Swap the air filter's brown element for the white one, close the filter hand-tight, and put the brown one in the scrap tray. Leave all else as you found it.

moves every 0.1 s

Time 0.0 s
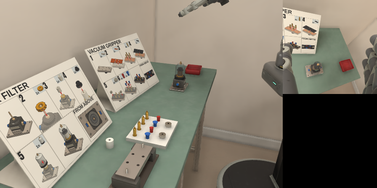C525 R559530556443550565560471574153t500408676i530590678m500590678r470590678e657527439

Rt500501500i500499500m500499500r500499500
R500503501499501500500t500505500i500495500m500495500r500495500
R499508501
R498517502497503501500t500504500i500496500m500496500r500496500
R498526503494505502500t500503500i500496500m500496500r500496500
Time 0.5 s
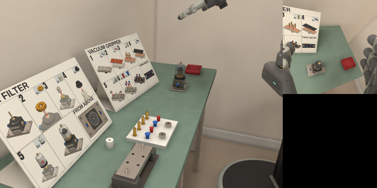C525 R558535557445552566564475573148t500413676i530584678m500584678r470584678e656528438

R497537504492507502500t500503500i500496500m500496500r500496500
R496546506491509502500t500503499
R495551506491510502500t500499500i500501500m500501500r500501500
R496553506491511503500t500505502i500498501m500498501r500498501
R498552506491511503500t500502500i500499500m500499500r500499500
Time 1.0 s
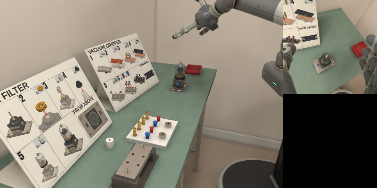C525 R556562560455560566577490563142t500416677i530581679m500581679r470581679e645539436

R498552506491511502500t500506501i500497500m500497500r500497500
R498547506492510502500t500511502i500495501m500495501r500495501
R498539505493508502500t500499499i500502499m500502499r500502499
R500528503495506501500i500502499m500502499r500502499
R500517502497504501500t500494498
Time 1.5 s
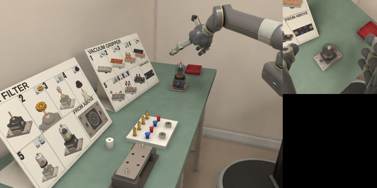C525 R556584563463567565587499550137t500419677i530580678m500580678r470580678e636550437

R500509501498502500500
hold
hold
R499500500499500500500t500501500i500499500m500499500r500499500
R498501502494503500500t500510500i500491500m500491500r500491500
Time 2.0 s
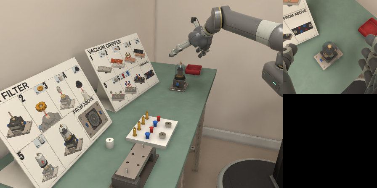C525 R555585563465569563588501548138t500419676i530580678m500580678r470580678e635550437

R498503505489506500500t500512500i500488500m500488500r500488500
R496505508482510500500i500488500m500488500r500488500
R495506509477513500500t500506500i500488500m500488500r500488500
R495506510476514499500t500504500i500488500m500488500r500488500
R495507510476516498500t500505499i500488500m500488500r500488500
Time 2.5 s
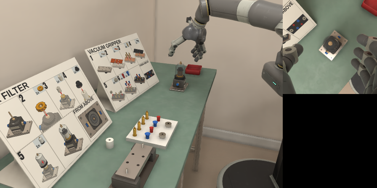C525 R553589567478589540596513524106t500431677i530560678m500560678r470560678e619532451

R495507510477518496500t500507499i500488500m500488500r500488500
R494509510477520496500t500508499i500488500m500488500r500488500
R494513510478525496500t500509500i500488500m500488500r500488500
R495517510479531496500t500510500i500489500m500489500r500489500
R496522507484539497500t500511500i500495500m500495500r500495500
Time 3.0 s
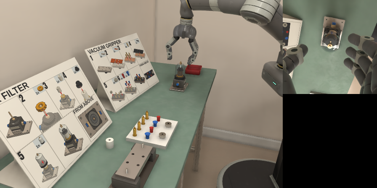C525 R551596571497600507595505469078t500442676i530543678m500543678r470543678e599523476

R498526505489544498500t500511500i500496500m500496500r500496500
R499527502494543499500t500512500
R500524501498538500500t500502500
R500517500500527500500t500510499i500493499m500493499r500493499
R500510500500517500500t500505500i500499500m500499500r500499500
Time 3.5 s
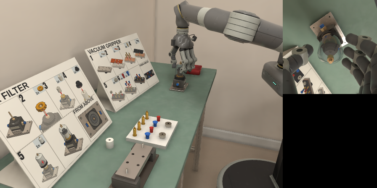C525 R550608571500600500554500416061t500454676i530539678m500539678r470538678e588540481

R500505500500508500500
hold
hold
hold
Rt500504500i500496500m500496500r500496500
Rt500512500i500488500m500488500r500488500
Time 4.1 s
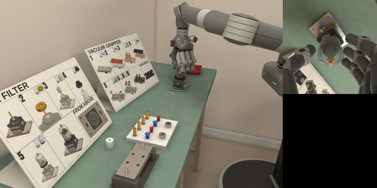C525 R550609572500600500550500413057t500458676i530538678m500538678r470538678e588542480

Rt500512500i500488500m500488500r500488500
Rt500512500i500489500m500494500r500489500
Rt500504498i500500499m500497498r500500499
Rt500514495i500498498m500491497r500498498
R501500500t500523492i500493497m500484496r500493497
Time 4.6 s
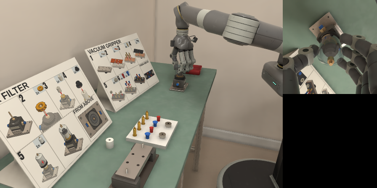C525 R550609572500600500550500413046t500466675i530528677m500535678r470528677e588542480

Rt500523491m500484496
R501499500500499500500t500525492i500491498m500480496r500491498
R500499500500492501500t500525492i500493499m500479496r500493499
R500498501500483501500t500525492m500477495
R500498500501472500500m500476494
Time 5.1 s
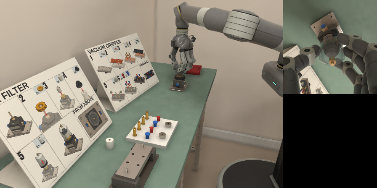C525 R550609572500600499564499423045t500469675i530521676m500537679r470519675e588539482

R500498500501462500500i500494498m500475494
R500498499501453501500t500523492r500498499e510472503
R500498499501446501500
R500498499501444501500
R501498499500445501500t500521492i500495498m500476494
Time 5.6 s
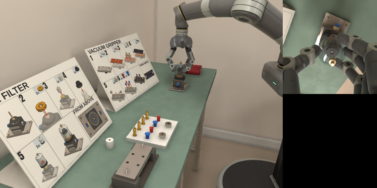C525 R550609571501600500600500509045t500469675i530521676m500537679r470519675e594523485

R501498499500445501500
R501498499501444501500t500521493i500496499
R501498500500445501500e517469516
R501498500500445501500
R501498500500445501500
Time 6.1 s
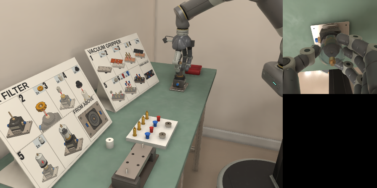C525 R550609570500600501539499592045t500469675i530521676m500537679r470519675e602505494

R501499500499445501500
R501499501499445500500e515476525
R501498501500445500500
R501499501500445500500
R501499501499445500500
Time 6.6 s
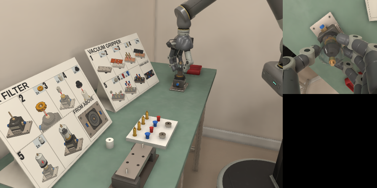C525 R551609571500600501438499579045t500469675i530521676m500537679r470519675e611492508

R500499502499445500500e512487524
R500499501499445500500
R500498501499445500500
R500499502499445499500
R500499501500445499500e506495516
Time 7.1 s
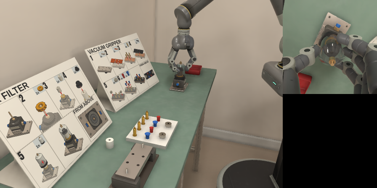C525 R551609572500600500401500483045t500469675i530521676m500537679r470519675e617486521

R499499501500445500500
R499499501500446500500
R499499501500447499500
R499499501500447499500
R499499500500448500500e504498510
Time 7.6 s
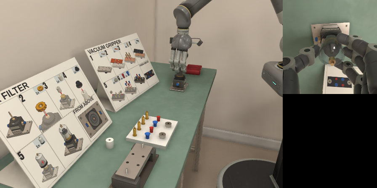C525 R551609572500600499465499406045t500469675i530521676m500537679r470519675e620484530

R499499500501448500500
R499499500501447500500
R499499500500448500500
R499499500500448500500
R500499499501458500500e506499512
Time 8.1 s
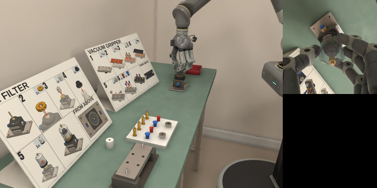C525 R550609572500600499559499419045t500469675i530521676m500537679r470519675e622483537

R500499500501475500500e509498518
R501499500500485500500e511499525
R501499500500488501500e513500527
R501499500500488501500t500520493m500477494r500499499e513501528
R501499501500491501500e509501521
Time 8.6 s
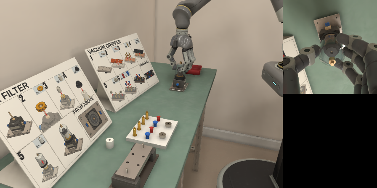C525 R550609572500600500580500441045t500469675i530521676m500537679r470519675e628483550

R500499501
hold
Rt500521493i500495498r500498500
Rt500520493m500479495
Rt500510497i500498499m500489498r500499500
Rt500499500i500501500m500500501r500500499
Rt500498500i500502500m500501500r500502500
Rt500497500i500503500m500502500r500503500
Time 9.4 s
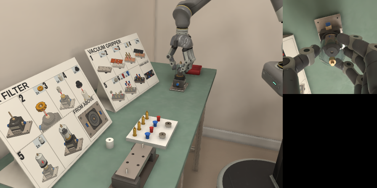C525 R550609572500600499581500442048t500467676i530522676m500539679r470520675e628483552

Rt500496500i500504500m500503499r500504500
Rt500493500i500513501m500506499r500514501
R501500500i500513501m500506499r500518502
Ri500511501m500502499r500516502
Ri500506501m500497500r500507502
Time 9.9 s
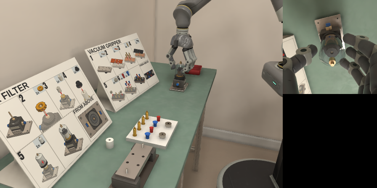C525 R550609572499600500581500441061t500461676i530535677m500545678r470537677e629483552

Rm500494500
R500500500500510500500
R501500500500525500500
R501500499500538499500
R501499499500547499500
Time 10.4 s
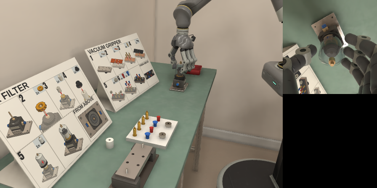C525 R550609572500600500556500417057t500460676i530538678m500540678r470539678e628483550

R501500500500551500500m500499500
R501500500500552500500
R501499499500552500500
R501499499500552500500
R501500499500552500500
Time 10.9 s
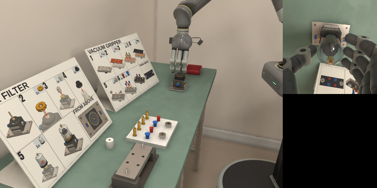C525 R551608572500600500460500408056t500460676i530538678m500539678r470539678e626482544

R501500500500552500500
R501500500500552500500
R500500499500552500500
R500500499500552500500
R500500500500552500500
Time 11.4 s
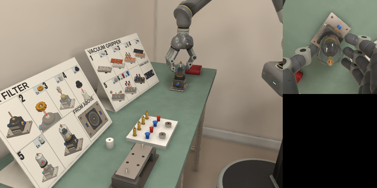C525 R551609572500600500401500486056t500460676i530538678m500539678r470539678e625482539

R500500500500552500500
R500500499500552500500
R500500499500552500500
R500500499500552500500
R500500500500552500500
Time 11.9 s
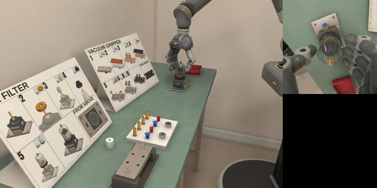C525 R551608571500600500436500576056t500460676i530538678m500539678r470539678e622483533

R500500500500552500500
R499500500500552500500
R499500500500553500500
R500500500500554500500
R500500500500554500500
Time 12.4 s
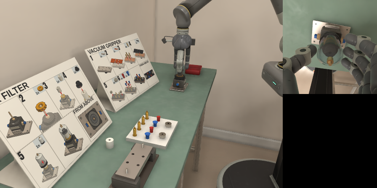C525 R551609571500600500532500595056t500460676i530538678m500539678r470539678e619484526

R499500500500555500500
R499500500500555500500
R500500500500554500500
R500500501501554500500
R500500501501555500500
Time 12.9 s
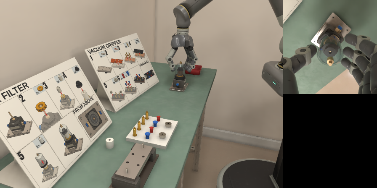C525 R550608572500600500598500518056t500460676i530538678m500539678r470539678e614488516

R500500500500555500500
R500500500500554500500
R500500501500547500500
R500500500500537500500
R501500500500523500500
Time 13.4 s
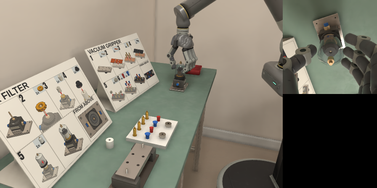C525 R550608572500600500572500431056t500460676i530538678m500539678r470539678e608495505

hold
R500500500500501500500
hold
Rt500501500i500499500m500498500r500498500
Rt500510500i500491500m500490500r500490500
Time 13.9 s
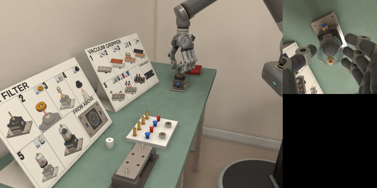C525 R550608572500600500567500426055t500460676i530538678m500538678r470538678e608496504

Rt500511500i500489500m500488500r500488500
Rt500507500i500494500m500493500r500494500
Rt500503499i500502500m500498499r500501500
Rt500510496i500500499m500493497r500500498
Rt500517494i500496498m500490497r500496498
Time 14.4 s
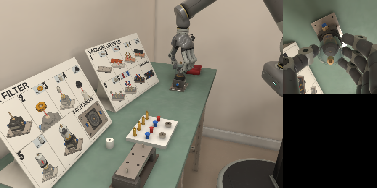C525 R550608572500600500567500426047t500466675i530531677m500536678r470530677e608496504

R500501501500494500500m500489497
R499500501500487500500t500518495i500493499m500485497r500493499
R499500501500476500500m500484497
R499500500500465500500m500483497
R500500499500456500500i500497500m500481497r500497500
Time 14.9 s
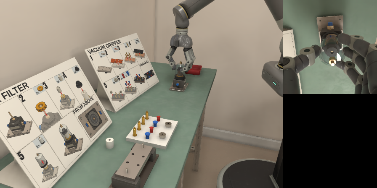C525 R550609572500600499593499462045t500469675i530524676m500538678r470523676e609493509

R500500499500450500500t500516496m500480496
R501500499500448501500
R501500499500447501500t500517495i500497499m500479495r500498499
R501500499500447501500
R501500499500447501500
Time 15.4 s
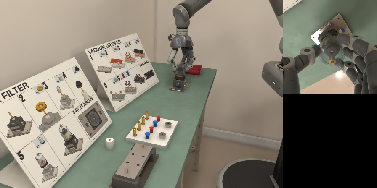C525 R550608571500600500581500559045t500469675i530522676m500537678r470521676e615487519

R501500500500447501500
R501500500500447500500
R501500500500447500500
R501500501500447500500
R501500501499447500500
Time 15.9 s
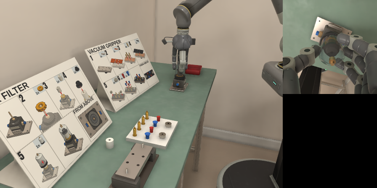C525 R551608570501600501491499600045t500469675i530522676m500537678r470521676e620484527

R501500501499447500500
R501500502499447500500
R501500502499447500500
R500500502500447500500
R500500502500448500500
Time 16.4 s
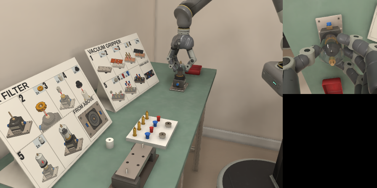C525 R552608571500600501410500543045t500469675i530522676m500537678r470521676e624482535

R500500502499449500500
R500500502499450500500
R499500502500450500500
R499500502500449499500
R499500502500449499500
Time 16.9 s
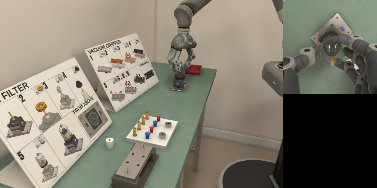C525 R551608572500600500414500449045t500469675i530522676m500537678r470521676e626482541

R499500501500450500500
R499500501500450500500
R498500501500449499500
R498500500500449499500
R499500500500449500500
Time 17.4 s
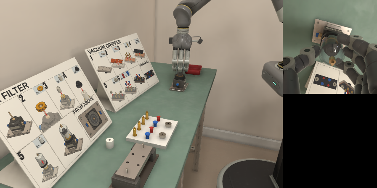C525 R551608572500600500495500400045t500469675i530522676m500537678r470521676e627482547

R499500500500449500500
R499500500500450500500
R499500499500451500500
R499500499500457500500
R500500500500467500500
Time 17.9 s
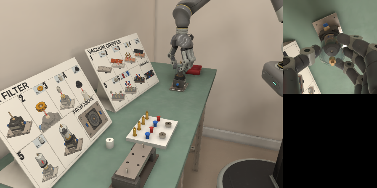C525 R550608572500600499575499434045t500469675i530522676m500537678r470521676e629483552

R500500500501482500500
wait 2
Rt500513497i500499500m500484497r500499500
Rt500504499m500494499
Rt500499500i500501500m500501500r500501500
Rt500498500i500502500m500502500r500502500
Rt500497500i500504500m500503500r500504500
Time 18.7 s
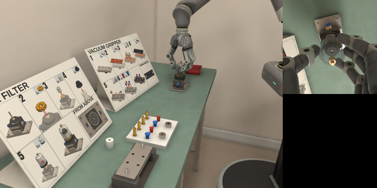C525 R550608572500600500581500441049t500467675i530523676m500539679r470522676e629483553

Rt500496500i500505500m500504500r500505500
Rt500492500i500512501m500506500r500515501
Ri500511502m500502500r500513502
Rt500496501i500509502m500498500
Rt500498500i500505501m500495499r500504501
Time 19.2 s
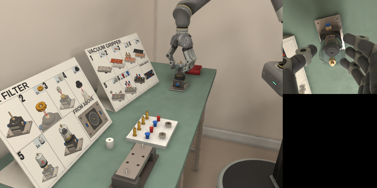C525 R550608572500600500581500441060t500460676i530536678m500543679r470536677e629483553

R500500500500502500500
R500500500500515500500i500502500m500497500
R501500500500530500500r500501500
R501500499500542500500
R501500499500548500500
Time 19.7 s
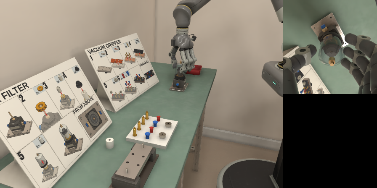C525 R550608572500600500550500413057t500459676i530538678m500539678r470538678e628483550

R501500500500551500500
R501500500500551500500
R501500499500551500500
R501500499500551500500
R500499499500551500500
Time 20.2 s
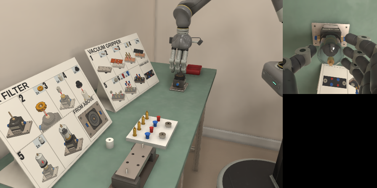C525 R551608572500600500455500411056t500459676i530538678m500539678r470538678e627482545

R500499500500551500500
R501500500500551500500
R501500499500551500500
R500500499500551500500
R500500499500551500500
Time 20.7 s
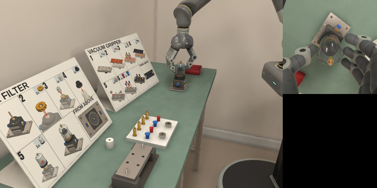C525 R551608572500600500401500489056t500459676i530538678m500539678r470538678e625482540

R500500500500551500500
R500500500500552500500
R500500499500552500500e494502486
R500500499500551500500
R500500499500551500500
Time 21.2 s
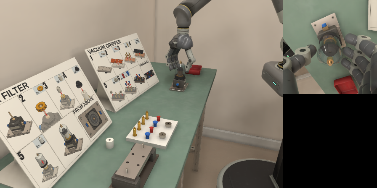C525 R551608571500600500438500578056t500459676i530538678m500539678r470538678e622483533

R500500500500552500500
R499500500500553500500
R499500500500554500500
R500500500500554500500
R500500500500553499500
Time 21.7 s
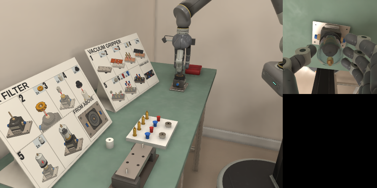C525 R550608571500600500535500593056t500459676i530538678m500539678r470538678e619484526

R500500500500553499500
R499500500501554500500
R500500501501554500500
R499500501500554500500
R499501500500553500500
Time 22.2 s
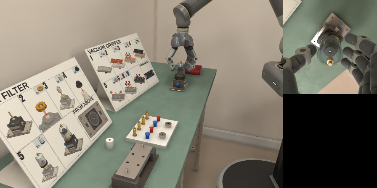C525 R550608572500600500599500516056t500459676i530538678m500539678r470538678e614488517

R500500500500553500500
R501500500500551500500
R500500501501542500500
R500500501500530500500
R500500500500515500500
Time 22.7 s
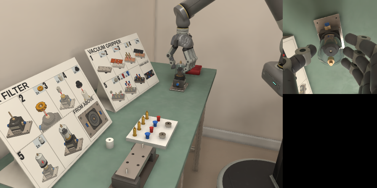C525 R550608572500600500577500436056t500459676i530538678m500539678r470538678e609494507

hold
hold
Rt500501500i500498500m500498500r500499500
R501500501500500500500t500510500i500490500m500490500r500491500
Rt500512500i500488500m500488500r500489500
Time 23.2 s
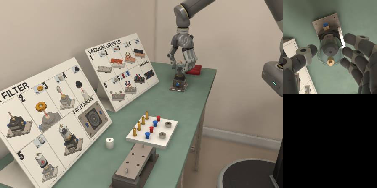C525 R550608572500600500574500433050t500463676i530533678m500536679r470534678e609494506

R500500500t500511500i500490500m500500499r500489500
Rt500502499i500502500m500497499r500502500
Rt500509497i500501499m500492497r500501499
Rt500515494i500497498m500486497r500498498
R500500500500494500500m500487497
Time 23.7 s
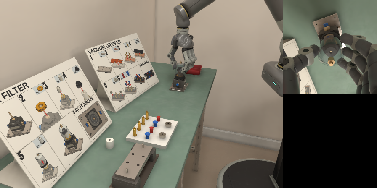C525 R550608572500600500575500434047t500467675i530528677m500537678r470528676e609494506

R499500501500487500500t500518495i500493499m500484497r500493499
R499499500500476500500i500495499m500483497
R500499500500465500500m500482497
R500499499500456500500t500517495i500497499m500480496r500497500
R501499499500449500500m500479496
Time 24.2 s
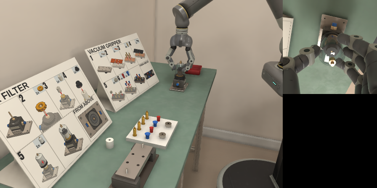C525 R550608572501600500600499491046t500468675i530522676m500538679r470523676e612491512

R501500499500445500500
R501500499500444501500
R502499499500444501500
R502499499500445501500
R502500499499445500500
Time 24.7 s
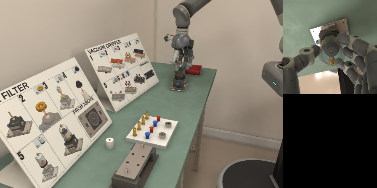C525 R550608571500600500555499583046t500468675i530522676m500537679r470522676e618485523

R502500500499445500500
R502499500499445500500
R503499501500446501500
R502500501499448501500
R502500502499448500500
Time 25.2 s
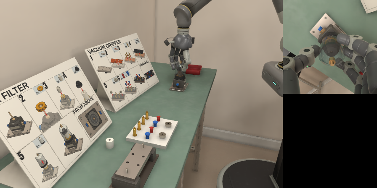C525 R551608571500600500456500590046t500468675i530522676m500537679r470522676e622483531

R502500502500447500500
R502500502500447500500
R502500502499448499500
R501500503499449499500
R501500503499450499500
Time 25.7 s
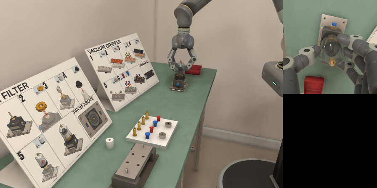C525 R552608571500600500400500510046t500468675i530522676m500537679r470522676e625482537

R500500502500450500500
R500500502500450500500
R500500502500450499500
R499500502500450499500t500518495i500498500m500478495r500497499
R499500502500450499500
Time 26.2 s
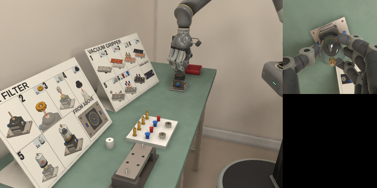C525 R551608572500600500436500423046t500469675i530522676m500538679r470522676e627482543

R499500502500450499500
R499500501500449499500
R498500501500448500500
R498499500500448500500
R499499500501449500500
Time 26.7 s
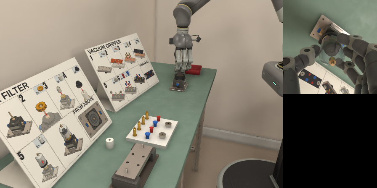C525 R550608572500600499530499405046t500469675i530522676m500538679r470522676e628482549

R499498500501453500500
R499497499500460500500
R499498499500471500500
R500499500500486500500
R500500499
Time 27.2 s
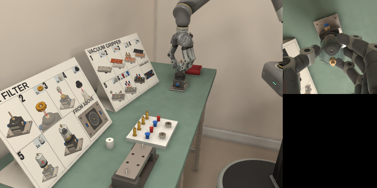C525 R550607572500600500575500434046t500469675i530522676m500538679r470522676e630483552

Rt500516495m500478495r500498499
R500500500t500511497i500501500m500481496r500501500
R500498500
R500493500
R500486500r500499500
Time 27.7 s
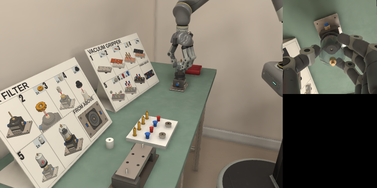C525 R550605572500600500575500433046t500469675i530523676m500538679r470523676e630482552

R500477500
R501471500500503500500t500513496i500499500m500480495r500498499
R501469500500510500500t500515496i500498500m500478495r500497499
R499472499500521500500t500517495i500497500r500496499
R497480493500534500500m500477495
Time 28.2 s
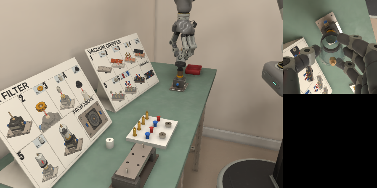C525 R550590572500600500556500417046t500469675i530522677m500538679r470522676e636479547

R494488487500543500500t500518495i500497499
R493496482500544500500
R492502479500543500500
R491505478500542500500
R491506477500541500500
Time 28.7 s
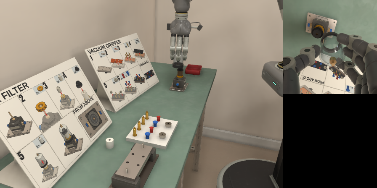C525 R546589561500600501477501403046t500469675i530522676m500538679r470522676e634478541

R491506476501541500500
R491507476501542501500
R491509477500542501500
R492511478499542501500
R492512480500542501500
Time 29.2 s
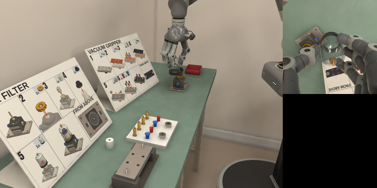C525 R541595548500600502413501450046t500469675i530522676m500538679r470522676e629480536

R493513482500542501500
R494516484500543502500
R496519487500544502500
R497522490500545501500
R497524493500545501500
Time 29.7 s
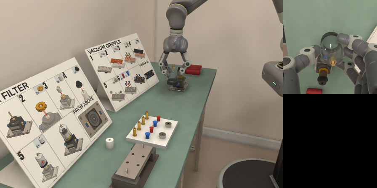C525 R538605541500600502405499532046t500469675i530522676m500538679r470522676e622483530

R498527496500546502500
R500529498500547502500
R500528499500542502500
R499524499500535502500
R500517499500522502500
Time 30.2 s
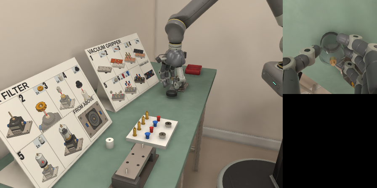C525 R538620540499600503455497589046t500469675i530522676m500538679r470522676e614488524

R501511500500509501500
R501506500
R500502500t500512497i500499500m500479495r500499499
Rt500511497i500501500
hold
R500500500501501500500t500511497m500480495r500499500
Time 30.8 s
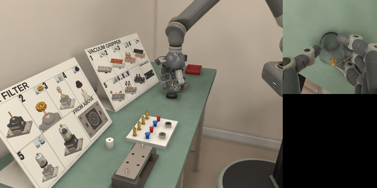C525 R538622540499600503459497591046t500469676i530522677m500538679r470523676e613489524

Rt500502502i500509502m500489500r500511505
R500500500500500500500t500478507i500542507m500512504r500549506
Rt500454505i500578496m500538503r500573498
Rt500445499i500586480m500548499r500576484
Rt500456494i500562474m500536496r500550481
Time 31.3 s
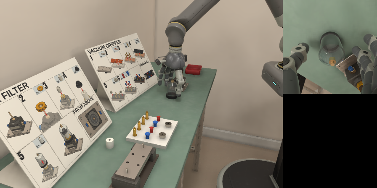C525 R538622540499600503459497591114t500432683i530593677m500570684r470591678e612489523

Rt500477494m500521494r500524487
R500500500t500489496i500512490r500516489
Rt500494497m500505498r500512491
R500499500t500501498i500502498m500497499r500509493
R500495500t500510499m500488500
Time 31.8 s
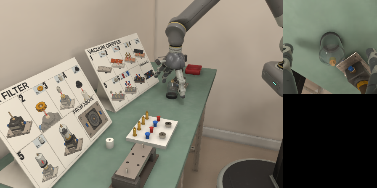C525 R538622540499600503459497591153t500409676i530624657m500589678r470623658e613489523

R500489500t500511500m500488500
R500478500t500511500m500489500
R501469502500503500500t500508500m500489500
R504465508500518500500t500507500m500489500
R506466515499534501500t500506500m500489500
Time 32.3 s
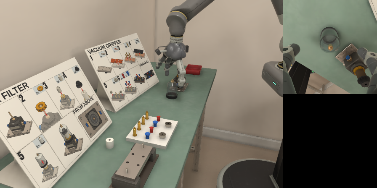C525 R539609541499600503471496596122t500424677i530625657m500569678r470624658e620484523

R507473519499543501500t500506500m500489500
R509480522499548500500t500507499m500489500
R509485522499549500500t500508499m500489500
R509487522499549501500t500509499m500488500
R509489522499549501500t500509500m500488500
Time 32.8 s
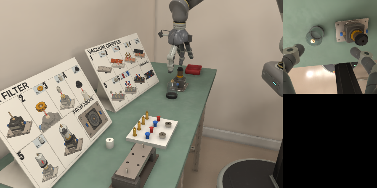C525 R543598553499600502558499582096t500434676i530625657m500553678r470624658e625481522

R509490522499549500500t500509500m500488500
R509491522499549500500t500509500m500488500
R509493521500550500500t500510500m500488500
R509495520500550500500t500509500m500488500
R508497519500549500500t500511500m500489500
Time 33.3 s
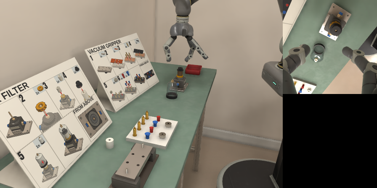C525 R548593565499600501600501498065t500447676i530625657m500535678r470624658e626481520

R507500518499549500500t500512500m500494500
R506505515499548500500t500512500m500496500
R504516509500545499500t500512500e478515480
R503524504500540499500t500512500e468525467
R500525501500527500500t500502500i500500501m500496499e470525469
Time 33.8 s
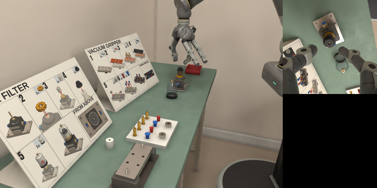C525 R551599571500600499561499421042t500463676i530625657m500528678r470624658e616488510

R500521501501514500500t500507498i500496504m500487496r500498501e478520479
R501516501t500502500i500500501m500499500r500501499e486515488
R500512499500501500500t500508498i500497502m500494498r500500499e491510493
R500506500t500503501i500502498m500508502r500503497e495505496
Rr500505496
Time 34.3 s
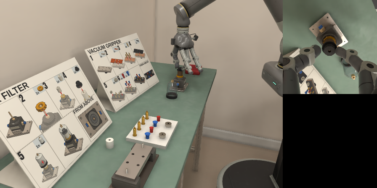C525 R551607571501600500550500413029t500470675i530620661m500522677r470619662e608496503

Rt500500501i500503497m500507502r500503497
Ri500505496
Rt500504500i500504497m500496500r500504496
R500500499t500505500m500494500
R499500499t500505500e498504495
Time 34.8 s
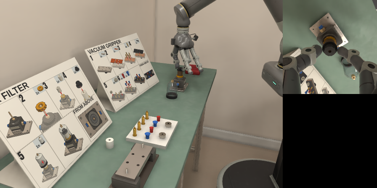C525 R551607571501600500550500413030t500472676i530624658m500525678r470619662e608495503

Rt500505500m500495500e498504494
R500500500500499500500t500505500m500494500
R500500500500497500500t500505500m500494500e499501497
R500500499500494500500t500503499m500495498e499501497
R500500499500486500500t500507497i500495504m500487495r500502498
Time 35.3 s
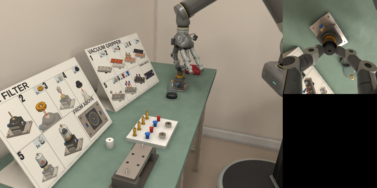C525 R551607571500600500554500416022t500476676i530625657m500521679r470619662e607497502

R501500500500479500500t500513494i500493506m500480491r500498501
R501500501500470500500t500515494i500493506m500479491r500495504
R500500501500460500500i500492506r500494504
R500500501500453500500i500492506m500480492r500496503e515483525
R500500501500448501500i500492506r500498502
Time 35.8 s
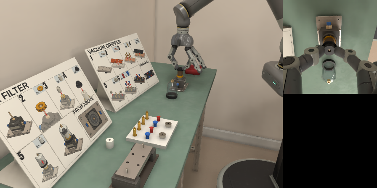C525 R551607571501600500594499467018t500477675i530614665m500518677r470608670e612490511

R500500501500446501500i500492505
R500500501500446500500i500492505
R500500501500446500500i500492505r500498501
R499500501499446501500i500492505r500496502
R499500501499446501500
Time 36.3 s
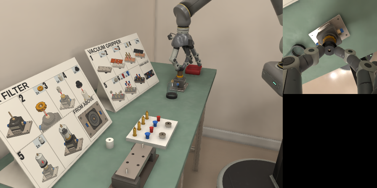C525 R551607571500600500575500566018t500477675i530603673m500518677r470606671e618485522

R499500501500447500500r500496502
R499500500500447500500t500515495r500495503
R499500500499446500500
R499500500499447500500r500496502
R499500500499448501500
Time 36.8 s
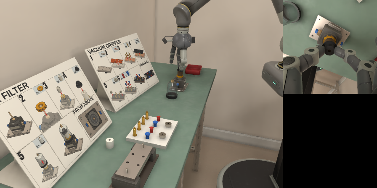C525 R551607572501600500481500598018t500478676i530599675m500518677r470600674e621483530

R499500500500449501500
R499500500500449500500r500498501
R499500499500448499500
R499500499499448499500
R499500499499449500500
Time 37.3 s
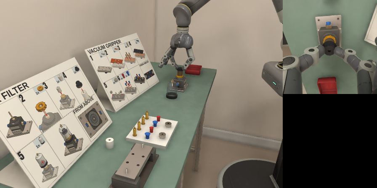C525 R550607572500600500407500536018t500478676i530599675m500518677r470597676e624482536

R499500499500449500500
R500500499500449500500
R500500499500449500500
R500500499500448500500
R500500499500448499500
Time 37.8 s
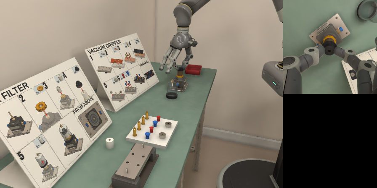C525 R550607571499600500419500441018t500478676i530599675m500518677r470597676e627482542

R500500499500449499500
R500500499500449500500
R501500499500448500500
R501500500500448500500
R501500500500449500500
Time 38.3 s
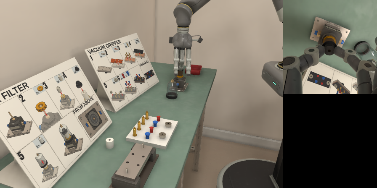C525 R550607571500600500506500400018t500478676i530599675m500518677r470597676e629482547

R501500500500449500500
R501500500500451500500
R500500500501458500500
R500500500501468500500
R500500500500483500500
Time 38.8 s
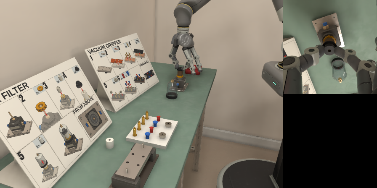C525 R551607571500600500579500438018t500478676i530599675m500518677r470597676e630482552

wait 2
Rm500482493r500499500
Rt500507497m500491497
Rt500499500m500500501r500501500
Rt500498500m500501500r500501500
Rt500497500m500502500
Rt500496500m500503499
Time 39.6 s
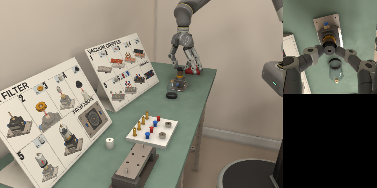C525 R551607571500600500581500441023t500475676i530599675m500521678r470598676e630482552

Rt500494500i500508495m500506500r500509495
Rt500496500i500514491m500506500r500515491
Ri500519487r500516490
Ri500516489r500514490
Ri500512491r500513490
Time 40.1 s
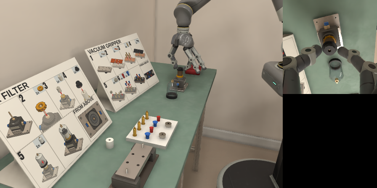C525 R551607571500600500581500441033t500471676i530619662m500527678r470616664e630482552

R500500500500509500500i500507494r500510492
R500500500500525500500r500507494
R500500500500538500500i500502498
R500500500500546500500i500504496
R500499501500550500500
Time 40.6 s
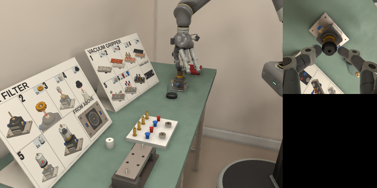C525 R551607571500600500531500405034t500471676i530621660m500527678r470624657e629482549

R499499500500552500500
R500500500500552500500i500505496
R500500500500551500500
R500500500500551500500i500503497
R500500500500551500500
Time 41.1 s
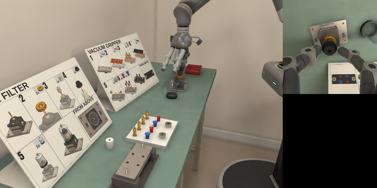C525 R550607571500600500436500423034t500471676i530625656m500527678r470625657e627482544

R500500500500551500500
R500500500500552500500
R500500501500551500500
R500500500500551500500
R500500500500551500500
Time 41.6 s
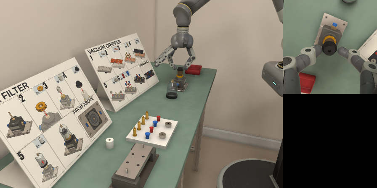C525 R550607571500600500401500513034t500471676i530625656m500527678r470625657e625482539

R500500500500551500500
R500500500500551500500
R500500500500551500500
R500500500500551500500e494502486
R500500500500551500500
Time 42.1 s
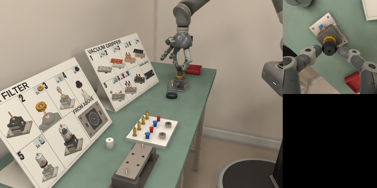C525 R550607572500600500457500590034t500471676i530625656m500527678r470625657e622483533

R500500500500553500500
R501500500500554500500
R501500500500553500500
R500500500501553500500
R500500500501554500500
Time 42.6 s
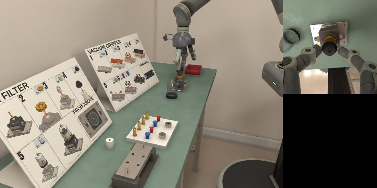C525 R550607572500600500557500582034t500471676i530625656m500527678r470625657e619484525

R500500499500554500500
R500500499500554500500
R500500500500555500500
R500500500500556500500
R500500500500557500500
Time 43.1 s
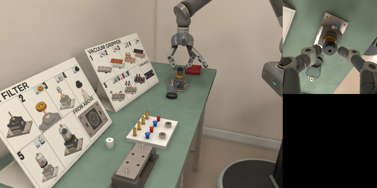C525 R551607571500600500599500489034t500471676i530625656m500527678r470625657e615488516

R500500500500557500500
R500500499500556500500
R500501500500548499500e485517475
R500501500500537499500e481524471
R500500500500522500500e486520476
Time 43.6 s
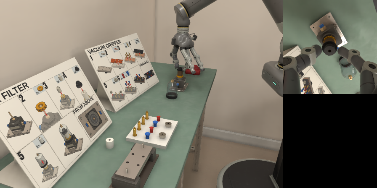C525 R550607571500600500553500415034t500471676i530625656m500527678r470625657e607497502

R500500500501508500500
hold
hold
Rt500502500m500499500
Rt500505500m500496500
hold
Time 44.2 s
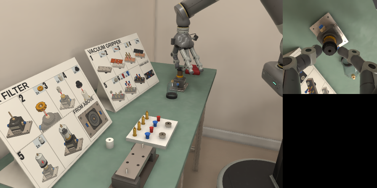C525 R551607571500600500550500414031t500472676i530625656m500526678r470625657e606499499

Rt500505500m500496500
Rt500505500m500496500
Rt500505500m500496500
Rt500499500m500496500
R500500499t500504499i500499501m500496499r500499501
Rt500509496i500493506m500488495r500494505
Rt500515494m500481492r500493506
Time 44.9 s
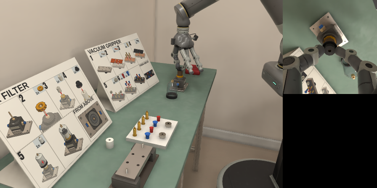C525 R551607571500600500550500414020t500477676i530622659m500520677r470622660e606499499

Rt500515494i500493506m500480492r500492506
R500500500499498500500t500515495i500492506r500492506
R500500500499495500500i500492506r500492506
R500499500500489500500i500492506r500492505
R501499499500481501500i500492505r500492505
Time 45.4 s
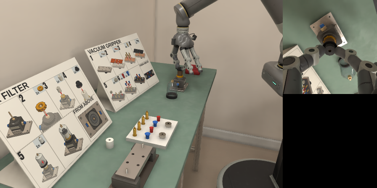C525 R550607571500600500561500421019t500478676i530611668m500520677r470609668e606498500

R501500500500472501500i500492505r500492505
R501500500500463500500i500492505r500492505
R501500500500455500500i500492504r500492505
R501500500500449500500r500493504
R501500500500446500500
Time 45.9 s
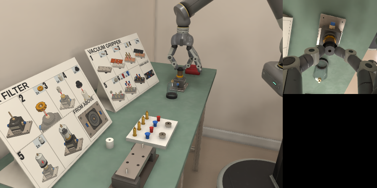C525 R551607571500600500600500491019t500478676i530599674m500519677r470598675e612491510

R500500501500446500500i500496502r500498501
R500500501500446501500
R500500501500446501500
R500500501500446500500
R500500501500446500500
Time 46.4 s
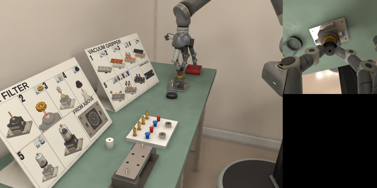C525 R551607571501600500557499582018t500478676i530596676m500520677r470597676e617486521

R500500501500446501500
R500500501499446501500
R499500501499446500500
R499500501500446500500
R499500501500447500500
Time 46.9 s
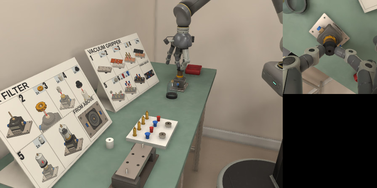C525 R551607571500600500456500590019t500478676i530596676m500520677r470597676e621483529

R499500501500448500500
R499500500500449500500
R499500500500449500500
R499500500499448500500
R499500500499449500500
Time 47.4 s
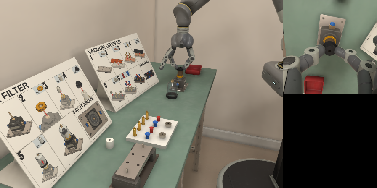C525 R551607571500600500401500511019t500478676i530596676m500519677r470597676e624482536

R499500500500449500500
R499500499500449500500
R499500499500449500500
R499500499500448500500
R499500499500448500500
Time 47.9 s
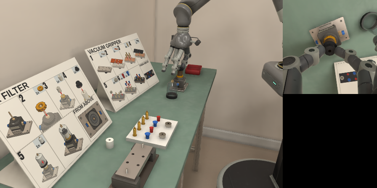C525 R550607571500600500437500422019t500478676i530596676m500519677r470597676e626482541

R500500499500449500500
R500500499500449500500
R500500499500448500500
R500500499500448500500
R500500499500449500500
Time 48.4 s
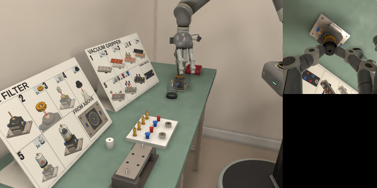C525 R551607571500600500532500405019t500478676i530596676m500519677r470597676e629482547

R500500499500450500500
R501500500500460500500
R501500500500471500500
R500500499500479500500
R500500500500489500500e502501506
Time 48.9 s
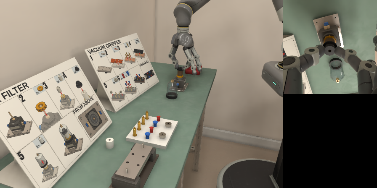C525 R551607571500600500581500441019t500478676i530596676m500520677r470597676e630482551

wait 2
Rt500513495i500499500m500483494r500499500
Rt500506498m500492498
Rt500499500i500501500m500501500r500501500
Rt500498500i500501500m500502500r500501500
Rt500497500m500503500
Rt500496500m500503500
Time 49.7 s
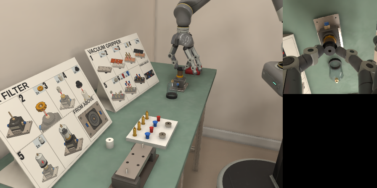C525 R551607571500600500581500442024t500475676i530596676m500522678r470598676e630482552

Rt500494500i500511494m500505500r500510494
Ri500517490r500518489
Rt500497500i500520487r500520487
Ri500516489r500514490
R500500500500501500500i500513490r500510492
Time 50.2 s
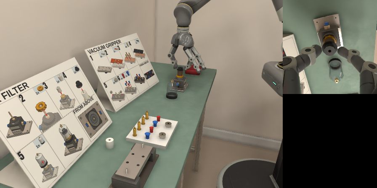C525 R551607571500600500581500441034t500470676i530618663m500527678r470618663e630482552

R500500500500511500500r500507494
R500500500500526500500i500505496
R500499499500539500500
R500499499500547500500i500501499
R500500500500551500500r500501499
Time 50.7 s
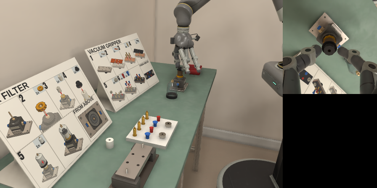C525 R551606571500600500528500404034t500470676i530624658m500527678r470624658e629482549

R500500501500551500500
R499500500500551500500i500503497
R499500500500552500500
R500500500500551499500
R500500500500551500500
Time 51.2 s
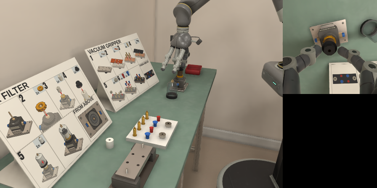C525 R550607571500600500434500425034t500470676i530622660m500527678r470625657e627482544

R500500500500551500500i500504496
R500500500500551500500
R500500500500551500500
R500500500500551500500i500503497
R500500500500551500500
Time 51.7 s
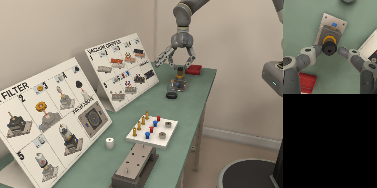C525 R550607571500600500401500515034t500470676i530622660m500527678r470625657e625482539

R500500500500551500500i500503497
R500500500500551500500
R501500500500551500500
R500500500500551500500i500503497
R500500500500551500500
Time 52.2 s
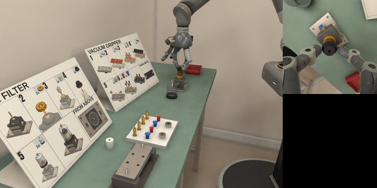C525 R550607572500600500459500591034t500470676i530620661m500527678r470625657e623482533

R500500500500551500500
R501500500500552500500i500503497
R500500500500552500500
R500500500500553500500
R500500500500554500500i500503497
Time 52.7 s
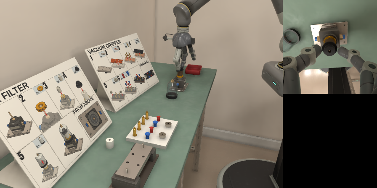C525 R551607572500600499557500582034t500470676i530619662m500527678r470625657e620484526

R500500499500554500500
R500500499500553500500i500506494
R500500500501553500500i500507494
R501500500500555499500
R500500500500556499500i500503497
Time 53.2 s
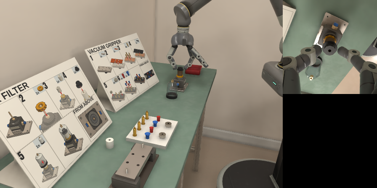C525 R551607571500600499600500490034t500470676i530623659m500527678r470625657e616487517

R500500500500556500500i500503497
R500500499500555500500
R500500500500549500500i500505496e485516475
R500501500500539499500e481523470
R500501500500524499500i500503497e485521475
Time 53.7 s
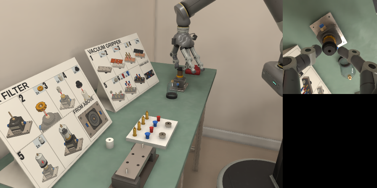C525 R551607571500600499554499416034t500470676i530624657m500527678r470625657e608496503

R499500500501509500500
hold
hold
Rt500501500
R501500500t500506500m500496501e498502498
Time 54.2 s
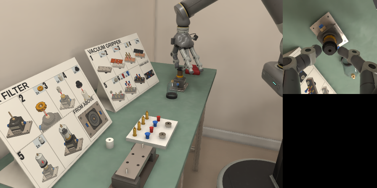C525 R550607571500600500551500414033t500470676i530625657m500527678r470625657e607498500

Re497504496
Rt500506500m500496500
Rt500506500m500494500
R500500500499497500500t500502500m500494500e499502499
R501500499499493500500t500500499m500495500e499502498
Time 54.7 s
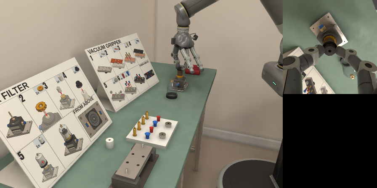C525 R551607571500600500554500416021t500476677i530625657m500521679r470625657e606500499

R501500499500487500500t500505498i500499501m500495498r500499501
R500500500500479500500t500511496i500494505m500488495r500494505
R500500501500469500500t500517494i500493506m500482492r500493506
R501500500500460500500t500517494i500493506m500481492r500492506e513482521
R501500500500453500500i500492506m500480492r500492506
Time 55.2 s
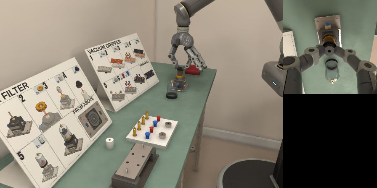C525 R551607571500600500591499458018t500478676i530618663m500518677r470617663e609494505

R501500500500449501500i500492506m500481492r500492506
R501500500500447501500i500492506r500492505
R501500500500446500500i500492505r500492505
R500500500500446500500i500492505r500492505
R500500500500446501500i500492505r500492505
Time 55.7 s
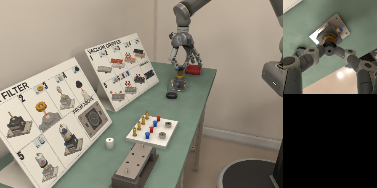C525 R551607572500600500582500557018t500478676i530606671m500519677r470605671e616487517

R501500500500446501500i500492504r500492505
R501500501500446500500r500493504
R500500501499446500500
R500500501499446500500i500496502
R500500501500446500500
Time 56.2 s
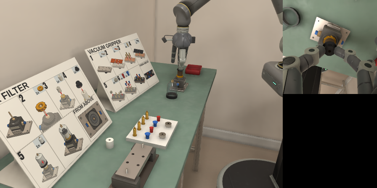C525 R550607572500600500490500600018t500478676i530597675m500519677r470597676e620484526

R500500500500446500500
R500500500499447500500
R500500501499449500500
R500500500500449500500
R500500500500448500500
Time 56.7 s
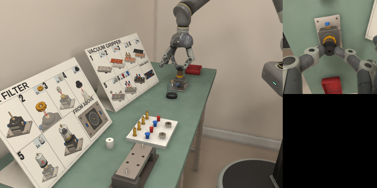C525 R550606571500600500410500544018t500478676i530595676m500519677r470597676e623482533

R500500500499449500500
R500500500499449500500
R500500500500448500500
R500500500500448500500
R500500500500449500500
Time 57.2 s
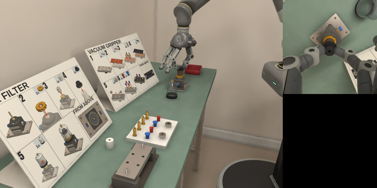C525 R551606571500600499415499448017t500478676i530595676m500519677r470597676e626482539

R500500500500449500500
R500500500500449500500
R500500500501449500500
R500500500501448500500
R500500500500448500500
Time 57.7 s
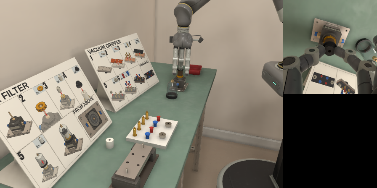C525 R551606571500600500498500400017t500478676i530595676m500519677r470597676e628481545

R500500500500449499500
R501500500500449500500
R501500500500453500500
R501500500500465500500
R501500499500477500500
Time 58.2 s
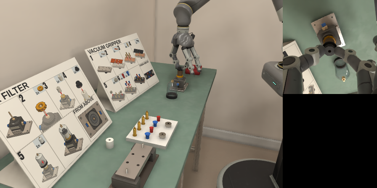C525 R551606571500600499572499431017t500478676i530595676m500519677r470597676e630482550

R501500499500482500500e503500507
R501500499500489500500
hold
hold
Rt500513496i500499500m500483494
R501500500500500501500t500505498m500493498
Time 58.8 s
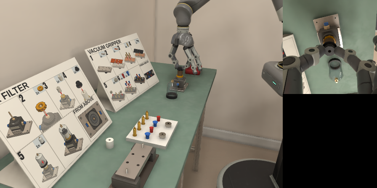C525 R551606571500600499581499442017t500478676i530595676m500519677r470597676e630482552

Rt500499500i500501500m500501500
Rt500498500i500501500m500502500
Rt500497500m500503500
Rt500497500m500504500
Rt500494499i500512494m500506500r500511494
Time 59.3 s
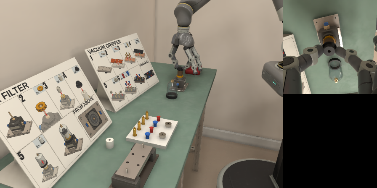C525 R551606571500600499581500442024t500474676i530596676m500522678r470597676e631482552

Ri500517490r500516490
Rt500497500i500516490r500516490
Ri500513491m500502500r500515490
R500500500500501500500i500513490r500513490
R500500500500513500500i500511492
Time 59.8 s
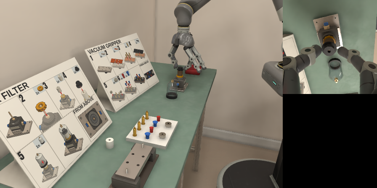C525 R551606571500600499581500441034t500470676i530617663m500527678r470619662e631482552

R499500500500528499500i500507494r500505495
R499500499500540499500r500503498
R500500499500547500500i500501499
R500499500501551500500i500503497
R500499500500551500500
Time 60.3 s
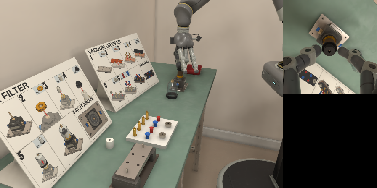C525 R551606571500600500516500401034t500470676i530622659m500527678r470625657e629482547

R499500500500551500500
R500500500500551500500
R500500500500551500500
R500500500500551500500
R500500500500552500500
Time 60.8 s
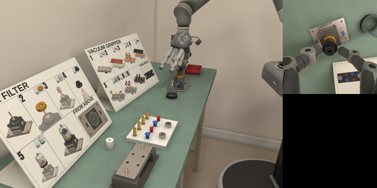C525 R551606571500600500426500433034t500470676i530622659m500527678r470625657e627481542

R500500500500551500500
R500500500500551500500
R500500501500551500500
R500500500500551500500
R500500500500551500500
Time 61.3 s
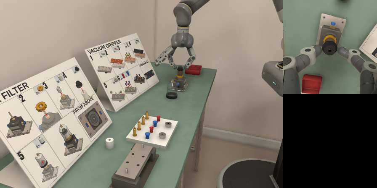C525 R551606572500600500404500526034t500470676i530622659m500527678r470625657e625482537

R500500500500551500500
R500500500500551500500
R500500500500551500500
R500500500500551500500
R500500500500551500500
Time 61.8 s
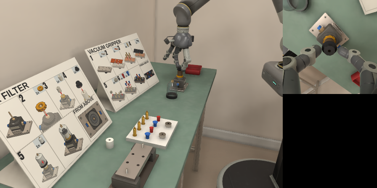C525 R551606572500600500470500595034t500470676i530622659m500527678r470625657e622482531

R501500500500552500500
R501500500500552500500
R500500500500553500500
R500500499500554500500
R500500499500554500500
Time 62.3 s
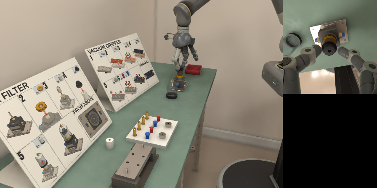C525 R551606572500600499567500575034t500470676i530622659m500527678r470625657e619484524

R500500500500554500500
R500500500500553500500
R500500500500554499500
R500500500500556499500
R500500500501556500500
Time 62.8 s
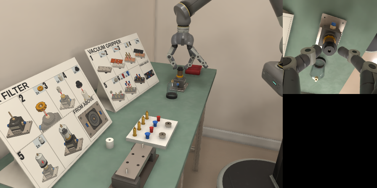C525 R551606571500600499597500478034t500470676i530622659m500527678r470625657e614488514

R500500500501556500500e490511479
R500500499500548500500
R500501500500537500500e483521473
R500501500500523500500e484521475
R499500499
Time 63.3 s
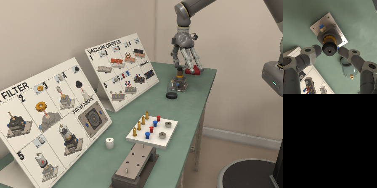C525 R551606571500600500551500414034t500470676i530622659m500527678r470625657e608497501

hold
hold
Rt500502500i500502498m500499500
Rt500505500m500496500
Rt500505500
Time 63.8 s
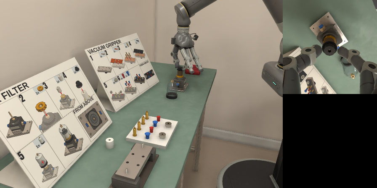C525 R551606571500600500551500414032t500472676i530621660m500526678r470625657e608497501

Rt500505500i500503497m500496500
Rt500505500m500496500
Rt500505500m500496500
Rt500499500m500496501
Rt500502499m500498499
Rt500507497i500501499m500490496r500496504
Rt500514495i500498502m500483493r500493506
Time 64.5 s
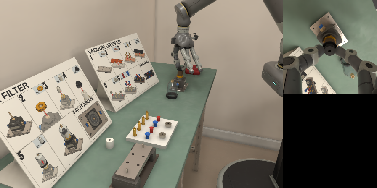C525 R551606571500600500551500414021t500477676i530620661m500521677r470623658e608497501

Rt500516494i500494505m500480492r500493506
R500500500500498500500i500493506r500492506
R500500499500495499500i500492506m500480492r500492506e497503497
R500500499500489500500i500494504r500492506e497505495
R500500499500482500500i500495504r500492505
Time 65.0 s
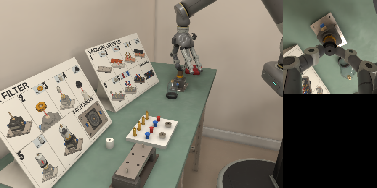C525 R551606571500600500562500421019t500477675i530610669m500520677r470611668e607498500

R501500499500472500500i500496503r500492505
R501500500500463500500i500495503r500493504
R501500500500455500500i500498501r500493504e514481524
R501500500500449500500
R501500500500446501500i500498501r500495503
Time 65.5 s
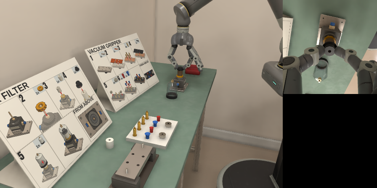C525 R551606572500600500600500491019t500477675i530606671m500520677r470601674e612490510

R501500500500445500500
R501500500500445500500i500496502r500497501
R501500500499446500500
R501500501499445500500i500497501
R500500501500445500500i500497501r500498501
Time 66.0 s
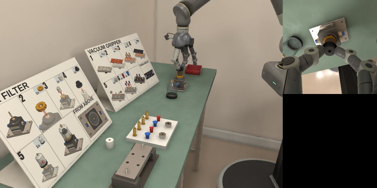C525 R551606572501600500557500582019t500477675i530601674m500520677r470597675e618485521

R500500501500446501500i500496502m500481493r500497501
R500500501499446501500i500495502
R500500501499446500500
R500500501500446500500
R500500501500447500500
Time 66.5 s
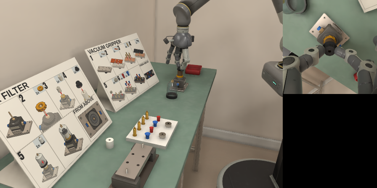C525 R550606571500600500457500590019t500477675i530595676m500520677r470594676e621483530

R500500501500448500500
R500500501499448500500
R500500501499448500500
R499500500500449500500
R499500500500449500500
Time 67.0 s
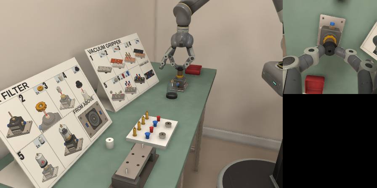C525 R550606571500600500401500512019t500477675i530595676m500520677r470594676e624482536

R499500500500448500500
R499500500500449500500
R500500500500449500500
R500500500500448500500
R500500500500448500500
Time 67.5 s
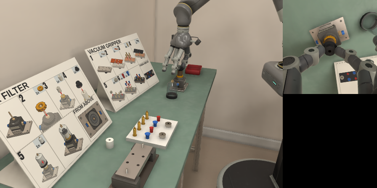C525 R551606571500600500437500423019t500478675i530595676m500520677r470594676e627481542

R500500500500449500500
R500500500500449500500
R500500500500449500500
R500500500500449500500
R500499500500448500500
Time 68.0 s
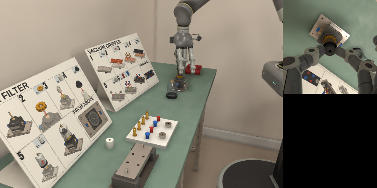C525 R551606571500600500531500405019t500478675i530595676m500520677r470594676e629481547

R500498499500450500500
R501498499500461500500
R501499500500474500500
R500499500500480500500
R500499500500487500500e503502507
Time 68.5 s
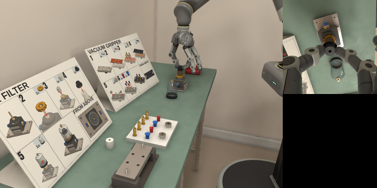C525 R551605571500600500580500440019t500478675i530595676m500520677r470594676e630482550

hold
hold
hold
R500495500500503500500
R500490500500508500500
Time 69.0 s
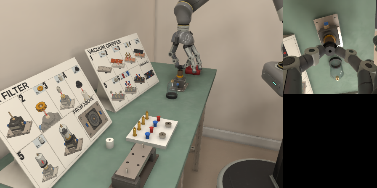C525 R551604571500600500579500438019t500478675i530595676m500520677r470594676e632482551

R500484500500521500500
R501480499500535499500
R503482500500544500500
R505488500500549500500
R508495501500550499500
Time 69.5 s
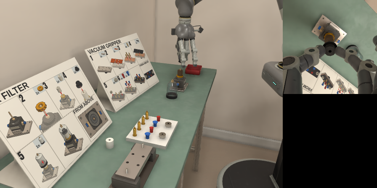C525 R552595571500600500514500401019t500478675i530595676m500520677r470594676e635479546

R510501501500550499500
R511505501500549500500
R511507501500549500500
R512510501500549500500t500513496i500499500m500479492
R513511501500549500500
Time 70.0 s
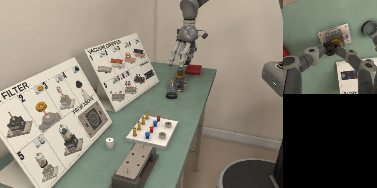C525 R559599572500600500427500432019t500478675i530594676m500520677r470594676e636478542

R514511501500549500500
R514512501500549500500
R513513501500549500500
R513514502500549499500
R514514502500549499500
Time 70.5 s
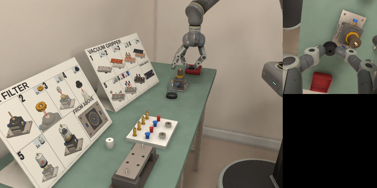C525 R566607573501600500402501521019t500478676i530594676m500520677r470594676e636477539

R514515501500549500500
R514516501500550500500
R514517502501551500500
R514520502501551500500
R514524501500550500500
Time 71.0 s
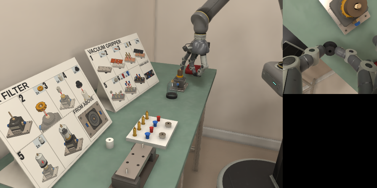C525 R574617574501600500463501593019t500478676i530594676m500520677r470594676e634478537

R512529501500541500500
R506532501500522500500
R502529500500507500500
R501519500
R501510500501500501500
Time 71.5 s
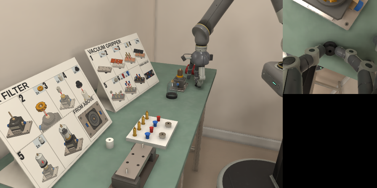C525 R577631574501600499492501600019t500478676i530594676m500520677r470594676e624483539

hold
hold
R500500500
hold
R500500500500501500500t500507498m500488496
Rt500501500m500499500
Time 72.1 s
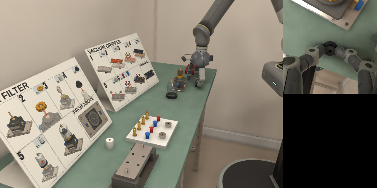C525 R577631574500600500493500600020t500478676i530594676m500521678r470594676e624483539

Rt500499500m500501500
Rt500497500m500502500
Rt500496500m500503500
Rt500492500i500507497m500506500r500507497
Rt500491500i500518490m500506500r500519490
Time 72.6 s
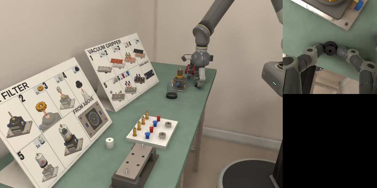C525 R577631574500600500493500600030t500473676i530598675m500526678r470598675e624483539

Rt500491500i500518490r500520489
Rt500493500i500516490r500517489
Rt500495500i500512492r500513490
R500498500t500501500i500510493r500510492
R500493500t500501500i500509493m500499500r500507494
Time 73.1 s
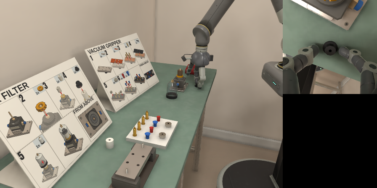C525 R577631574500600500493500600041t500466676i530621660m500529678r470623659e624483539

R498485500499498503500t500504499i500503497m500495499r500502498
R493477500497495509500t500502500i500502498m500501500r500501499
R487473499494493515500m500501500r500503497
R480471499493492519500
R476471499494491520500m500501500
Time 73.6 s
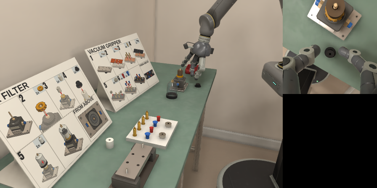C525 R569617574477597490481505598038t500468676i530624657m500529678r470622659e637477542

R475472498495491521500
R474473498495492522500
R475476499495492523500
R477482499496492523500
R482492499497494521500
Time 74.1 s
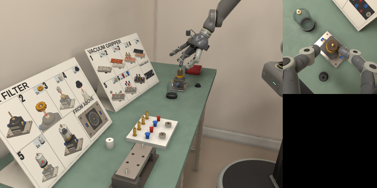C525 R555605572444580477464502593038t500468676i530624657m500529678r470622659e646475547

R488501500497495518500e499507528
R494512501498496515500e496511533
R499520502499498511500e492513531
R500519500e492511522
R500513500
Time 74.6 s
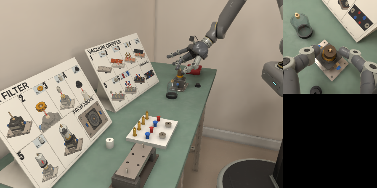C525 R552612572431567472459496591038t500468676i530624657m500529678r470622659e643481561

R501506499
hold
hold
Rt500501500i500502498m500499500r500502498
Rt500504501m500498501
hold
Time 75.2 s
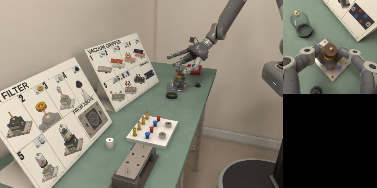C525 R553612572431567472459496591036t500470676i530626656m500528678r470621660e642481562

Rt500505501m500498501r500502498
Rt500506500m500498501r500502498
Rt500506499m500498500r500502498
Rm500497500r500502498
Rm500497500r500502498
Rm500497500r500502498
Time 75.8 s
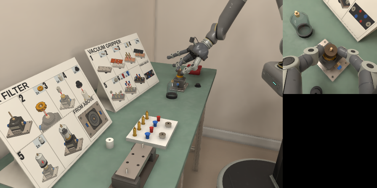C525 R553612572431567472459496591025t500477676i530626655m500525679r470618663e642481562

Rm500497500r500502498
Rm500497500r500502498
Rt500502500r500502498
Rr500502498
R500499500t500503500r500502498
R500495500t500503499r500502498
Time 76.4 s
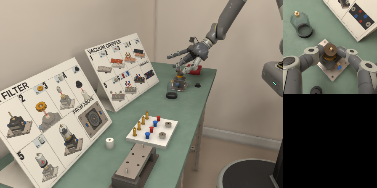C525 R553612572431567472459496591023t500477676i530626655m500524680r470613667e642481562

R500489500t500503499r500502498
R500482500r500502498
R500478501
R502479505
R506483513500501500500
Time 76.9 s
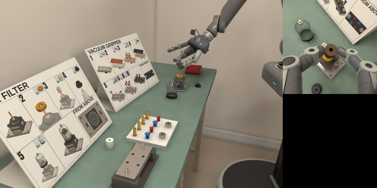C525 R553602573431567472460496591023t500478676i530626655m500524680r470609670e647477555

R513493528500503500500
R518503540500505500500
R521509546500505500500
R522510547500505500500
R523511547500506500500
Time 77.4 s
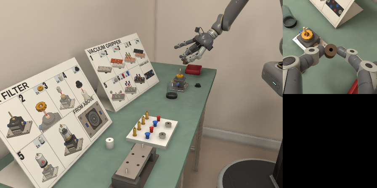C525 R564604597429567479468496595023t500478676i530626655m500524680r470609670e649479562

R522511547500506500500
R522511547500506500500
R522511546500506500500
R521512545500506500500
R520514542500505500500
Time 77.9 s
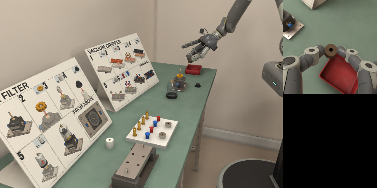C525 R575611623427567486479497598023t500478676i530626655m500524680r470609670e649486575

R517517534500504500500e505515525
R512520524501503500500
R506518513501502500500
R502513504
R500507499
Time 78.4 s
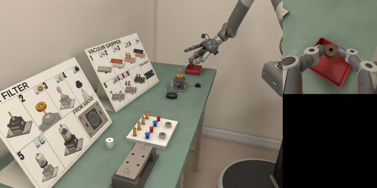C525 R579620632427567489482497598023t500478676i530626655m500524680r470609670e650493586

hold
R500500499500501500500
hold
R500499500
R500500501
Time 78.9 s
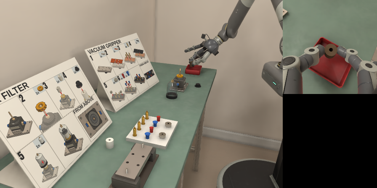C525 R579620632426567490483497598023t500478676i530626655m500524680r470609670e650493586

R500504501500499500500
R501509501
R501514501500499500500
R501517501501499500500
R500515501
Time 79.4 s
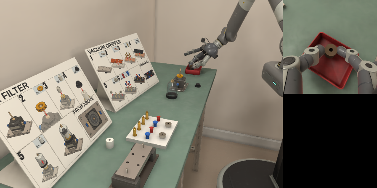C525 R580627633427567488481496598023t500478676i530626655m500524680r470609670e649497590

R500511501
hold
R500501500
hold
hold
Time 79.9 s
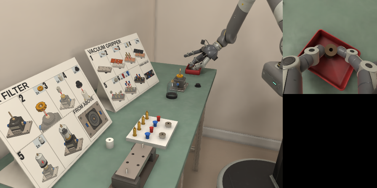C525 R580629633427567489481496598023t500478676i530626655m500524680r470609670e649499592

Rt500499500m500499500r500501499
Rt500501500m500499500r500501500
Rt500499500m500502500
Rt500497500m500503500
Rt500496500m500504500r500501500
Rt500492500m500506499r500504497
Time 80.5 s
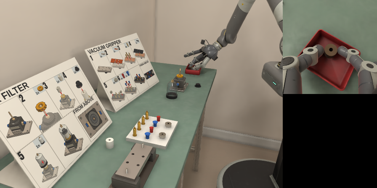C525 R580629633427567489481496598030t500474676i530626655m500527680r470610669e649499592

Rt500494500i500499501m500504499r500509493
Rm500501499r500511491
Rm500499499
Ri500499501r500507494
Rr500505496
Rr500505496
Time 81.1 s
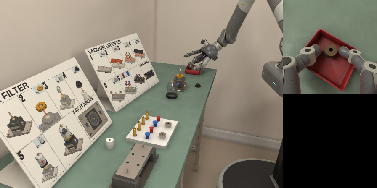C525 R580629633427567489481496598037t500469676i530625657m500529679r470615665e649499592

hold
Rr500505496
R500497500r500505496
R500492500r500505496
R500483499r500504496
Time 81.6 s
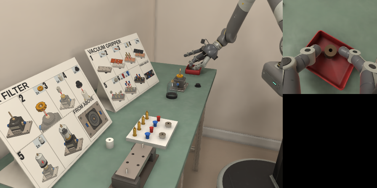C525 R580627633427567489481496598037t500469676i530625657m500529678r470622660e649498591

R500474499
R500463500
R499452498
R492450486500500498500
R480458467500500495500
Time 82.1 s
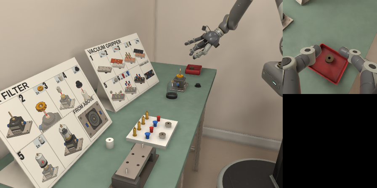C525 R579606630427568489482496598037t500469676i530625657m500529678r470625657e652485575

R470471451500500493500
R467486444500500492500
R466496442500501492500
R465500441501501492500
R464500439501500492500
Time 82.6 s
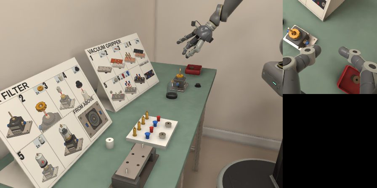C525 R561598600438578491483497599037t500469676i530625657m500529678r470625657e650476551

R465500440501500492500
R466500442501501492500
R467500444501501492500
R468500446501501493500
R470500449500501495500
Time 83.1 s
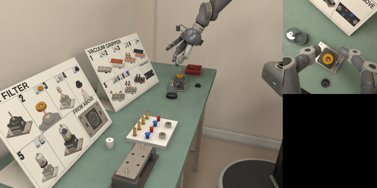C525 R544599568450586494484498599037t500469676i530625657m500529678r470625657e645474539

R472501450500501496500
R472500449500501496500
R472501448500501496500
R472501446501501497500e481505483
R471501444
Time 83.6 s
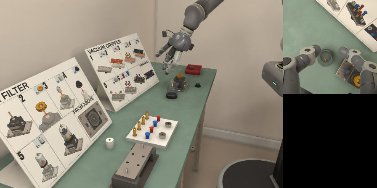C525 R529599539457590496485498599037t500469676i530625657m500529678r470625657e636476530

R470500442500502500500
R470501440500502500500
R470501439
R470501439500501502500
R471501439500502503500
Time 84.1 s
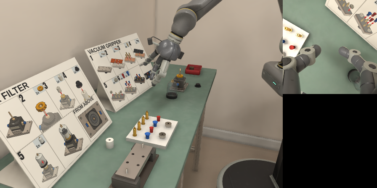C525 R512600505456590497488497599037t500469676i530625657m500529678r470625657e624482514

R472502438500501504500
R472502438500501505500
R471501439500501506500
R471501438500501506500
R472501438500501505500
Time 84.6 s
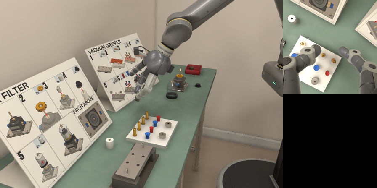C525 R497600470450586498491496599037t500469676i530625657m500529678r470625657e616494492

R472502440500501505500
R473503443500501505500
R477508451500501505500
R483513463
R489516478499500503500
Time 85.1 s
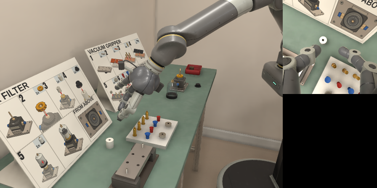C525 R484604441444583500493495600037t500469676i530625657m500529678r470625657e609512474

R495514493
R499510501
hold
hold
hold
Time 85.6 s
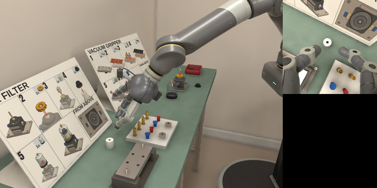C525 R483609439443582499493496600037t500469676i530625657m500529678r470625657e608515472

hold
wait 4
R498503500t500498500m500501500
R496507500
R492515499
R489522498e486518501
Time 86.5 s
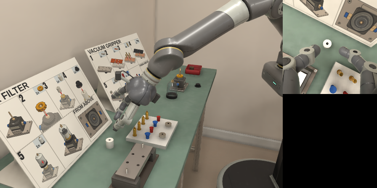C525 R481612438443582499493496600039t500468676i530625657m500530679r470625657e606518472

R486528496
R485531496500499500500
R490528497
R495522499
R498515499
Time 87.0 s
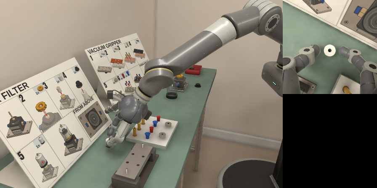C525 R475627437443582499492496600039t500467676i530625657m500530679r470625657e599530471

R500510500
R500505500
hold
hold
Rt500505500i500502499m500497501r500501499
Rm500498501
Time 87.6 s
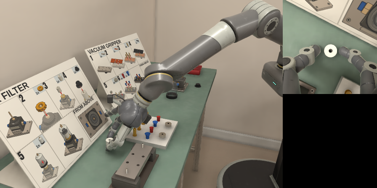C525 R475630437443582499492496600038t500468676i530625656m500529679r470625657e598532470

Rt500505500m500498501
Rt500505500i500502498m500497501
Rt500506500i500502498m500497500
Rm500496500
Ri500502498m500496499
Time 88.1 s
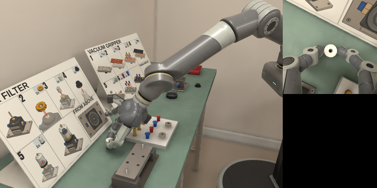C525 R475630437443582499492496600026t500476676i530627655m500525680r470625656e598532470

Rm500496499
Rm500496499
Rt500501499m500496499
Rt500502498
hold
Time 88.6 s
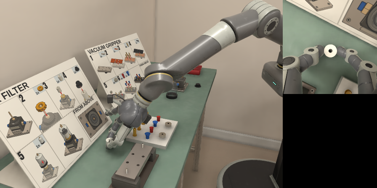C525 R475630437443582499492496600023t500477676i530629653m500523679r470625656e598532470

Rt500503498
R500495500
R501488501
R502477503
R505470509
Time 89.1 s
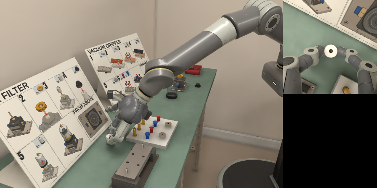C525 R475624437443582499492496600023t500477675i530629653m500523679r470625656e599529471

R514472525500499500500
R524478541500497499500
R530484551500496499500
R532489555500496499500
R534492557500496499500
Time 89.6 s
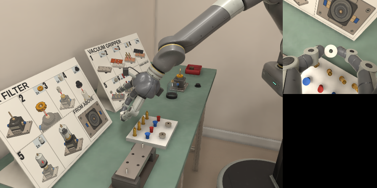C525 R488613459443582495487496599023t500477675i530629653m500523679r470625656e608504485

R534492558500496499500
R534492558500496499500
R533493557500496499500
R531494553500497499500
R529494549500497498500
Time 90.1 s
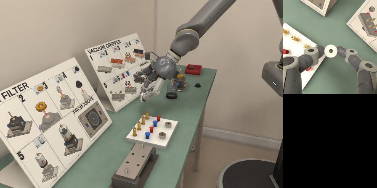C525 R506609491443582491479496598023t500477675i530629653m500523679r470625656e618487510

R525494543500497498500e517485539
R521495538500497499500e516489532
R519496534500497499500e514491530
R519496533e515492530
R519496532499498500500e516493529
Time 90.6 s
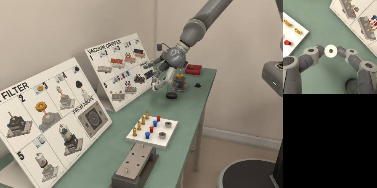C525 R518606512444582489474496597023t500477675i530629653m500523679r470625656e627480529

R518496531500498500500
R517496531500498499500
R518496531500497499500
R519496532499497500500e518497523
R519496533499498500500e519496517
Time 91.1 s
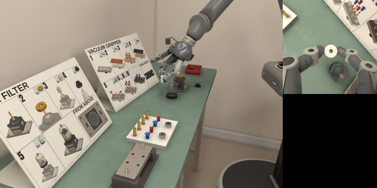C525 R528604529445582486470496595023t500477675i530629653m500523679r470625656e636477542

R519496532500498500500e518497513
R522496538500497500500e519496509
R527494547500496500500e521495506
R530493551500496500500e520496506
R531494552500496500500e518497507
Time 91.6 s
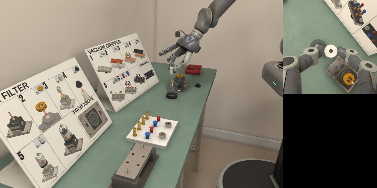C525 R541601553445582483465496594023t500477675i530629653m500523679r470625656e647475548

R529496549500496500500
R524498540500497500500
R516501528500498499500
R509505515
R503507506
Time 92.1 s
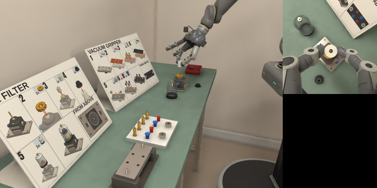C525 R552600571446582480460496592023t500477675i530629653m500523679r470626656e652475552

hold
hold
hold
hold
R501502499501500500500
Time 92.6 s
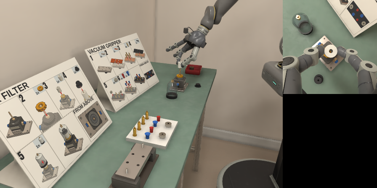C525 R552601572446582480460496592023t500477675i530629653m500523679r470626656e651475553

R501504498502500501500
R500505499502500501500
R500506500
R500509499
R500512499
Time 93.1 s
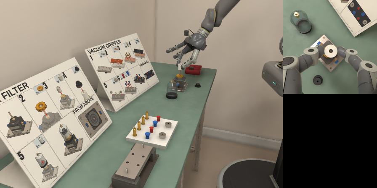C525 R552605571446582482460494592023t500477675i530629653m500523679r470626656e651476554

R500515500
R500516501
R500514500
R500510500
hold
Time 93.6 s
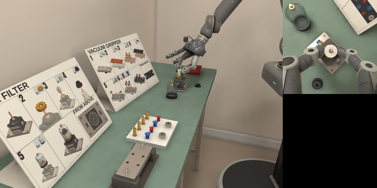C525 R552612571446582482460494592023t500477675i530629653m500523679r470626656e648479562

hold
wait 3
Rt500500501m500498500
Rt500499500m500499500
Rt500499500m500502500
R500501499t500497500m500503500
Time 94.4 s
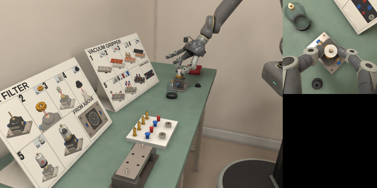C525 R552612572446582482461494592024t500476675i530629653m500524680r470626656e648479562

Rt500496500m500504500
R500500500t500494500i500499501m500506499
Ri500498502m500504499r500500501
Ri500497503m500502499
Rm500500499r500499501
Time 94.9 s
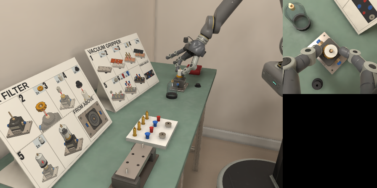C525 R552613571446582482461494592036t500471675i530627655m500530679r470626656e648479562

Rt500499501i500498502
Rr500501499
Ri500499501
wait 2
R500498500
R500493500
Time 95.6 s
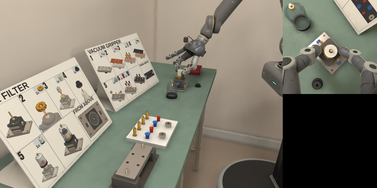C525 R552612571446582482461494592036t500470676i530625657m500529678r470623658e648479561

R500486500500500499500
R501480500500501497500
R509484500500503492500
R523496502500506486500
R534507504501509482500
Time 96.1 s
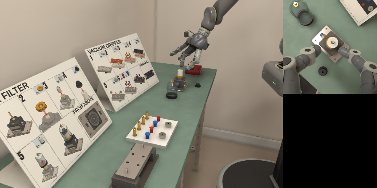C525 R559606572457589486467499594036t500470676i530625657m500529678r470624658e650475549

R539514505502511480500
R538519504502511479500
R533524503503511479500
R523527502504510480500
R511529501504509483500
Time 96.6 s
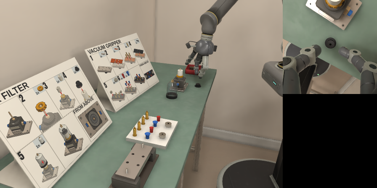C525 R576618575490599496487502599036t500470676i530625657m500529678r470624658e644475546

R503525500504507488500
R500518499503504492500
R500510499
R500504500501500498500
R500500500500500499500
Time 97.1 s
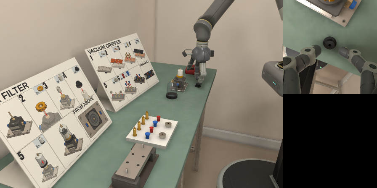C525 R577625575500600500493500600036t500470676i530625657m500529678r470624658e633479547

hold
hold
R500503500
R500507500
R500511500
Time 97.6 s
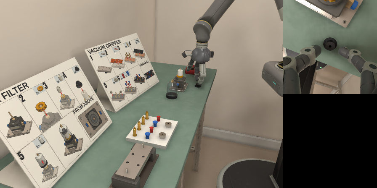C525 R577627575500600500493500600036t500470676i530625657m500529678r470624658e632480548

R500513500
R500511500
R500507500
R500504500
R500501500
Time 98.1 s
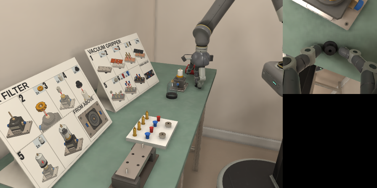C525 R577631575500600500493500600036t500470676i530625657m500529678r470624658e629482550

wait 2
Rt500505500m500496500r500501499
Rm500495500
Rt500505500
Rt500505500m500495500
Rt500505500m500495500
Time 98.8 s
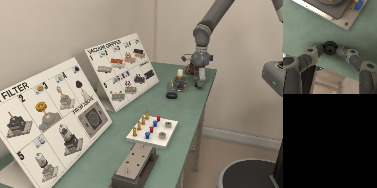C525 R577631575500600500493500600024t500476676i530625657m500523678r470623659e629482550

Rt500505500
Rt500501500m500499500
Rt500505498i500498501m500492497r500500499
Rt500510496i500495505m500483494r500497503
Rt500514494i500493506m500478491r500493505
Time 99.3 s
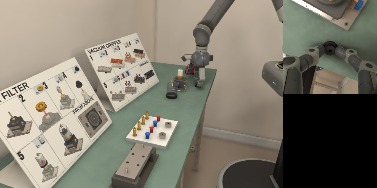C525 R577631575500600500493500600019t500478676i530622660m500521678r470619662e629482550

R500499500i500492506r500492506
R500495500t500514495i500492506m500479492r500492506
R500488500i500492506r500492505
R500476500i500492505r500492505
R499467500500497500500i500492505r500493504
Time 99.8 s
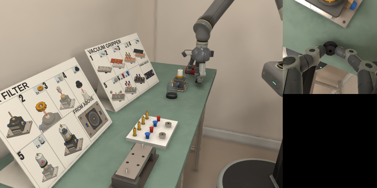C525 R577623575500600500492500600018t500479675i530609669m500520678r470607670e633480547

R495465499500480500500i500492505r500492504
R490468499500463500500i500492505r500493504
R487475499500454500500i500492504r500493503e512497502
R487482499500451499500i500495502r500494503
R487487499500451499500i500497501
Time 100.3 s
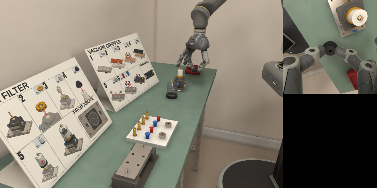C525 R571609574500600501425499566018t500479675i530598675m500521678r470597675e641476545

R486489498499451500500i500496502r500497501
R487490498499451500500
R487491499500451500500
R487492499501450500500
R487492498500449500500
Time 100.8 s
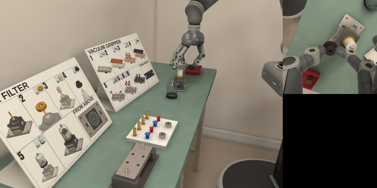C525 R563604573500600500403500476018t500479675i530595677m500521678r470594676e641477548

R487492499500449500500
R487493499500448500500
R487493498500448500500e499504512
R488493499500449500500e499505513
R488494499500449500500e498505512
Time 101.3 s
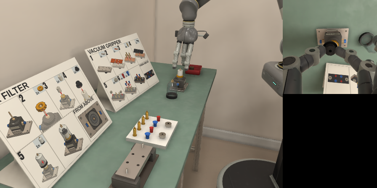C525 R556600572500600500468500405018t500479675i530595677m500521678r470594676e639479554

R488495499501448500500e497505512
R489497499500448500500
R490499499500449500500
R493505500500452500500
R495510499500456501500
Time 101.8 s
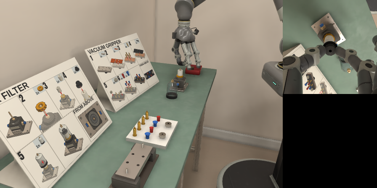C525 R551600571500600500560500420018t500479675i530595677m500521678r470594676e637483561

R498512500500466501500
R500509500500478500500
R500505500500490500500
hold
R501500500500500500500
hold
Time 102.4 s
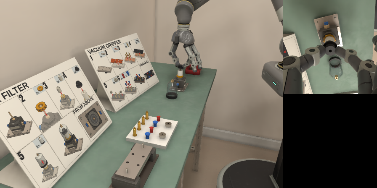C525 R551603571500600500581500441018t500479675i530595677m500521678r470594676e636485565

hold
R499501500
R498502500
R498503500
R499504501500499500500
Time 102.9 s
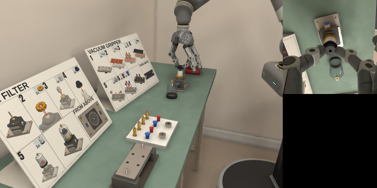C525 R550605571500600500581500441018t500479675i530595677m500521678r470594676e636485566

R500505501
R500505500
R500503500500504500500
R500500500500510500500
R500500500500520500500
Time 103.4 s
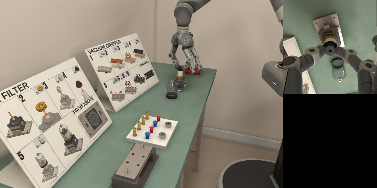C525 R550606572500600500574500433018t500479675i530595677m500520677r470594676e635486566

R500500500500530500500
R501500500501540500500
R501500500501547500500
R501500500500550501500
R501500500500551501500
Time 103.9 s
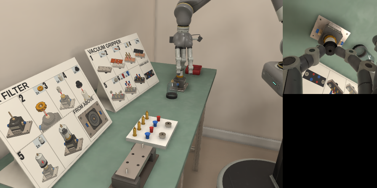C525 R551606572499600500499500400018t500479675i530595677m500520677r470594676e633484560

R501500500500550500500
R501500500500550500500
R501500500500551500500
R501500500500551500500e497499493
R501500499500550500500
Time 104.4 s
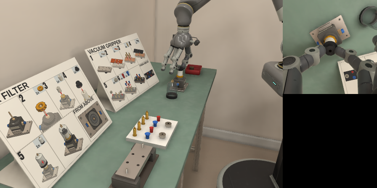C525 R551606572499600500416500446018t500479675i530595677m500520678r470594676e632482554

R501500499500550500500
R500500499500551500500
R500500499499551500500
R500500499499550500500
R500500499500550500500
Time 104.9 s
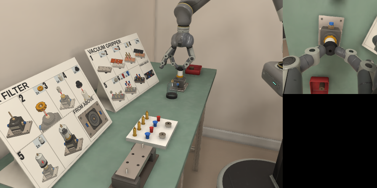C525 R551606571500600500408500540018t500479675i530595677m500520678r470594676e630482549

R500500499500551500500
R500500499500551500500
R500500499500550500500
R500500499500550500500
R500500499500551500500
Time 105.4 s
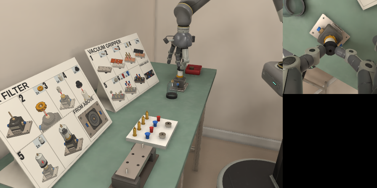C525 R551606571500600500483500599018t500479675i530595677m500520678r470594676e628481543

R499500500500551500500
R499500500500550500500t500513495m500478491
R500500500500550500500e497500495
R500500500500551500500
R500500500500551501500
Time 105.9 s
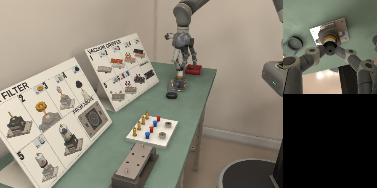C525 R550606571500600500573500569018t500479675i530595677m500520678r470594676e625481539

R499500500500550501500
R500500500500550500500
R500500500500551500500
R500500500500552500500
R500500500500548500500
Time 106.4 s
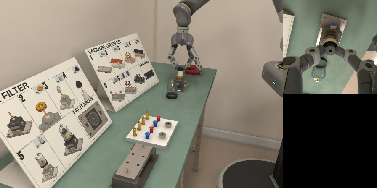C525 R550606571500600500597500477018t500479675i530595677m500520678r470594676e623482533

R500500500500534500500
R500500500500521500500
R500500500500516500500
R500500500500516501500
R500500500500516501500
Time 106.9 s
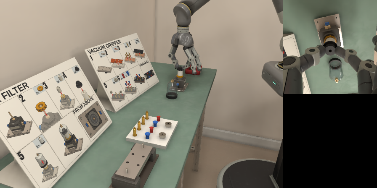C525 R550606571499600500580500440018t500479675i530595677m500520678r470594676e622483530

R500501500500515500500e494504488
R500501500500516499500e487508475
R500501500500518500500e482512465
R501501500500519500500e480516460
R500500500501517500500e481518462
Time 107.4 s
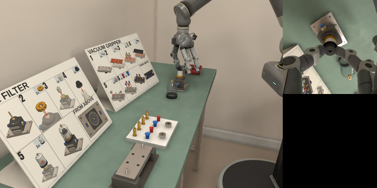C525 R551606572500600499555500417018t500479675i530595677m500520677r470594676e615488515

R500500500501510500500
hold
Re498502497
hold
hold
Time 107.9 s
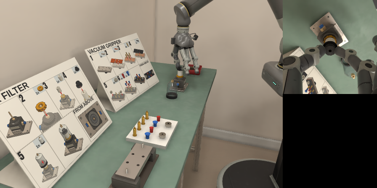C525 R550606572500600500551500414018t500479675i530595677m500520677r470594676e612491509

R500500500500501500500t500510497m500484494
Rt500503499m500494498
Rt500499500m500501500
Rt500498500m500502500
Rt500497500m500503500
Rt500496500m500504500
Rt500493500i500515492m500505500r500514493
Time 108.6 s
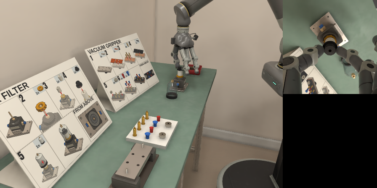C525 R550606571500600500550500413027t500475676i530595677m500524678r470595676e612491509

Rt500495500i500520488r500517491
Ri500521487r500521488
Ri500516489r500518488
R500500500500497500500i500511491r500513490
R500500500500484500500i500507494e499501498
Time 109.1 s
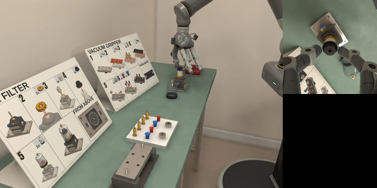C525 R550606571500600500554500416034t500470676i530621660m500527678r470621661e612491510

R500500500500469500500r500504496
R500500500500456500500i500503497r500504496
R501499501500448500500i500505496r500504496
R501499500500444500500
R500500499500444500500
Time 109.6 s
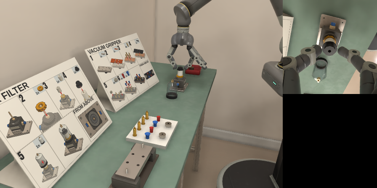C525 R551606571500600500600500494034t500470676i530623659m500527678r470621660e616487517

R500500500500445500500
R500499500500446500500
R500499500500447500500
R500500500500446500500
R500500500500446500500
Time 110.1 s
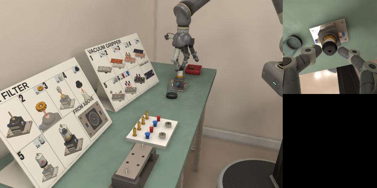C525 R551606571500600501554500584034t500470676i530623658m500527678r470621660e620483526

R500500500500447500500
R500499500499447500500
R500500500499448500500
R500500500500449500500
R500500499500449500500
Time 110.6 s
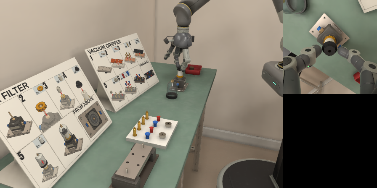C525 R550606571500600500457500590034t500470676i530624658m500527678r470621660e623482533

R500499500500449500500
R500500501500449500500
R500500500500449500500
R500500500500449500500
R500500500500449500500
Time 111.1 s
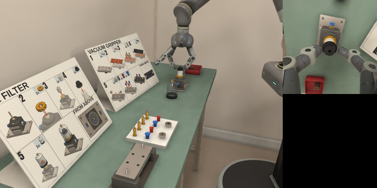C525 R550606571500600500401500512034t500470676i530624658m500527678r470621660e626481539

R500500500500449500500
R500500500500449500500
R500500500501449500500
R500500500500449500500
R501500500500449500500
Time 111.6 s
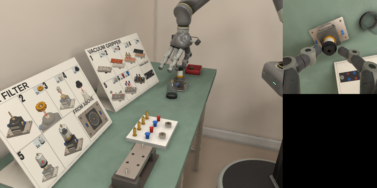C525 R550606571500600500436500423034t500470676i530624658m500527678r470621660e628481544

R501500500500449500500
R500500500500449500500
R500500500501449500500
R500500500501449500500
R500500500500449500500
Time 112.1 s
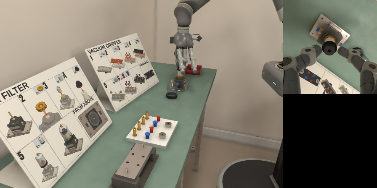C525 R551606571499600500530501405034t500470676i530624658m500527678r470621660e630482549

R500500500500450499500
R500500500500457499500
R500500500500466500500
R500500500500480500500
hold
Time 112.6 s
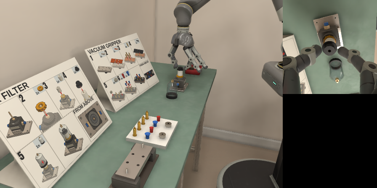C525 R551606571500600500581500441034t500470676i530624658m500527678r470621660e631482553

hold
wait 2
Rt500504500i500501499m500497500r500504496
Rt500505500m500496500
Rt500505500m500496500
Rt500505500m500496500r500504496
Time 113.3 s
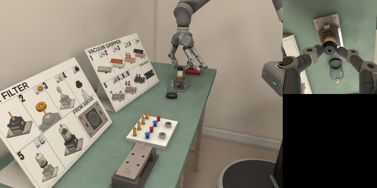C525 R551606571500600500580500440027t500474676i530623659m500524678r470620661e631482553

Rt500505500m500496500
Rt500502500m500496500
Rt500499500m500496501
Rt500503499m500497499
Rt500509497i500499501m500489496r500502498
Rt500515495i500495504m500483493r500498502
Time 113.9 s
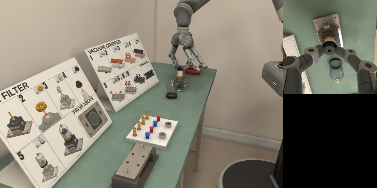C525 R551606571500600500580500440020t500477676i530622660m500520678r470619662e631482553

Ri500491507r500494505
R501499500500502501500i500491507m500483493r500493505
R501500500500506501500t500511496i500492506m500485494r500493505
R501500500500513500500t500507498i500492505m500491497r500494504
R501500500500520500500t500509497i500493505m500489496r500494504
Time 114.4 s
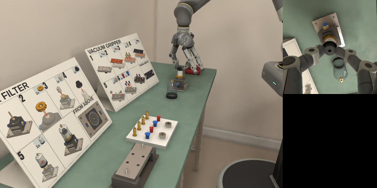C525 R551606571500600500571500429019t500478676i530609669m500520677r470610669e631482552

R501500500500530500500t500510496i500494504m500487495r500494504
R501500500500539500500t500512496i500494503m500485495
R500500500499546500500t500513495i500499500m500483493
R500500500499550500500t500515494i500499500m500480492
R500500499500552500500i500496502
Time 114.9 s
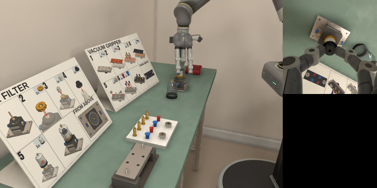C525 R550606571499600500496500400018t500478676i530604672m500520677r470605672e629482549

R500499499500552500500
R500499499500551500500i500495503
R500500500500551500500
R500499500500551500500
R500499500500551500500
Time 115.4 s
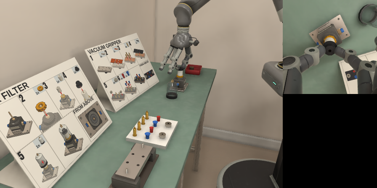C525 R551606571499600500414500450018t500478676i530598675m500520677r470604672e628481543

R499500500500551500500
R499499500500551500500
R499499500500552500500
R499500500500551500500
R500499501500551500500
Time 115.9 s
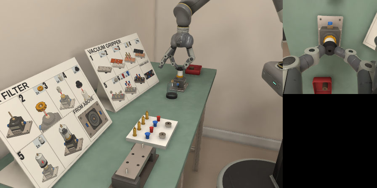C525 R551606572500600500411500545018t500478676i530598675m500519677r470604672e625482538

R500499501500551500500
R500500501500551500500
R500499501500551501500
R500499501500551501500
R500500501500552500500
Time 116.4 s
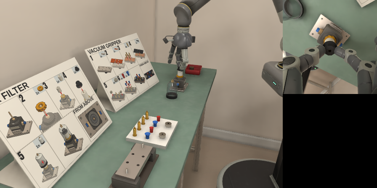C525 R551606571500600500490500599018t500478676i530598675m500519677r470604672e623482533

R500500501500552500500
R500499501500552500500
R501499501500553500500
R501500501500554500500
R501500501500554500500
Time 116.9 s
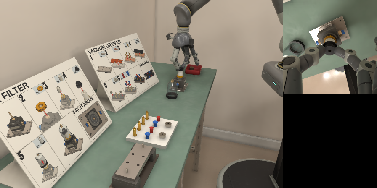C525 R551607571500600500580500560018t500478676i530598675m500519677r470604672e620484526

R501500501500554500500
R501500500500554500500e494504488
R501500500500554500500
R501500500500554500500
R501500500500554500500
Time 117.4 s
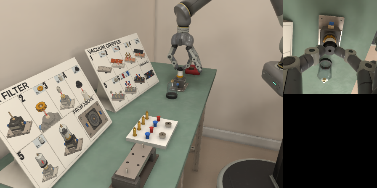C525 R551607571500600500592500460018t500478676i530598675m500519677r470604672e616486517

R501500500500552500500
R501500500500544500500e485516473
R501500500500533500500e482521468
R501499499500518500500
hold
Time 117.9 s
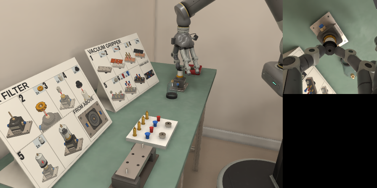C525 R551607571499600500551500414018t500478676i530598675m500519677r470604672e610494504

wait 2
Rt500507497m500489496
Rt500501500m500500501
Rt500499500m500502500
Rt500498500m500503500
Rt500497499m500504499
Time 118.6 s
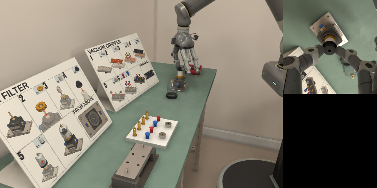C525 R551606571499600500551500414023t500476676i530598675m500521678r470604672e610494504

Rt500495500i500508496m500505500r500506496
Rt500494499i500515491m500505500r500511492
Rt500496500i500514491r500511492
Rt500498500i500516488r500511491
Ri500513490r500510492
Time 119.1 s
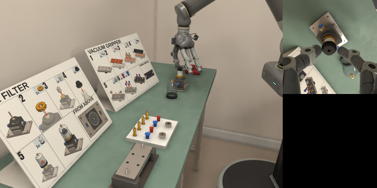C525 R551606571499600500551500414034t500470676i530614666m500527678r470616664e610494504

R500500501500492500500i500510492r500508493e496504496
R500500501500477500500i500505495e497503498
R500501500500462500500r500503498
R500500501500451500500i500502498
R500499501500446500500i500503497
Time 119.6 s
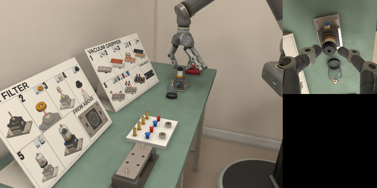C525 R551607571500600500588500453034t500470676i530620661m500527678r470625657e611492508

R500499500501444500500i500503497
R500500500501444500500i500505496
R500500500500444500500
R500500501500444500500i500505496
R500499500500445500500i500504497
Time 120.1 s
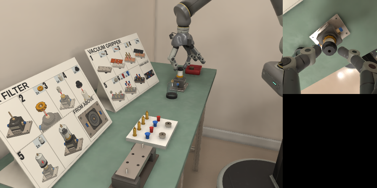C525 R551607572500600500582500557034t500470676i530623658m500527678r470625657e617486520

R500499500500447500500i500502498
R499500500500447500500
R500500500499446500500
R500500500500446500500
R500499500500447500500
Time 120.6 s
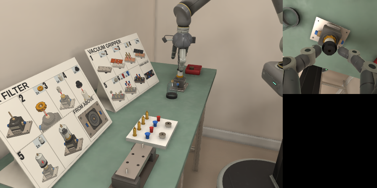C525 R551607572500600500492500600034t500470676i530623659m500527678r470625657e621483528

R500499500500448500500
R500500500500449500500
R500500500500449500500
R500500500500449500500
R500500500500449500500
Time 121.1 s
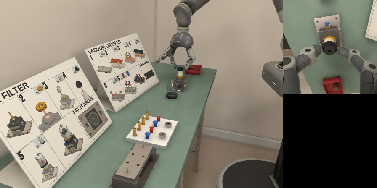C525 R550606571500600500411499546034t500470676i530623659m500527678r470625657e624482535

R500500500500449500500
R500500500500450500500
R500500500500449500500
R500500500500449500500
R500500500500449500500
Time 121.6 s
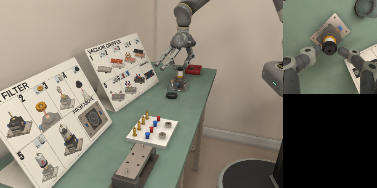C525 R550606571499600500413499450034t500470676i530623659m500527678r470625657e626481541

R500500500500449500500
R501500500501449500500
R501500500501449500500
R500500500500449500500
R500500500500449499500
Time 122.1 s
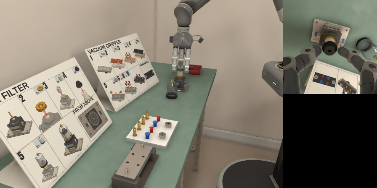C525 R551606571499600500495500400034t500470676i530623659m500527678r470625657e629481546

R500500500500449500500
R500500500500450500500
R501500501500455500500
R500500500500462500500
R500500500500476500500
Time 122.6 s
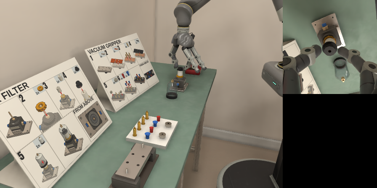C525 R551606571500600500575500434034t500470676i530623659m500527678r470625657e630482551

R500500500500491500500
hold
hold
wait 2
Rt500505500i500502498m500496500
hold
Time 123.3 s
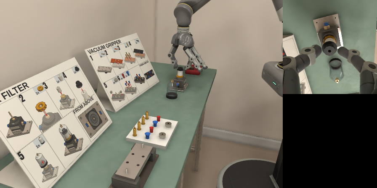C525 R551607571500600500580500440033t500471676i530623659m500527678r470625657e630482551

Rm500496500
Rt500505500m500496500
Rt500505500m500496500
Rm500496500
Rt500499500m500496500
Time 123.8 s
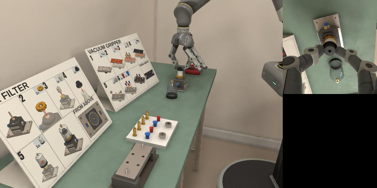C525 R551606571500600500580500440022t500476676i530622660m500521678r470625657e630482551

Rt500504498i500502498m500495498r500499501
Rt500509497i500499501m500487495r500496504
Rt500515495i500495504m500480492r500492506
Rt500515495i500492506m500480492r500492507
R500499500500503500500i500491507m500480492r500492506
R500499499500507500500t500514495i500492506r500492506
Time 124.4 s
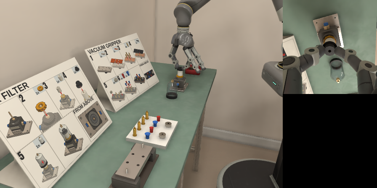C525 R551607571500600500578500437018t500478675i530613666m500519677r470614666e630482551

R500500499500514500500i500492505r500492506
R500500499500522500500i500496503r500497502
R500499499500532500500i500497502
R500499499500540500500i500496502
R500500499500546500500i500499501r500499500
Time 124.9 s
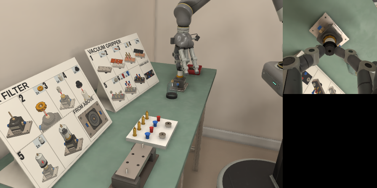C525 R551607571500600500531500405018t500478675i530605672m500519677r470608670e629482548

R500500499500550500500i500499501r500498501
R499499499500551500500i500497501r500497502
R499499499500551500500i500500499r500495503
R499500500500551500500
R499500500500552500500i500507496r500498501
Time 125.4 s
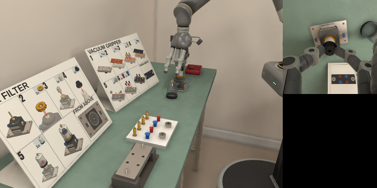C525 R551607571500600500437500422018t500478676i530601675m500519677r470602673e627482543

R499499500500552500500r500499500
R499500500500551500500
R499500500500551500500r500498501
R499499501500551500500r500496502
R500499501500551500500
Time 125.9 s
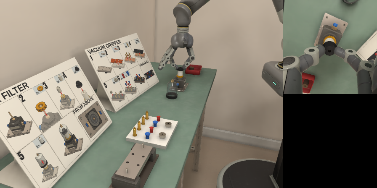C525 R550607571500600500401500511018t500478676i530607671m500519677r470599675e625482538

R500500501500551500500
R500500501500551501500
R500499501500552501500
R500499501500552500500r500498500
R500500501500551500500
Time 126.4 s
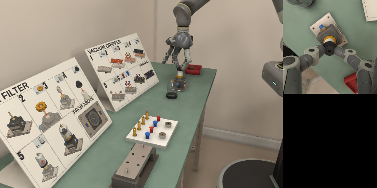C525 R550607572500600500456500590018t500478676i530607671m500519677r470596676e623482533

R500500501500551500500r500498501
R501500500500552500500
R501500500500554500500
R501500500500554500500
R501500500500554500500
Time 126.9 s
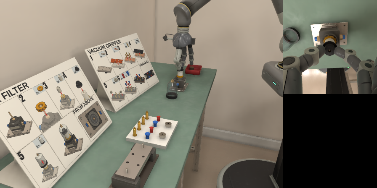C525 R551607572500600500554500584018t500478676i530607671m500519677r470595676e620484526

R501500500500554500500
R501500500500554500500
R501500500500554500500
R501500499500553500500
R501500499500553500500
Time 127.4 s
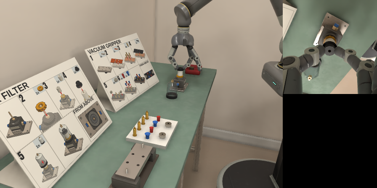C525 R551607571499600500600501495018t500478676i530607671m500519677r470595676e616487517

R500500499500554499500
R500500499500554499500
R500500499500550500500
R500500499500541500500e485519473
R500500499500529500500e484522472
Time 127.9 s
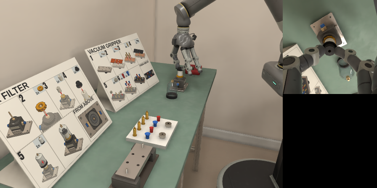C525 R551607571500600500557500418018t500478676i530607671m500519677r470595676e609495504

R500499499500513500500
R500499499500503500500
hold
hold
Rt500509497i500501499m500488496
Rt500502499i500501500m500498499
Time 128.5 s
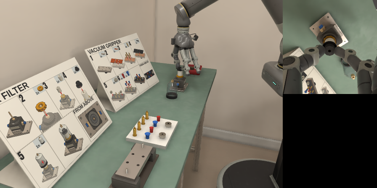C525 R551607571500600500551500414018t500478676i530606671m500519677r470595676e607498500

Rt500499500m500501500
Rt500498500i500501499m500502500
R500500500t500497500m500503500
Rt500495500i500503498m500506500r500505497
Rt500494500i500511493r500517491
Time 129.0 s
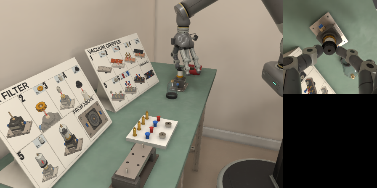C525 R551607571500600500551500414028t500473676i530608670m500524678r470598675e607498500

Rt500496500i500514490m500504500r500520488
Ri500513490r500520487
Ri500509493r500512491
R500500500500494500500i500505496r500510492
R500500500500480500500r500507494
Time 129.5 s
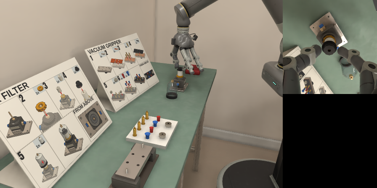C525 R551607571500600500558500418034t500470676i530623658m500527678r470621660e607498500

R501500501500465500500i500502498m500501501r500504496
R501500501500453500500i500502498
R500500500500446500500m500501500r500502498
R499499500500444500500i500503497r500505496
R500499501500444500500
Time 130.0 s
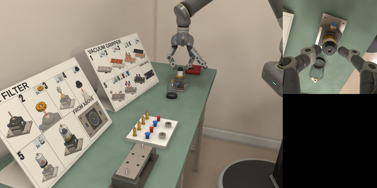C525 R551607571500600500600500501035t500470676i530622659m500528678r470624658e613490511

R500499501500444500500r500502498
R500499500500444500500
R499500500500445500500
R500500500499447500500
R500500500499447500500
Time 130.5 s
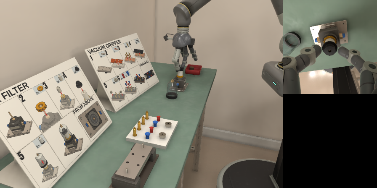C525 R551607572500600500547500588035t500470676i530622659m500528678r470625657e618485523

R500500500500446500500
R500499500500446500500
R500500500500447500500
R500500500500448500500
R500500500500449500500
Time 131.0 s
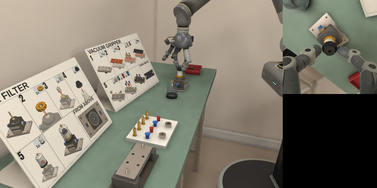C525 R550607571500600500447499585035t500470676i530622659m500528678r470625657e622483530

R500500500500449500500
R500500500500449500500
R500499500500449500500
R500499500500449500500
R500500500500449499500
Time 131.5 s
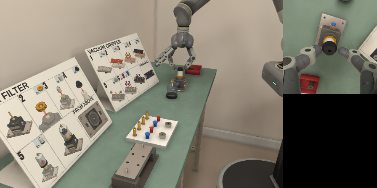C525 R550607571499600500400499502035t500470676i530622659m500528678r470625657e625482537

R500500500500449499500
R500500500500449500500
R500500500500449500500
R501500500500449500500
R500500500500449500500
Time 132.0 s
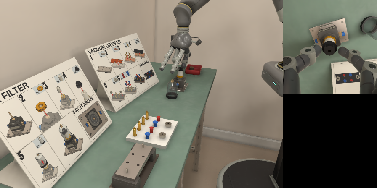C525 R551607571500600500445500417035t500470676i530622659m500528678r470625657e627482542

R500500500500449500500
R500500500500449500500
R500500500500449500500
R501500500500449500500
R501500500500449500500
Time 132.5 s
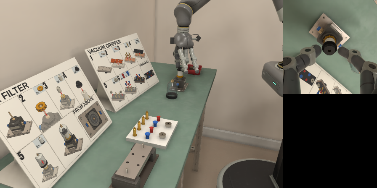C525 R551607571500600500540500408035t500470676i530622659m500528678r470625657e629482547

R500500500500453500500
R500500500500461500500
R500500500500473500500
R500500500500488500500
hold
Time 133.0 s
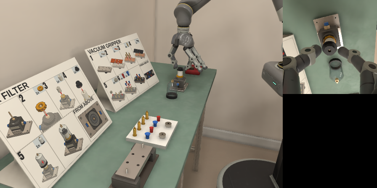C525 R551607571500600500581500441035t500470676i530622659m500528678r470625657e630482551

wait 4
R500500499
hold
hold
hold
R501500501t500505500i500503497m500495500
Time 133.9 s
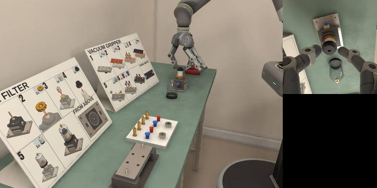C525 R551607571500600500580500440035t500470676i530622659m500528678r470625657e630482551

hold
R500500501t500505500
Rt500505500i500503497m500495500
R500500500500503500500t500505500m500496500
R501500499500507500500t500505500m500495500
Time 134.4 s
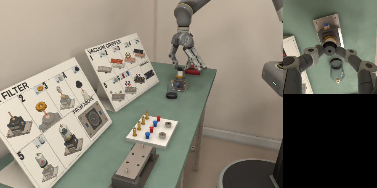C525 R551607571500600500578500438022t500476676i530621660m500521678r470625657e630482551

R501500499500513500500t500503499m500497499
R500500500500521499500t500508497i500501499m500489496r500495504
R500501499500531499500t500513494i500497502m500482492r500493506
R500500499500540500500t500515494i500494505m500479491r500493506
R500500499500545500500i500493505r500492506
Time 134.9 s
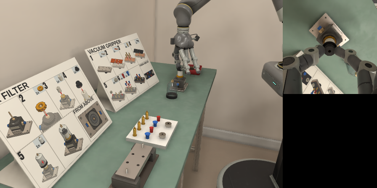C525 R551607571500600500532500405019t500477676i530614666m500519677r470618663e629482548

R500500500500549500500t500515495i500495504r500492506
R500499500500551500500i500496503r500492506
R500499500501551500500i500494504r500492505
R499500500501550500500i500497502r500492505
R499500500500550500500r500492505
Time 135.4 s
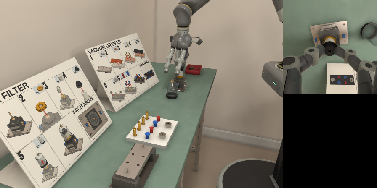C525 R551607571500600500440500420019t500478676i530607671m500519677r470606671e627482543

R499500500500550500500i500499501r500492505
R500500500500551500500
R500500501500551500500
R500500501500550500500i500501499r500499500
R500500501501550500500
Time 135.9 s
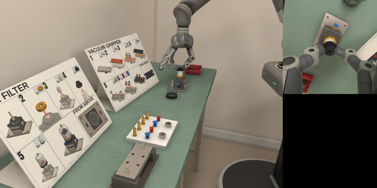C525 R550607571500600500400500506018t500478676i530607671m500519677r470599675e625482538

R500500501501551500500
R500500501500553500500i500497502m500480492r500498501
R500500501500553500500
R500500501500553500500
R501500501500553500500
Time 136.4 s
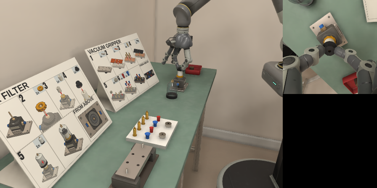C525 R550607572500600500454500589018t500478676i530604672m500519677r470597676e622483532

R501500501500553500500i500500499r500499500
R501500501500553500500
R501500501500553500500i500499500r500499500e493503484
R501500500500553500500i500495503r500498500
R501500500500553500500i500493503
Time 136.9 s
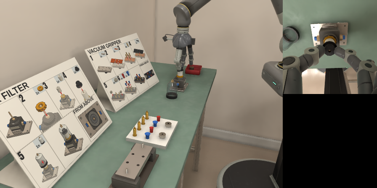C525 R551607572500600500552500585018t500478676i530601674m500519677r470594676e619484525

R501500500500553500500
R501500500500554500500
R501500500500555500500t500515494i500497501
R501500500500556500500
R501500499500556500500
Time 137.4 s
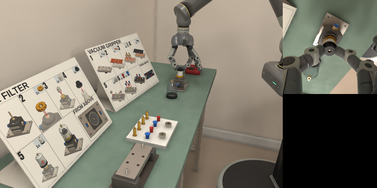C525 R551607572500600500600500495019t500477676i530595676m500519677r470594676e615488515

R501500499500556500500
R501500499500552500500
R501500499500545499500
R500500499500537499500
R500500500500529500500e488517480
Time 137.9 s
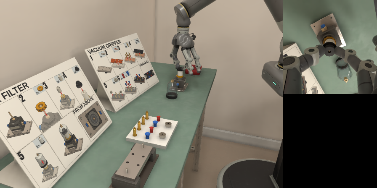C525 R551607572500600500561500421018t500478675i530595676m500519677r470594676e608495504

R499500499500519501500e489516481
R499500499500508500500
R500500499
hold
hold
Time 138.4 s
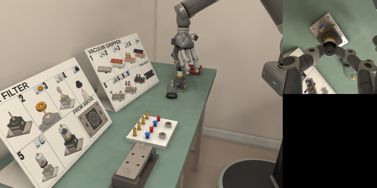C525 R551607571500600500551500414018t500478675i530595676m500519677r470594676e606499499

R500500499500507500500e495509491
R500500499500514500500e490518483
R500500499500516500500e488522482
R501500499500515500500e489521484
R501500500500509500500
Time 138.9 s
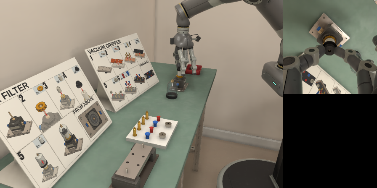C525 R551607571500600500530500405018t500478675i530595676m500519677r470594676e601508491

hold
hold
Rt500510497m500485495
Rt500495504i500499501m500505504r500499501
Rt500461509i500497502m500538508r500498502
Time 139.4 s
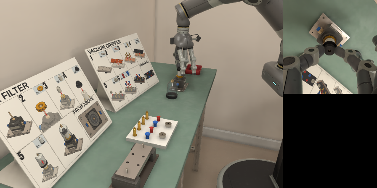C525 R551607571500600500529500404023t500475677i530594676m500521679r470594676e601508491

Rt500441504i500496502m500559504r500497502
Rt500441498m500559497
R500500500t500458492m500529496
Rm500520494
Rr500499500
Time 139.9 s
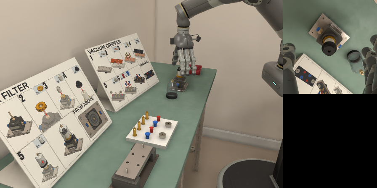C525 R551607571500600500529500404150t500411678i530591678m500585680r470591678e601509491

Rt500494497
R500498500500497500500t500505499i500491500m500494499r500491500e498503498
R500495500500492500500t500510499i500488500m500489500r500488500e498505496
R499491499500481500500t500511500i500489500m500489500r500488500e503496500
R499487497500468500500t500509499i500489499m500490499r500489499
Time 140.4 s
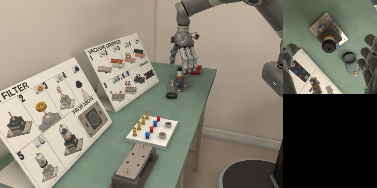C525 R551604571500600500549500413135t500419677i530578678m500577679r470577678e601509490

R497486493500458500500t500507500i500489500m500490500r500489500
R494489487500452500500t500506500i500489500m500489500r500489500
R491493481500450500500t500507499i500488500m500488500r500488500
R491495479500449500500t500507499i500488500m500489500r500488500
R491497478500449500500t500508499i500488500m500489500r500488500e520478517
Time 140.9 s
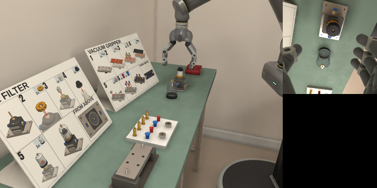C525 R547600562500600500599500490108t500429676i530560678m500561678r470560678e612495497

R490498477500451500500t500509500i500488500m500488500r500488500e517481518
R489498477500451500500t500509500i500488500m500488500r500488500
R489499477500450500500t500510500i500488500m500488500r500488500
R490501477500449500500t500511500i500495500m500490500r500495500
R490501477500449500500t500511500i500495500m500495500r500495500
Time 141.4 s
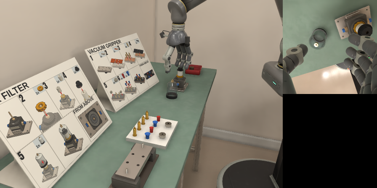C525 R541600549500600500563500577079t500442676i530545678m500544678r470545678e619487505

R490502478500449500500t500511500i500496500m500496500r500497500
R491504480500449500500t500511500
R493508484499451500500t500501500i500499500
R496512490499455500500t500505499i500496499m500496499r500495499
R498514496500464500500t500505500i500499500m500500499r500499500
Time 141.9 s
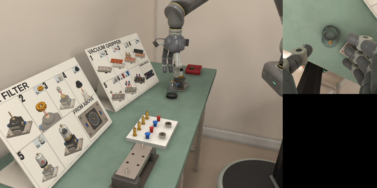C525 R538604540500600501476500597066t500452676i530541678m500540678r470540678e619486511

R499511499500476500500i500497500m500498500r500498500
R500506499499486500500t500502500i500501500m500502500r500502500
R501502500t500502500i500501500r500501500
hold
R500500500
hold
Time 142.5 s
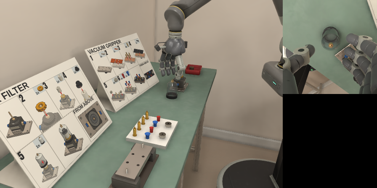C525 R538606540500600500459500591063t500456676i530541678m500542678r470541678e618486513

R500502500t500502500i500499500m500499500r500499500
R501505500t500505499i500498500m500498500r500498500
R501512500t500501500i500499500m500499500r500499500
R500520500
R500525500
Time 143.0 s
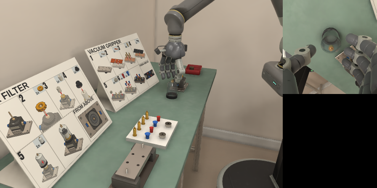C525 R538612540500600500459500591059t500458676i530540678m500541678r470540678e615488513

R501527500
R501523501
R500515500
R500508500
R500503500
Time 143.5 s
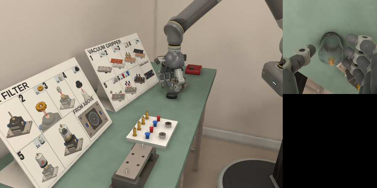C525 R538622540500600500459500591060t500458676i530540678m500541678r470540678e610492512

hold
hold
Rt500503500i500497500m500497500r500497500
Rt500512500i500488500m500489500r500489500
Rm500488500r500488500
Rt500512500i500489500m500488500r500489500
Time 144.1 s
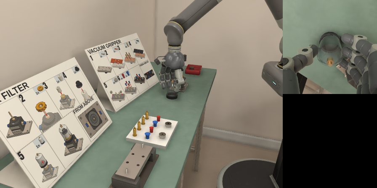C525 R538622540500600500459500591048t500464676i530530678m500535679r470530678e610492512

Rt500504498i500501499m500498499r500501499
Rt500511496i500499499m500494498r500500499
Rt500518494i500496498m500489497r500497498
R500497500500496500500t500516495m500488497
R500491500500491500500t500516496i500493499m500483497r500493499
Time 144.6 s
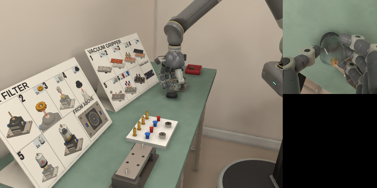C525 R538621540500600500455500589046t500470674i530525676m500539679r470526676e610491513

R501484501500479500500m500480495r500495499
R501478501500466500500t500514496i500495499m500478495r500496499
R501473501500457500500t500515496m500476495r500496500
R502471503500451500500
R503474507500450500500
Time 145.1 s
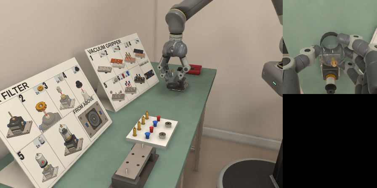C525 R538608541499600500406499534046t500470675i530522676m500538679r470523677e618485520

R505478512500451499500
R506481515500453499500
R507482517500454500500
R508484518500455500500
R508486519500455499500e509496509
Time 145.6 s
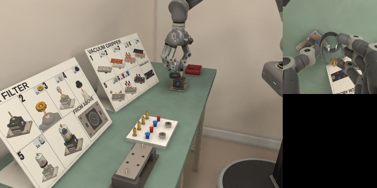C525 R542598550499600500415499447046t500469675i530522676m500538679r470523677e626481529

R507487520501456499500
R508487520500457499500
R509487522500457500500
R509489522500456500500
R509490520501456500500
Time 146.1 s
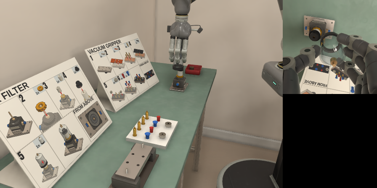C525 R547591562500600500483500401046t500469675i530522676m500538679r470523677e631478534

R507491519501456500500
R508492519500457499500
R507494518500458499500
R504498512500469500500
R502501504500483500500
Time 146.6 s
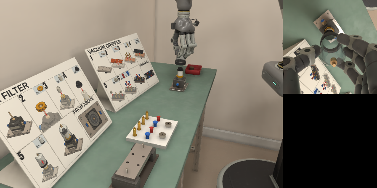C525 R550588570500600500552500414046t500469675i530522676m500538679r470523677e634478539

R501503501500490500500
R501503501501492500500
R501503502501492500500
R500502501500492500500
R500502501500492500500
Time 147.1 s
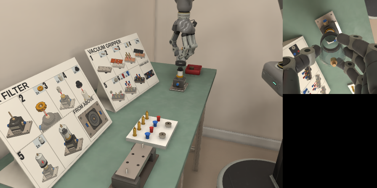C525 R550590571500600500565501424046t500469675i530522676m500538679r470523677e634478540

R501503501500491500500
R501504501500491500500e503501514
R500503501500492500500e506502523
R501503503500491500500i500499500m500477494r500497498e507503525
R501505500500490500500e507505526
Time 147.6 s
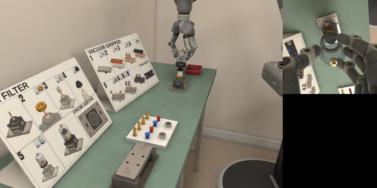C525 R550592572500600501578501437046t500469675i530522676m500538679r470523676e636479548

R500505499499492500500e505505522
Re502503511
R500500500500499500500
hold
hold
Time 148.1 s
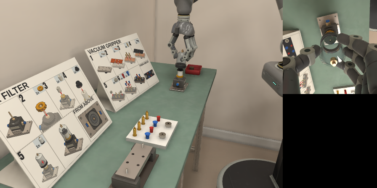C525 R550593572500600500581500441046t500469675i530522676m500538679r470523676e637480554

R498504501499500497500
R497510502499500495500
R496520502499500496500
R499526501
R500525500
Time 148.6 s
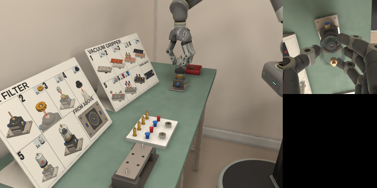C525 R549602572506600499581495441046t500469675i530522676m500538679r470523676e631484558

R500520499
R500514500
R501509500501501501500
R501505500501506501500
R500501500500513500500
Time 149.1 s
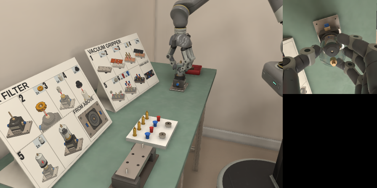C525 R550608572505600499577496436046t500469675i530522676m500538679r470523675e629486560

R500501501500523500500
R501501501500533500500
R502501501500543500500
R502501501500550500500
R502501500500553500500
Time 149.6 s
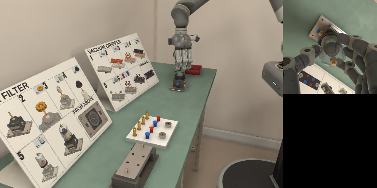C525 R550608573503600496512496401046t500469675i530522676m500538679r470523675e628485556

R503501500500554500500
R502501500500553500500
R502501499500552500500
R502501499500551501500
R502501498500550501500
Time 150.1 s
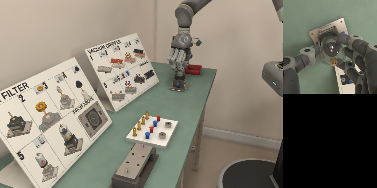C525 R552608572497600496423495437046t500469675i530522676m500538679r470523675e629482550

R501501498500549500500t500515496m500477494r500498500
R501501498499549500500
R500501498500549500500
R500501498500548500500
R500501498500547500500
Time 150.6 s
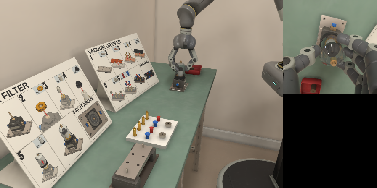C525 R552608571495600499403495525046t500469675i530522676m500538679r470523676e629481543

R499501498500547500500
R499501498500546500500
R499501498500547501500
R498501499500548501500
R498501499500548500500
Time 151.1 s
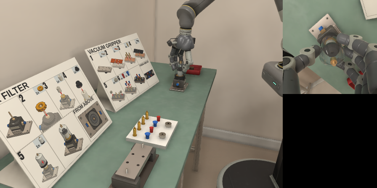C525 R551608570496600503461495592046t500469675i530522676m500538679r470523676e627481536

R498501499500548500500
R498501500500549500500
R498501500500550500500
R498501500500552500500
R498501501500554500500
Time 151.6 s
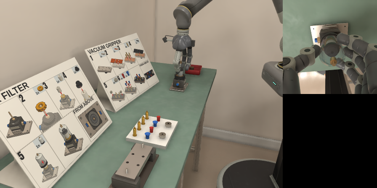C525 R550608570500600505555496584046t500469675i530522676m500538679r470523676e622483530

R498501501500555500500
R498501502501555500500
R499501502500556500500e488507490
R499501502500556500500
R500501503500556500500
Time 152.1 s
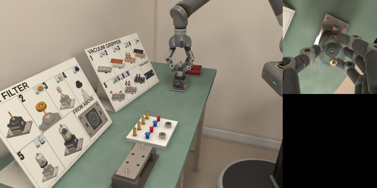C525 R549608572505600502600496492046t500469675i530522676m500538679r470523676e616487523

R500501502500556500500
R501501502500556500500
R501502502500550500500
R501502501500540499500e485515477
R501501501500526499500e485516475
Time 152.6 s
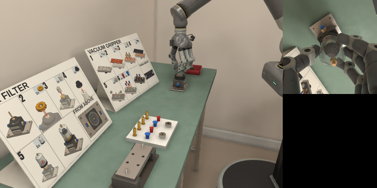C525 R550609573504600497554495416046t500469675i530522676m500538679r470523676e609492514

R500501500500511500500
hold
hold
Rt500511498m500482496r500499500
Rt500504499m500494499
Rt500499500i500501500m500501500r500501500
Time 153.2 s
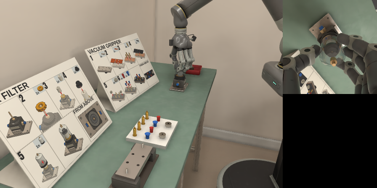C525 R550609573504600497550496413048t500468676i530522676m500539679r470523676e608494511

Rt500498500i500502500m500502500r500502500
Rt500497500i500504500m500503500r500504500
Rt500496500i500505500m500504500r500505500
Rt500492500i500515501m500506499r500512501
Ri500516501m500503499
Ri500511501m500498499r500509501
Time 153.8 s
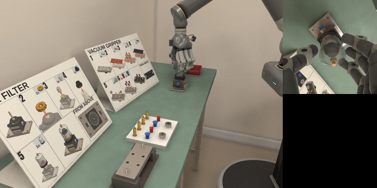C525 R550609572504600497550495413060t500461676i530534677m500545678r470533677e607494511

Rt500498500i500504501m500495500r500505501
R500500500500497500500m500494500
R500500500500485501500e500501495
R501499499500470502500
R501499498500457502500
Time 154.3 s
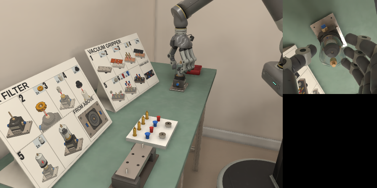C525 R550609572503600498569496428057t500460676i530539678m500539678r470538678e608494511

R501499499500449502500
R500499499500445502500
R500498498500445502500
R501498499500446502500
R501499499500446501500
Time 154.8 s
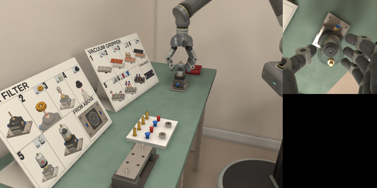C525 R550608571501600500597500523056t500460676i530539678m500539678r470538678e616486520

R501500499500445501500
R500500499500445500500
R501499500500446500500
R500499500500446500500
R501500500500447500500
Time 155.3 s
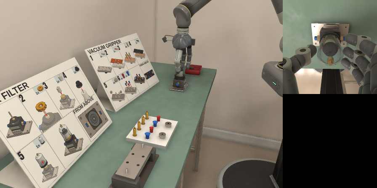C525 R550608571500600500528500596056t500460676i530539678m500539678r470538678e621483529

R501500500500448500500
R501500500500448500500
R500500500500448500500
R500500500500448500500
R501500501500448499500
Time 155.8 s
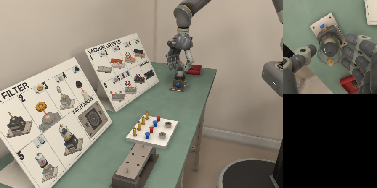C525 R551608571499600501433499574056t500460676i530539678m500539678r470538678e624482535

R501500501500448499500
R500500500500448500500
R500500500500448500500
R500500501500448499500
R500500501500449499500
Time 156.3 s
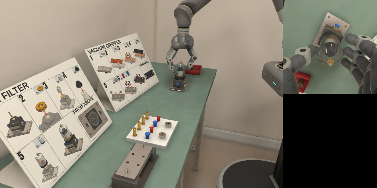C525 R551608571500600501402500482056t500460676i530539678m500539678r470538678e626482541

R500500500500449500500
R500500500500448500500
R500500500500448500500
R499500501500448500500
R500500501500448499500
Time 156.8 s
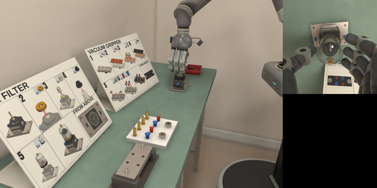C525 R551608572499600500463500407056t500460676i530539678m500539678r470538678e628482547

R500500500500448499500
R499500500500448500500
R499500500500451500500
R500500500500458500500
R500500500500468500500
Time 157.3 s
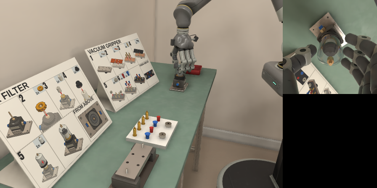C525 R550608572500600500553500416056t500460676i530539678m500539678r470538678e629483552

R500500499500483500500
hold
hold
hold
Rt500505500i500495500m500495500r500495500
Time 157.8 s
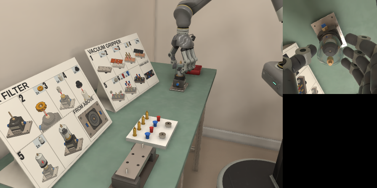C525 R550608572500600500566500424056t500460676i530538678m500539678r470538678e630483553

Rt500512500i500488500m500488500r500488500
hold
Rt500501500i500501500m500501500r500502500
Rt500506497i500502499m500497498r500502499
Rt500513495i500499498m500492497r500499498
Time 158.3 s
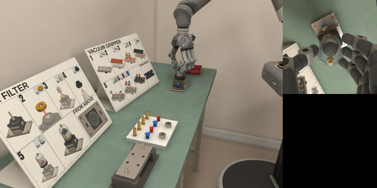C525 R550608572500600500565500424047t500465676i530532677m500535678r470532677e630483553

R500500500500502500500t500517494i500494498m500490497r500494498
R500499501500509500500t500518495i500492499m500487498r500492499
R500499502500517500500
R501499501500528500500i500496500m500484498r500496500
R502499501500539500500t500516496i500497500m500482497r500497500
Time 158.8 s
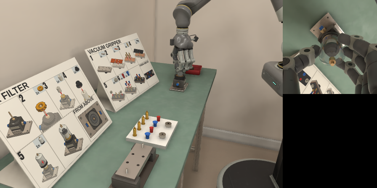C525 R550608572500600500537500407045t500469675i530523676m500537678r470523676e629483552

R502499500500546500500t500516496i500497500r500497500
R502499500501551500500m500480496
R502500499501553500500t500517495i500497500m500479496
R502500499501553500500t500518494i500497499m500478495r500497499
R502500499500553500500
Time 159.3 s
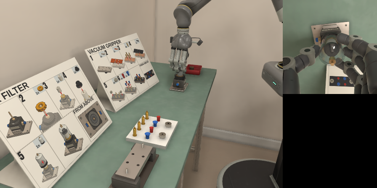C525 R551608572500600500443500418045t500469675i530521676m500537679r470521676e627482547

R501500498500553500500
R501500498501552500500
R501500498501552500500
R500500498500552500500
R500500498500552500500
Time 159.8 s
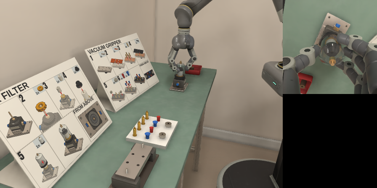C525 R552608571499600500400499505045t500469675i530521676m500537679r470521676e626482541

R499500498500552499500
R499500498500553499500
R499500499500552500500
R498500499500552500500
R498500499500553500500
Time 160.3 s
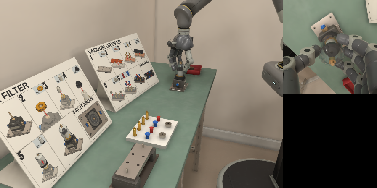C525 R551608571500600500452500588045t500469675i530521676m500537679r470521676e624482535

R498500500500552500500
R498500500500552500500
R498500501499552500500
R498500501499552500500
R498500501500554500500
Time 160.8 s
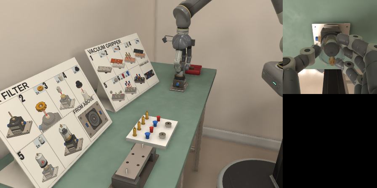C525 R550608571500600500549500587045t500469675i530521676m500537679r470521676e620484528

R499500501500555500500t500518495r500499500e494503490
R499500502500555500500
R500500502500555500500
R500500502500555500500
R500500502500555501500
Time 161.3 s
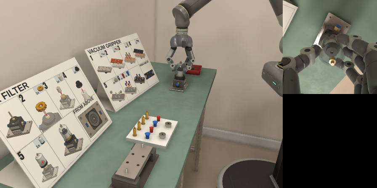C525 R550609571500600500600500498045t500469676i530521676m500537679r470521676e616486521

R501500502500555501500
R501500502500552500500
R501500501500543500500
R501500501500530500500
R501500500500515500500
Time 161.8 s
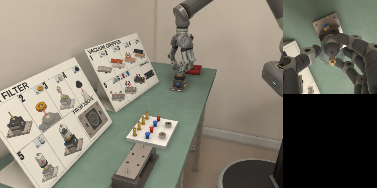C525 R550609572500600500569500428045t500469676i530521676m500537679r470521676e611491512

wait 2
Rt500516495m500480496
Rt500507498i500499500m500491499r500499500
Rt500499500i500501500m500501500r500501500
Rt500498500i500502500m500502500r500502500
Rt500497500i500503500m500503500r500504500
Rt500497500i500504500m500504500r500505500
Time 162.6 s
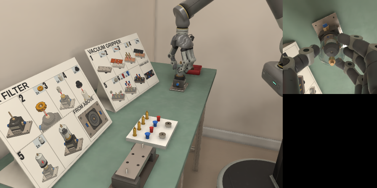C525 R550609572500600500569500427051t500466676i530524676m500540679r470523676e611491511

Rt500492500i500512501m500507500r500513501
Ri500513502m500503500r500513502
Rt500495500m500499499
Ri500506501m500495499r500506501
hold
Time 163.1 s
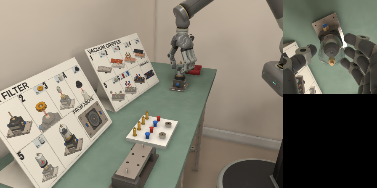C525 R550609572500600500569500427058t500460676i530537678m500541678r470537678e611491511

R500500500500489500500i500502500m500497500
R500500500500474500500
R501499500500460500500
R501499499500449500500
R500500499500444500500
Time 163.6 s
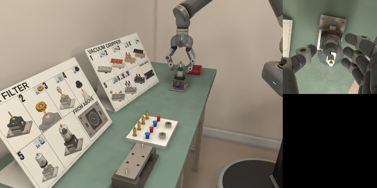C525 R550609572500600500599500488056t500460676i530538678m500539678r470538678e614488517

R500500499500444500500
R500500499500445500500
R501500499500445500500
R501499500500446500500
R501499500499447500500
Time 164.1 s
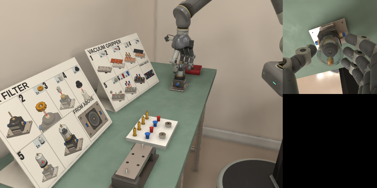C525 R550608571500600500558500581056t500460676i530538678m500539678r470538678e619484526

R501500499499447500500
R501500500500446500500
R501500500500446500500
R500500500500448500500
R500500500500449500500
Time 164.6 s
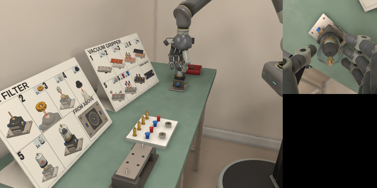C525 R551609571500600500460500592056t500460676i530538678m500539678r470538678e622483534

R501500500500449500500
R501500500500449500500
R500500501500449500500
R500500501500449500500
R500500501500449499500
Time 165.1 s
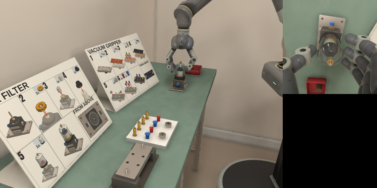C525 R551609571500600500401500516056t500460676i530538678m500539678r470538678e625482540

R500500500500449499500
R500500500500449500500
R500500501500449500500
R500499501500449500500
R500500500500449500500
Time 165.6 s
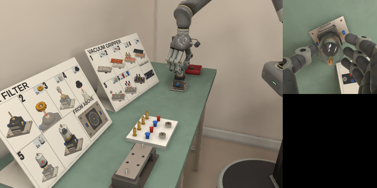C525 R551609572500600500433500426056t500460676i530538678m500539678r470538678e627482545

R500500500500449500500
R500500500500449499500
R499500500500448499500
R499500500500448500500
R500500500500450500500
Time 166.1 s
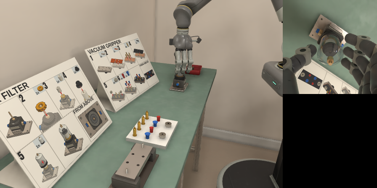C525 R550608572500600500526500404056t500460676i530538678m500539678r470538678e629483551

R500500500500456500500
R500500500500465500500
R500500500500479500500
R500500500
R500500500500499500500
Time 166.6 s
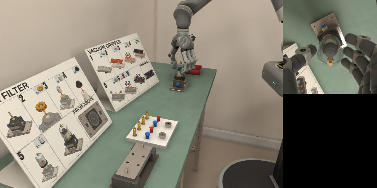C525 R551609572500600500566500425056t500460676i530538678m500539678r470538678e630483554

R500500500
Rt500503500i500498500m500497500r500498500
Rt500511500i500489500m500489500r500489500
Rt500512500i500488500m500488500r500488500
Rt500501500i500501500m500500499r500501500
Rt500505498i500502499m500497498r500502499
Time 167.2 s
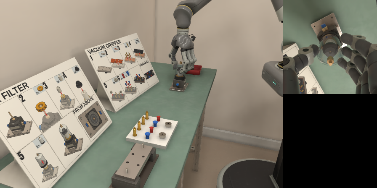C525 R550608572500600500565500424048t500464677i530531678m500536679r470531678e630483554

Rt500512495i500499498m500493497r500499498
Rt500518494i500493498m500489498r500493498
R500499501500506500500t500516495
R499499501500515500500t500518495i500494499m500486497r500493499
R500499501500526500500i500495499m500484497
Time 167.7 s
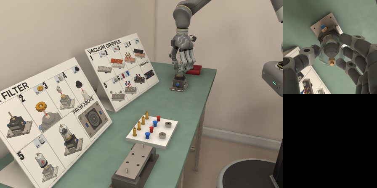C525 R550609572500600500552500415045t500469675i530525676m500537678r470525676e629483554

R501499501500535501500m500483497
R501499500500543501500i500497500m500481497r500497500
R502499499500549500500t500516495m500480496
R502499499500551500500i500498500
R501500499501552500500
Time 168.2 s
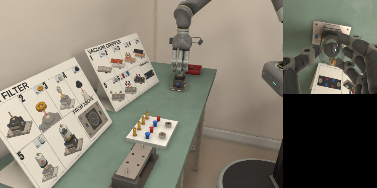C525 R551609572500600499467499406045t500469675i530522676m500537678r470522676e628482549

R501500499501552499500
R501499499500552499500
R501499498501552500500
R500500498501551500500
R500500498500551500500t500518495i500498500m500479496r500497499
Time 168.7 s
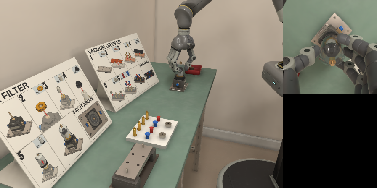C525 R552609572499600500403499477045t500469675i530522676m500537678r470522676e627482543

R500499498500552499500
R499499498500552499500
R499500499500551499500
R499500499500551500500
R499500499500552500500
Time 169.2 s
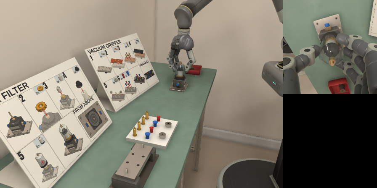C525 R551609571499600500429500570045t500469676i530521676m500537679r470521676e624482537

R498500499500552499500
R498500500500552499500
R498500500500552500500
R498500500500552500500
R498500501499553500500
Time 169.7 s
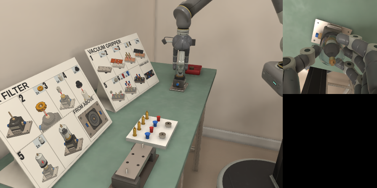C525 R550609570500600500522500598045t500469676i530521676m500537679r470521676e621483531

R499500501499553500500
R499500501500554500500
R499500501500554500500
R499500502499554500500
R500500502499554500500
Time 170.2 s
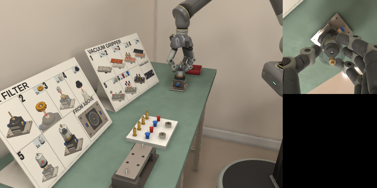C525 R550609571500600500595500530045t500469676i530521676m500537679r470521676e617486523

R500500502500555500500
R501500502500555500500
R501500501500550501500
R501500501500544501500e495506487
R501500501500535500500
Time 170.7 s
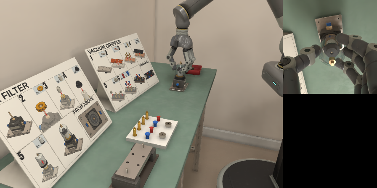C525 R550609572500600500581500441045t500469676i530520676m500537679r470521676e612490514

R501500500500526500500
R501500500500515500500
Ri500502501
R499500498
hold
Rt500514496i500501500m500482496
Rt500505499m500493499r500498500
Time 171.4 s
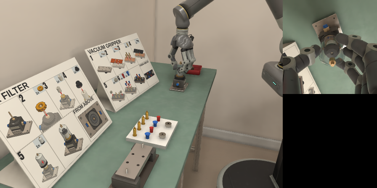C525 R550609573500600500570499429046t500469676i530520676m500538679r470524676e611491512

Rt500499500m500501500r500501500
R499500499500502501500t500498500i500502500m500502500r500502500
Rt500497500i500504500m500503500r500504500
Rt500496500i500505500m500504500r500504500
Rt500489500i500519502m500510499r500514501
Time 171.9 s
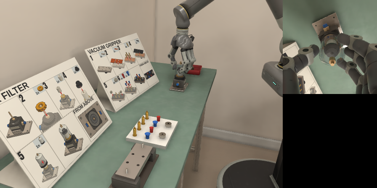C525 R550609572500600499569500427055t500464676i530524676m500542679r470528677e611491512

Rt500485500i500529502m500513499r500520501
Ri500524502m500508499
Ri500512500m500501499
Rm500496500
hold
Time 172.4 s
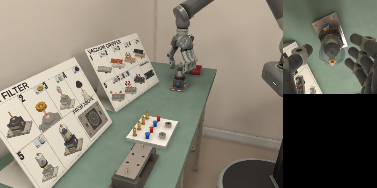C525 R550609572500600500569500427075t500451676i530548678m500549678r470547678e611491512

Rm500498500r500501501
R500495500t500499500
R500488500
R501477500
R501467499500499500500e511493492
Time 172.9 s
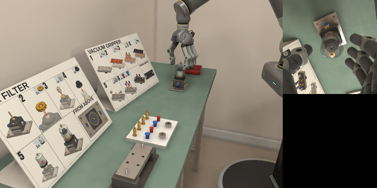C525 R550601572499600500569500427075t500450676i530548678m500548678r470548678e614489512

R503463500499487505500e518489491
R505464501497474512500e530481502
R509472504497467517500e542473519
R509480505499465519500
R508485503501465519500
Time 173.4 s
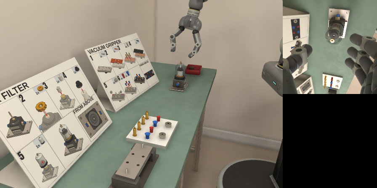C525 R553586573475596490594522473075t500450676i530548678m500548678r470548679e633478517

R508486502503468519500
R507487502504471519500
R507488502505474518500
R506490502506476518500
R506490502507477518500
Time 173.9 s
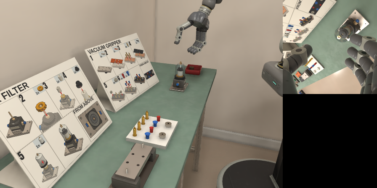C525 R556579574451584478581554525075t500450676i530548678m500548678r470548679e651472529

R506490502509478518500
R506490502510479518500
R505491501509482516500
R504494501507486513500
R502496501504492508500
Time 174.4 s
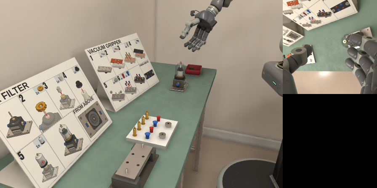C525 R558574575436571471549567556075t500450676i530548678m500548678r470548679e657471532

R500499500502497503500
R500500500
R500500500
hold
hold
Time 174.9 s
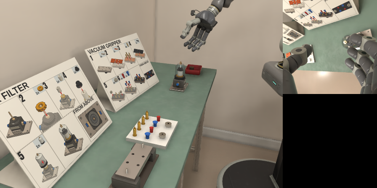C525 R558574575435571471548567557075t500450676i530548678m500548678r470548679e658471533

hold
hold
hold
hold
hold
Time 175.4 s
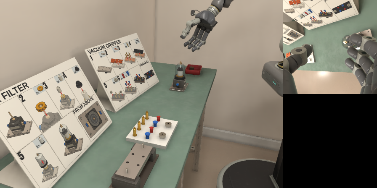C525 R558574575435571471548567557075t500450676i530548678m500548678r470548679e658471533

done
